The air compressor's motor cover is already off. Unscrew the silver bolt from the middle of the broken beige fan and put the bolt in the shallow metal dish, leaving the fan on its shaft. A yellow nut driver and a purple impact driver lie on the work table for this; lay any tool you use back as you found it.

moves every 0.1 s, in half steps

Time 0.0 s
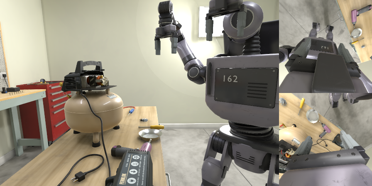C509 R534487467500600500566500425094e562459529 L575479405500600500434500575094e637447375

hold
hold
R498500501500504500500
R493502504497510499500
R489504509497516499500
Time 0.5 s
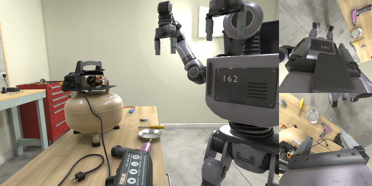C509 R533487468501600499563499422094e563459529 L575479405500600500434500575094e637447375

R486506512496520501500
R483510514496526501500e495514515
R478512517494534499500e493518519
R474514522493540497500e494520520
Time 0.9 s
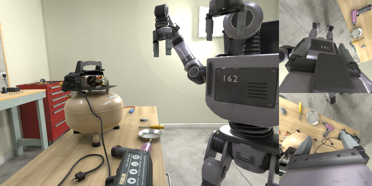C509 R529490471501600495545495411094e562462532 L575479405500600500434500575094e637447375

R470516524492544498500e497522521
R469520525491548497500e495526522
R467524526491554494500e494528523
R465530530493558493500e490532525
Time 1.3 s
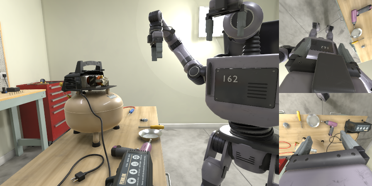C509 R524493476501599489515489402094e561467537 L575479405500600500434500575094e637447375

R463534531493562493500e490534525
R462540530492566491500e490538525
R461544528491568487500e488540525
R462550525493570486500e485542524
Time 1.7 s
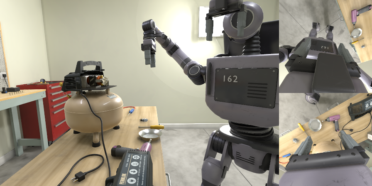C509 R515502483502598482462484409094e559475542 L575479405500600500434500575094e637447375

R463556524493572483500e484546523
R464562521495574482500e483548521
R463566517497574481500e480550518
R466568510498574479500e478550514
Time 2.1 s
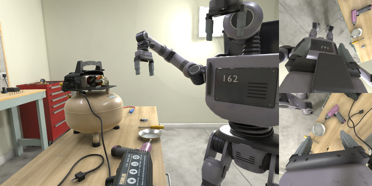C509 R507515487505597476419490442094e555485546 L575479405500600500434500575094e637447375

R470572505499574477500e476550511
R471574500501574476500e474550508
R474578493503572476500e472550504
R477580487505572475500e472548501
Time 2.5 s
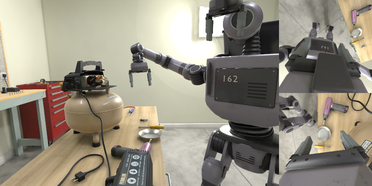C509 R501531486509596473401506490094e549495548 L575479405500600500434500575094e637447375

R482578480506570477500e469548496
R485576477509568477500e470544494
R487574470510566479500e466544489
R490574466512564478500e467538486
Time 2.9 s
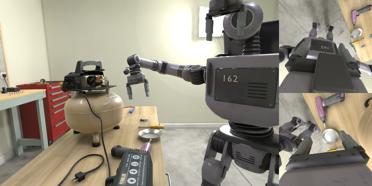C509 R499545482512596474408520533094e542505546 L575479405500600500434500575094e638447375

R493570464513562480500e464536481
R495568463515560483500e461534478
R496562462516556487500e465530480
R500558460517554489500e467522476
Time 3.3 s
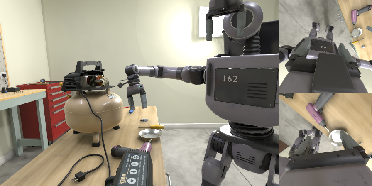C509 R497559474514596478433526570094e535512542 L575479405500600500434500575094e637447375

R501554461515552490500e468518473
R502550463516550492500
R503544465517548496500
R503540465516544499500
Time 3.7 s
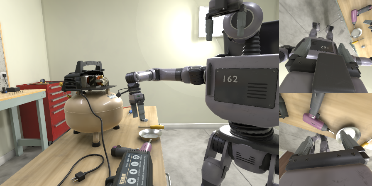C509 R498571465513598485468518593094e528515536 L575479405500600500434500575094e637447376

R501538468514542500500e474504472 Le500498500
R501534473513540501500e475498473
R500530474512540504500e475496473
R501530476512536504500e476500475
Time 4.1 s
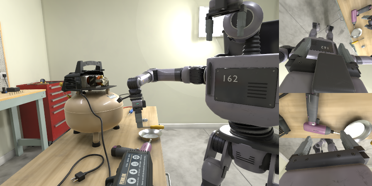C509 R498578459509599491495509599094e523516530 L575479405500600500434500575094e637447375

R501524480511532505500e480498477
R501520483509530506500e481496479
R500516486507526507500e485496481
R500514488506522506500e486496483
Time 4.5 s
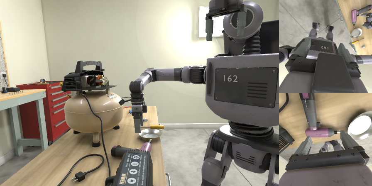C509 R498582456504600497515503599094e519516526 L575479405500600500434500575094e638446375

R499512491506520506500e487496484
R497510492505516504500e490496488
R498508494503512505500e492496491
R497506495502510503500e493496493
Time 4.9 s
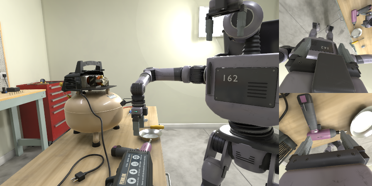C509 R498584454501600499526500597094e518515523 L575479405500600500434500575094e638446375

R499504496501508502500
R499502498501504502500
hold
hold
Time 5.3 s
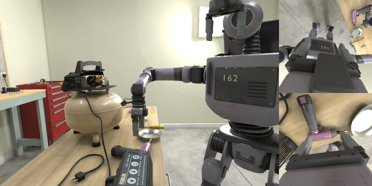C509 R498585454500600500528500596094e517514522 L575479405500600500434500575094e638446375

R500510500500500500496
R500524500500502500484
R501542497
R501554494500504500482
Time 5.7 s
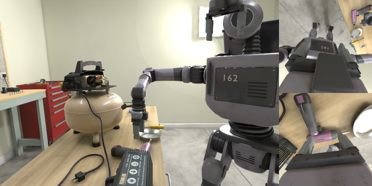C509 R498589454500600500529500596078e516516521 L575479405500600500434500575094e638446375

R499550496
R501534497
R502516499
hold
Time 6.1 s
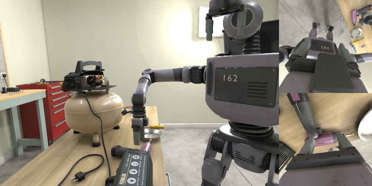C509 R498597453500600500531500595074e515517519 L575479405500600500434500575094e638446375

hold
hold
R500502500
R499504498
R499508498
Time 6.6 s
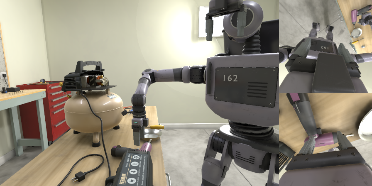C509 R498597453500600500531500595074e515518518 L575479405500600500434500575094e638446375

R500510500
R500510500
R502508499
R502508499
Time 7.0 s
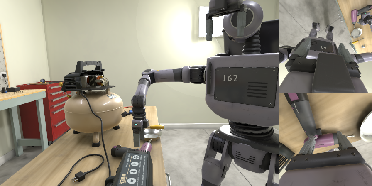C509 R498599453500600500531500595074e515518518 L575479405500600500434500575094e638446375

R502508499
R500510500
R500512500e496496493
R500512500
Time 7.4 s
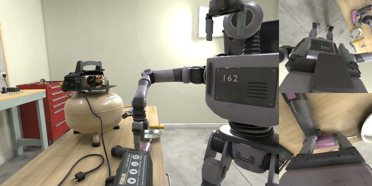C509 R499602453500600500531500595074e514518517 L575479405500600500434500575094e638446375

R499510498
R500512500
R500512500
R500500500
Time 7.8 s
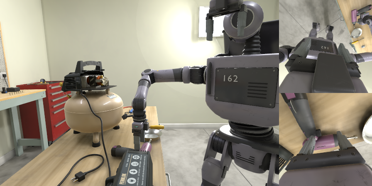C509 R499602453500600499531501595074e514518517 L575479405500600500434500575094e638447375

hold
hold
hold
hold
hold
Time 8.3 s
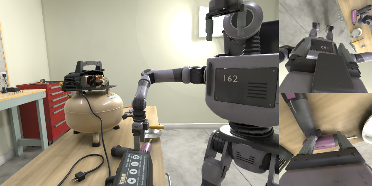C509 R499602453500600500531500595074e514518517 L575479405500600500434500575094e638447375

R497492495
R492484488500502500503
R482486469
R474498453500502500504
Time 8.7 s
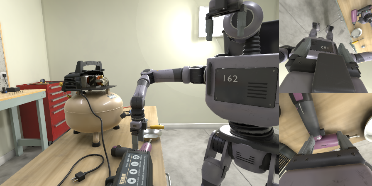C509 R497600450500600500532500595077e513518514 L575479405500600500434500575094e638447375

R476516453
R482532466
R492546484
R497552495
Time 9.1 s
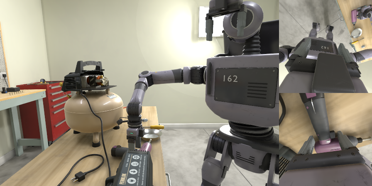C509 R493607442500600500532500595078e510520505 L575479405500600500434500575094e638447375

R500544500
R500532500
R500516500
hold
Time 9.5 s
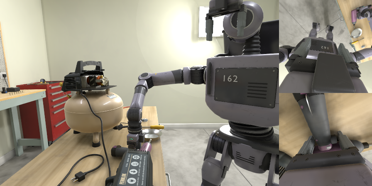C509 R493613442500600500532500595078e510523503 L575479405500600500434500575094e638447375

hold
R500500500500500500460
R500500500500500500460
R500500500500500500460
R500500500500500500460
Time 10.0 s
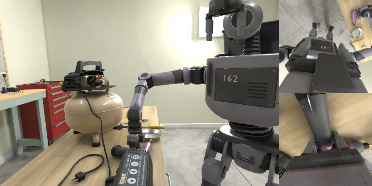C509 R493613442500600500532500595056e510523503 L575479405500600500434500575094e638447375

R500500500500500500490
R500500500500500500490
R500500500500500500490
hold
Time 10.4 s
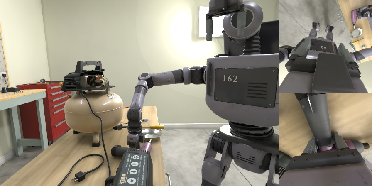C509 R493613442500600500532500595056e510523503 L575479405500600500434500575094e638447375

hold
hold
hold
hold
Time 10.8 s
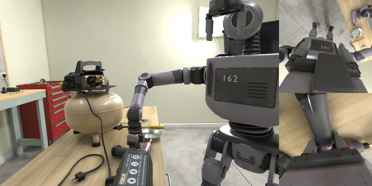C509 R493613442500600500532500595056e510523503 L575479405500600500434500575094e638447375

hold
hold
hold
hold
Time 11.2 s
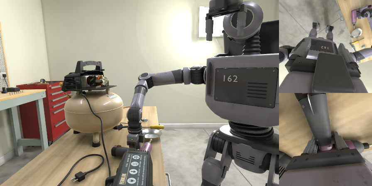C509 R493613442500600500532500595056e510523503 L575479405500600500434500575094e638447375

hold
R501486497
R499470496
R497436492
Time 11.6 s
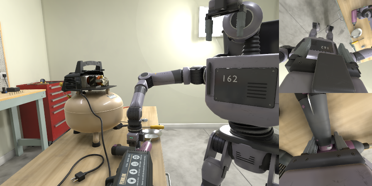C509 R493610442500600500532500595056e510523504 L575479405500600500434500575094e638447375

R497408492498498501500e502462518
R498386497496492508500
R500384507493486514500
R502402518490480521500
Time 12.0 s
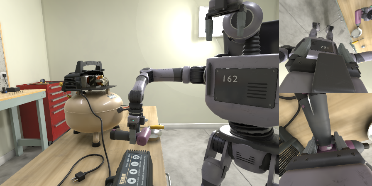C509 R493589443493600495525506597056e512515511 L575479405500600500434500575094e637447375

R507424524489476524500
R509436528488474525500
R508436526488474525500
R508438526488476525500
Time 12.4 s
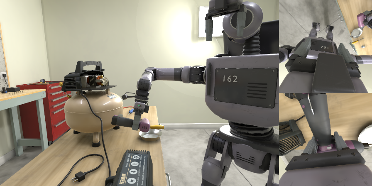C509 R494576448477596483504518598056e520514526 L575479405500600500434500575094e637447375

R509440528488476525500
R509440528488474525500
R509438528488474525500
R510438527488474525500
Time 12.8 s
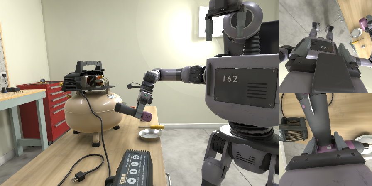C509 R495564454464588468482527595056e532516540 L575479405500600500434500575094e637447375

R510438527488474525500
R511438528488474525500
R510438527486474526500e581532543
R513438527486474526500
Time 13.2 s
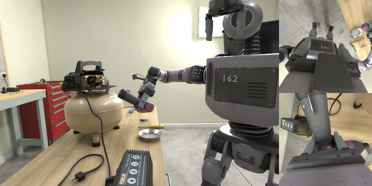C509 R497552459456576452459531586056e548521550 L575479405500600500434500575094e637446375

R512438526486474526500
R511438528489476527500
R513436527489474527500
R515436526487474528500e562542507
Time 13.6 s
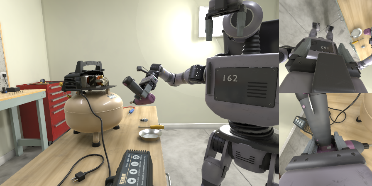C509 R500539465454562437438528574056e564528555 L575479405500600500434500575094e638446375

R513438527486474526500e554546503
R513438527486474526500e544546497
R511438528486474526500e528542491
R508438526487474528500e514542488
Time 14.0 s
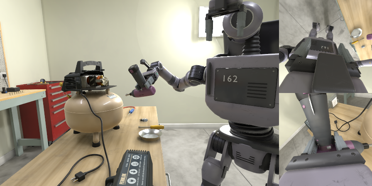C509 R502527471456546423421522558056e573537554 L575479405500600500434500575094e637447375

R503440527487474528500e497538485
R495442525487472528500
R486446526486472526500
R472450526488474525500
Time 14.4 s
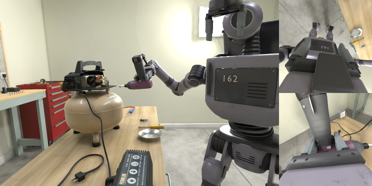C509 R500516477465530411409510540056e571544552 L575479405500600500434500575094e638447375

R462456523488476525500
R463468517492482520500
R471480510494488513500
R484488505
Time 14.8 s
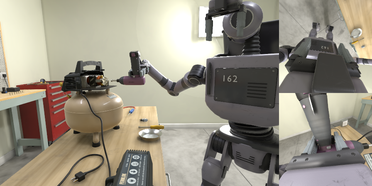C509 R493511480473521406404501528056e562544550 L575479405500600500434500575094e638447375

hold
R502496499499500503500
hold
hold
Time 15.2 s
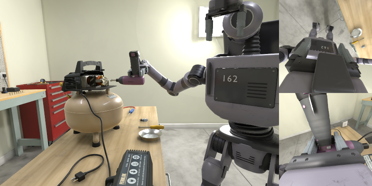C509 R493511480473521406404501528056e562544550 L575479405500600500434500575094e638447375

hold
hold
R503494501
Re498506497
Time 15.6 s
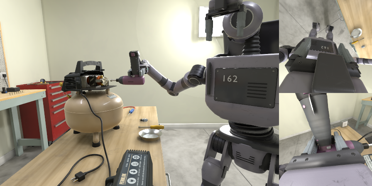C509 R493511480473521406404501528056e562544550 L575479405500600500434500575094e637447375

hold
R503496501
hold
hold
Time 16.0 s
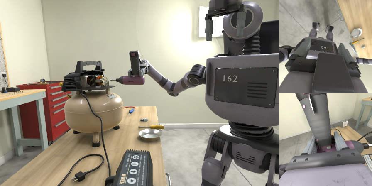C509 R493511480473521406404501528056e562544549 L575479405500600500434500575094e638446375

hold
hold
hold
hold
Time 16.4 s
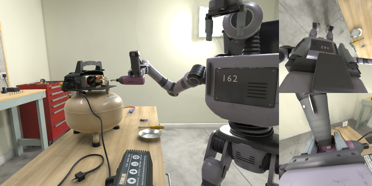C509 R493511480473521406404501528056e562544549 L575479405500600500434500575094e638446375

hold
hold
hold
hold
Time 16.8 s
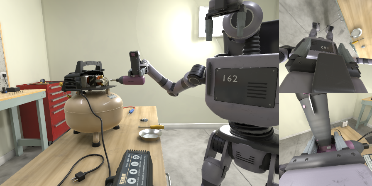C509 R493511480473521406404501528056e562544549 L575479405500600500434500575094e638446375

hold
hold
hold
hold
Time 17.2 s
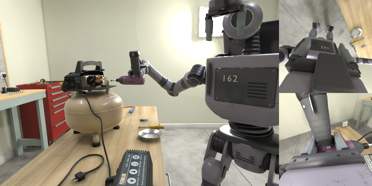C509 R493511480473521406404501528056e562544549 L575479405500600500434500575094e638446375

hold
hold
hold
hold
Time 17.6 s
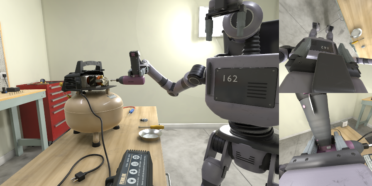C509 R493511480473521406404501528056e562544549 L575479405500600500434500575094e638446375

hold
hold
hold
hold
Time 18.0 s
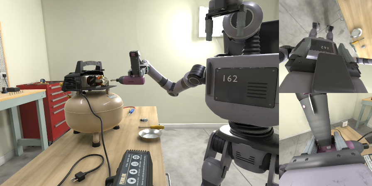C509 R493511480473521406404501528056e562544549 L575479405500600500434500575094e638446375

hold
hold
hold
hold
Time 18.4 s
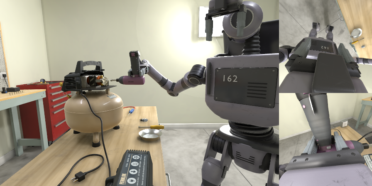C509 R493511480473521406404501528056e562544549 L575479405500600500434500575094e638446375

hold
hold
hold
hold
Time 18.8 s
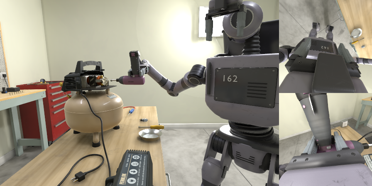C509 R493511480473521406404501528056e562544549 L575479405500600500434500575094e638446375

hold
hold
hold
hold
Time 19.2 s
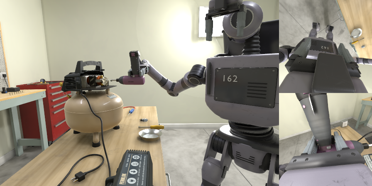C509 R493511480473521406404501528056e562544549 L575479405500600500434500575094e638446375

hold
hold
hold
hold
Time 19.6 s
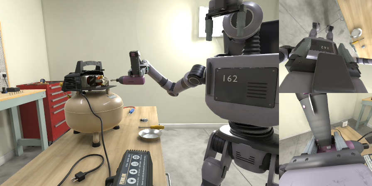C509 R493511480473521406404501528056e562544549 L575479405500600500434500575094e638446375

hold
hold
hold
hold
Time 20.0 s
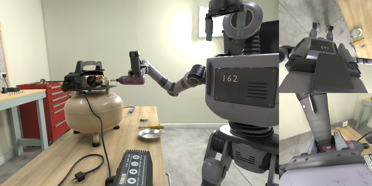C509 R493511480473521406404501528056e562544549 L575479405500600500434500575094e638446375

hold
hold
hold
hold
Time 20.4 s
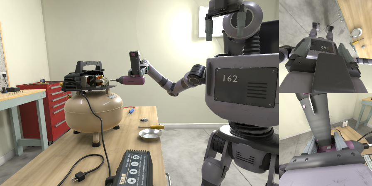C509 R493511480473521406404501528056e562544549 L575479405500600500434500575094e638446375

hold
hold
hold
hold
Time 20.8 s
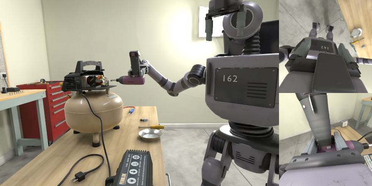C509 R493511480473521406404501528056e562544549 L575479405500600500434500575094e638446375

hold
hold
hold
hold
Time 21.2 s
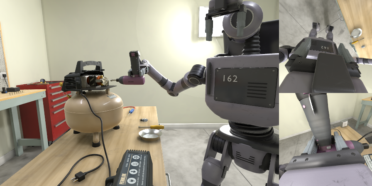C509 R493511480473521406404501528056e562544549 L575479405500600500434500575094e638446375

hold
hold
hold
hold
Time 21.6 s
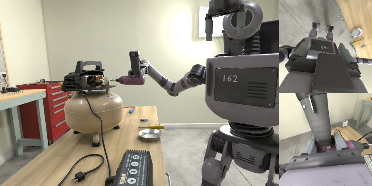C509 R493511480473521406404501528056e562544549 L575479405500600500434500575094e638446375

hold
hold
hold
hold
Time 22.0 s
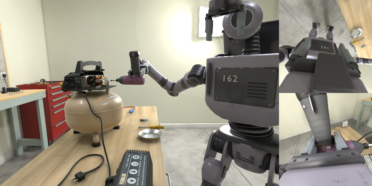C509 R493511480473521406404501528056e562544549 L575479405500600500434500575094e638446375

hold
hold
hold
hold
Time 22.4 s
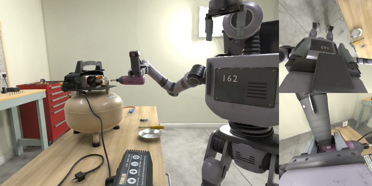C509 R493511480473521406404501528056e562544549 L575479405500600500434500575094e638446375

hold
hold
hold
hold
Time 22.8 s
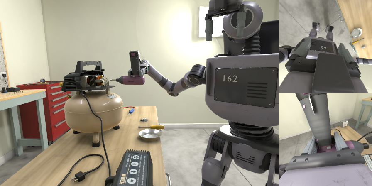C509 R493511480473521406404501528056e562544549 L575479405500600500434500575094e638446375

hold
hold
hold
hold
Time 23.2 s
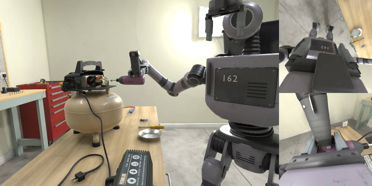C509 R493511480473521406404501528056e562544549 L575479405500600500434500575094e638446375

hold
hold
hold
R496496498
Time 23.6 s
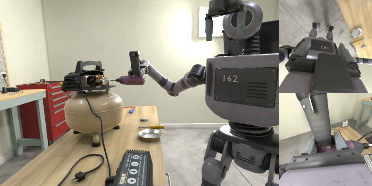C509 R493511480473521406404501528056e562544549 L575479405500600500434500575094e638446375

R489498498
R484498498
R484498501
R488496500
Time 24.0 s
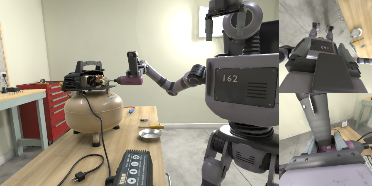C509 R490511480473521406404501528056e560543549 L575479405500600500434500575094e638446375

R491496501
R496496501
R498496501
hold
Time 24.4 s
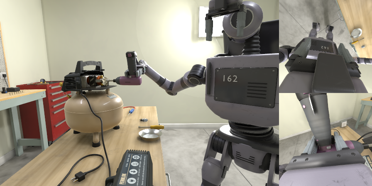C509 R489511480473521406404501528055e559542549 L575479405500600500434500575094e638446375

hold
hold
hold
hold
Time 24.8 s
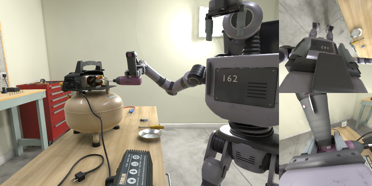C509 R489511480473521406404501528055e559542549 L575479405500600500434500575094e638446375

hold
hold
hold
hold
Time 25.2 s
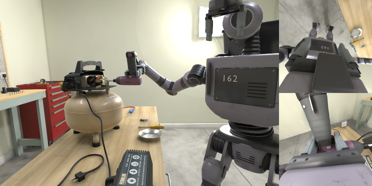C509 R489511480473521406404501528055e559542549 L575479405500600500434500575094e637446375

hold
hold
hold
hold
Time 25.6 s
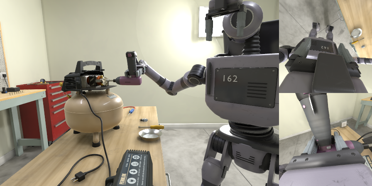C509 R489511480473521406404501528055e559542549 L575479405500600500434500575094e638446375

hold
hold
hold
hold
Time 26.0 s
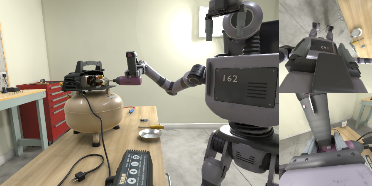C509 R489511480473521406404501528055e559542549 L575479405500600500434500575094e638446375

hold
hold
hold
hold
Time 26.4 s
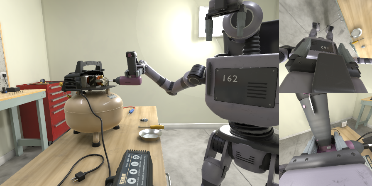C509 R489511480473521406404501528055e559542549 L575479405500600500434500575094e638446375

hold
hold
hold
hold
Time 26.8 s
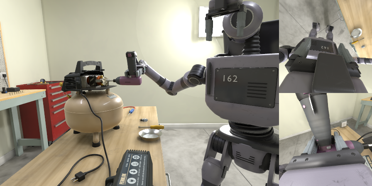C509 R489511480473521406404501528055e559542549 L575479405500600500434500575094e638446375

hold
hold
hold
hold
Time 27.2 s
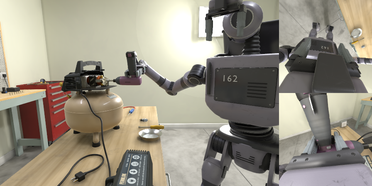C509 R489511480473521406404501528055e559542549 L575479405500600500434500575094e638446375

hold
hold
hold
hold
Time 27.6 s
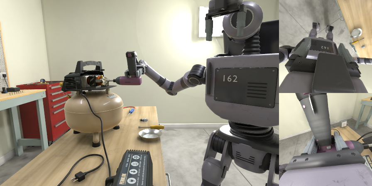C509 R489511480473521406404501528055e559542549 L575479405500600500434500575094e638446375

hold
hold
hold
hold
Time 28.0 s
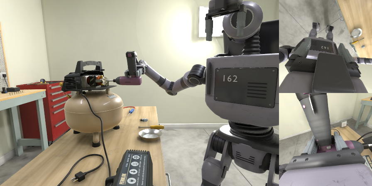C509 R489511480473521406404501528055e559542549 L575479405500600500434500575094e638446375

hold
hold
hold
hold
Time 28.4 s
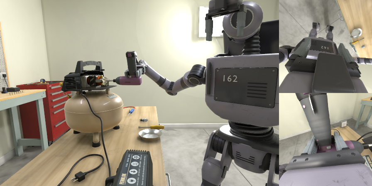C509 R489511480473521406404501528055e559542549 L575479405500600500434500575094e638446375

hold
hold
hold
hold
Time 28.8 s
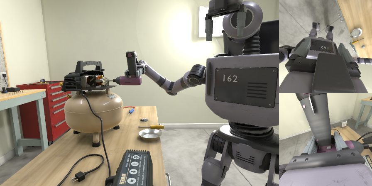C509 R489511480473521406404501528055e559542549 L575479405500600500434500575094e638446375

R499496503
R497494502
R492494503
R492496503
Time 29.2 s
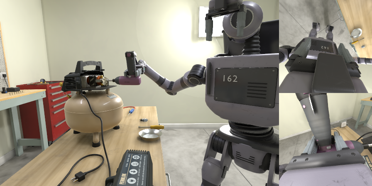C509 R488511480473521406404501528055e558542549 L575479405500600500434500575094e638446375

hold
hold
R511498498
R518496495
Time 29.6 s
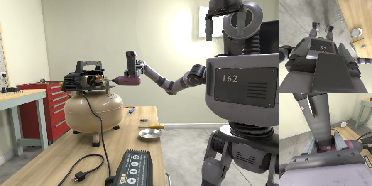C509 R488511480473521406404500528055e558542549 L575479405500600500434500575094e638446375

R520496494
R512496497
hold
hold
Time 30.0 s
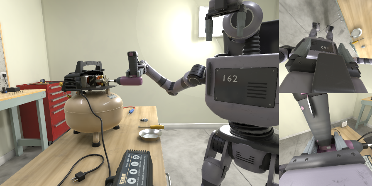C509 R490511480473521406404501528055e560543549 L575479405500600500434500575094e637446375

R502494499
R502494499
hold
hold
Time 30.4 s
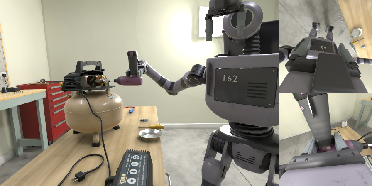C509 R490511480473521406404501528055e560543549 L575479405500600500434500575094e638446375

hold
hold
hold
hold
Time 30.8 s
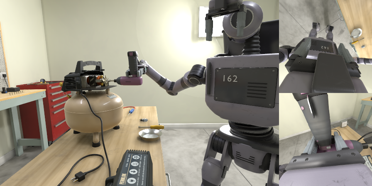C509 R490511480473521406404501528055e560543549 L575479405500600500434500575094e638446375

hold
hold
hold
hold
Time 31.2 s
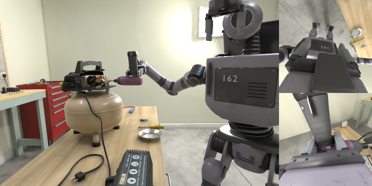C509 R490511480473521406404501528055e560543549 L575479405500600500434500575094e638446375

hold
hold
hold
hold
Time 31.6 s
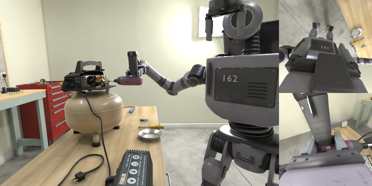C509 R490511480473521406404501528055e560543549 L575479405500600500434500575094e638446375

hold
hold
hold
hold
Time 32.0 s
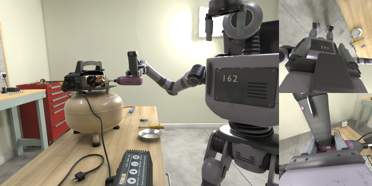C509 R490511480473521406404501528055e560543549 L575479405500600500434500575094e638446375

hold
hold
hold
hold
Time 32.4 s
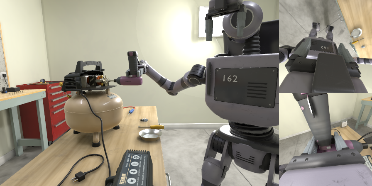C509 R490511480473521406404501528055e560543549 L575479405500600500434500575094e638446375

hold
hold
hold
hold
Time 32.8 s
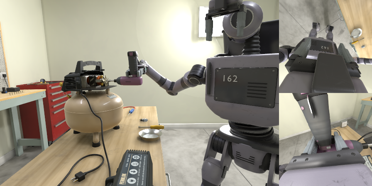C509 R490511480473521406404501528055e560543549 L575479405500600500434500575094e638446375

hold
hold
hold
hold
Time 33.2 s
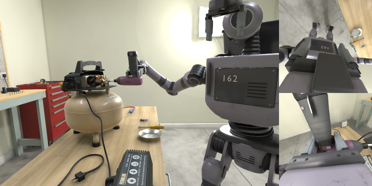C509 R490511480473521406404501528055e560543549 L575479405500600500434500575094e638446375

hold
hold
hold
hold
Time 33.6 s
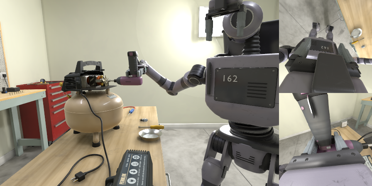C509 R490511480473521406404501528055e560543549 L575479405500600500434500575094e638446375

hold
hold
hold
hold
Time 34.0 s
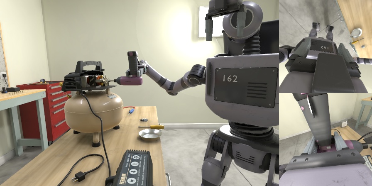C509 R490511480473521406404501528055e560543549 L575479405500600500434500575094e638446375

hold
hold
hold
hold
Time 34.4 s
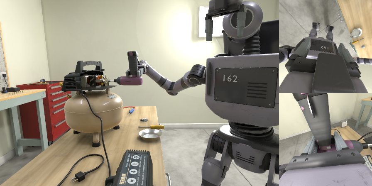C509 R490511480473521406404501528055e560543549 L575479405500600500434500575094e638446375

hold
hold
hold
hold
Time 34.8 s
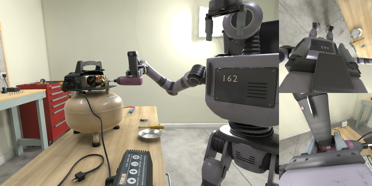C509 R490511480473521406404501528055e560543549 L575479405500600500434500575094e638446375

hold
hold
hold
hold
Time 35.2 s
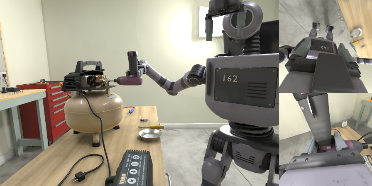C509 R490511480473521406404501528055e560543549 L575479405500600500434500575094e638446375

hold
hold
hold
hold
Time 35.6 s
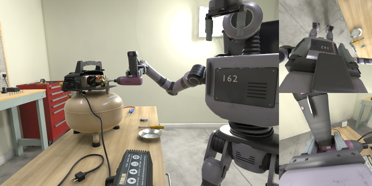C509 R490511480473521406404501528055e560543549 L575479405500600500434500575094e638446375

hold
hold
hold
hold
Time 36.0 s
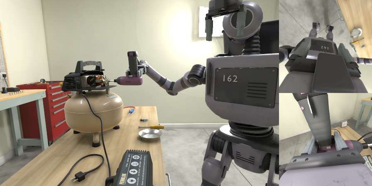C509 R490511480473521406404501528055e560543549 L575479405500600500434500575094e638446375

hold
hold
hold
hold
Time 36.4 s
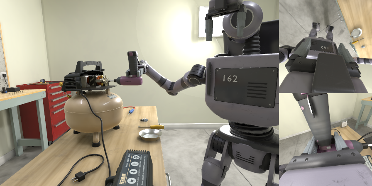C509 R490511480473521406404501528055e560543549 L575479405500600500434500575094e637446375

hold
hold
hold
hold
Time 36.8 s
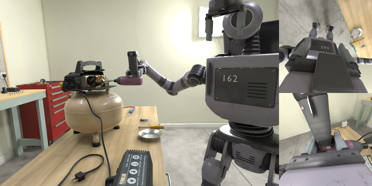C509 R490511480473521406404501528055e560543549 L575479405500600500434500575094e638446375

hold
hold
hold
hold
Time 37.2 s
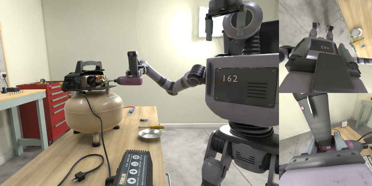C509 R490511480473521406404501528055e560543549 L575479405500600500434500575094e638446375

hold
hold
hold
hold
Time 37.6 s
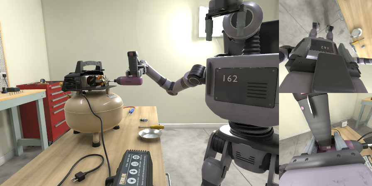C509 R490511480473521406404501528055e560543549 L575479405500600500434500575094e638446375

hold
hold
hold
hold
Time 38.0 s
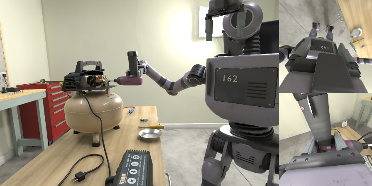C509 R490511480473521406404501528055e560543549 L575479405500600500434500575094e638446375

hold
hold
hold
hold
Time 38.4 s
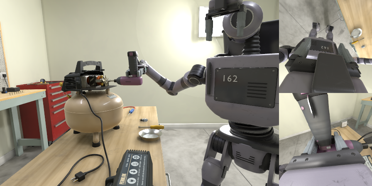C509 R490511480473521406404501528055e560543549 L575479405500600500434500575094e638446375

hold
hold
hold
hold
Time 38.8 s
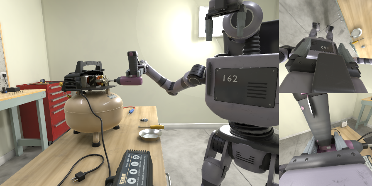C509 R490511480473521406404501528055e560543549 L575479405500600500434500575094e638446375

hold
hold
hold
hold
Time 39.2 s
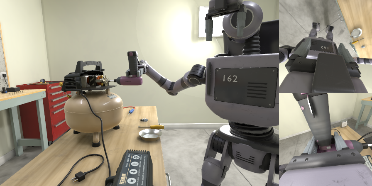C509 R490511480473521406404501528055e560543549 L575479405500600500434500575094e638446375

hold
hold
hold
hold
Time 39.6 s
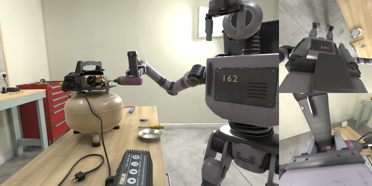C509 R490511480473521406404501528055e560543549 L575479405500600500434500575094e638446375

hold
hold
hold
hold
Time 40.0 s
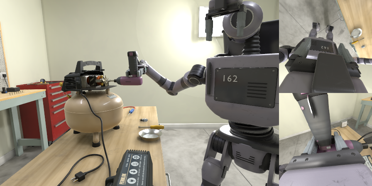C509 R490511480473521406404501528055e560543549 L575479405500600500434500575094e638446375

hold
hold
hold
hold
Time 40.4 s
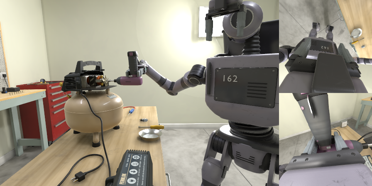C509 R490511480473521406404501528055e560543549 L575479405500600500434500575094e638446375

hold
R498494501
R497494502
R494496502
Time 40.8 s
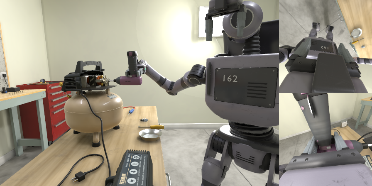C509 R489511480473521406404501528055e559542549 L575479405500600500434500575094e638446375

R494496502
R494496502
R495494503
R495496503
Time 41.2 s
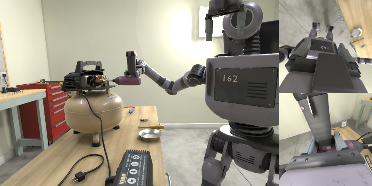C509 R488511481473521406404501528055e559542549 L575479405500600500434500575094e638446375

R492496503
hold
R498494501
R511494498e503510498
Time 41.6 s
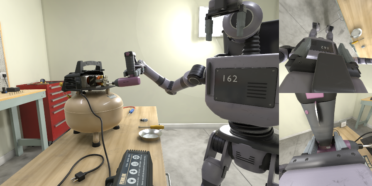C509 R487511481473521406404501528054e558541549 L575479405500600500434500575094e638446375

R520494494
R518496495
R511496498
hold
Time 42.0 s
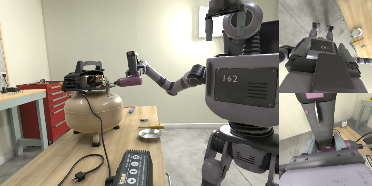C509 R490511480473521406404501528054e559543549 L575479405500600500434500575094e638447375

hold
hold
hold
hold
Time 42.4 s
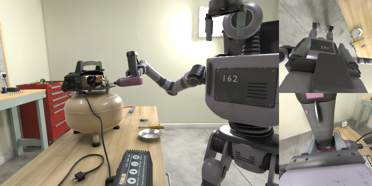C509 R490511480473521406404501528054e559543549 L575479405500600500434500575094e637447375

hold
hold
hold
hold
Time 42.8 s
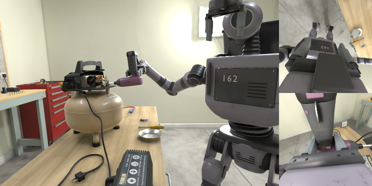C509 R490511480473521406404501528054e559543549 L575479405500600500434500575094e637447375

hold
hold
R503496501
hold
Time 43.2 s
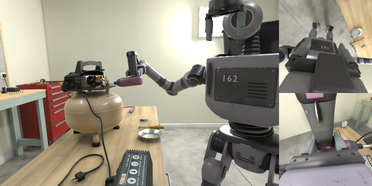C509 R490511480473521406404501528054e559543549 L575479405500600500434500575094e638447375

hold
hold
hold
hold
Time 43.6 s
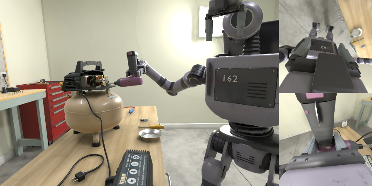C509 R490511480473521406404501528054e559543549 L575479405500600500434500575094e638447375

hold
hold
hold
hold
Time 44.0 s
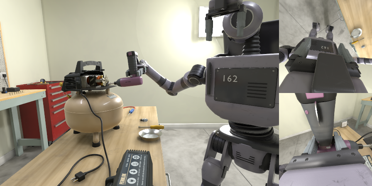C509 R490511480473521406404501528054e559543549 L575479405500600500434500575094e638447375

hold
hold
hold
hold
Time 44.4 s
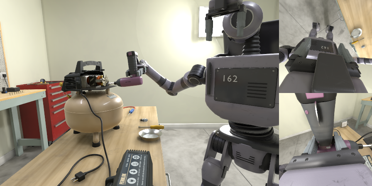C509 R490511480473521406404501528054e559543549 L575479405500600500434500575094e638447375

hold
hold
hold
hold
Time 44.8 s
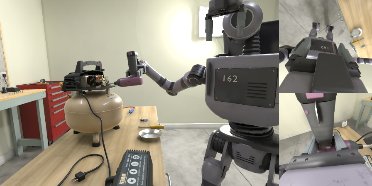C509 R490511480473521406404501528054e559543549 L575479405500600500434500575094e638447375

hold
hold
hold
hold
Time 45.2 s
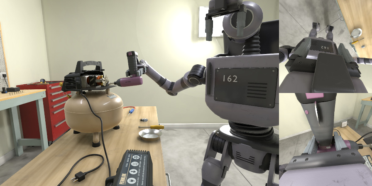C509 R490511480473521406404501528054e559543549 L575479405500600500434500575094e638447375

hold
hold
hold
hold
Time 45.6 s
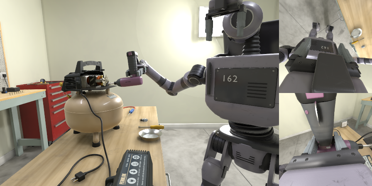C509 R490511480473521406404501528054e559543549 L575479405500600500434500575094e638447375

hold
hold
hold
hold
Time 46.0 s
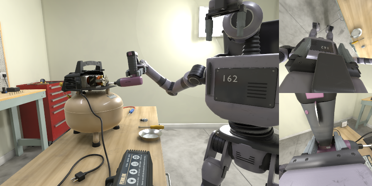C509 R490511480473521406404501528054e559543549 L575479405500600500434500575094e638447375

hold
hold
hold
hold
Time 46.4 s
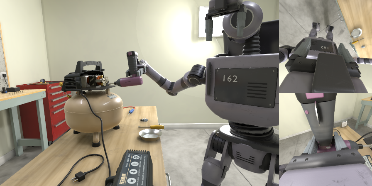C509 R490511480473521406404501528054e559543549 L575479405500600500434500575094e638447375

hold
hold
hold
hold
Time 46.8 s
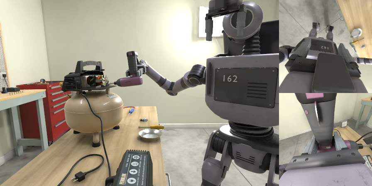C509 R490511480473521406404501528054e559543549 L575479405500600500434500575094e638447375

hold
hold
hold
hold
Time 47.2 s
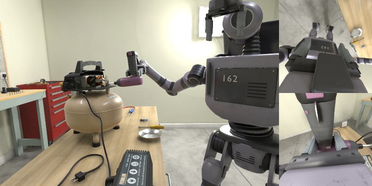C509 R490511480473521406404501528054e559543549 L575479405500600500434500575094e638447375

hold
hold
hold
hold
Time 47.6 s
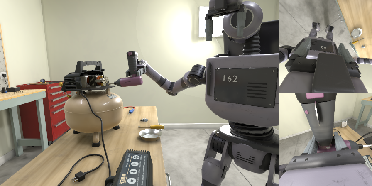C509 R490511480473521406404501528054e559543549 L575479405500600500434500575094e638447375

hold
hold
hold
hold
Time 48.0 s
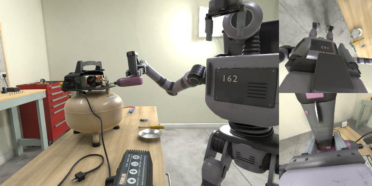C509 R490511480473521406404501528054e559543549 L575479405500600500434500575094e638447375

hold
hold
hold
hold
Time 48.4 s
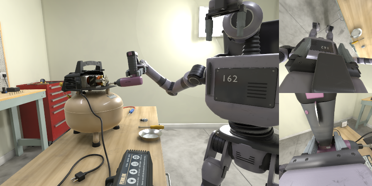C509 R490511480473521406404501528054e559543549 L575479405500600500434500575094e638447375

hold
hold
hold
hold
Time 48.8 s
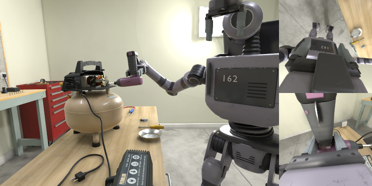C509 R490511480473521406404501528054e559543549 L575479405500600500434500575094e638447375

hold
hold
hold
hold
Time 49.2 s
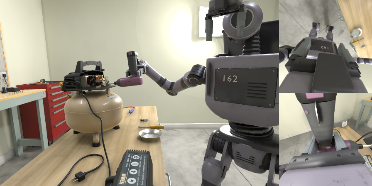C509 R490511480473521406404501528054e559543549 L575479405500600500434500575094e638447375

hold
hold
hold
hold
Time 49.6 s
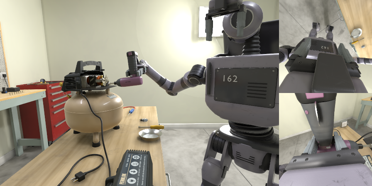C509 R490511480473521406404501528054e559543549 L575479405500600500434500575094e638447375

hold
hold
hold
hold
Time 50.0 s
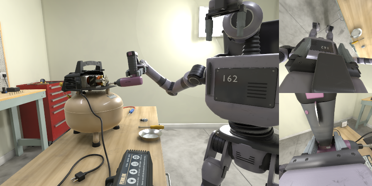C509 R490511480473521406404501528054e559543549 L575479405500600500434500575094e638447375

hold
hold
hold
hold
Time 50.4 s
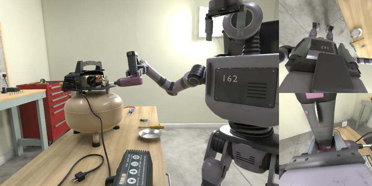C509 R490511480473521406404501528054e559543549 L575479405500600500434500575094e638447375

hold
hold
hold
hold
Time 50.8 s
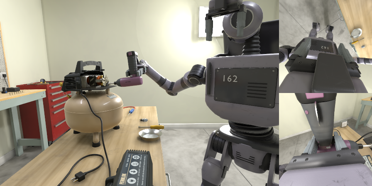C509 R490511480473521406404501528054e559543549 L575479405500600500434500575094e638447375

hold
hold
hold
hold
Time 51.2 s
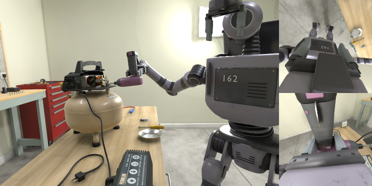C509 R490511480473521406404501528054e559543549 L575479405500600500434500575094e638447375

hold
hold
hold
hold
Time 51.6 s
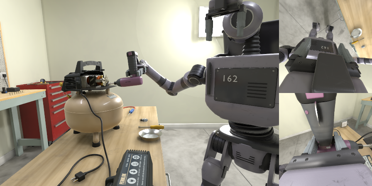C509 R490511480473521406404501528054e559543549 L575479405500600500434500575094e638447375

hold
hold
hold
hold
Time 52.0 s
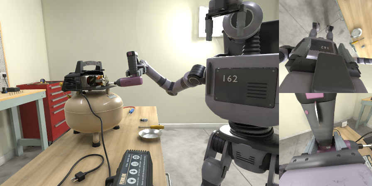C509 R490511480473521406404501528054e559543549 L575479405500600500434500575094e638447375

hold
hold
hold
hold
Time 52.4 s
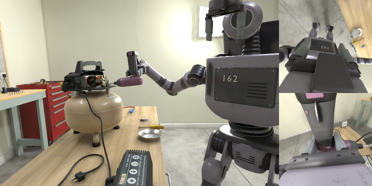C509 R490511480473521406404501528054e559543549 L575479405500600500434500575094e638447375

hold
hold
hold
hold
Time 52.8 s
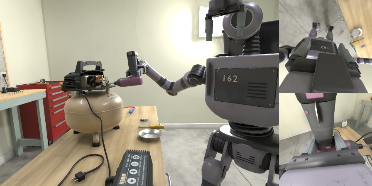C509 R490511480473521406404501528054e559543549 L575479405500600500434500575094e638447375

hold
hold
hold
hold
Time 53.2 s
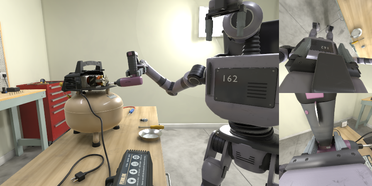C509 R490511480473521406404501528054e559543549 L575479405500600500434500575094e638447375

hold
hold
hold
hold
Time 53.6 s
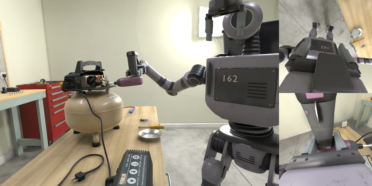C509 R490511480473521406404501528054e559543549 L575479405500600500434500575094e638447375

hold
hold
hold
hold
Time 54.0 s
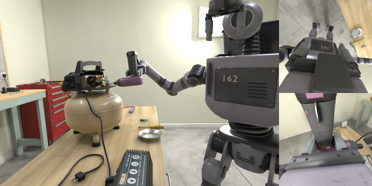C509 R490511480473521406404501528054e559543549 L575479405500600500434500575094e638447375

hold
hold
hold
hold
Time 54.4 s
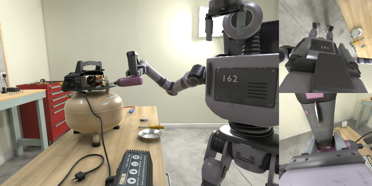C509 R490511480473521406404501528054e559543549 L575479405500600500434500575094e638447375

hold
hold
hold
hold
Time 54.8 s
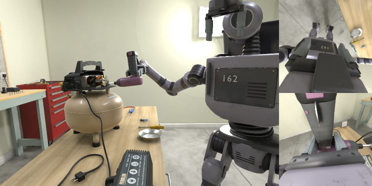C509 R490511480473521406404501528054e559543549 L575479405500600500434500575094e638447375

hold
hold
hold
hold
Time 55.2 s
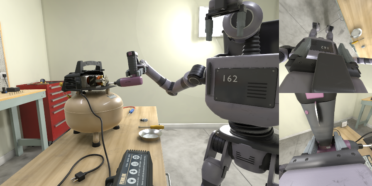C509 R490511480473521406404501528054e559543549 L575479405500600500434500575094e638447375

hold
hold
hold
hold
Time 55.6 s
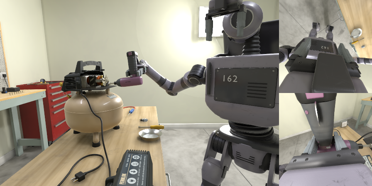C509 R490511480473521406404501528054e559543549 L575479405500600500434500575094e638447375

hold
hold
hold
hold
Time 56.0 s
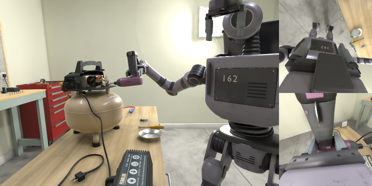C509 R490511480473521406404501528054e559543549 L575479405500600500434500575094e638447375

hold
hold
hold
hold
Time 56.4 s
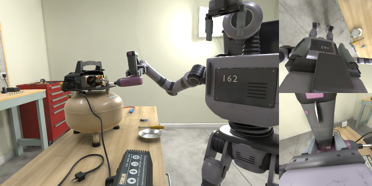C509 R490511480473521406404501528054e559543549 L575479405500600500434500575094e638447375

hold
hold
hold
hold
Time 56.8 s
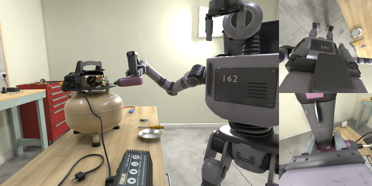C509 R490511480473521406404501528054e559543549 L575479405500600500434500575094e638447375

hold
hold
hold
hold
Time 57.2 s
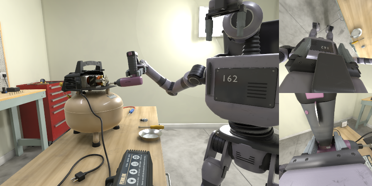C509 R490511480473521406404501528054e559543549 L575479405500600500434500575094e638447375

hold
hold
hold
hold
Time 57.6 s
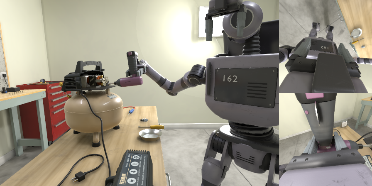C509 R490511480473521406404501528054e559543549 L575479405500600500434500575094e638447375

hold
hold
hold
hold
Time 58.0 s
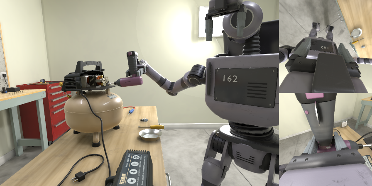C509 R490511480473521406404501528054e559543549 L575479405500600500434500575094e638447375

hold
hold
hold
R502494506500498507500
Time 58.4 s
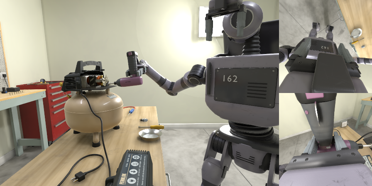C509 R490511480473521406404501528054e559543549 L575479405500600500434500575094e638447375

R503492512503498512500
R501492516504498514500
R500490514503496512500
R498492508501496509500
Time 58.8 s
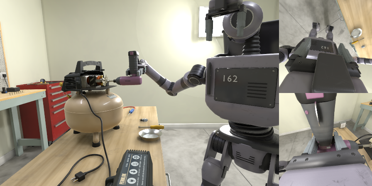C509 R490510483473521406404492525054e559543549 L575479405500600500434500575094e638447375

hold
hold
hold
hold
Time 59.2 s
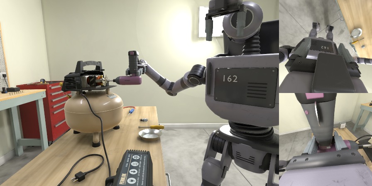C509 R490510483474521406404491525054e559543549 L575479405500600500434500575094e638447375

hold
hold
hold
hold
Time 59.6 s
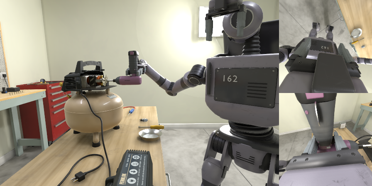C509 R490510483474521406404491525054e559543549 L575479405500600500434500575094e638447375

hold
hold
hold
hold
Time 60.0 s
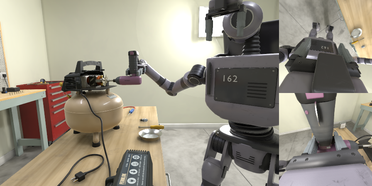C509 R490510483474521406404491525054e559543549 L575479405500600500434500575094e638447375

hold
hold
hold
hold
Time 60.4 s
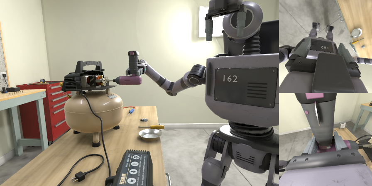C509 R490510483474521406404491525054e559543549 L575479405500600500434500575094e638447375

hold
hold
hold
hold
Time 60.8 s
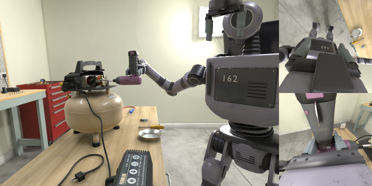C509 R490510483473521406404491525054e559543549 L575479405500600500434500575094e638447375

hold
hold
hold
hold
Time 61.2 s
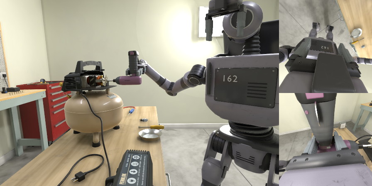C509 R490510483473521406404491525054e559543549 L575479405500600500434500575094e638447375

hold
hold
hold
hold
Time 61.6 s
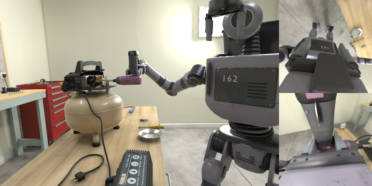C509 R490510483474521406404491525054e559543549 L575479405500600500434500575094e638447375

hold
hold
hold
hold
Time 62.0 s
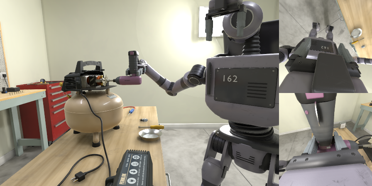C509 R490510483474521406404491525054e559543549 L575479405500600500434500575094e638447375

hold
hold
hold
hold
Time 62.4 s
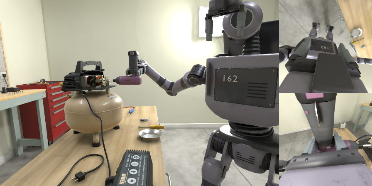C509 R490510483474521406404491525054e559543549 L575479405500600500434500575094e638447375

hold
hold
hold
hold
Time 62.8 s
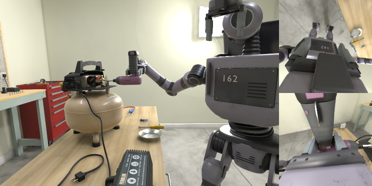C509 R490510483474521406404491525054e559543549 L575479405500600500434500575094e638447375

hold
hold
hold
hold
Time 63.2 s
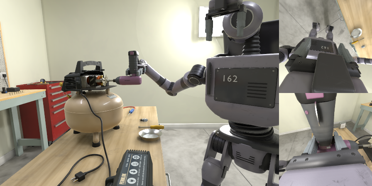C509 R490510483474521406404491525054e559543549 L575479405500600500434500575094e638447375

hold
hold
hold
hold
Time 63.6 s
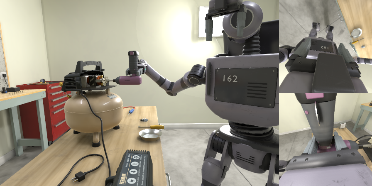C509 R490510483474521406404491525054e559543549 L575479405500600500434500575094e638447375

hold
hold
hold
hold
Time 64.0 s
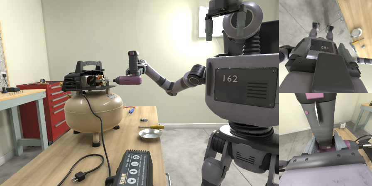C509 R490510483474521406404491525054e559543549 L575479405500600500434500575094e638447375

hold
hold
hold
hold
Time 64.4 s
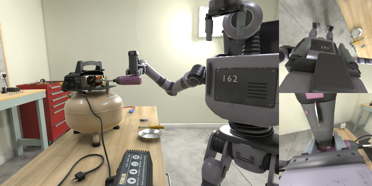C509 R490510483474521406404491525054e559543549 L575479405500600500434500575094e638447375

hold
hold
hold
hold
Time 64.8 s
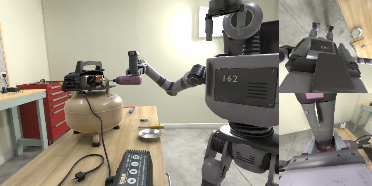C509 R490510483474521406404491525054e559543549 L575479405500600500434500575094e638447375

R502496503
hold
hold
hold
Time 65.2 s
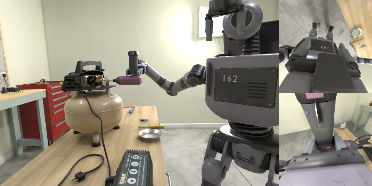C509 R490510483473521406404491525054e559543549 L575479405500600500434500575094e638447375

hold
hold
hold
hold
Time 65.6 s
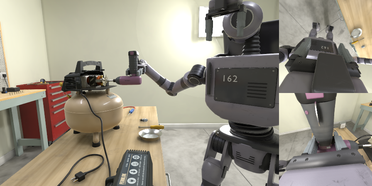C509 R490510483473521406404491525054e559543549 L575479405500600500434500575094e638447375

hold
hold
hold
hold
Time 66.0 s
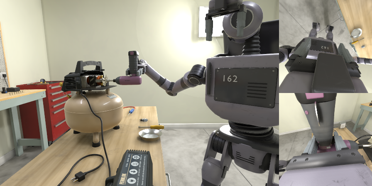C509 R490510483473521406404491525054e559543549 L575479405500600500434500575094e638447375

hold
hold
hold
hold
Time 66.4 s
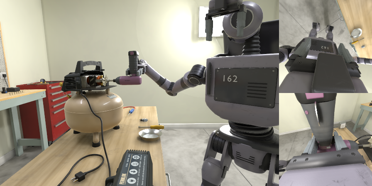C509 R490510483474521406404491525054e559543549 L575479405500600500434500575094e638447375

hold
hold
hold
hold
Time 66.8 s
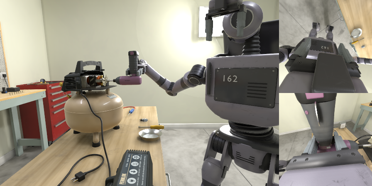C509 R490510483474521406404491525054e559543549 L575479405500600500434500575094e638447375

hold
hold
hold
hold
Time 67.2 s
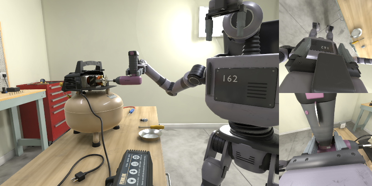C509 R490510483474521406404491525054e559543549 L575479405500600500434500575094e638447375

hold
hold
hold
hold
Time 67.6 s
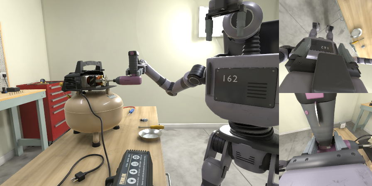C509 R490510483473521406404491525054e559543549 L575479405500600500434500575094e638447375

hold
hold
hold
hold
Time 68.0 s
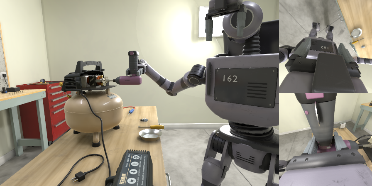C509 R490510483473521406404491525054e559543549 L575479405500600500434500575094e638447375

hold
hold
hold
hold
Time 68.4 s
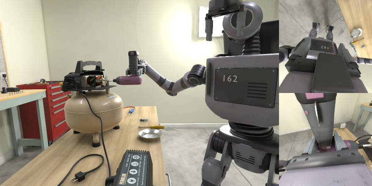C509 R490510483473521406404491525054e559543549 L575479405500600500434500575094e638447375

hold
hold
hold
hold
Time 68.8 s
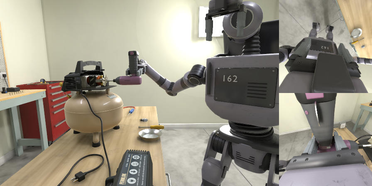C509 R490510483473521406404491525054e559543549 L575479405500600500434500575094e638447375

hold
hold
hold
hold
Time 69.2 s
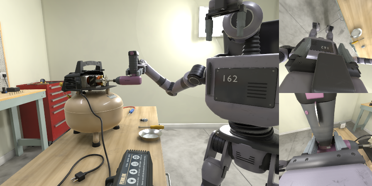C509 R490510483474521406404491525054e559543549 L575479405500600500434500575094e638447375

hold
hold
hold
hold
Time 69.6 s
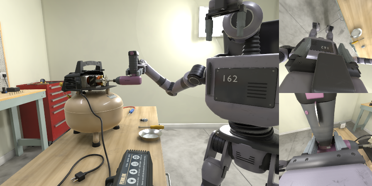C509 R490510483473521406404491525054e559543549 L575479405500600500434500575094e638447375

hold
hold
hold
hold
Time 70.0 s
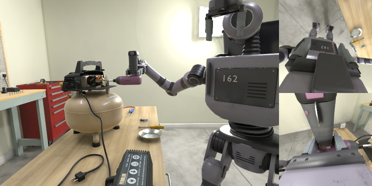C509 R490510483473521406404491525054e559543549 L575479405500600500434500575094e638447375

hold
hold
hold
hold
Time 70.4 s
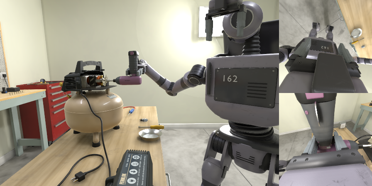C509 R490510483473521406404491525054e559543549 L575479405500600500434500575094e638447375

hold
hold
hold
hold
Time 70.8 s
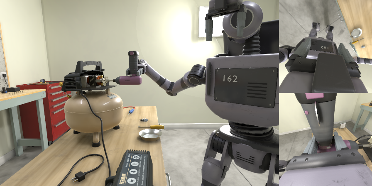C509 R490510483473521406404491525054e559543549 L575479405500600500434500575094e638447375

R499494503
R497494502
R492494503
R492496503
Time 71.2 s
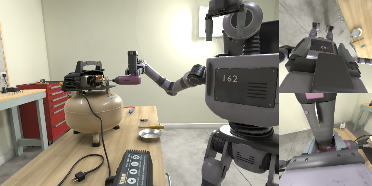C509 R488510484473521406404491525054e558543549 L575479405500600500434500575094e638447375

hold
hold
R508496497
R516496495
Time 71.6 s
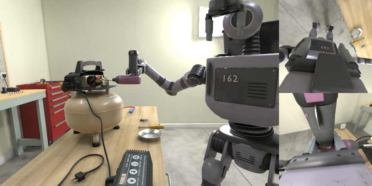C509 R489510484473521406404490526054e558543549 L575479405500600500434500575094e637447375

R512502497500504500490
R512496497500500500490
R506494498500500500490
R502494499500498500490
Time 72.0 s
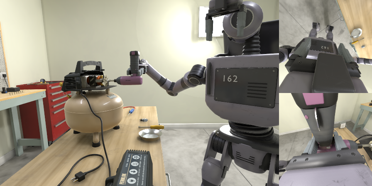C509 R491510483473521406404492526054e560544549 L575479405500600500434500575094e638447375

hold
R503496501499500503500
hold
hold
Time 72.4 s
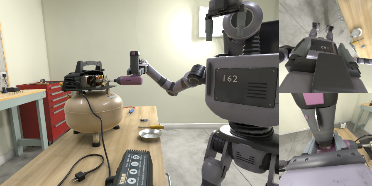C509 R491510483473521406404491526054e560544549 L575479405500600500434500575094e638447375

hold
hold
hold
hold
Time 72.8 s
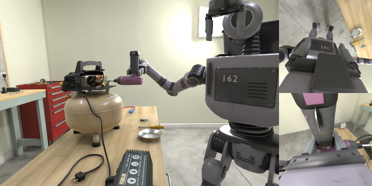C509 R491510483473521406404491525054e560544549 L575479405500600500434500575094e638447375

hold
hold
hold
hold
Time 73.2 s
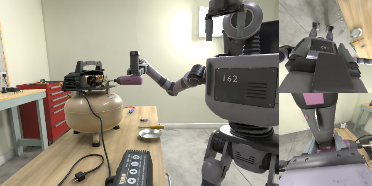C509 R491510483473521406404491525054e560544549 L575479405500600500434500575094e638447375

hold
hold
hold
hold
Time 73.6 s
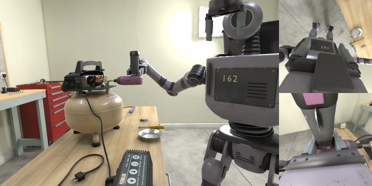C509 R491510483473521406404491525054e560544549 L575479405500600500434500575094e638447375

hold
hold
hold
hold
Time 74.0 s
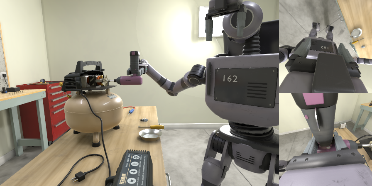C509 R491510483473521406404491525054e560544549 L575479405500600500434500575094e638447375

hold
hold
hold
hold
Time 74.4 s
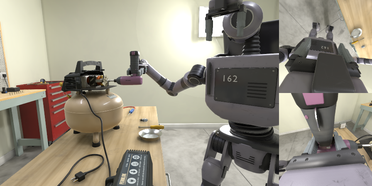C509 R491510483473521406404491525054e560544549 L575479405500600500434500575094e638447375

hold
hold
hold
hold
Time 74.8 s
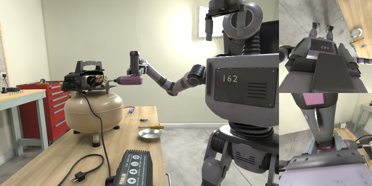C509 R491510483473521406404491525054e560544549 L575479405500600500434500575094e638447375

hold
hold
hold
hold
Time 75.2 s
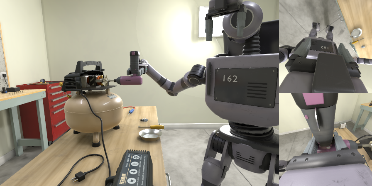C509 R491510483473521406404491525054e560544549 L575479405500600500434500575094e638447375

hold
hold
hold
hold
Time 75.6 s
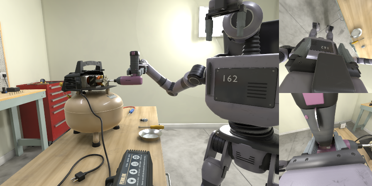C509 R491510483473521406404491525054e560544549 L575479405500600500434500575094e638447375

hold
hold
hold
hold
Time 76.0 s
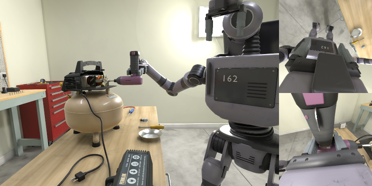C509 R491510483473521406404491525054e560544549 L575479405500600500434500575094e638447375

hold
hold
hold
hold
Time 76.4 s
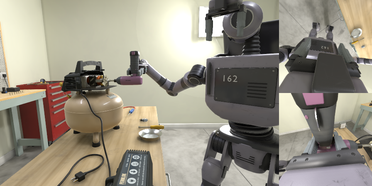C509 R491510483473521406404491525054e560544549 L575479405500600500434500575094e638447375

hold
hold
hold
hold
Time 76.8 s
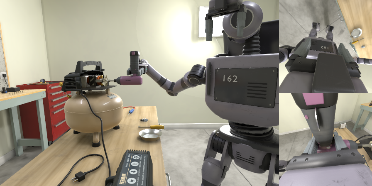C509 R491510483473521406404491525054e560544549 L575479405500600500434500575094e638447375

hold
hold
hold
hold
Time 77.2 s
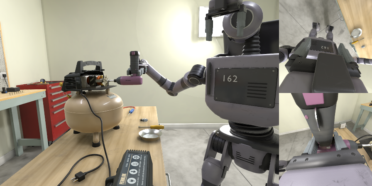C509 R491510483473521406404491525054e560544549 L575479405500600500434500575094e638447375

hold
hold
hold
hold
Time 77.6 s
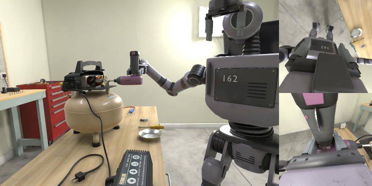C509 R491510483473521406404491525054e560544549 L575479405500600500434500575094e638447375

hold
hold
hold
hold
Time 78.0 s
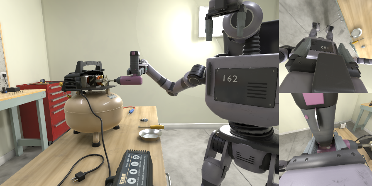C509 R491510483473521406404491525054e560544549 L575479405500600500434500575094e638447375

hold
hold
hold
hold
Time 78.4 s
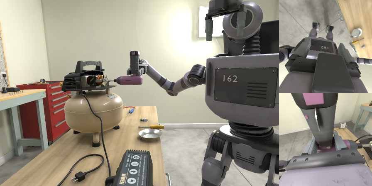C509 R491510483473521406404491525054e560544549 L575479405500600500434500575094e638447375

hold
hold
hold
hold
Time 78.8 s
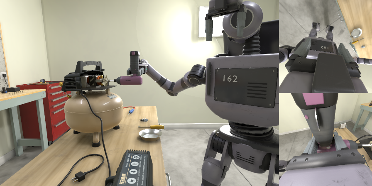C509 R491510483473521406404491525054e560544549 L575479405500600500434500575094e638447375

hold
hold
hold
hold
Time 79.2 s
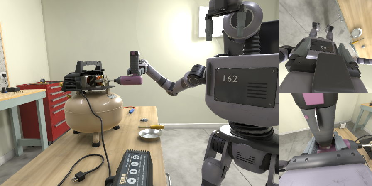C509 R491510483473521406404491525054e560544549 L575479405500600500434500575094e638447375

hold
hold
hold
hold
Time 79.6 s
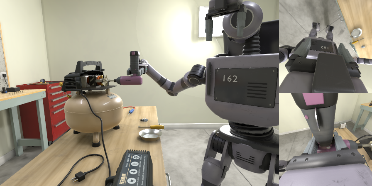C509 R491510483473521406404491525054e560544549 L575479405500600500434500575094e638447375

hold
hold
hold
hold
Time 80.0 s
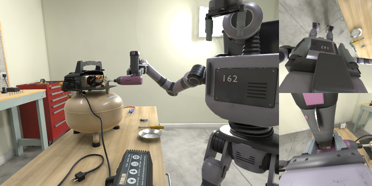C509 R491510483473521406404491525054e560544549 L575479405500600500434500575094e638447375

hold
hold
hold
hold
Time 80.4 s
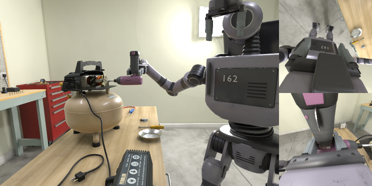C509 R491510483473521406404491525053e560544549 L575479405500600500434500575094e638447375

hold
hold
hold
hold
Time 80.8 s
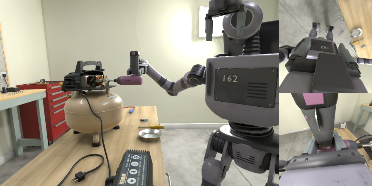C509 R491510483473521406404491525053e560544549 L575479405500600500434500575094e638447375

hold
hold
hold
hold
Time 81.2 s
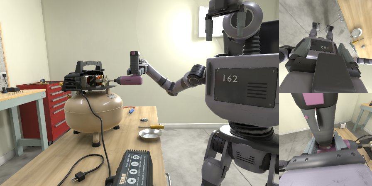C509 R491510483473521406404491525053e560544549 L575479405500600500434500575094e638447375

hold
hold
hold
hold
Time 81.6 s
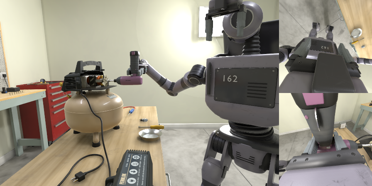C509 R491510483473521406404491525053e560544549 L575479405500600500434500575094e638447375

hold
hold
hold
hold
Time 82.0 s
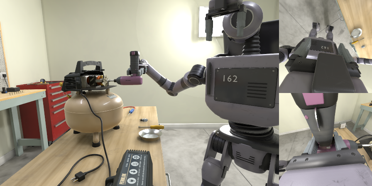C509 R491510483473521406404491525053e560544549 L575479405500600500434500575094e638447375

hold
hold
hold
hold
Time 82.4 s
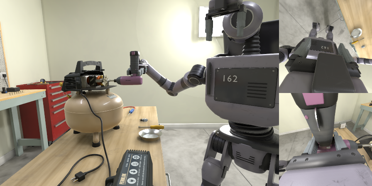C509 R491510483473521406404491525053e560544549 L575479405500600500434500575094e638447375

hold
hold
hold
hold
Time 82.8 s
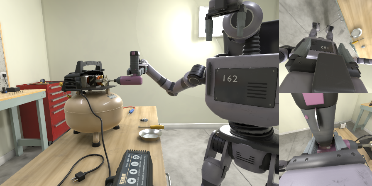C509 R491510483473521406404491525053e560544549 L575479405500600500434500575094e638447375

hold
hold
hold
hold
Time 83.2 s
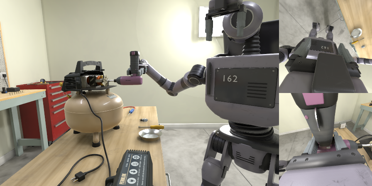C509 R491510483473521406404491525053e560544549 L575479405500600500434500575094e638447375

hold
hold
hold
hold
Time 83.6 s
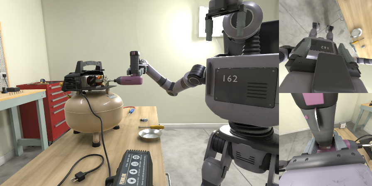C509 R491510483473521406404491525053e560544549 L575479405500600500434500575094e638447375

hold
hold
hold
hold
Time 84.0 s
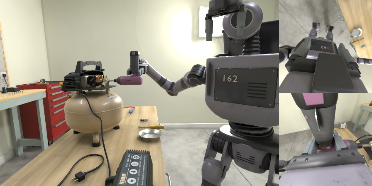C509 R491510483473521406404491525053e560544549 L575479405500600500434500575094e638447375

hold
hold
hold
hold
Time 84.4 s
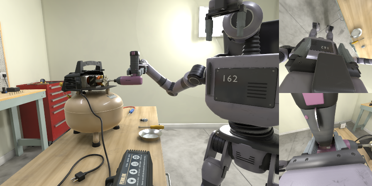C509 R491510483473521406404491525053e560544549 L575479405500600500434500575094e638447375

hold
hold
hold
hold
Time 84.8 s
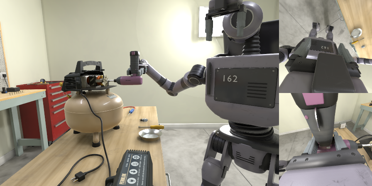C509 R491510483473521406404491525053e560544549 L575479405500600500434500575094e638447375

hold
hold
hold
hold
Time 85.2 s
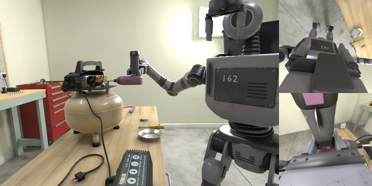C509 R491510483473521406404491525053e560544549 L575479405500600500434500575094e638447375

hold
hold
hold
hold
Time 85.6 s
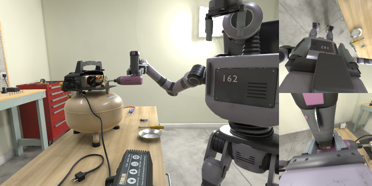C509 R491510483473521406404491525053e560544549 L575479405500600500434500575094e638447375

hold
hold
hold
hold
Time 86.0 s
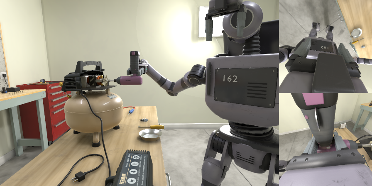C509 R491510483473521406404491525053e560544549 L575479405500600500434500575094e638447375

hold
hold
hold
hold
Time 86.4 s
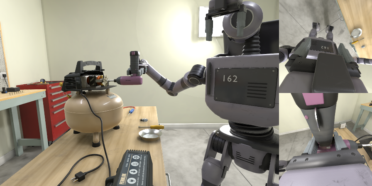C509 R491510483473521406404491525053e560544549 L575479405500600500434500575094e638447375

hold
hold
hold
hold
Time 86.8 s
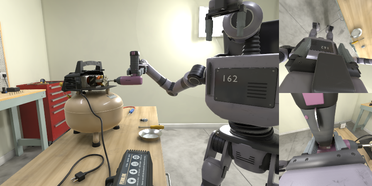C509 R491510483473521406404491525053e560544549 L575479405500600500434500575094e638447375

hold
hold
hold
hold
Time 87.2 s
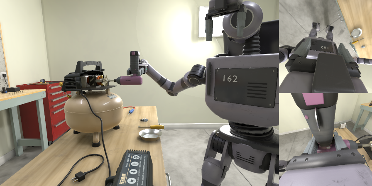C509 R491510483473521406404491525053e560544549 L575479405500600500434500575094e638447375

hold
hold
R497496502
R493496504
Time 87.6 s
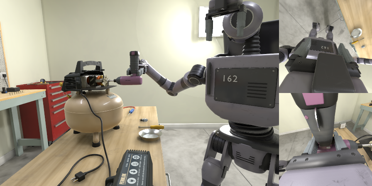C509 R491510483473521406404491526053e560543549 L575479405500600500434500575094e638447375

R493496504e491502497
R495496503
R494494502
R492496503
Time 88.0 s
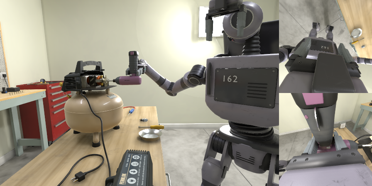C509 R490509484474521406404492525054e559544549 L575479405500600500434500575094e637447375

R492496503
R492500503
R506498501
R519498497
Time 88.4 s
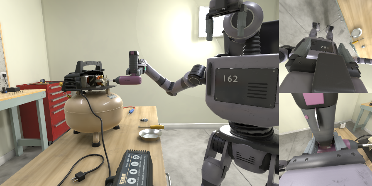C509 R490509484474521406404492525052e559543549 L575479405500600500434500575094e637447375

R517498493499502503490
R516494495499500503490
R509494496499500503490
R503496501501500502490
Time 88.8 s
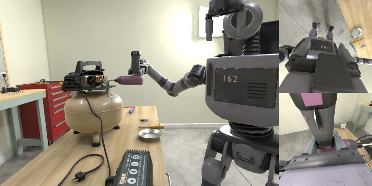C509 R493510483473521406404491526053e561545549 L575479405500600500434500575094e637447375

hold
hold
R502496499498500501500
R502496499
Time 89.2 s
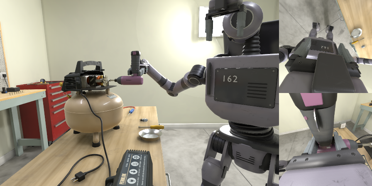C509 R492510483473521406404491526053e561544549 L575479405500600500434500575094e637447375

hold
hold
hold
hold
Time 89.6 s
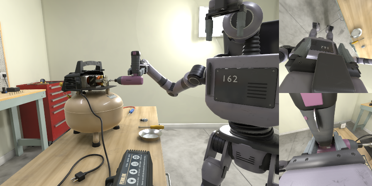C509 R492510483473521406404491526053e561544549 L575479405500600500434500575094e637447375

hold
hold
hold
hold
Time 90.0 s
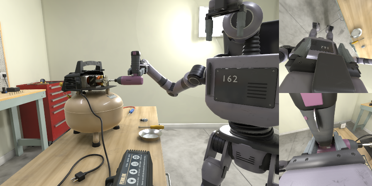C509 R492510483473521406404491526053e561544549 L575479405500600500434500575094e637447375

hold
hold
hold
hold
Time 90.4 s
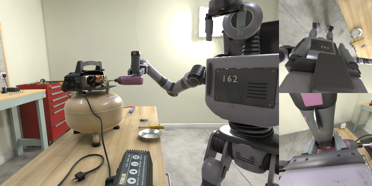C509 R492510483473521406404492526053e561544549 L575479405500600500434500575094e637447375

hold
hold
hold
hold
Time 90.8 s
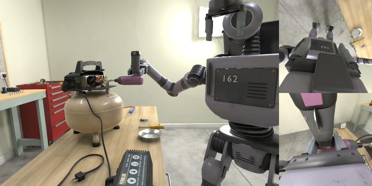C509 R492510483473521406404492526053e561544549 L575479405500600500434500575094e637447375

hold
hold
hold
hold
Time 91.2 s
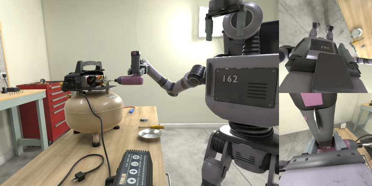C509 R492510483473521406404491526053e561544549 L575479405500600500434500575094e637447375

hold
hold
hold
hold
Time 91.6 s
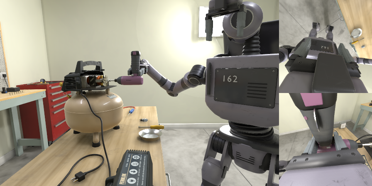C509 R492510483473521406404491526053e561544549 L575479405500600500434500575094e637447375

hold
hold
hold
hold
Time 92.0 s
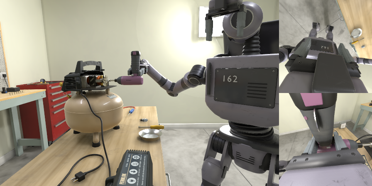C509 R492510483473521406404491526053e561544549 L575479405500600500434500575094e637447375

hold
hold
hold
hold
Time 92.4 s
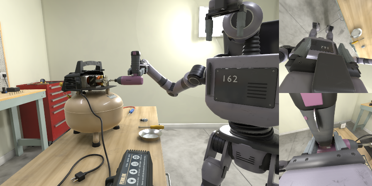C509 R492510483473521406404491526053e561544549 L575479405500600500434500575094e637447375

hold
hold
hold
hold
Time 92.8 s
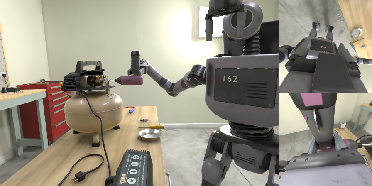C509 R492510483473521406404491526053e561544549 L575479405500600500434500575094e637447375

hold
hold
hold
hold
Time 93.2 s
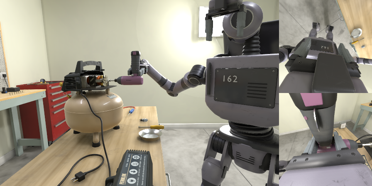C509 R492510483473521406404491526053e561544549 L575479405500600500434500575094e637447375

hold
hold
hold
hold
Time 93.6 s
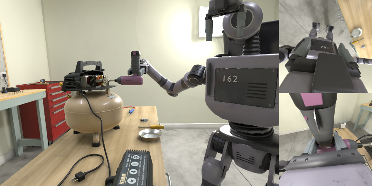C509 R492510483473521406404491526053e561544549 L575479405500600500434500575094e637447375

hold
hold
hold
hold
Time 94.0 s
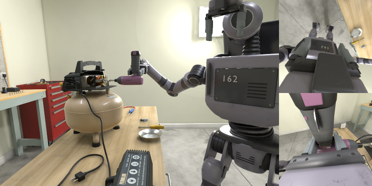C509 R492510483473521406404491526053e561544549 L575479405500600500434500575094e637447375

hold
hold
hold
hold
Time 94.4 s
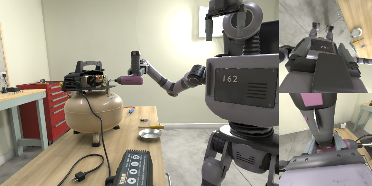C509 R492510483473521406404491526053e561544549 L575479405500600500434500575094e637447375

hold
hold
hold
hold
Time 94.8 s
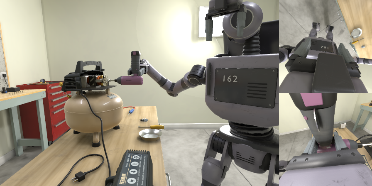C509 R492510483473521406404491526053e561544549 L575479405500600500434500575094e637447375

hold
hold
hold
hold
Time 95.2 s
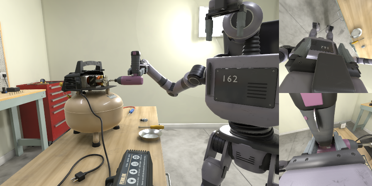C509 R492510483473521406404491526053e561544549 L575479405500600500434500575094e637447375

hold
hold
hold
hold
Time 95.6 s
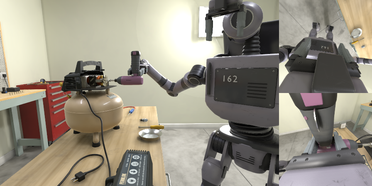C509 R492510483473521406404491526053e561544549 L575479405500600500434500575094e637447375

hold
hold
hold
hold
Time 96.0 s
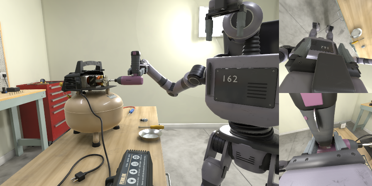C509 R492510483473521406404491526053e561544549 L575479405500600500434500575094e637447375

hold
hold
hold
hold
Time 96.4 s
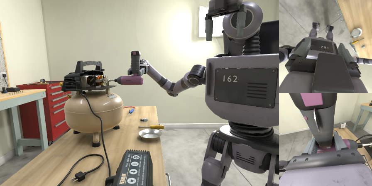C509 R492510483473521406404491526053e561544549 L575479405500600500434500575094e637447375

hold
hold
hold
hold
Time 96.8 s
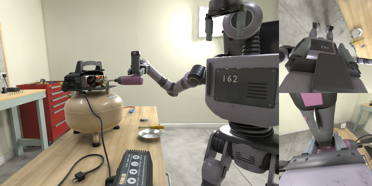C509 R492510483473521406404491526053e561544549 L575479405500600500434500575094e637447375

hold
hold
hold
hold
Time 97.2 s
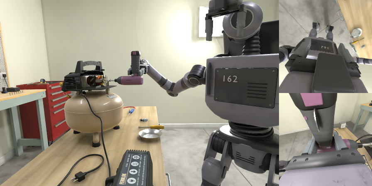C509 R492510483473521406404491526053e561544549 L575479405500600500434500575094e637447375

hold
hold
hold
hold
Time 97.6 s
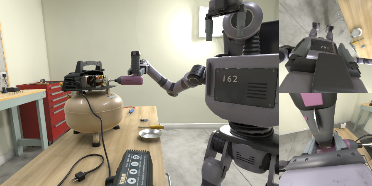C509 R492510483473521406404491526053e561544549 L575479405500600500434500575094e637447375

hold
hold
hold
hold
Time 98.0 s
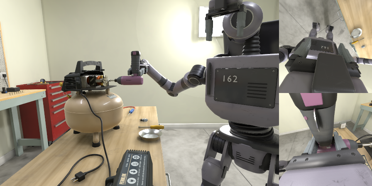C509 R492510483473521406404491526053e561544549 L575479405500600500434500575094e637447375

hold
hold
hold
hold
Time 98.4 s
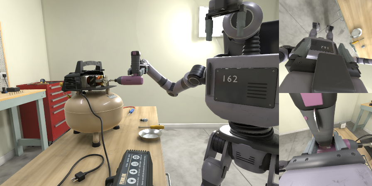C509 R492510483473521406404491526053e561544549 L575479405500600500434500575094e637447375

hold
hold
hold
hold
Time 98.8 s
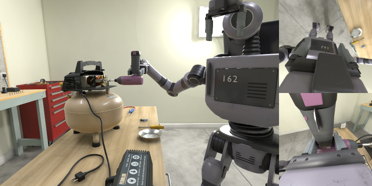C509 R492510483473521406404491526053e561544549 L575479405500600500434500575094e637447375

hold
hold
hold
hold
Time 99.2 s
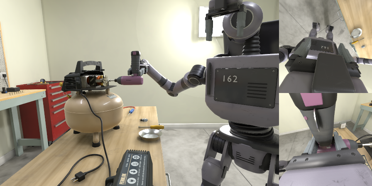C509 R492510483473521406404491526053e561544549 L575479405500600500434500575094e637447375

hold
hold
hold
hold
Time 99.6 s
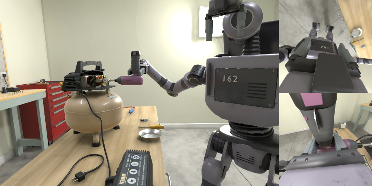C509 R492510483473521406404491526053e561544549 L575479405500600500434500575094e637447375

hold
hold
hold
hold
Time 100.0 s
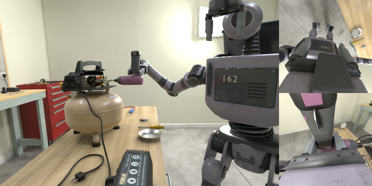C509 R492510483473521406404491526053e561544549 L575479405500600500434500575094e637447375

hold
hold
hold
hold
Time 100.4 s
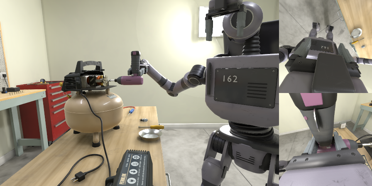C509 R492510483473521406404491526053e561544549 L575479405500600500434500575094e637447375

hold
hold
hold
hold
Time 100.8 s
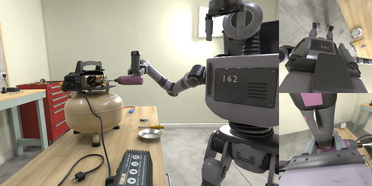C509 R492510483473521406404491526053e561544549 L575479405500600500434500575094e637447375

hold
hold
hold
hold
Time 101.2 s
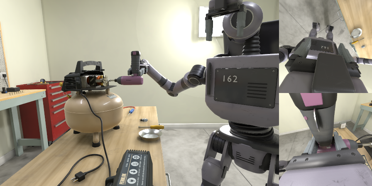C509 R492510483473521406404491526053e561544549 L575479405500600500434500575094e637447375

hold
hold
hold
hold
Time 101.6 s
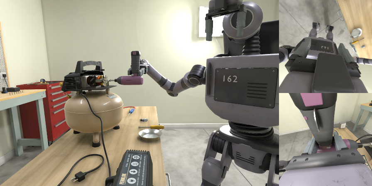C509 R492510483473521406404491526053e561544549 L575479405500600500434500575094e637447375

hold
hold
hold
hold
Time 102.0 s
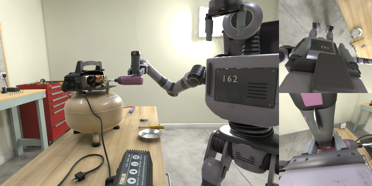C509 R492510483473521406404491526053e561544549 L575479405500600500434500575094e637447375

hold
hold
hold
hold
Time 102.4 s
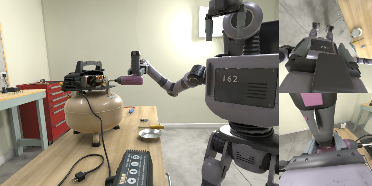C509 R492510483473521406404491526053e561544549 L575479405500600500434500575094e637447375

hold
hold
hold
hold
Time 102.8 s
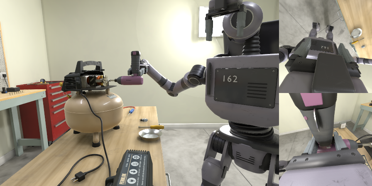C509 R492510483473521406404491526053e561544549 L575479405500600500434500575094e637447375

hold
hold
hold
hold
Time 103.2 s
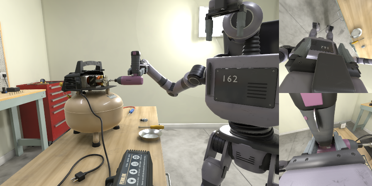C509 R492510483473521406404491526053e561544549 L575479405500600500434500575094e637447375

hold
hold
hold
hold
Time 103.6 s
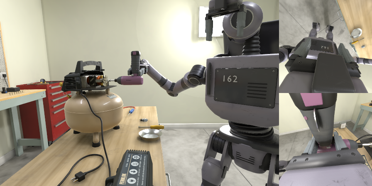C509 R492510483473521406404491526053e561544549 L575479405500600500434500575094e637447375

hold
hold
hold
hold
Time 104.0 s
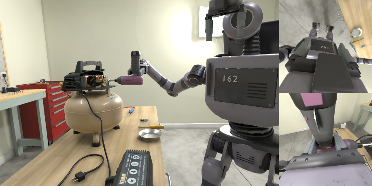C509 R492510483473521406404491526053e561544549 L575479405500600500434500575094e637447375

hold
hold
hold
hold
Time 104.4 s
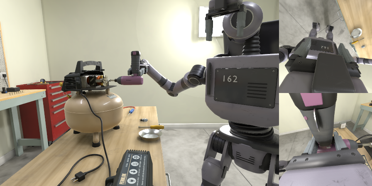C509 R492510483473521406404491526053e561544549 L575479405500600500434500575094e637447375

hold
hold
hold
hold
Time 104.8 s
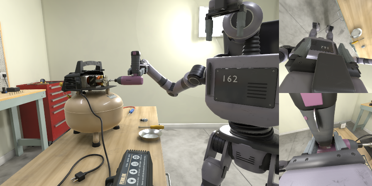C509 R492510483473521406404491526053e561544549 L575479405500600500434500575094e637447375

hold
hold
hold
hold
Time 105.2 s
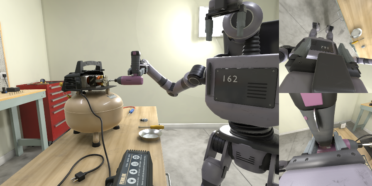C509 R492510483473521406404491526053e561544549 L575479405500600500434500575094e637447375

hold
hold
hold
hold
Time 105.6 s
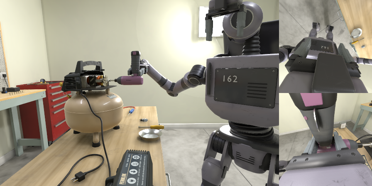C509 R492510483473521406404491526053e561544549 L575479405500600500434500575094e637447375

R512496497500500500500 L496508498506500501500
R528496491499500496500 L488518496513498501494
R553496479500500488500e524512501 L476532492523496499500
R570498468500500481500e533512502 L466544489532496498489
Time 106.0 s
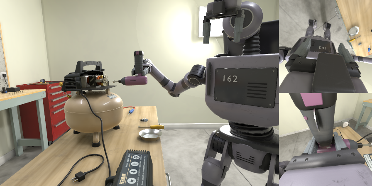C509 R500510480474522406403498526053e564545549 L571484404500599511433492574086e636448371

R572502457500500474500e533504507 L461550488536496500500
R564506448498502468500e524494508 L461552488536494500495
R547506445499502465500e508486509 L459550489538494499500
R530508447499502465500 L459550489539494501496
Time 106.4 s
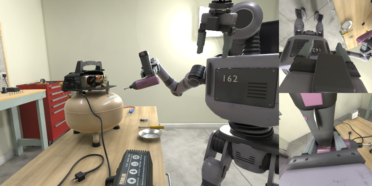C509 R512512470479527406406522527053e569545551 L563495402500593537430473567074e631455359

R515510447499500465500 L458550487539494501500
R510510446499500465500 L459548489538494499495
R506510448499502465500 L457548490536496500500
R506510448499502465500 L458548487536496500495e473558458
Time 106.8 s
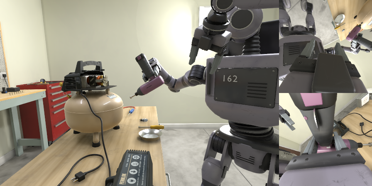C509 R513515458487531406416546527053e564538553 L554505399499579561428457555064e625467348

R506510448499502465500 L460548486539494501500e475560462
R505508446499502465500 L460546486539494501496e474566464
R504508447499502465500 L458546487536494500500
R504508447500502467500 L458546487536494500495
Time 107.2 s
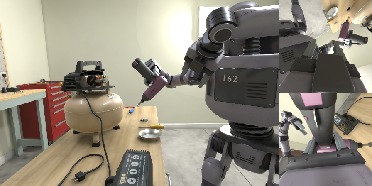C509 R514518447495533406431567527053e556530552 L545514397496560580426444538055e619480340

R505508449500502467500 L458546487538494499500
R506508448499502465500 L458546484538494499495
R506508448499504465500 L458544484537496502500
R506508448499504465500 L458544484537494502496
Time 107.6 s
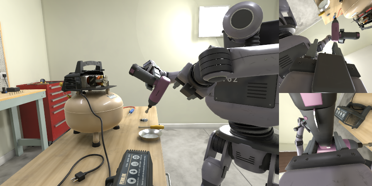C509 R516520436502533406452583528053e547523550 L536524393493536593425436519046e613498338

R505508446499502465500 L459540489538494499500
R504508447499502465500 L461536495538494499495
R504508447499502465500 L463530503536496500500
R505506449499502465500 L466522513536496500497
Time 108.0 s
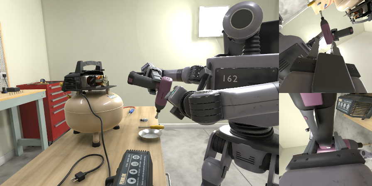C509 R517523425509531405473592528053e537518544 L528530392490513599424435501041e606515342

R505504449499502465500 L469512525538494499500
R504506452500502467500 L471504536538494499497
R502502463500502474500 L474492548536494500500
R502500477499500484500 L480484556534494501500
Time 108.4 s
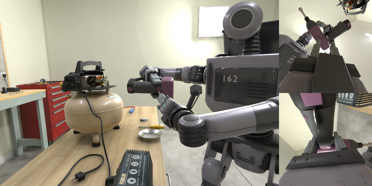C509 R517525415515528405497596528053e529515537 L521531401486484598424438479035e601527351

R502496492497500492500 L488484551526496500500
R502496499499500498500 L493488536517498501500
L497492517509498499500
R500496500500500500500
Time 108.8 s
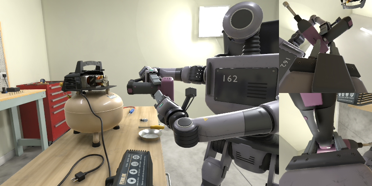C509 R517525414516527405499596527053e528514536 L520529407484473595425441470035e600531354

L502498499500500500500
hold
hold
R501496502
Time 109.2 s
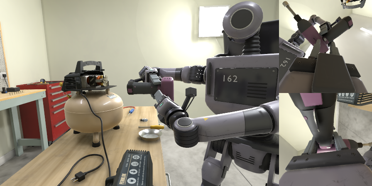C509 R517525414516527405499596527053e528514536 L520529407484473595425441471035e600531354

hold
hold
R501496502499500498500
hold
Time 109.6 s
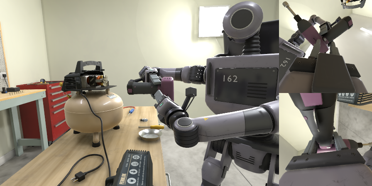C509 R517525414516527405500596527053e528514536 L520529407484473595425441471035e600531354

hold
hold
hold
hold
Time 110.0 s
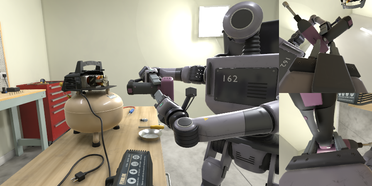C509 R517525414516527405500596527053e528514536 L520529407484473595425441471035e600531354

hold
hold
hold
hold
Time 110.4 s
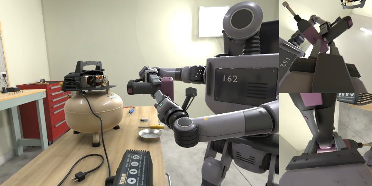C509 R517525414516527405500596527053e528514536 L520529407484473595425441471035e600531354

hold
hold
hold
hold
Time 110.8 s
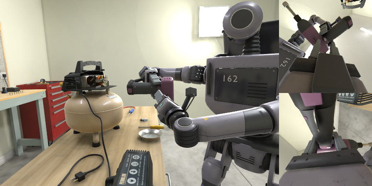C509 R517525414516527405500596527053e528514536 L520529407484473595425441471035e600531354

hold
hold
hold
hold
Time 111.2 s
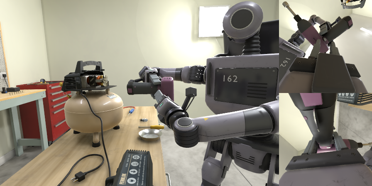C509 R517525414516527405500596527053e528514536 L520529407484473595425441471035e600531354

hold
hold
hold
hold
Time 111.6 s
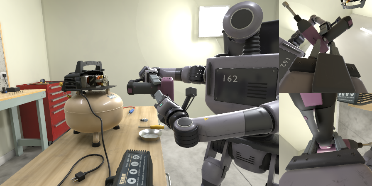C509 R517525414516527405500596527053e528514536 L520529407484473595425441471035e600531354

hold
hold
hold
hold
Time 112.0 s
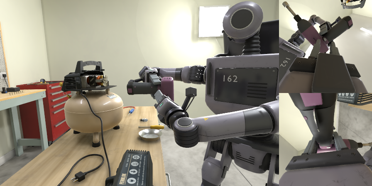C509 R517525414516527405500596527053e528514536 L520529407484473595425441471035e600531354

hold
hold
hold
hold
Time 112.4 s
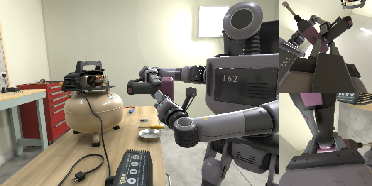C509 R517525414516527405500596527053e528514536 L520529407484473595425441471035e600531354

hold
hold
hold
hold
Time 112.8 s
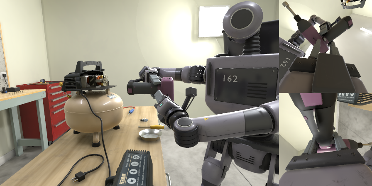C509 R517525414516527405500596527053e528514536 L520529407484473595425441471035e600531354

hold
hold
hold
hold
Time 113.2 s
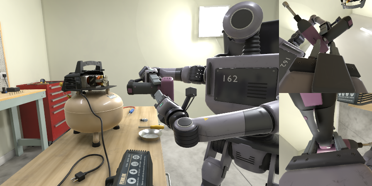C509 R517525414516527405500596527053e528514536 L520529407484473595425441471035e600531354

hold
hold
hold
hold
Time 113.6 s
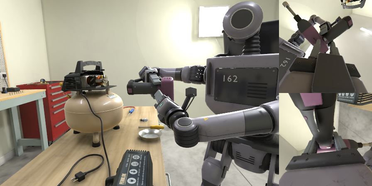C509 R517525414516527405500596527053e528514536 L520529407484473595425441471035e600531354

hold
hold
hold
hold
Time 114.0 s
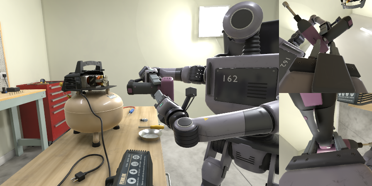C509 R517525414516527405500596527053e528514536 L520529407484473595425441471035e600531354

hold
hold
hold
hold
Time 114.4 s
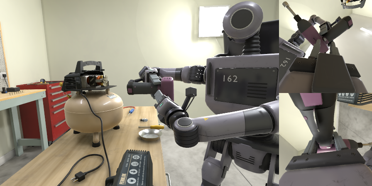C509 R517525414516527405500596527053e528514536 L520529407484473595425441471035e600531354

hold
hold
hold
hold
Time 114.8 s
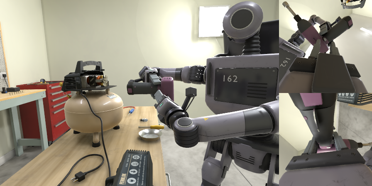C509 R517525414516527405500596527053e528514536 L520529407484473595425441471035e600531354

hold
hold
hold
hold
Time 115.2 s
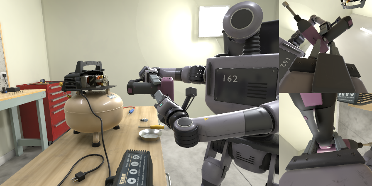C509 R517525414516527405500596527053e528514536 L520529407484473595425441471035e600531354

hold
hold
hold
hold
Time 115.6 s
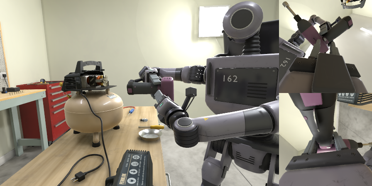C509 R517525414516527405500596527053e528514536 L520529407484473595425441471035e600531354

hold
hold
hold
hold
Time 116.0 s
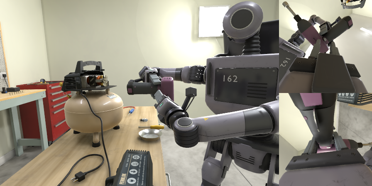C509 R517525414516527405500596527053e528514536 L520529407484473595425441471035e600531354

hold
hold
hold
hold
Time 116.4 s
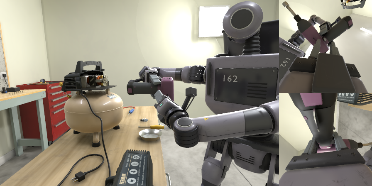C509 R517525414516527405500596527053e528514536 L520529407484473595425441471035e600531354

hold
hold
hold
hold
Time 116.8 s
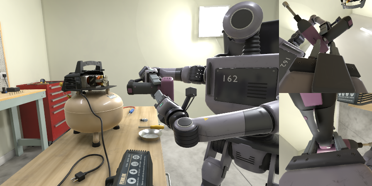C509 R517525414516527405500596527053e528514536 L520529407484473595425441471035e600531354

hold
hold
hold
hold
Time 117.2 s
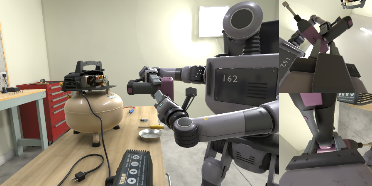C509 R517525414516527405500596527053e528514536 L520529407484473595425441471035e600531354

hold
hold
hold
L498500501501502502465
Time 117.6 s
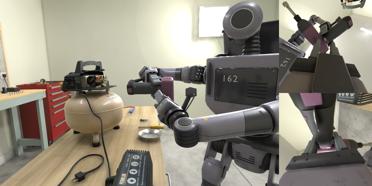C509 R517525414516527405500596527053e528514536 L520529407484473595425441471035e600531354

L494500502502508503500
L495498503502510503500
hold
hold
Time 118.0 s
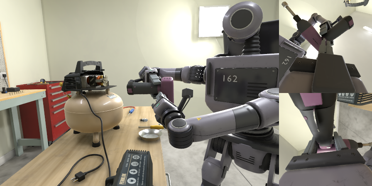C509 R517525414516527405500596527053e528514536 L519529407489472595424440474000e596531364

L502500499500502500500
hold
hold
hold
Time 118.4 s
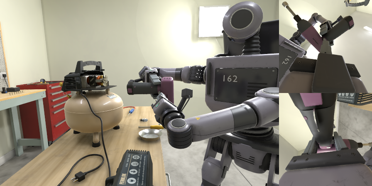C509 R517525414516527405500596527053e528514536 L519529407490472595424440474000e595530367

hold
hold
hold
hold
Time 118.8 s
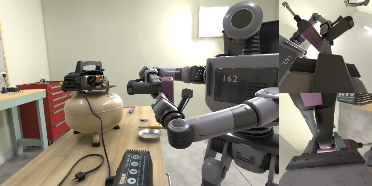C509 R517525414516527405500596527053e528514536 L519529407490472595424440474000e595530367

hold
hold
hold
hold
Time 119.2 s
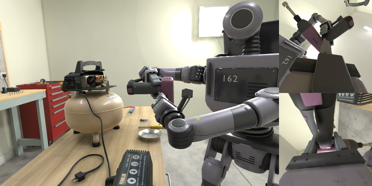C509 R517525414516527405500596527053e528514536 L519529407490472595424440474000e595530366

hold
hold
hold
hold
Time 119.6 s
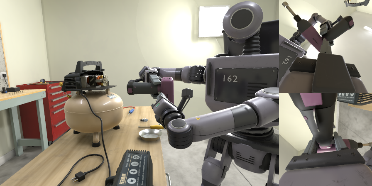C509 R517525414516527405500596527053e528514536 L519529407490472595424440474000e595530366

hold
hold
hold
hold
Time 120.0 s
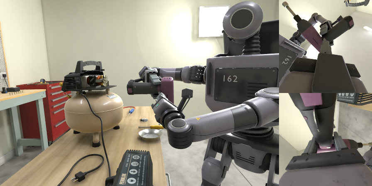C509 R517525414516527405500596527053e528514536 L519529407490472595424440474000e595530366

hold
hold
hold
hold
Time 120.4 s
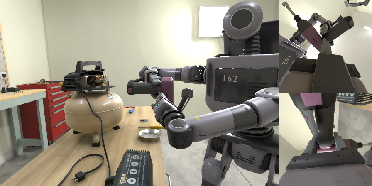C509 R517525414516527405500596527053e528514536 L519529407490472595424440474000e595530366

hold
hold
hold
hold
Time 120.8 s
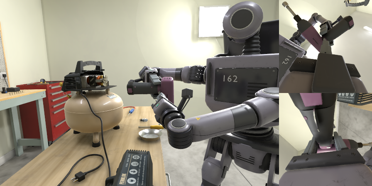C509 R517525414516527405500596527053e528514536 L519529407490472595424440474000e595530366

hold
hold
hold
hold
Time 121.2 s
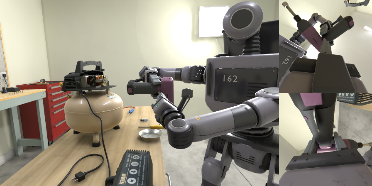C509 R517525414516527405500596527053e528514536 L519529407490472595424440474000e595530366

hold
hold
hold
hold
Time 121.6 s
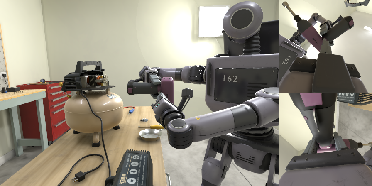C509 R517525414516527405500596527053e528514536 L519529407490472595424440474000e595530366

hold
hold
hold
hold
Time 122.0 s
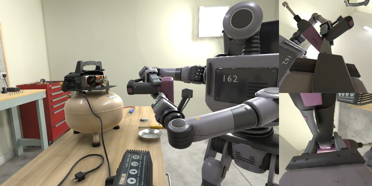C509 R517525414516527405500596527053e528514536 L519529407490472595424440474000e595530366

hold
hold
hold
hold
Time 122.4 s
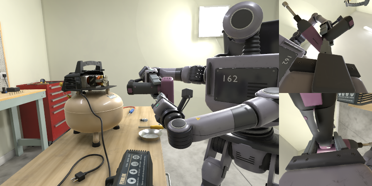C509 R517525414516527405500596527053e528514536 L519529407490472595424440474000e595530366

hold
hold
hold
hold
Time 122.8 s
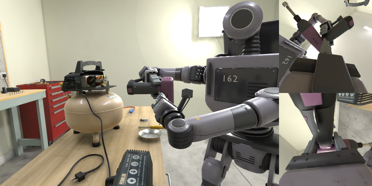C509 R517525414516527405500596527053e528514536 L519529407490472595424440474000e595530366

hold
hold
hold
hold
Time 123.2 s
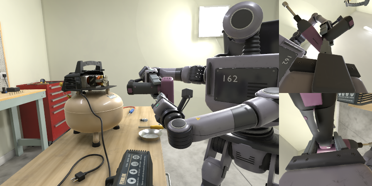C509 R517525414516527405500596527053e528514536 L519529407490472595424440474000e595530366

hold
hold
hold
hold
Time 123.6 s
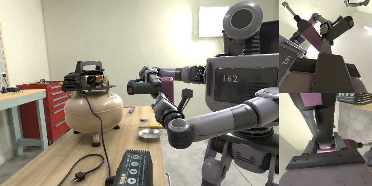C509 R517525414516527405500596527053e528514536 L519529407490472595424440474000e595530366

hold
hold
hold
hold
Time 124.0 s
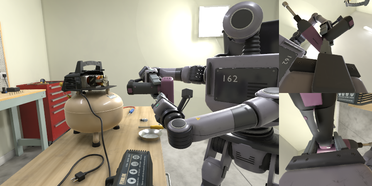C509 R517525414516527405500596527053e528514536 L519529407490472595424440474000e595530366

hold
hold
hold
R503496498499492498500
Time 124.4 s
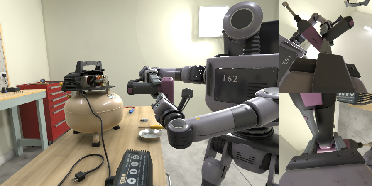C509 R517525414516526405500596527053e528514536 L519529407490472595424440474000e595530366

R506498494497486495500
R506498491496482493500
R507498493497482495500
R506496494497484495500
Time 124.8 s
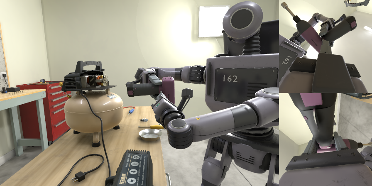C509 R519525412529524407500597525053e525514533 L519529407490472595424440474000e595530366

R506498494497486495500
R502498492
R503498491
R502498492
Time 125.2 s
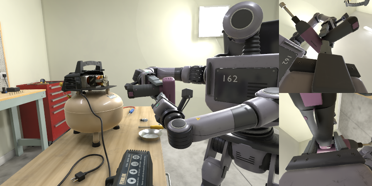C509 R519526411534522409501597524053e522513530 L519529407490472595424440474000e595530366

R503500491
R501500490
R501500490e495492492
R502498492e495492489
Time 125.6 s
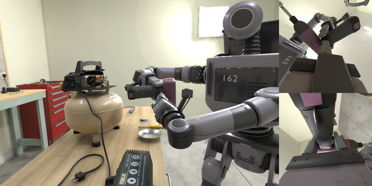C509 R519526409534522409501597524053e521513528 L519529407490472595424440474000e594530367

R502498492e496490491
R503500491e493498490
R502498489
R503500491
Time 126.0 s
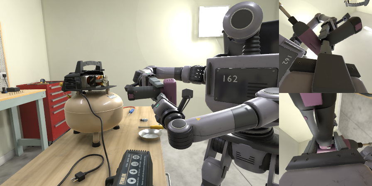C509 R519527406534522408501597524053e520512526 L519529407490472595424440474000e595531366

R503500491
R503500491
R501498490 L501498502
R501500487
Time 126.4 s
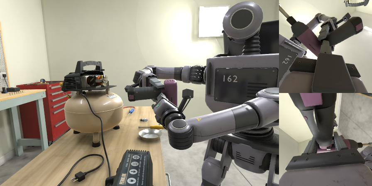C509 R520527405534522409501597524053e519512525 L519529406490472595424440474000e595531366

R501496502500500500500 L500500500
R501496504
L501498504
hold
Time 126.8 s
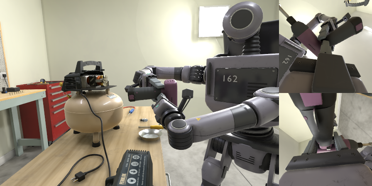C509 R520528405534522409501597524053e519512525 L519529406490472595424440474000e594530368

hold
hold
hold
hold
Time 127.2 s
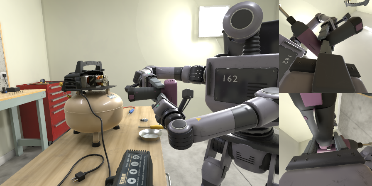C509 R520527405535522409501597524053e519512525 L519529406490472595424440474000e594531367

hold
hold
hold
hold
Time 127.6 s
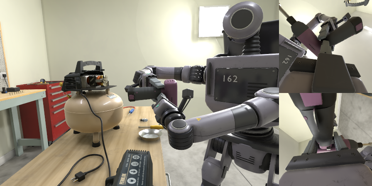C509 R520527405534522409501597524053e519512525 L519529406490472595424440474000e595531367

hold
hold
hold
hold
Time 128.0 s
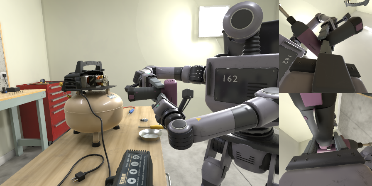C509 R520527405534522409501597524053e519512525 L519529406490472595424440474000e595531367

hold
hold
hold
hold
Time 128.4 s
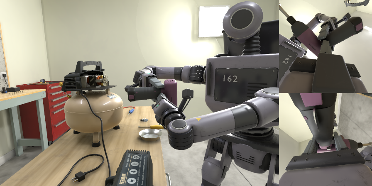C509 R520527405534522409501597524053e519512525 L519529406490472595424440474000e595531367

hold
hold
hold
hold
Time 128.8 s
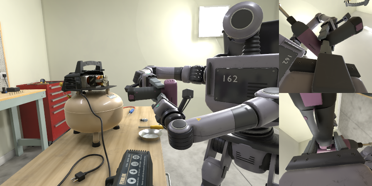C509 R520527405534522409501597524053e519512525 L519529406490472595424440474000e595531367

hold
hold
hold
hold
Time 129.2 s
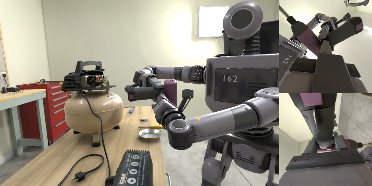C509 R520527405534522409501597524053e519512525 L519529406490472595424440474000e595531367

hold
hold
hold
hold
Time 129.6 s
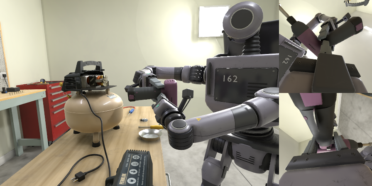C509 R520527405534522409501597524053e519512525 L519529406490472595424440474000e595531367

hold
hold
hold
hold
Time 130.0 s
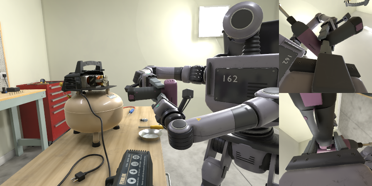C509 R520527405534522409501597524053e519512525 L519529406490472595424440474000e595531367

hold
hold
hold
hold
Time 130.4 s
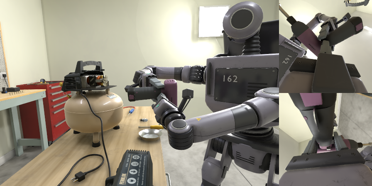C509 R520527405534522409501597524053e519512525 L519529406490472595424440474000e595531367

hold
hold
hold
hold
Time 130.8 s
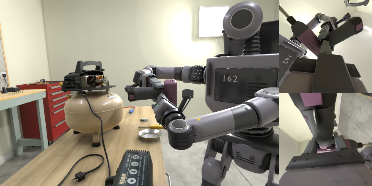C509 R520527405534522409501597524053e519512525 L519529406490472595424440474000e595531367

hold
hold
hold
hold
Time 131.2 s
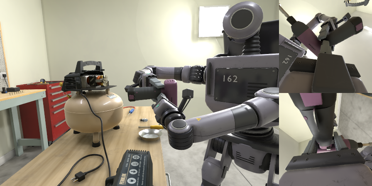C509 R520527405534522409501597524053e519512525 L519529406490472595424440474000e595531367

hold
hold
hold
hold
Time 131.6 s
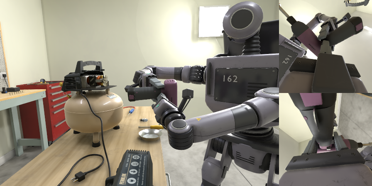C509 R520527405534522409501597524053e519512525 L519529406490472595424440474000e595531367

hold
R499492513
R497492528 L502500499500500500510
R489500553508502497500 L506502491500500500506
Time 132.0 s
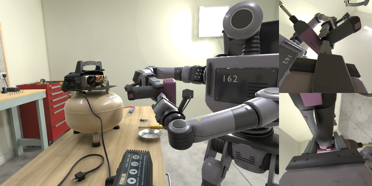C509 R519527409534523409501597524053e520512527 L519529406490472595424440474000e595531367

R482514564517502496500 L517504482500500500511
R475534557527504497500 L534506464
R474552541534506494500 L551506447500500500531
R471562529539506494500 L569498438
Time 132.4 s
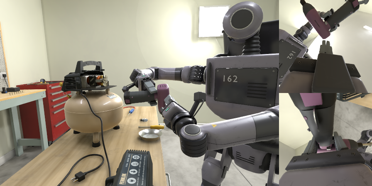C509 R515534419533537413504591540053e525514533 L525530399490472595424440474002e602532351

R472564526539506494500 L581490442500500500540
R473564525537506495500 L582484451500500500521e585490408
R473566525537506495500 L573484459500500500518e574486430
R472564526537506495500 L552486470
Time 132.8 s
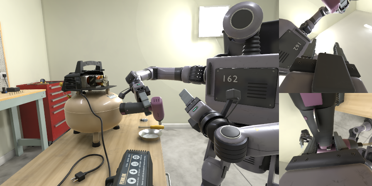C509 R508550424531560426510575565053e523513530 L543527388489472595424440474060e619531332

R472562526539506494500 L533492481
R473560528539506494500 L516496492
R473560528537506495500
R473560528538506496500e480484465
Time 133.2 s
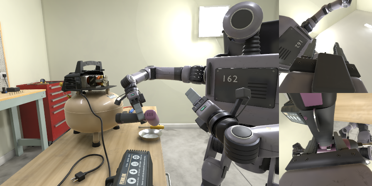C509 R502564430532576444516554582053e519512525 L545526386489472595424440474060e623531329

R474560529538506496500 L501500502
R473556528537506495500
R475560528537504495500
R474570526537504495500
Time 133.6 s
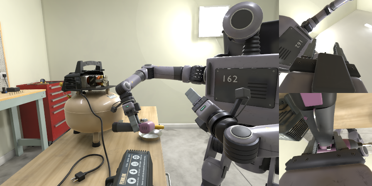C509 R497577435533588465520530593053e514510516 L545527386490472595424440474060e623531329

R474580526537506495500
R479586523531506496500
R485584517522502497500
R492582513513500498500
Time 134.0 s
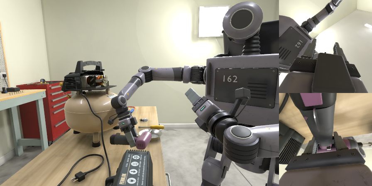C509 R493594439535592480524512596053e510513505 L545527386490472595424440474060e623531329

R494574506509500499500
R498556504
R500532500
R500512500
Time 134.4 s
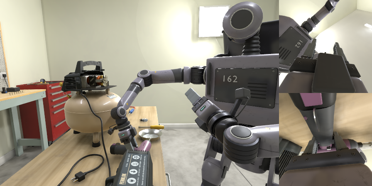C509 R493608440535592483524508597053e508519499 L545527386490472595424440474060e623531329

hold
hold
hold
hold
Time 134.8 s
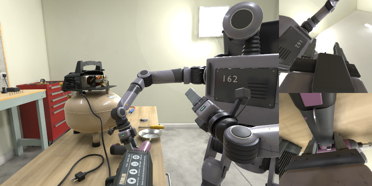C509 R492608440535592483524508597053e508519499 L545527386490472595424440474060e623531329

hold
hold
hold
R500498500
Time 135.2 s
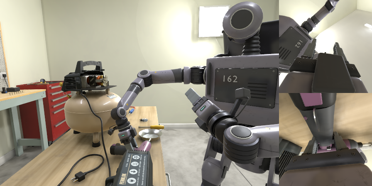C509 R492608440535592483524508597053e508519499 L545527386490472595424440474060e623531329

R500502500
R500504500
R500504500
R500504500
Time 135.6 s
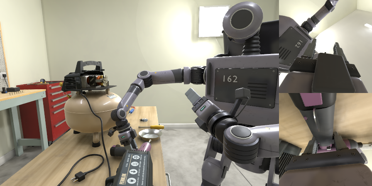C509 R492610440535592483524508597053e508520498 L545527386490472595424440474060e623531329

R500504500
R500502500e499498491 Le500500500
R500502500e499498491 Le500500500
R500506500e499500496
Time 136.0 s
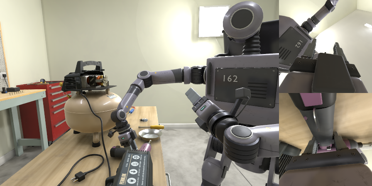C509 R492611440535592484524508597053e508520497 L546526386490472595424440474060e623531329

R500494500
hold
hold
R501494502502500499500
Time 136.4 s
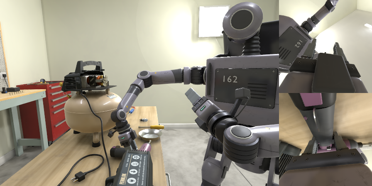C509 R492611440535592484524508597053e508520497 L545526386490472595424440474060e623531329

hold
R500494500
hold
hold
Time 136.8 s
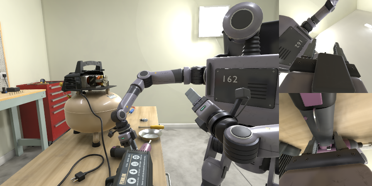C509 R493611440535592484524508597053e508520497 L545526386490472595424440474060e623531329

hold
hold
hold
hold
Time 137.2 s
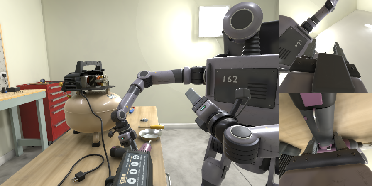C509 R492611439535592484524508597053e508520497 L545527386490472595424440474060e623531329

hold
hold
hold
hold
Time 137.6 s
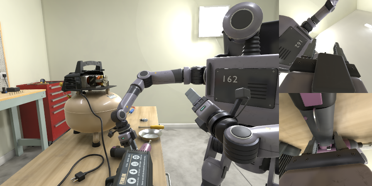C509 R492611439535592484524508597053e508520497 L545527386490472595424440474060e623531329

hold
hold
hold
hold
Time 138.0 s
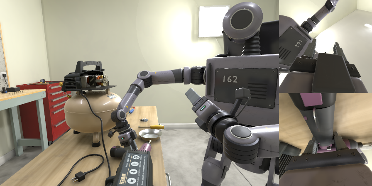C509 R492611440535592484524508597053e508520497 L545527386490472595424440474060e623531329

hold
hold
hold
hold
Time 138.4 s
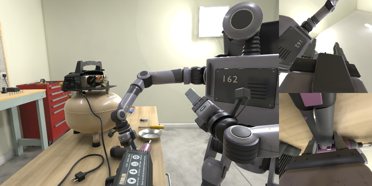C509 R492611440535592484524508597053e508520497 L545527386490472595424440474060e623531329

hold
hold
hold
hold
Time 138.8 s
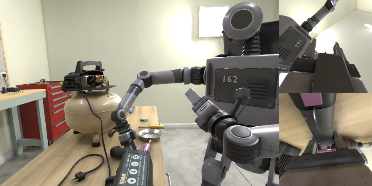C509 R492611440535592484524508597053e508520497 L545527386490472595424440474060e623531329

hold
hold
hold
hold
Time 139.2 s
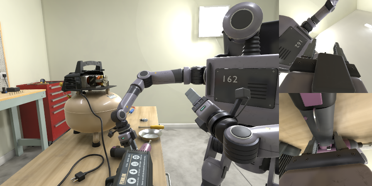C509 R492611440535592484524508597053e508520497 L545527386490472595424440474060e623531329

hold
hold
hold
hold
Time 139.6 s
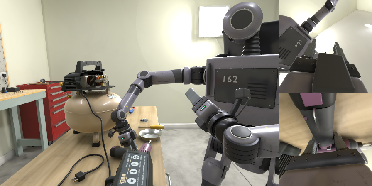C509 R492611440535592484524508597053e508520497 L545527386490472595424440474060e623531329

hold
hold
hold
hold
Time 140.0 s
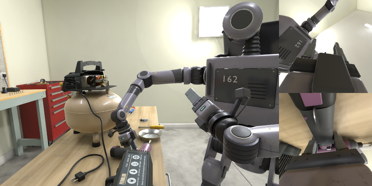C509 R492611440535592484524508597053e508520497 L545527386490472595424440474060e623531329

hold
hold
hold
hold
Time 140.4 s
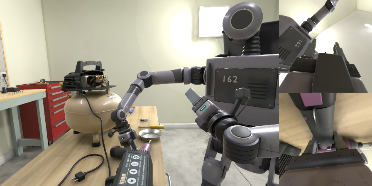C509 R492611440535592484524508597053e508520497 L545527386490472595424440474060e623531329

hold
hold
hold
hold
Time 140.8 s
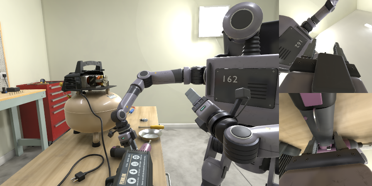C509 R492611440535592484524508597053e508520497 L545527386490472595424440474060e623531329

hold
hold
hold
hold
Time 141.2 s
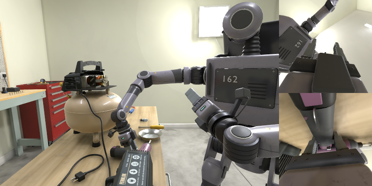C509 R492611440535592484524508597053e508520497 L545527386490472595424440474060e623531329

hold
hold
hold
hold
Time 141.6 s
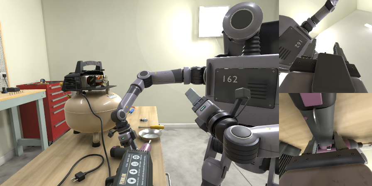C509 R492611440535592484524508597053e508520497 L545527386490472595424440474060e623531329

hold
hold
hold
hold
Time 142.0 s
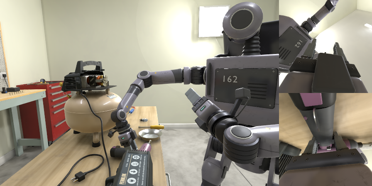C509 R492611440535592484524508597053e508520497 L545527386490472595424440474060e623531329

hold
hold
hold
hold
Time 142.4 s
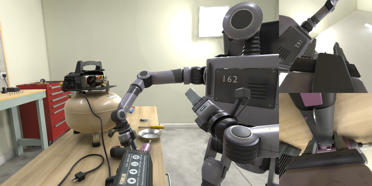C509 R492611440535592484524508597053e508520497 L545527386490472595424440474060e623531329

hold
hold
hold
R500500500500500500525
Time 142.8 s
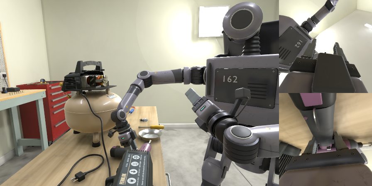C509 R492611440535592484524508597053e508520497 L545527386490472595424440474060e623531329

hold
hold
hold
hold
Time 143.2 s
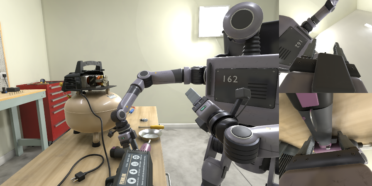C509 R492611439535592484524508597078e508520497 L546527386490472595424440474060e623531329

hold
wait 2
R499502503
hold
hold
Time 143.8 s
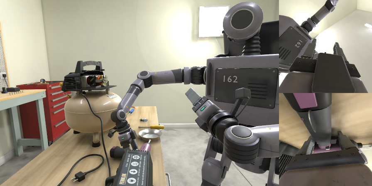C509 R492612440535592484524508597078e508520497 L546527386490472595424440474060e623531329

hold
R500490500
R500476500
R500450500
R503430501500500500486
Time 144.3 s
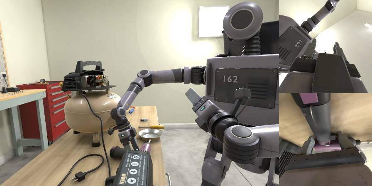C509 R492607440535592484524508597078e508518499 L546527386490472595424440474060e623531329

R512412497
R523408492500502500468
R531414489
R535428491500500500489
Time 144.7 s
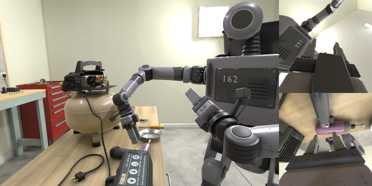C509 R496588438534592483525508597046e510510506 L546526386490472595424440474060e623531329

R529448493
R518468495
R509486496
hold
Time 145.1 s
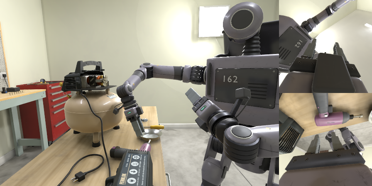C509 R501580437534592484524508597040e511508509 L546526386490472595424440474060e623531329

hold
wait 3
R499500498
hold
R499498498
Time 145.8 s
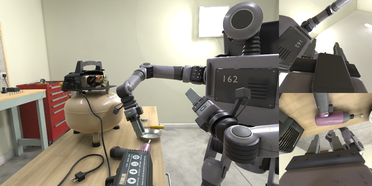C509 R501580437535592484524508597040e511508508 L546526386490472595424440474060e623531329

hold
hold
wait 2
R501502494497500499500
R506502487492502498500
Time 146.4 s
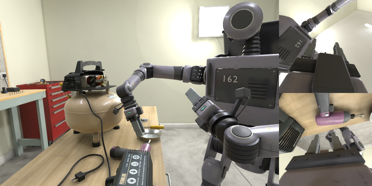C509 R501580436535592482524509597040e511508508 L546526386490472595424440474060e623531329

R509502477486504497500
R511500469479506497500
R511498462473508496500
R511494455469510496500
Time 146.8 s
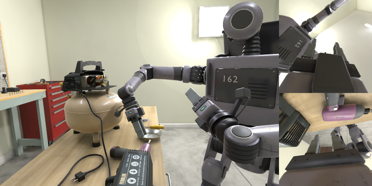C509 R503580429536587466529524593040e512510510 L546526386490472595424440474060e623531329

R509490448465514497500
R504482445457518497500
R497474445456524498500
R488464448454528499500e516526535 Le498500501
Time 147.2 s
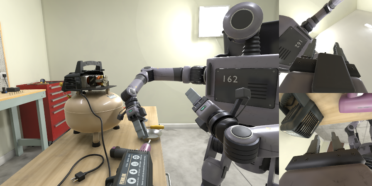C509 R503576418530572438542548577040e513514515 L546526386490472595424440474060e623531329

R476456453453532502500e521526539
R462450465452538503500e523524538
R449442476453544505500e525520538
R437438491457548507500
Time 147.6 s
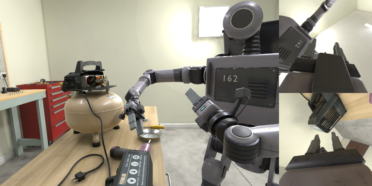C509 R496566412511551415556568547040e518519523 L546526386490472595424440474060e623531329

R425436509461552509500
R416436529464558511500 L500500500
R412438548470562513500
R411440565476564514500
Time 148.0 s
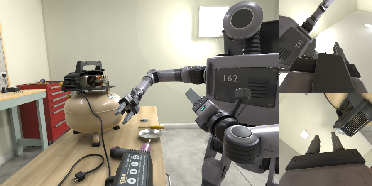C509 R477552419465526410561580499040e524518531 L546526386490472595424440474060e623531329

R412444582481564515500
R418448597487564516500
R428452609493566514500
R442458615499564513500e529470526 Le499500498
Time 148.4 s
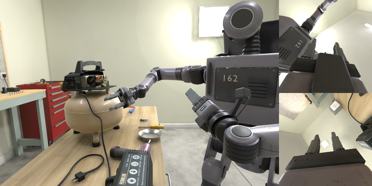C509 R461542440426514434544584468040e530515538 L546526386490472595424440474060e623531329

R454462619503562512500e525462517
R463460625509564513500e523454513
R478458620512560514500e522454515
R493464605514554510500e516460506
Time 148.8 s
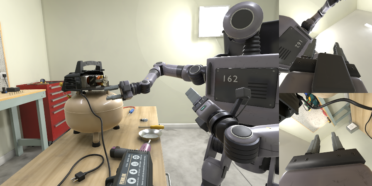C509 R455534464405510470522589461040e536507542 L546526386490472595424440474060e623531329

R503466599515550509500e514460503
R512472588517546508500e511462498
R517468580517542508500e509466499
R521472568518538505500e504466492
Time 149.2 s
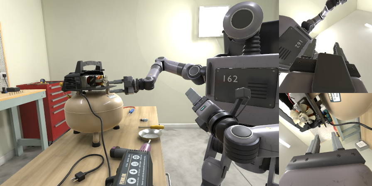C509 R458528482400506502505595468040e538498542 L546526386490472595424440474060e623531329

R524472558516534506500e503470493
R524478547515528505500e503474493
R522478541514524503500e503478493
R521482532513520501500e501484494
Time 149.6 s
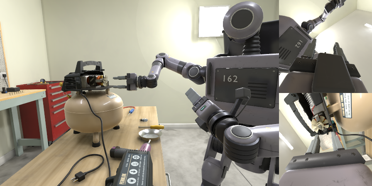C509 R463523491402502522498598479040e539492541 L546526386490472595424440474060e623531329

R517484522509516503500e498486494
R513490516507510503500e498490494
R507494510506506501500e499494496
R503496505503504501500e499498498
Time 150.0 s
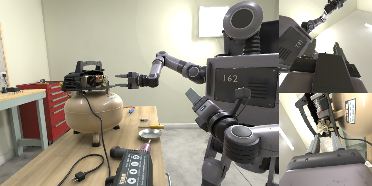C509 R466521494404500529495599484040e539489540 L546526386490472595424440474060e623531329

hold
hold
R492500503
R483500507500500500497
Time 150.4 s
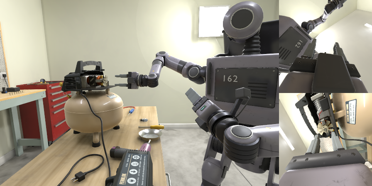C509 R465521495404500529495599484040e539489540 L546526386490472595424440474060e623531329

R467500512
R458500513
R463500513
R476500507
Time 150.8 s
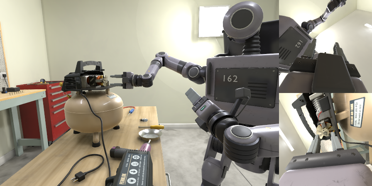C509 R457521497404500529495599484037e539490540 L546526386490472595424440474060e623531329

R489500502
hold
R500502500
R500502500499500498500
R500500500
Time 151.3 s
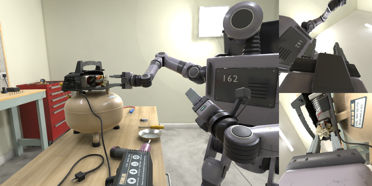C509 R456521497404500529495599484037e538491540 L546526386490472595424440474060e623531329

hold
R498500501500500500495
R492500505
R484500508500500500490
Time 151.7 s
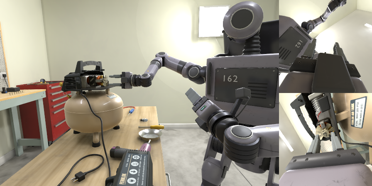C509 R456521498404501529496599483037e538490540 L546526386490472595424440474060e623531329

R482500509
R481500508
R489500505
hold
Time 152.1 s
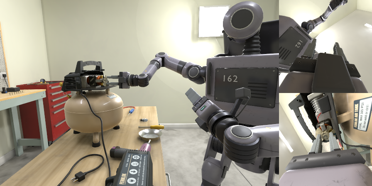C509 R452521499404501529495598483027e538491540 L546526386490472595424440474060e623531329

hold
R500500500
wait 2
R498500501
R492500503
R491500504500500500494
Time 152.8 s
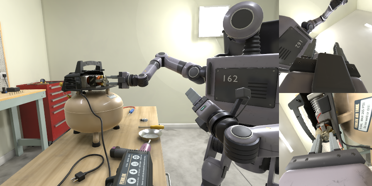C509 R451521500404501529495598483027e538491540 L546526386490472595424440474060e623531329

R492500503
R494500502
R496500501
R494502502
hold
R496502501
hold
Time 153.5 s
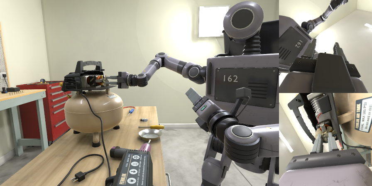C509 R451521500404500529495598483021e538491540 L546526386490472595424440474060e623531329

R496502501480500506500
R496502501444498517500
R496502501414498526500
R496502501403500528500
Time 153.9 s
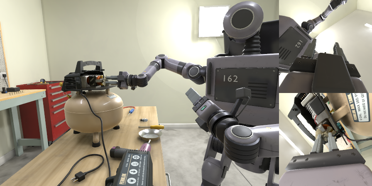C509 R451521500404500529486586452021e538495541 L546526386490472595424440474060e623531329

R496502501403500528500
R496502501404500529500
R496502501402500529500
R494502502402498529500
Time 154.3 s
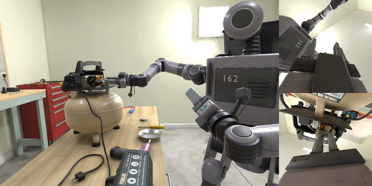C509 R451521500404500529472532410021e538500543 L546526386490472595424440474060e623531329

R496502501403498528500
R496502501404500529500
R496502501402500529500
R496502501402498529500
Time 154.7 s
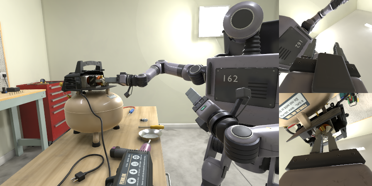C509 R451521500404500529472471409021e539503544 L546526386490472595424440474060e623531329

R496502501408498527500
R494502502438500519500
R494502502472500509500
hold
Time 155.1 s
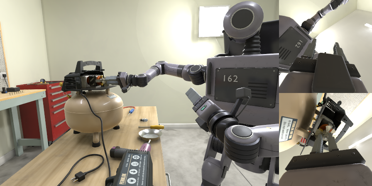C509 R451521500404500529481424438021e539505544 L546526386490472595424440474060e623531329

hold
R500502500
R503502498
hold
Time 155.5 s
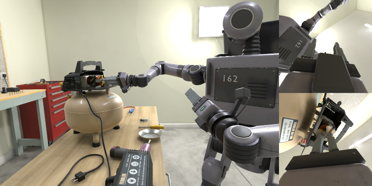C509 R451521499404500529481424438021e539505544 L545526386490472595424440474060e623531329

R503498501
R501500502500500500479
hold
R500500500
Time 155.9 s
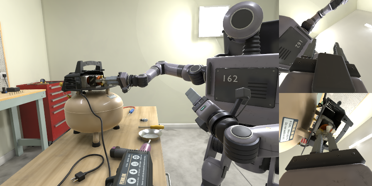C509 R451521500404500529481424438021e539504544 L546526386490472595424440474060e623531329

hold
hold
hold
R501502502508500497500
R501502502542500487500
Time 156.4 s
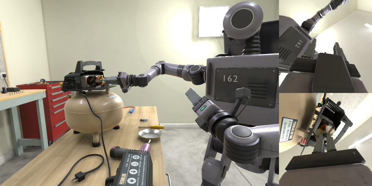C509 R451521499404500529481425436013e539504544 L546526386490472595424440474060e623531329

R501502502580500476500
R501502502602502469500
R501502502608502467500
R501502502608502467500
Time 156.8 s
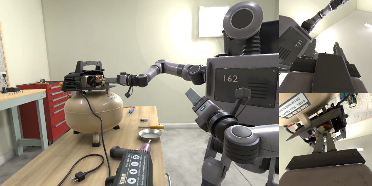C509 R451521499404500529471483406013e539502544 L546526386490472595424440474060e623531329

R501502502606500468500
R501502502606500468500
R501502502606502468500
R500502500606502468500
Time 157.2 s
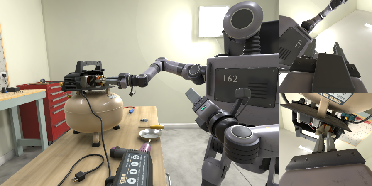C509 R451521499404500529477559423013e539498543 L546526386490472595424440474060e623531329

R500502500605502467500
R500502500605500467500e498464487
R500502500606500468500
R501502502606500468500
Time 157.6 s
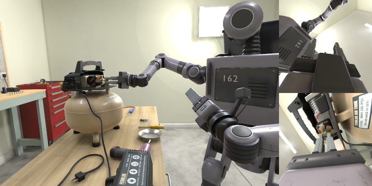C509 R451521499404500529493597476013e538492540 L546526386490472595424440474060e623531329

R499502503606500468500e496450472
R499502503606500468500
R499502503606502468500
R499502503606502468500e493430442
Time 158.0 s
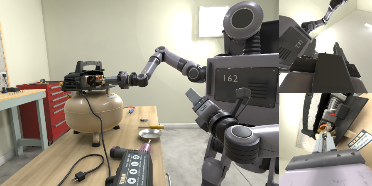C509 R451521499404500529517580557013e537480533 L546526386490472595424440474060e623531329

R499502503605500467500
R499502503605500467500
R499502503606500468500e497462452
R499502503606500468500e497486478
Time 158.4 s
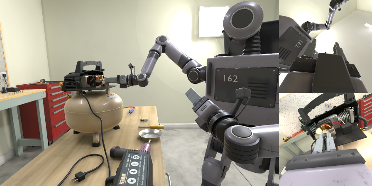C509 R451521499404500529529513595013e536468520 L546526386490472595424440474060e623531329

R501502504604500470500e500500500
R501502504606500468500e501498497
R501502504606500468500e501500502
R501502504605502467500e501500502
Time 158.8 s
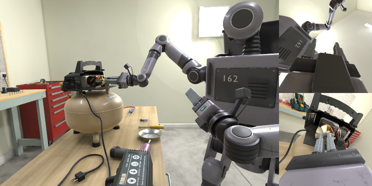C509 R451521499404500528523439576013e536467519 L546526386490472595424440474060e623531329

R501502504605502467500e501500502
R501502504606500468500e501502504
R501502504598500471510e502498499
R501502504563502480509e501498497
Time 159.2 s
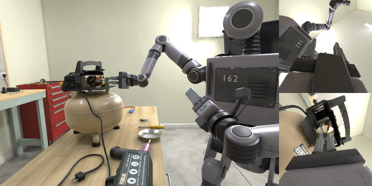C509 R451521499404500528504401513013e536467519 L546526386490472595424440474060e623531329

R501502504525502491500
hold
R500500500492500503500
R500500500457500514500
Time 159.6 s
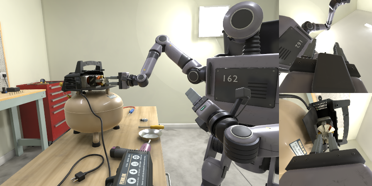C509 R451521499404500529501400504022e536467519 L546526386490472595424440474060e623531329

R500500500417500526500
R501500502394500532500
R500500500389500532500
R499500498391500534500
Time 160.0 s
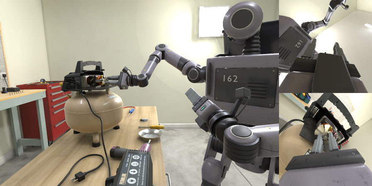C509 R451521500404501529519426565022e538480533 L546526386490472595424440474060e623531329

R499500498391500534500
R499500498391500534500
R502500499392500533500
R500500500392500533500
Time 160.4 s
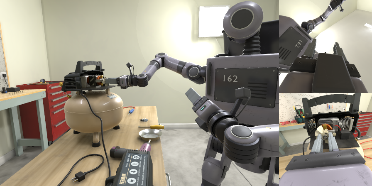C509 R451521499404501529529490595022e538492540 L546526386490472595424440474060e623531329

R500500500391500534500
R500500500391500534500
R500500500391500534500
R500500500392500533500
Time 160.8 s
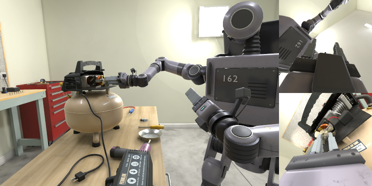C509 R451521499404500529520573566022e539499543 L546526386490472595424440474060e623531329

R500500500391500531500
R500500500389500532500
R500500500389500532500
R500500500391500534500
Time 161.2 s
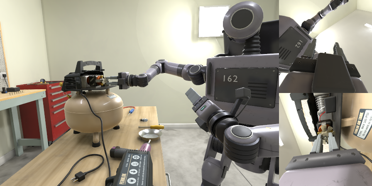C509 R451521499404500529499600494022e539502544 L546526386490472595424440474060e623531329

R500500500391500534500
R500500500389500532500
R500500500389500532500
R500500500389500532500
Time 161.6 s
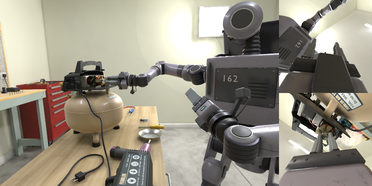C509 R451521499404500529478563426022e539505544 L546526386490472595424440474060e623531329

R500500500391500534500
R500500500391500534500
R500500500391500534500
R500500500389498532500
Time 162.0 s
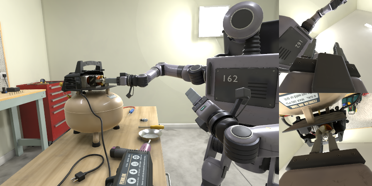C509 R451521500404500529471486405022e539507545 L546526386490472595424440474060e623531329

R500500500389498532500
R500500500391500534500
R500500500398500531500
R500502500434500520500
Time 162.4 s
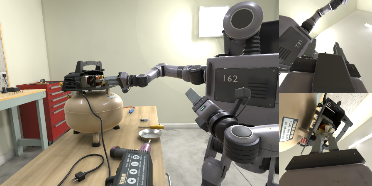C509 R451521499404500529483419444022e539509545 L546526386490472595424440474060e623531329

hold
hold
R500500500500500500478
hold
hold
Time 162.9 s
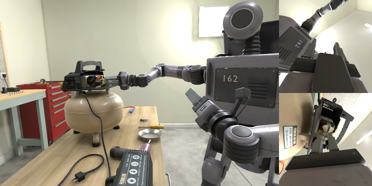C509 R451521500404500529486413454022e539509545 L546526386490472595424440474060e623531329

hold
hold
hold
R500502500508500497500
R500502500543500486500
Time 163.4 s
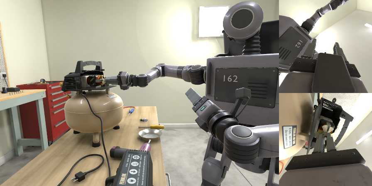C509 R451521499404500529486413452013e539509545 L546526386490472595424440474060e623531329

R500502500583500474500
R500502500606500468500
R500502500609500466500
R500502500609500466500
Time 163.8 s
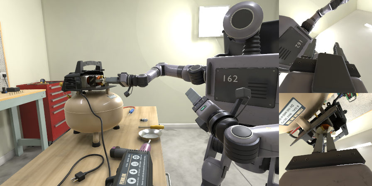C509 R451521499404500529473466410013e539507545 L546526386490472595424440474060e623531329

R500502500609500466500
R500502500611500468500e500498500
R500502500611500468500
R500502500611500468500
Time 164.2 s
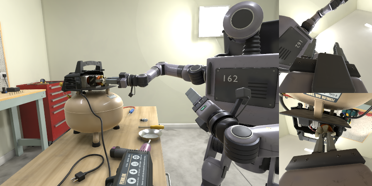C509 R451521499404500529475546415013e539506545 L546526386490472595424440474060e623531329

R500502500609502466500
R500502500609502466500
R500502500609500466500
R500502500609500466500
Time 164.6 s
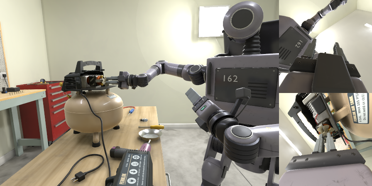C509 R451521499404500529493596474013e539503544 L546526386490472595424440474060e623531329

R500502500603500471500
R500502500566500480500
R500502500528500491500
hold
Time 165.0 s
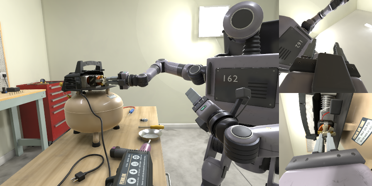C509 R451521499404500529507597523013e539501544 L546526386490472595424440474060e623531329

hold
R500502500542500487500
R500502500586500474500
R500502500608500467500
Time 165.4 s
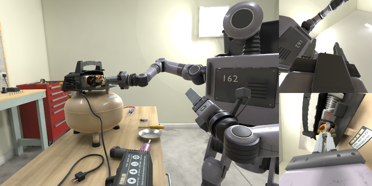C509 R451521499404500529515585550013e539500543 L546526386490472595424440474060e623531329

R500502500608500467500
R500504500611500468500
R499504503611500468500
R499504503609500466500
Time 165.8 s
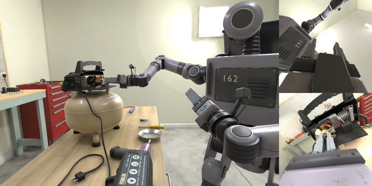C509 R451521499404500529528520594013e538494541 L546526386490472595424440474060e623531329

R499504503609500466500
R499504503609500466500
R499504503609502466500
R501502504609502466500
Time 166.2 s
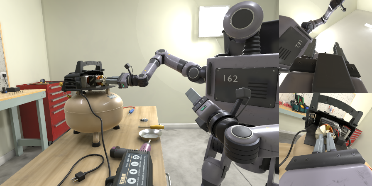C509 R452521499404500529523442578013e538485536 L546526386490472595424440474060e623531329

R501502504609500466500
R501502504609500466500
R501502504603502468500
R502502503566502480500
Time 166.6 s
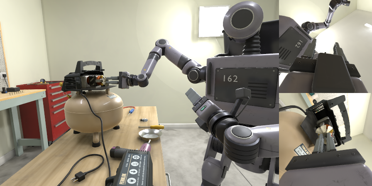C509 R452521499404500529504401514013e537470524 L546526386490472595424440474060e623531329

R504502502526500492500
hold
R505502504
hold
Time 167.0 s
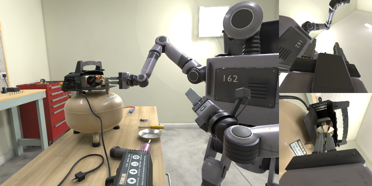C509 R452521499404500528501400502013e537468521 L546526386490472595424440474060e623531329

hold
hold
R501500502500500500500
hold
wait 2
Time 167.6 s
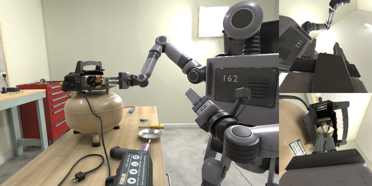C509 R452521499404500528501400501013e537468521 L546526386490472595424440474060e623531329

R500500500500500500500
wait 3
R500500500500500500510
R500500500500500500509
hold
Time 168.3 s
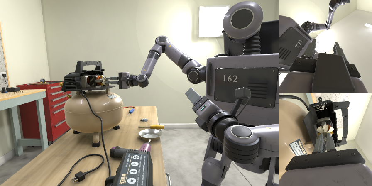C509 R452521499404499528501400501013e536468520 L546526386490472595424440474060e623531329

hold
hold
hold
hold
R498500501497500499500
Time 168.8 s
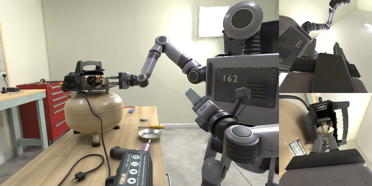C509 R452521499404500528501400501022e536468520 L546526386490472595424440474060e623531329

R499502503487502502500
R499502503451502513500
R500502500417500526500
R500500500398500531500
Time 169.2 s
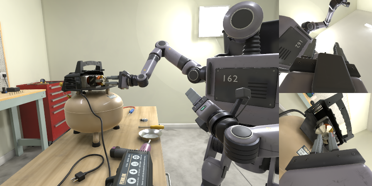C509 R451521499404500529512410541022e537474528 L546526386490472595424440474060e623531329

R500500500396500530500
R500500500397500532500
R500502500397500532500
R500502500397500532500
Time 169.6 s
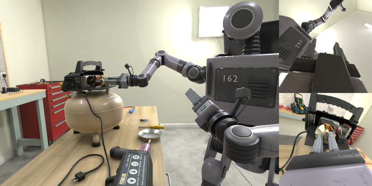C509 R451521499404500529527466590022e538488538 L546526386490472595424440474060e623531329

R501498497396500530500
R502500499396500530500
R500500500397500532500
R500500500397500532500
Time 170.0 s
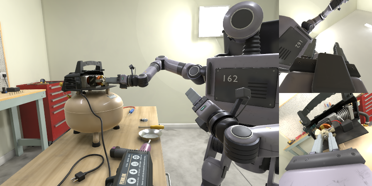C509 R451521499404500529526542587022e538496542 L546526386490472595424440474060e623531329

R500500500394500532500
R500500500394500532500
R500500500396500530500
R500500500396500530500
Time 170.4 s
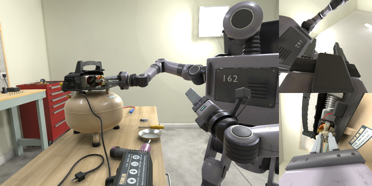C509 R451521499404500529510594532022e539501543 L546526386490472595424440474060e623531329

R500500500394500532500
R500500500394500532500
R500500500396500530500
R500500500396500530500
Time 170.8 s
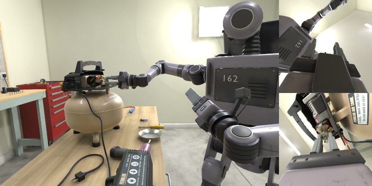C509 R451521499404500529491594468022e539504544 L546526386490472595424440474060e623531329

R500500500394500532500
R500500500394500532500
R500500500395500533500
R500500500397500532500
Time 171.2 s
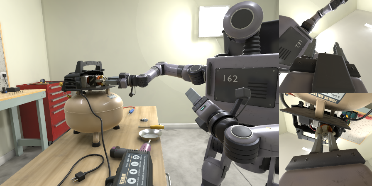C509 R452521499404500529472533410022e539506544 L546526386490472595424440474060e623531329

R500500500396500530500
R500500500394498532500
R499500498403498528500
R500500500442500517500
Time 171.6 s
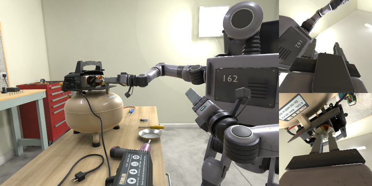C509 R451521499404500529473462411022e539507545 L546526386490472595424440474060e623531329

R500500500478500507500
hold
R500500500500500500478
hold
R500500500
hold
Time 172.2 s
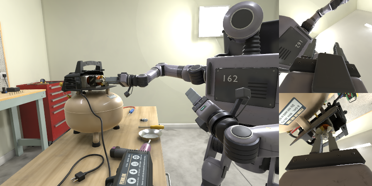C509 R451521499404500529474458413022e539508545 L546526386490472595424440474060e623531329

hold
hold
R500500500509500496500
R500500500548500485500
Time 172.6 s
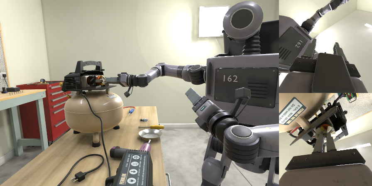C509 R451521499404500529473461412013e539507545 L546526386490472595424440474060e623531329

R500500500588500473500
R500500500606500468500
R499500498608500467500
R499500498611500468500
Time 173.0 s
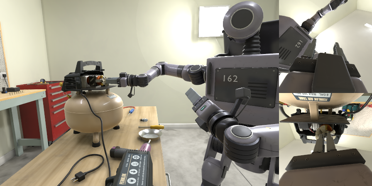C509 R452521499404500529473530409013e539506545 L546526386490472595424440474060e623531329

R499500498611500468500
R499500498611500468500e499496498
R499500498609500466500
R499502498609500466500
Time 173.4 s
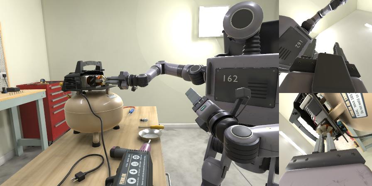C509 R452521500404501529488590459013e539504544 L546526386490472595424440474060e623531329

R499502498611500468500
R499502498611500468500
R499502498609500466500
R499502498609500466500
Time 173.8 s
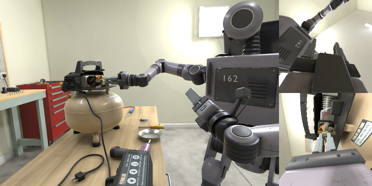C509 R452521500404500530508596526013e539501543 L546526386490472595424440474060e623531329

R499504498611498468500
R499504498611498468500
R499504498609500466500
R499504498611500465500
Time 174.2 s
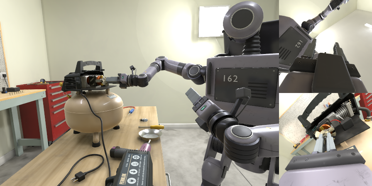C509 R452520499404500529527536589013e538496542 L546526386490472595424440474060e623531329

R500504500611500465500
R500504500609500466500
R500504500609500466500
R501504502609500466500
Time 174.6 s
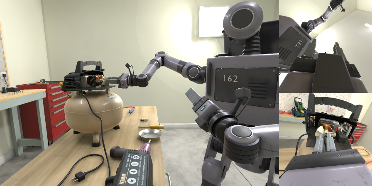C509 R452520499404499529528466590013e538488538 L546526386490472595424440474060e623531329

R499504503609500466500
R499504503609502466500
R499504503609502466500
R501502504609502466500
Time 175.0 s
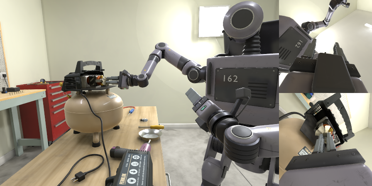C509 R452521499404500529509404528013e537475528 L546526386490472595424440474060e623531329

R501502504609500466500e498434425
R501502504609502466500e497450433
R501500504600502470500e498466446
R502500503562502481500e501486476
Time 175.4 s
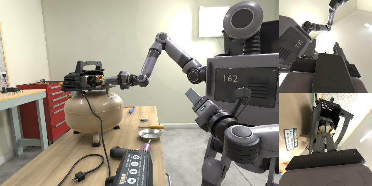C509 R452521499404500529486413454013e536464514 L546526386490472595424440474060e623531329

R504500502e502500503
Re500504512
R504500502500500500500
hold
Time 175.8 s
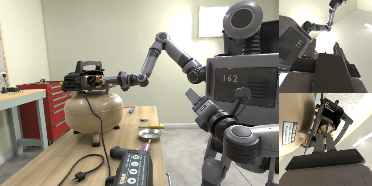C509 R452521499404501529483418445013e536464514 L545526386490472595424440474060e623531329

hold
hold
R500500500500500500500
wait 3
R501500502498500501510
R500500500500500500509
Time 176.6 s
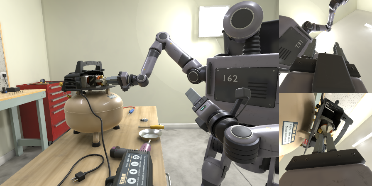C509 R452521499404500529483419444013e536464514 L546526386490472595424440474060e623531329

R500500500500500500500
hold
hold
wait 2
R501500502498500501500
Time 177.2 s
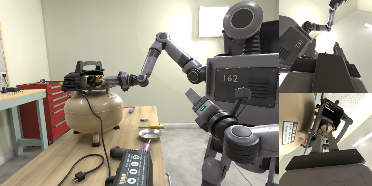C509 R452521499404501529483419444022e536464514 L546526386490472595424440474060e623531329

R499500503492500503500
R499500503460500512500
R498500501422500523500
R500500500398500531500
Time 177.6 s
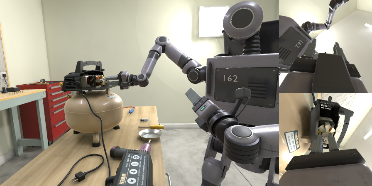C509 R452521499404501529493403479022e537468521 L546526386490472595424440474060e623531329

R500500500392500533500
R501500497392500533500
R499500498392500533500
R500502500394500532500
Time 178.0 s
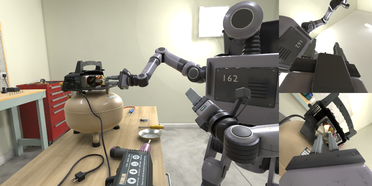C509 R452521499404501529515417553022e538483535 L546526386490472595424440474060e623531329

R500500500395500533500
R502500499393500534500
R500500500392500533500
R500500500394500532500
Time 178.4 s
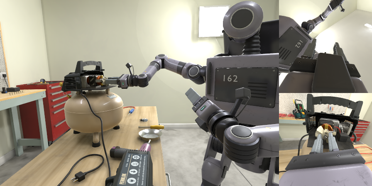C509 R452521499404500529528482594022e538494541 L546526386490472595424440474060e623531329

R500500500394500532500
R500500500392500533500
R500500500391500531500
R500500500391500531500
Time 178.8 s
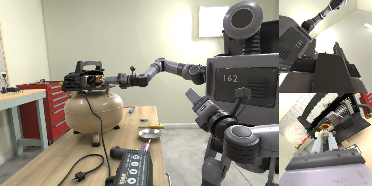C509 R452521499404500529524558578022e539499543 L546526386490472595424440474060e623531329

R500500500392500533500
R500500500392500533500
R500500500392500533500
R499500498392500533500
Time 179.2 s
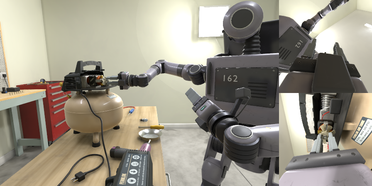C509 R452521499404500529504599513022e539503544 L546526386490472595424440474060e623531329

R500502500391500531500
R500500500391500531500
R500500500394500532500
R500500500394500532500
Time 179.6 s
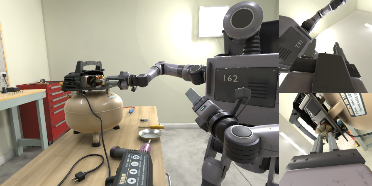C509 R452521499404500529482579441022e539505544 L546526386490472595424440474060e623531329

R500500500392500533500
R502500499392498533500
R500500500392498533500
R500500500392500533500
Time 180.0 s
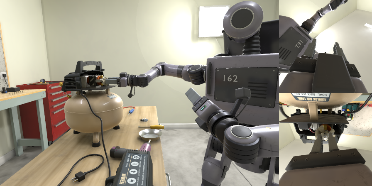C509 R452521499404500529471510405022e539507545 L546526386490472595424440474060e623531329

R500500500396500530500
R500500500429500520500
hold
hold
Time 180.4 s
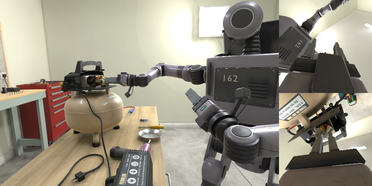C509 R452521499404500529472468410022e539508545 L546526386490472595424440474060e623531329

R500502500500500500478
hold
R500500500
hold
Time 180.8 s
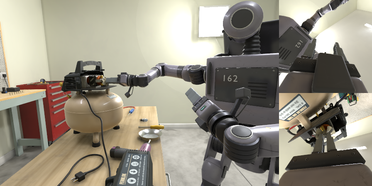C509 R452521499404500529472467410014e539508545 L546526386490472595424440474060e623531329

hold
hold
R499500498506500498500
R499500498540500488500
R499500498580500476500
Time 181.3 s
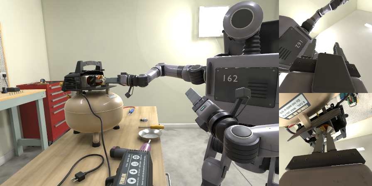C509 R452521499404500530471478407013e539508545 L546526386490472595424440474060e623531329

R499500498604498470500
R499500498611498468500
R499500498612500467500e499498498
R499500496612500467500
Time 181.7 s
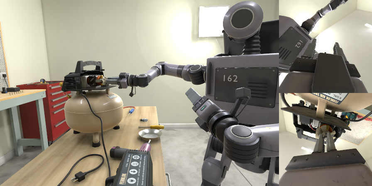C509 R452521499404500529475554419013e539506545 L546526386490472595424440474060e623531329

R499500496609500466500
R499500496609500466500
R499500496612498467500
R499502496612498467500
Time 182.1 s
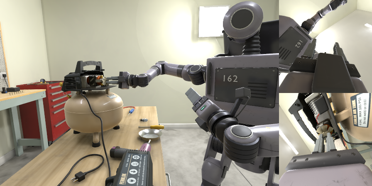C509 R452521500405500530492596473013e539504544 L546526386490472595424440474060e623531329

R499502496612498467500
R499502496611500465500
R499504496611500465500
R498504497611498468500
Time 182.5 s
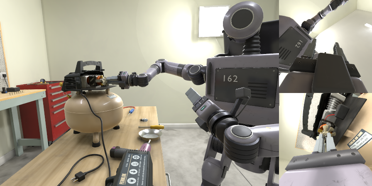C509 R452521499405500530518580557013e539501543 L546526386490472595424440474060e623531329

R498504497611498465500
R499504498611500465500e498482494
R499504498611500465500
R499504498611500465500
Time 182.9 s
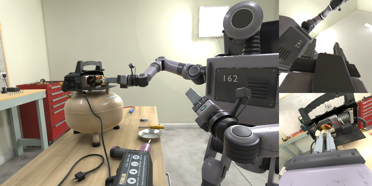C509 R452520499404500529529511595013e538497542 L546526386490472595424440474060e623531329

R499504498611500465500
R500504500609500466500
R500504500609500466500
R500504500611500465500
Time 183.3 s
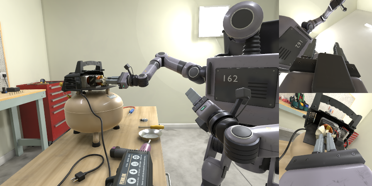C509 R452521499404500529522435572013e538489539 L546526386490472595424440474060e623531329

R501504502611500465500e496446469
R499504503609500466500
R499502503609500466500
R499502503609502466500
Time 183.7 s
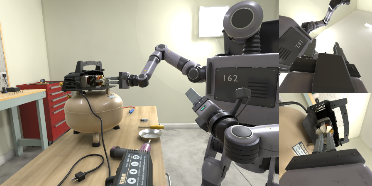C509 R452521499404500528501400503013e537477530 L546526386490472595424440474060e623531329

R499502503609502466500
R501500502603502468500
R504500502569500478500
R506500501528500491500
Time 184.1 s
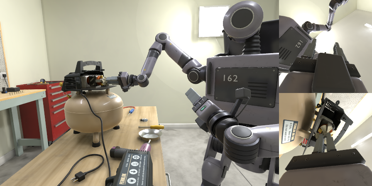C509 R452521499404500529482423439013e536464515 L546526386490472595424440474060e623531329

hold
hold
hold
hold
R500498500500500500500
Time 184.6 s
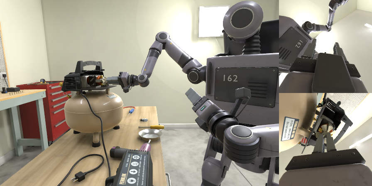C509 R453521499404500529481424438013e536463514 L546526386490472595424440474060e623531329

hold
R500500500
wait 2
R508500497
R518500495
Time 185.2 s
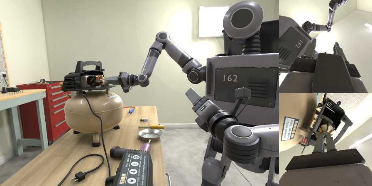C509 R453521499404500529481424438013e536463514 L546526386490472595424440474060e623531329

R528500491499502498500
R529504490495504496500
R529508490486506490500
R529514493479510483500
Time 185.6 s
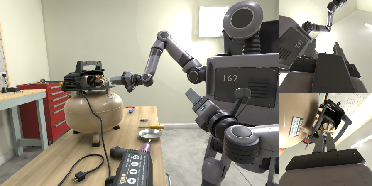C509 R459522497405505531477422442013e538462514 L546526386490472595424440474060e623531329

R532518494476512478500
R533522492474514474500
R537528495472514475500e523498521
R539534498472516475500e518504524
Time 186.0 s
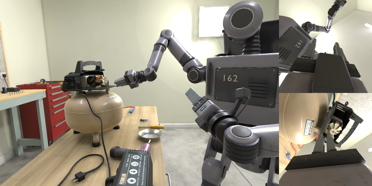C509 R466526496411527537458419460013e543460517 L546526386490472595424440474060e623531329

R544546502472514475500
R547554503472514475500
R551564505472514475500
R553570508474516474500
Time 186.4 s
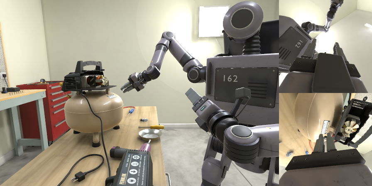C509 R475535496420547538443421478013e545462522 L546526386490472595424440474060e623531329

R554576510474516474500
R557580510474514474500
R559580509472514475500
R560580508472514475500
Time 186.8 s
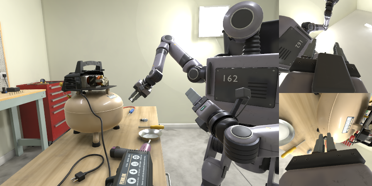C509 R488553498437569534427432503013e546466528 L546526386490472595424440474060e623531329

R560578508472514475500
R560578508474514474500e501526528
R560578508474514474500e502526525
R560578508474514474500
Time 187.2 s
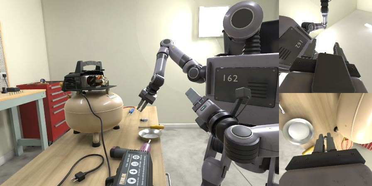C509 R500570500454585525417448523013e546472533 L546526386490472595424440474060e623531329

R560582508475514476500
R559586506475514476500
R549594506477512479500
R539596505482510483500
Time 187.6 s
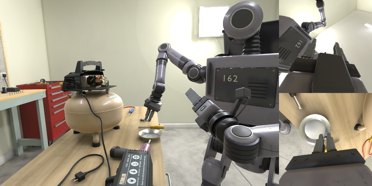C509 R512587502470595512414468539013e543478537 L546526386490472595424440474060e623531329

R527594504489506491500
R516586502494504494500
R507566500
R503544501
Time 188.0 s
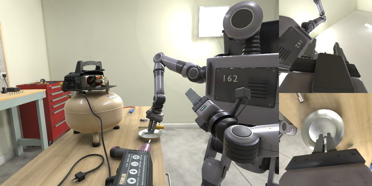C509 R516605502476597508414475544013e536493539 L546526386490472595424440474060e623531329

R500522500
hold
R500500500
hold
R500500500
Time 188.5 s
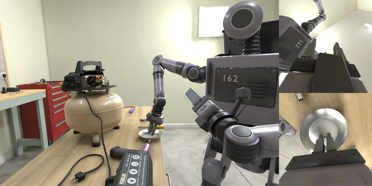C509 R516608502475597508414474544013e535496539 L546526386490472595424440474060e623531329

R500504500
R500508500
R500510500
R500508500
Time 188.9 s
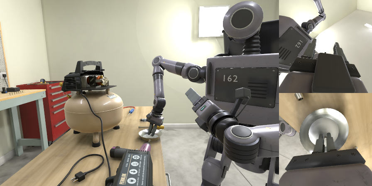C509 R516609502475597508414475544013e535497539 L546526386490472595424440474060e623531329

R500508500
R500510500
R500510500
R500500500
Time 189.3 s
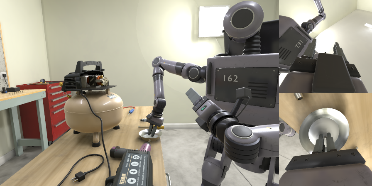C509 R516610502475596508414474544013e534499539 L546526386490472595424440474060e623531329

hold
hold
hold
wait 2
R500500500500500500519
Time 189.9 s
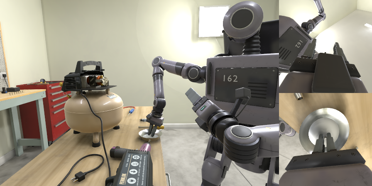C509 R516610502475597508414474544013e534498539 L546526386490472595424440474060e623531329

R500496500500500500529
R500486500
R500470500500500500522
R498442501
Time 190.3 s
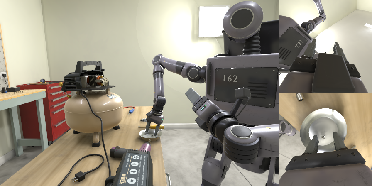C509 R516606502475597508414475544050e535495539 L546526386490472595424440474060e623531329

R498416501500500500507
R500402500
R500406500500500500503e555400474
R500428500e546424475
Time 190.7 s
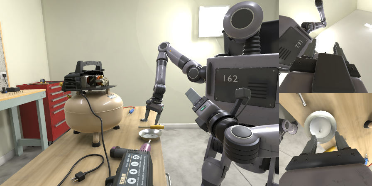C509 R516587502475597508414474544060e544475535 L546527386490472595424440474060e623531329

R499454498e530450480
R500480500
R498494501
hold
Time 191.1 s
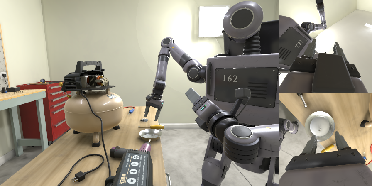C509 R516583502476597508414475544060e548469532 L546526386490472595424440474060e623531329

hold
hold
hold
hold
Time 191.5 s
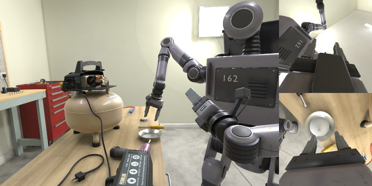C509 R516583502476597508414475544060e548469532 L546526386490472595424440474060e623531329

hold
hold
hold
hold
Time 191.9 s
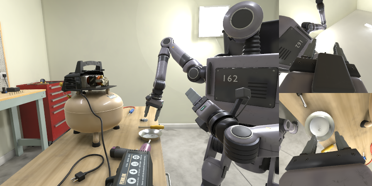C509 R516583502476597508414475544060e548469532 L546526386490472595424440474060e623531329

done
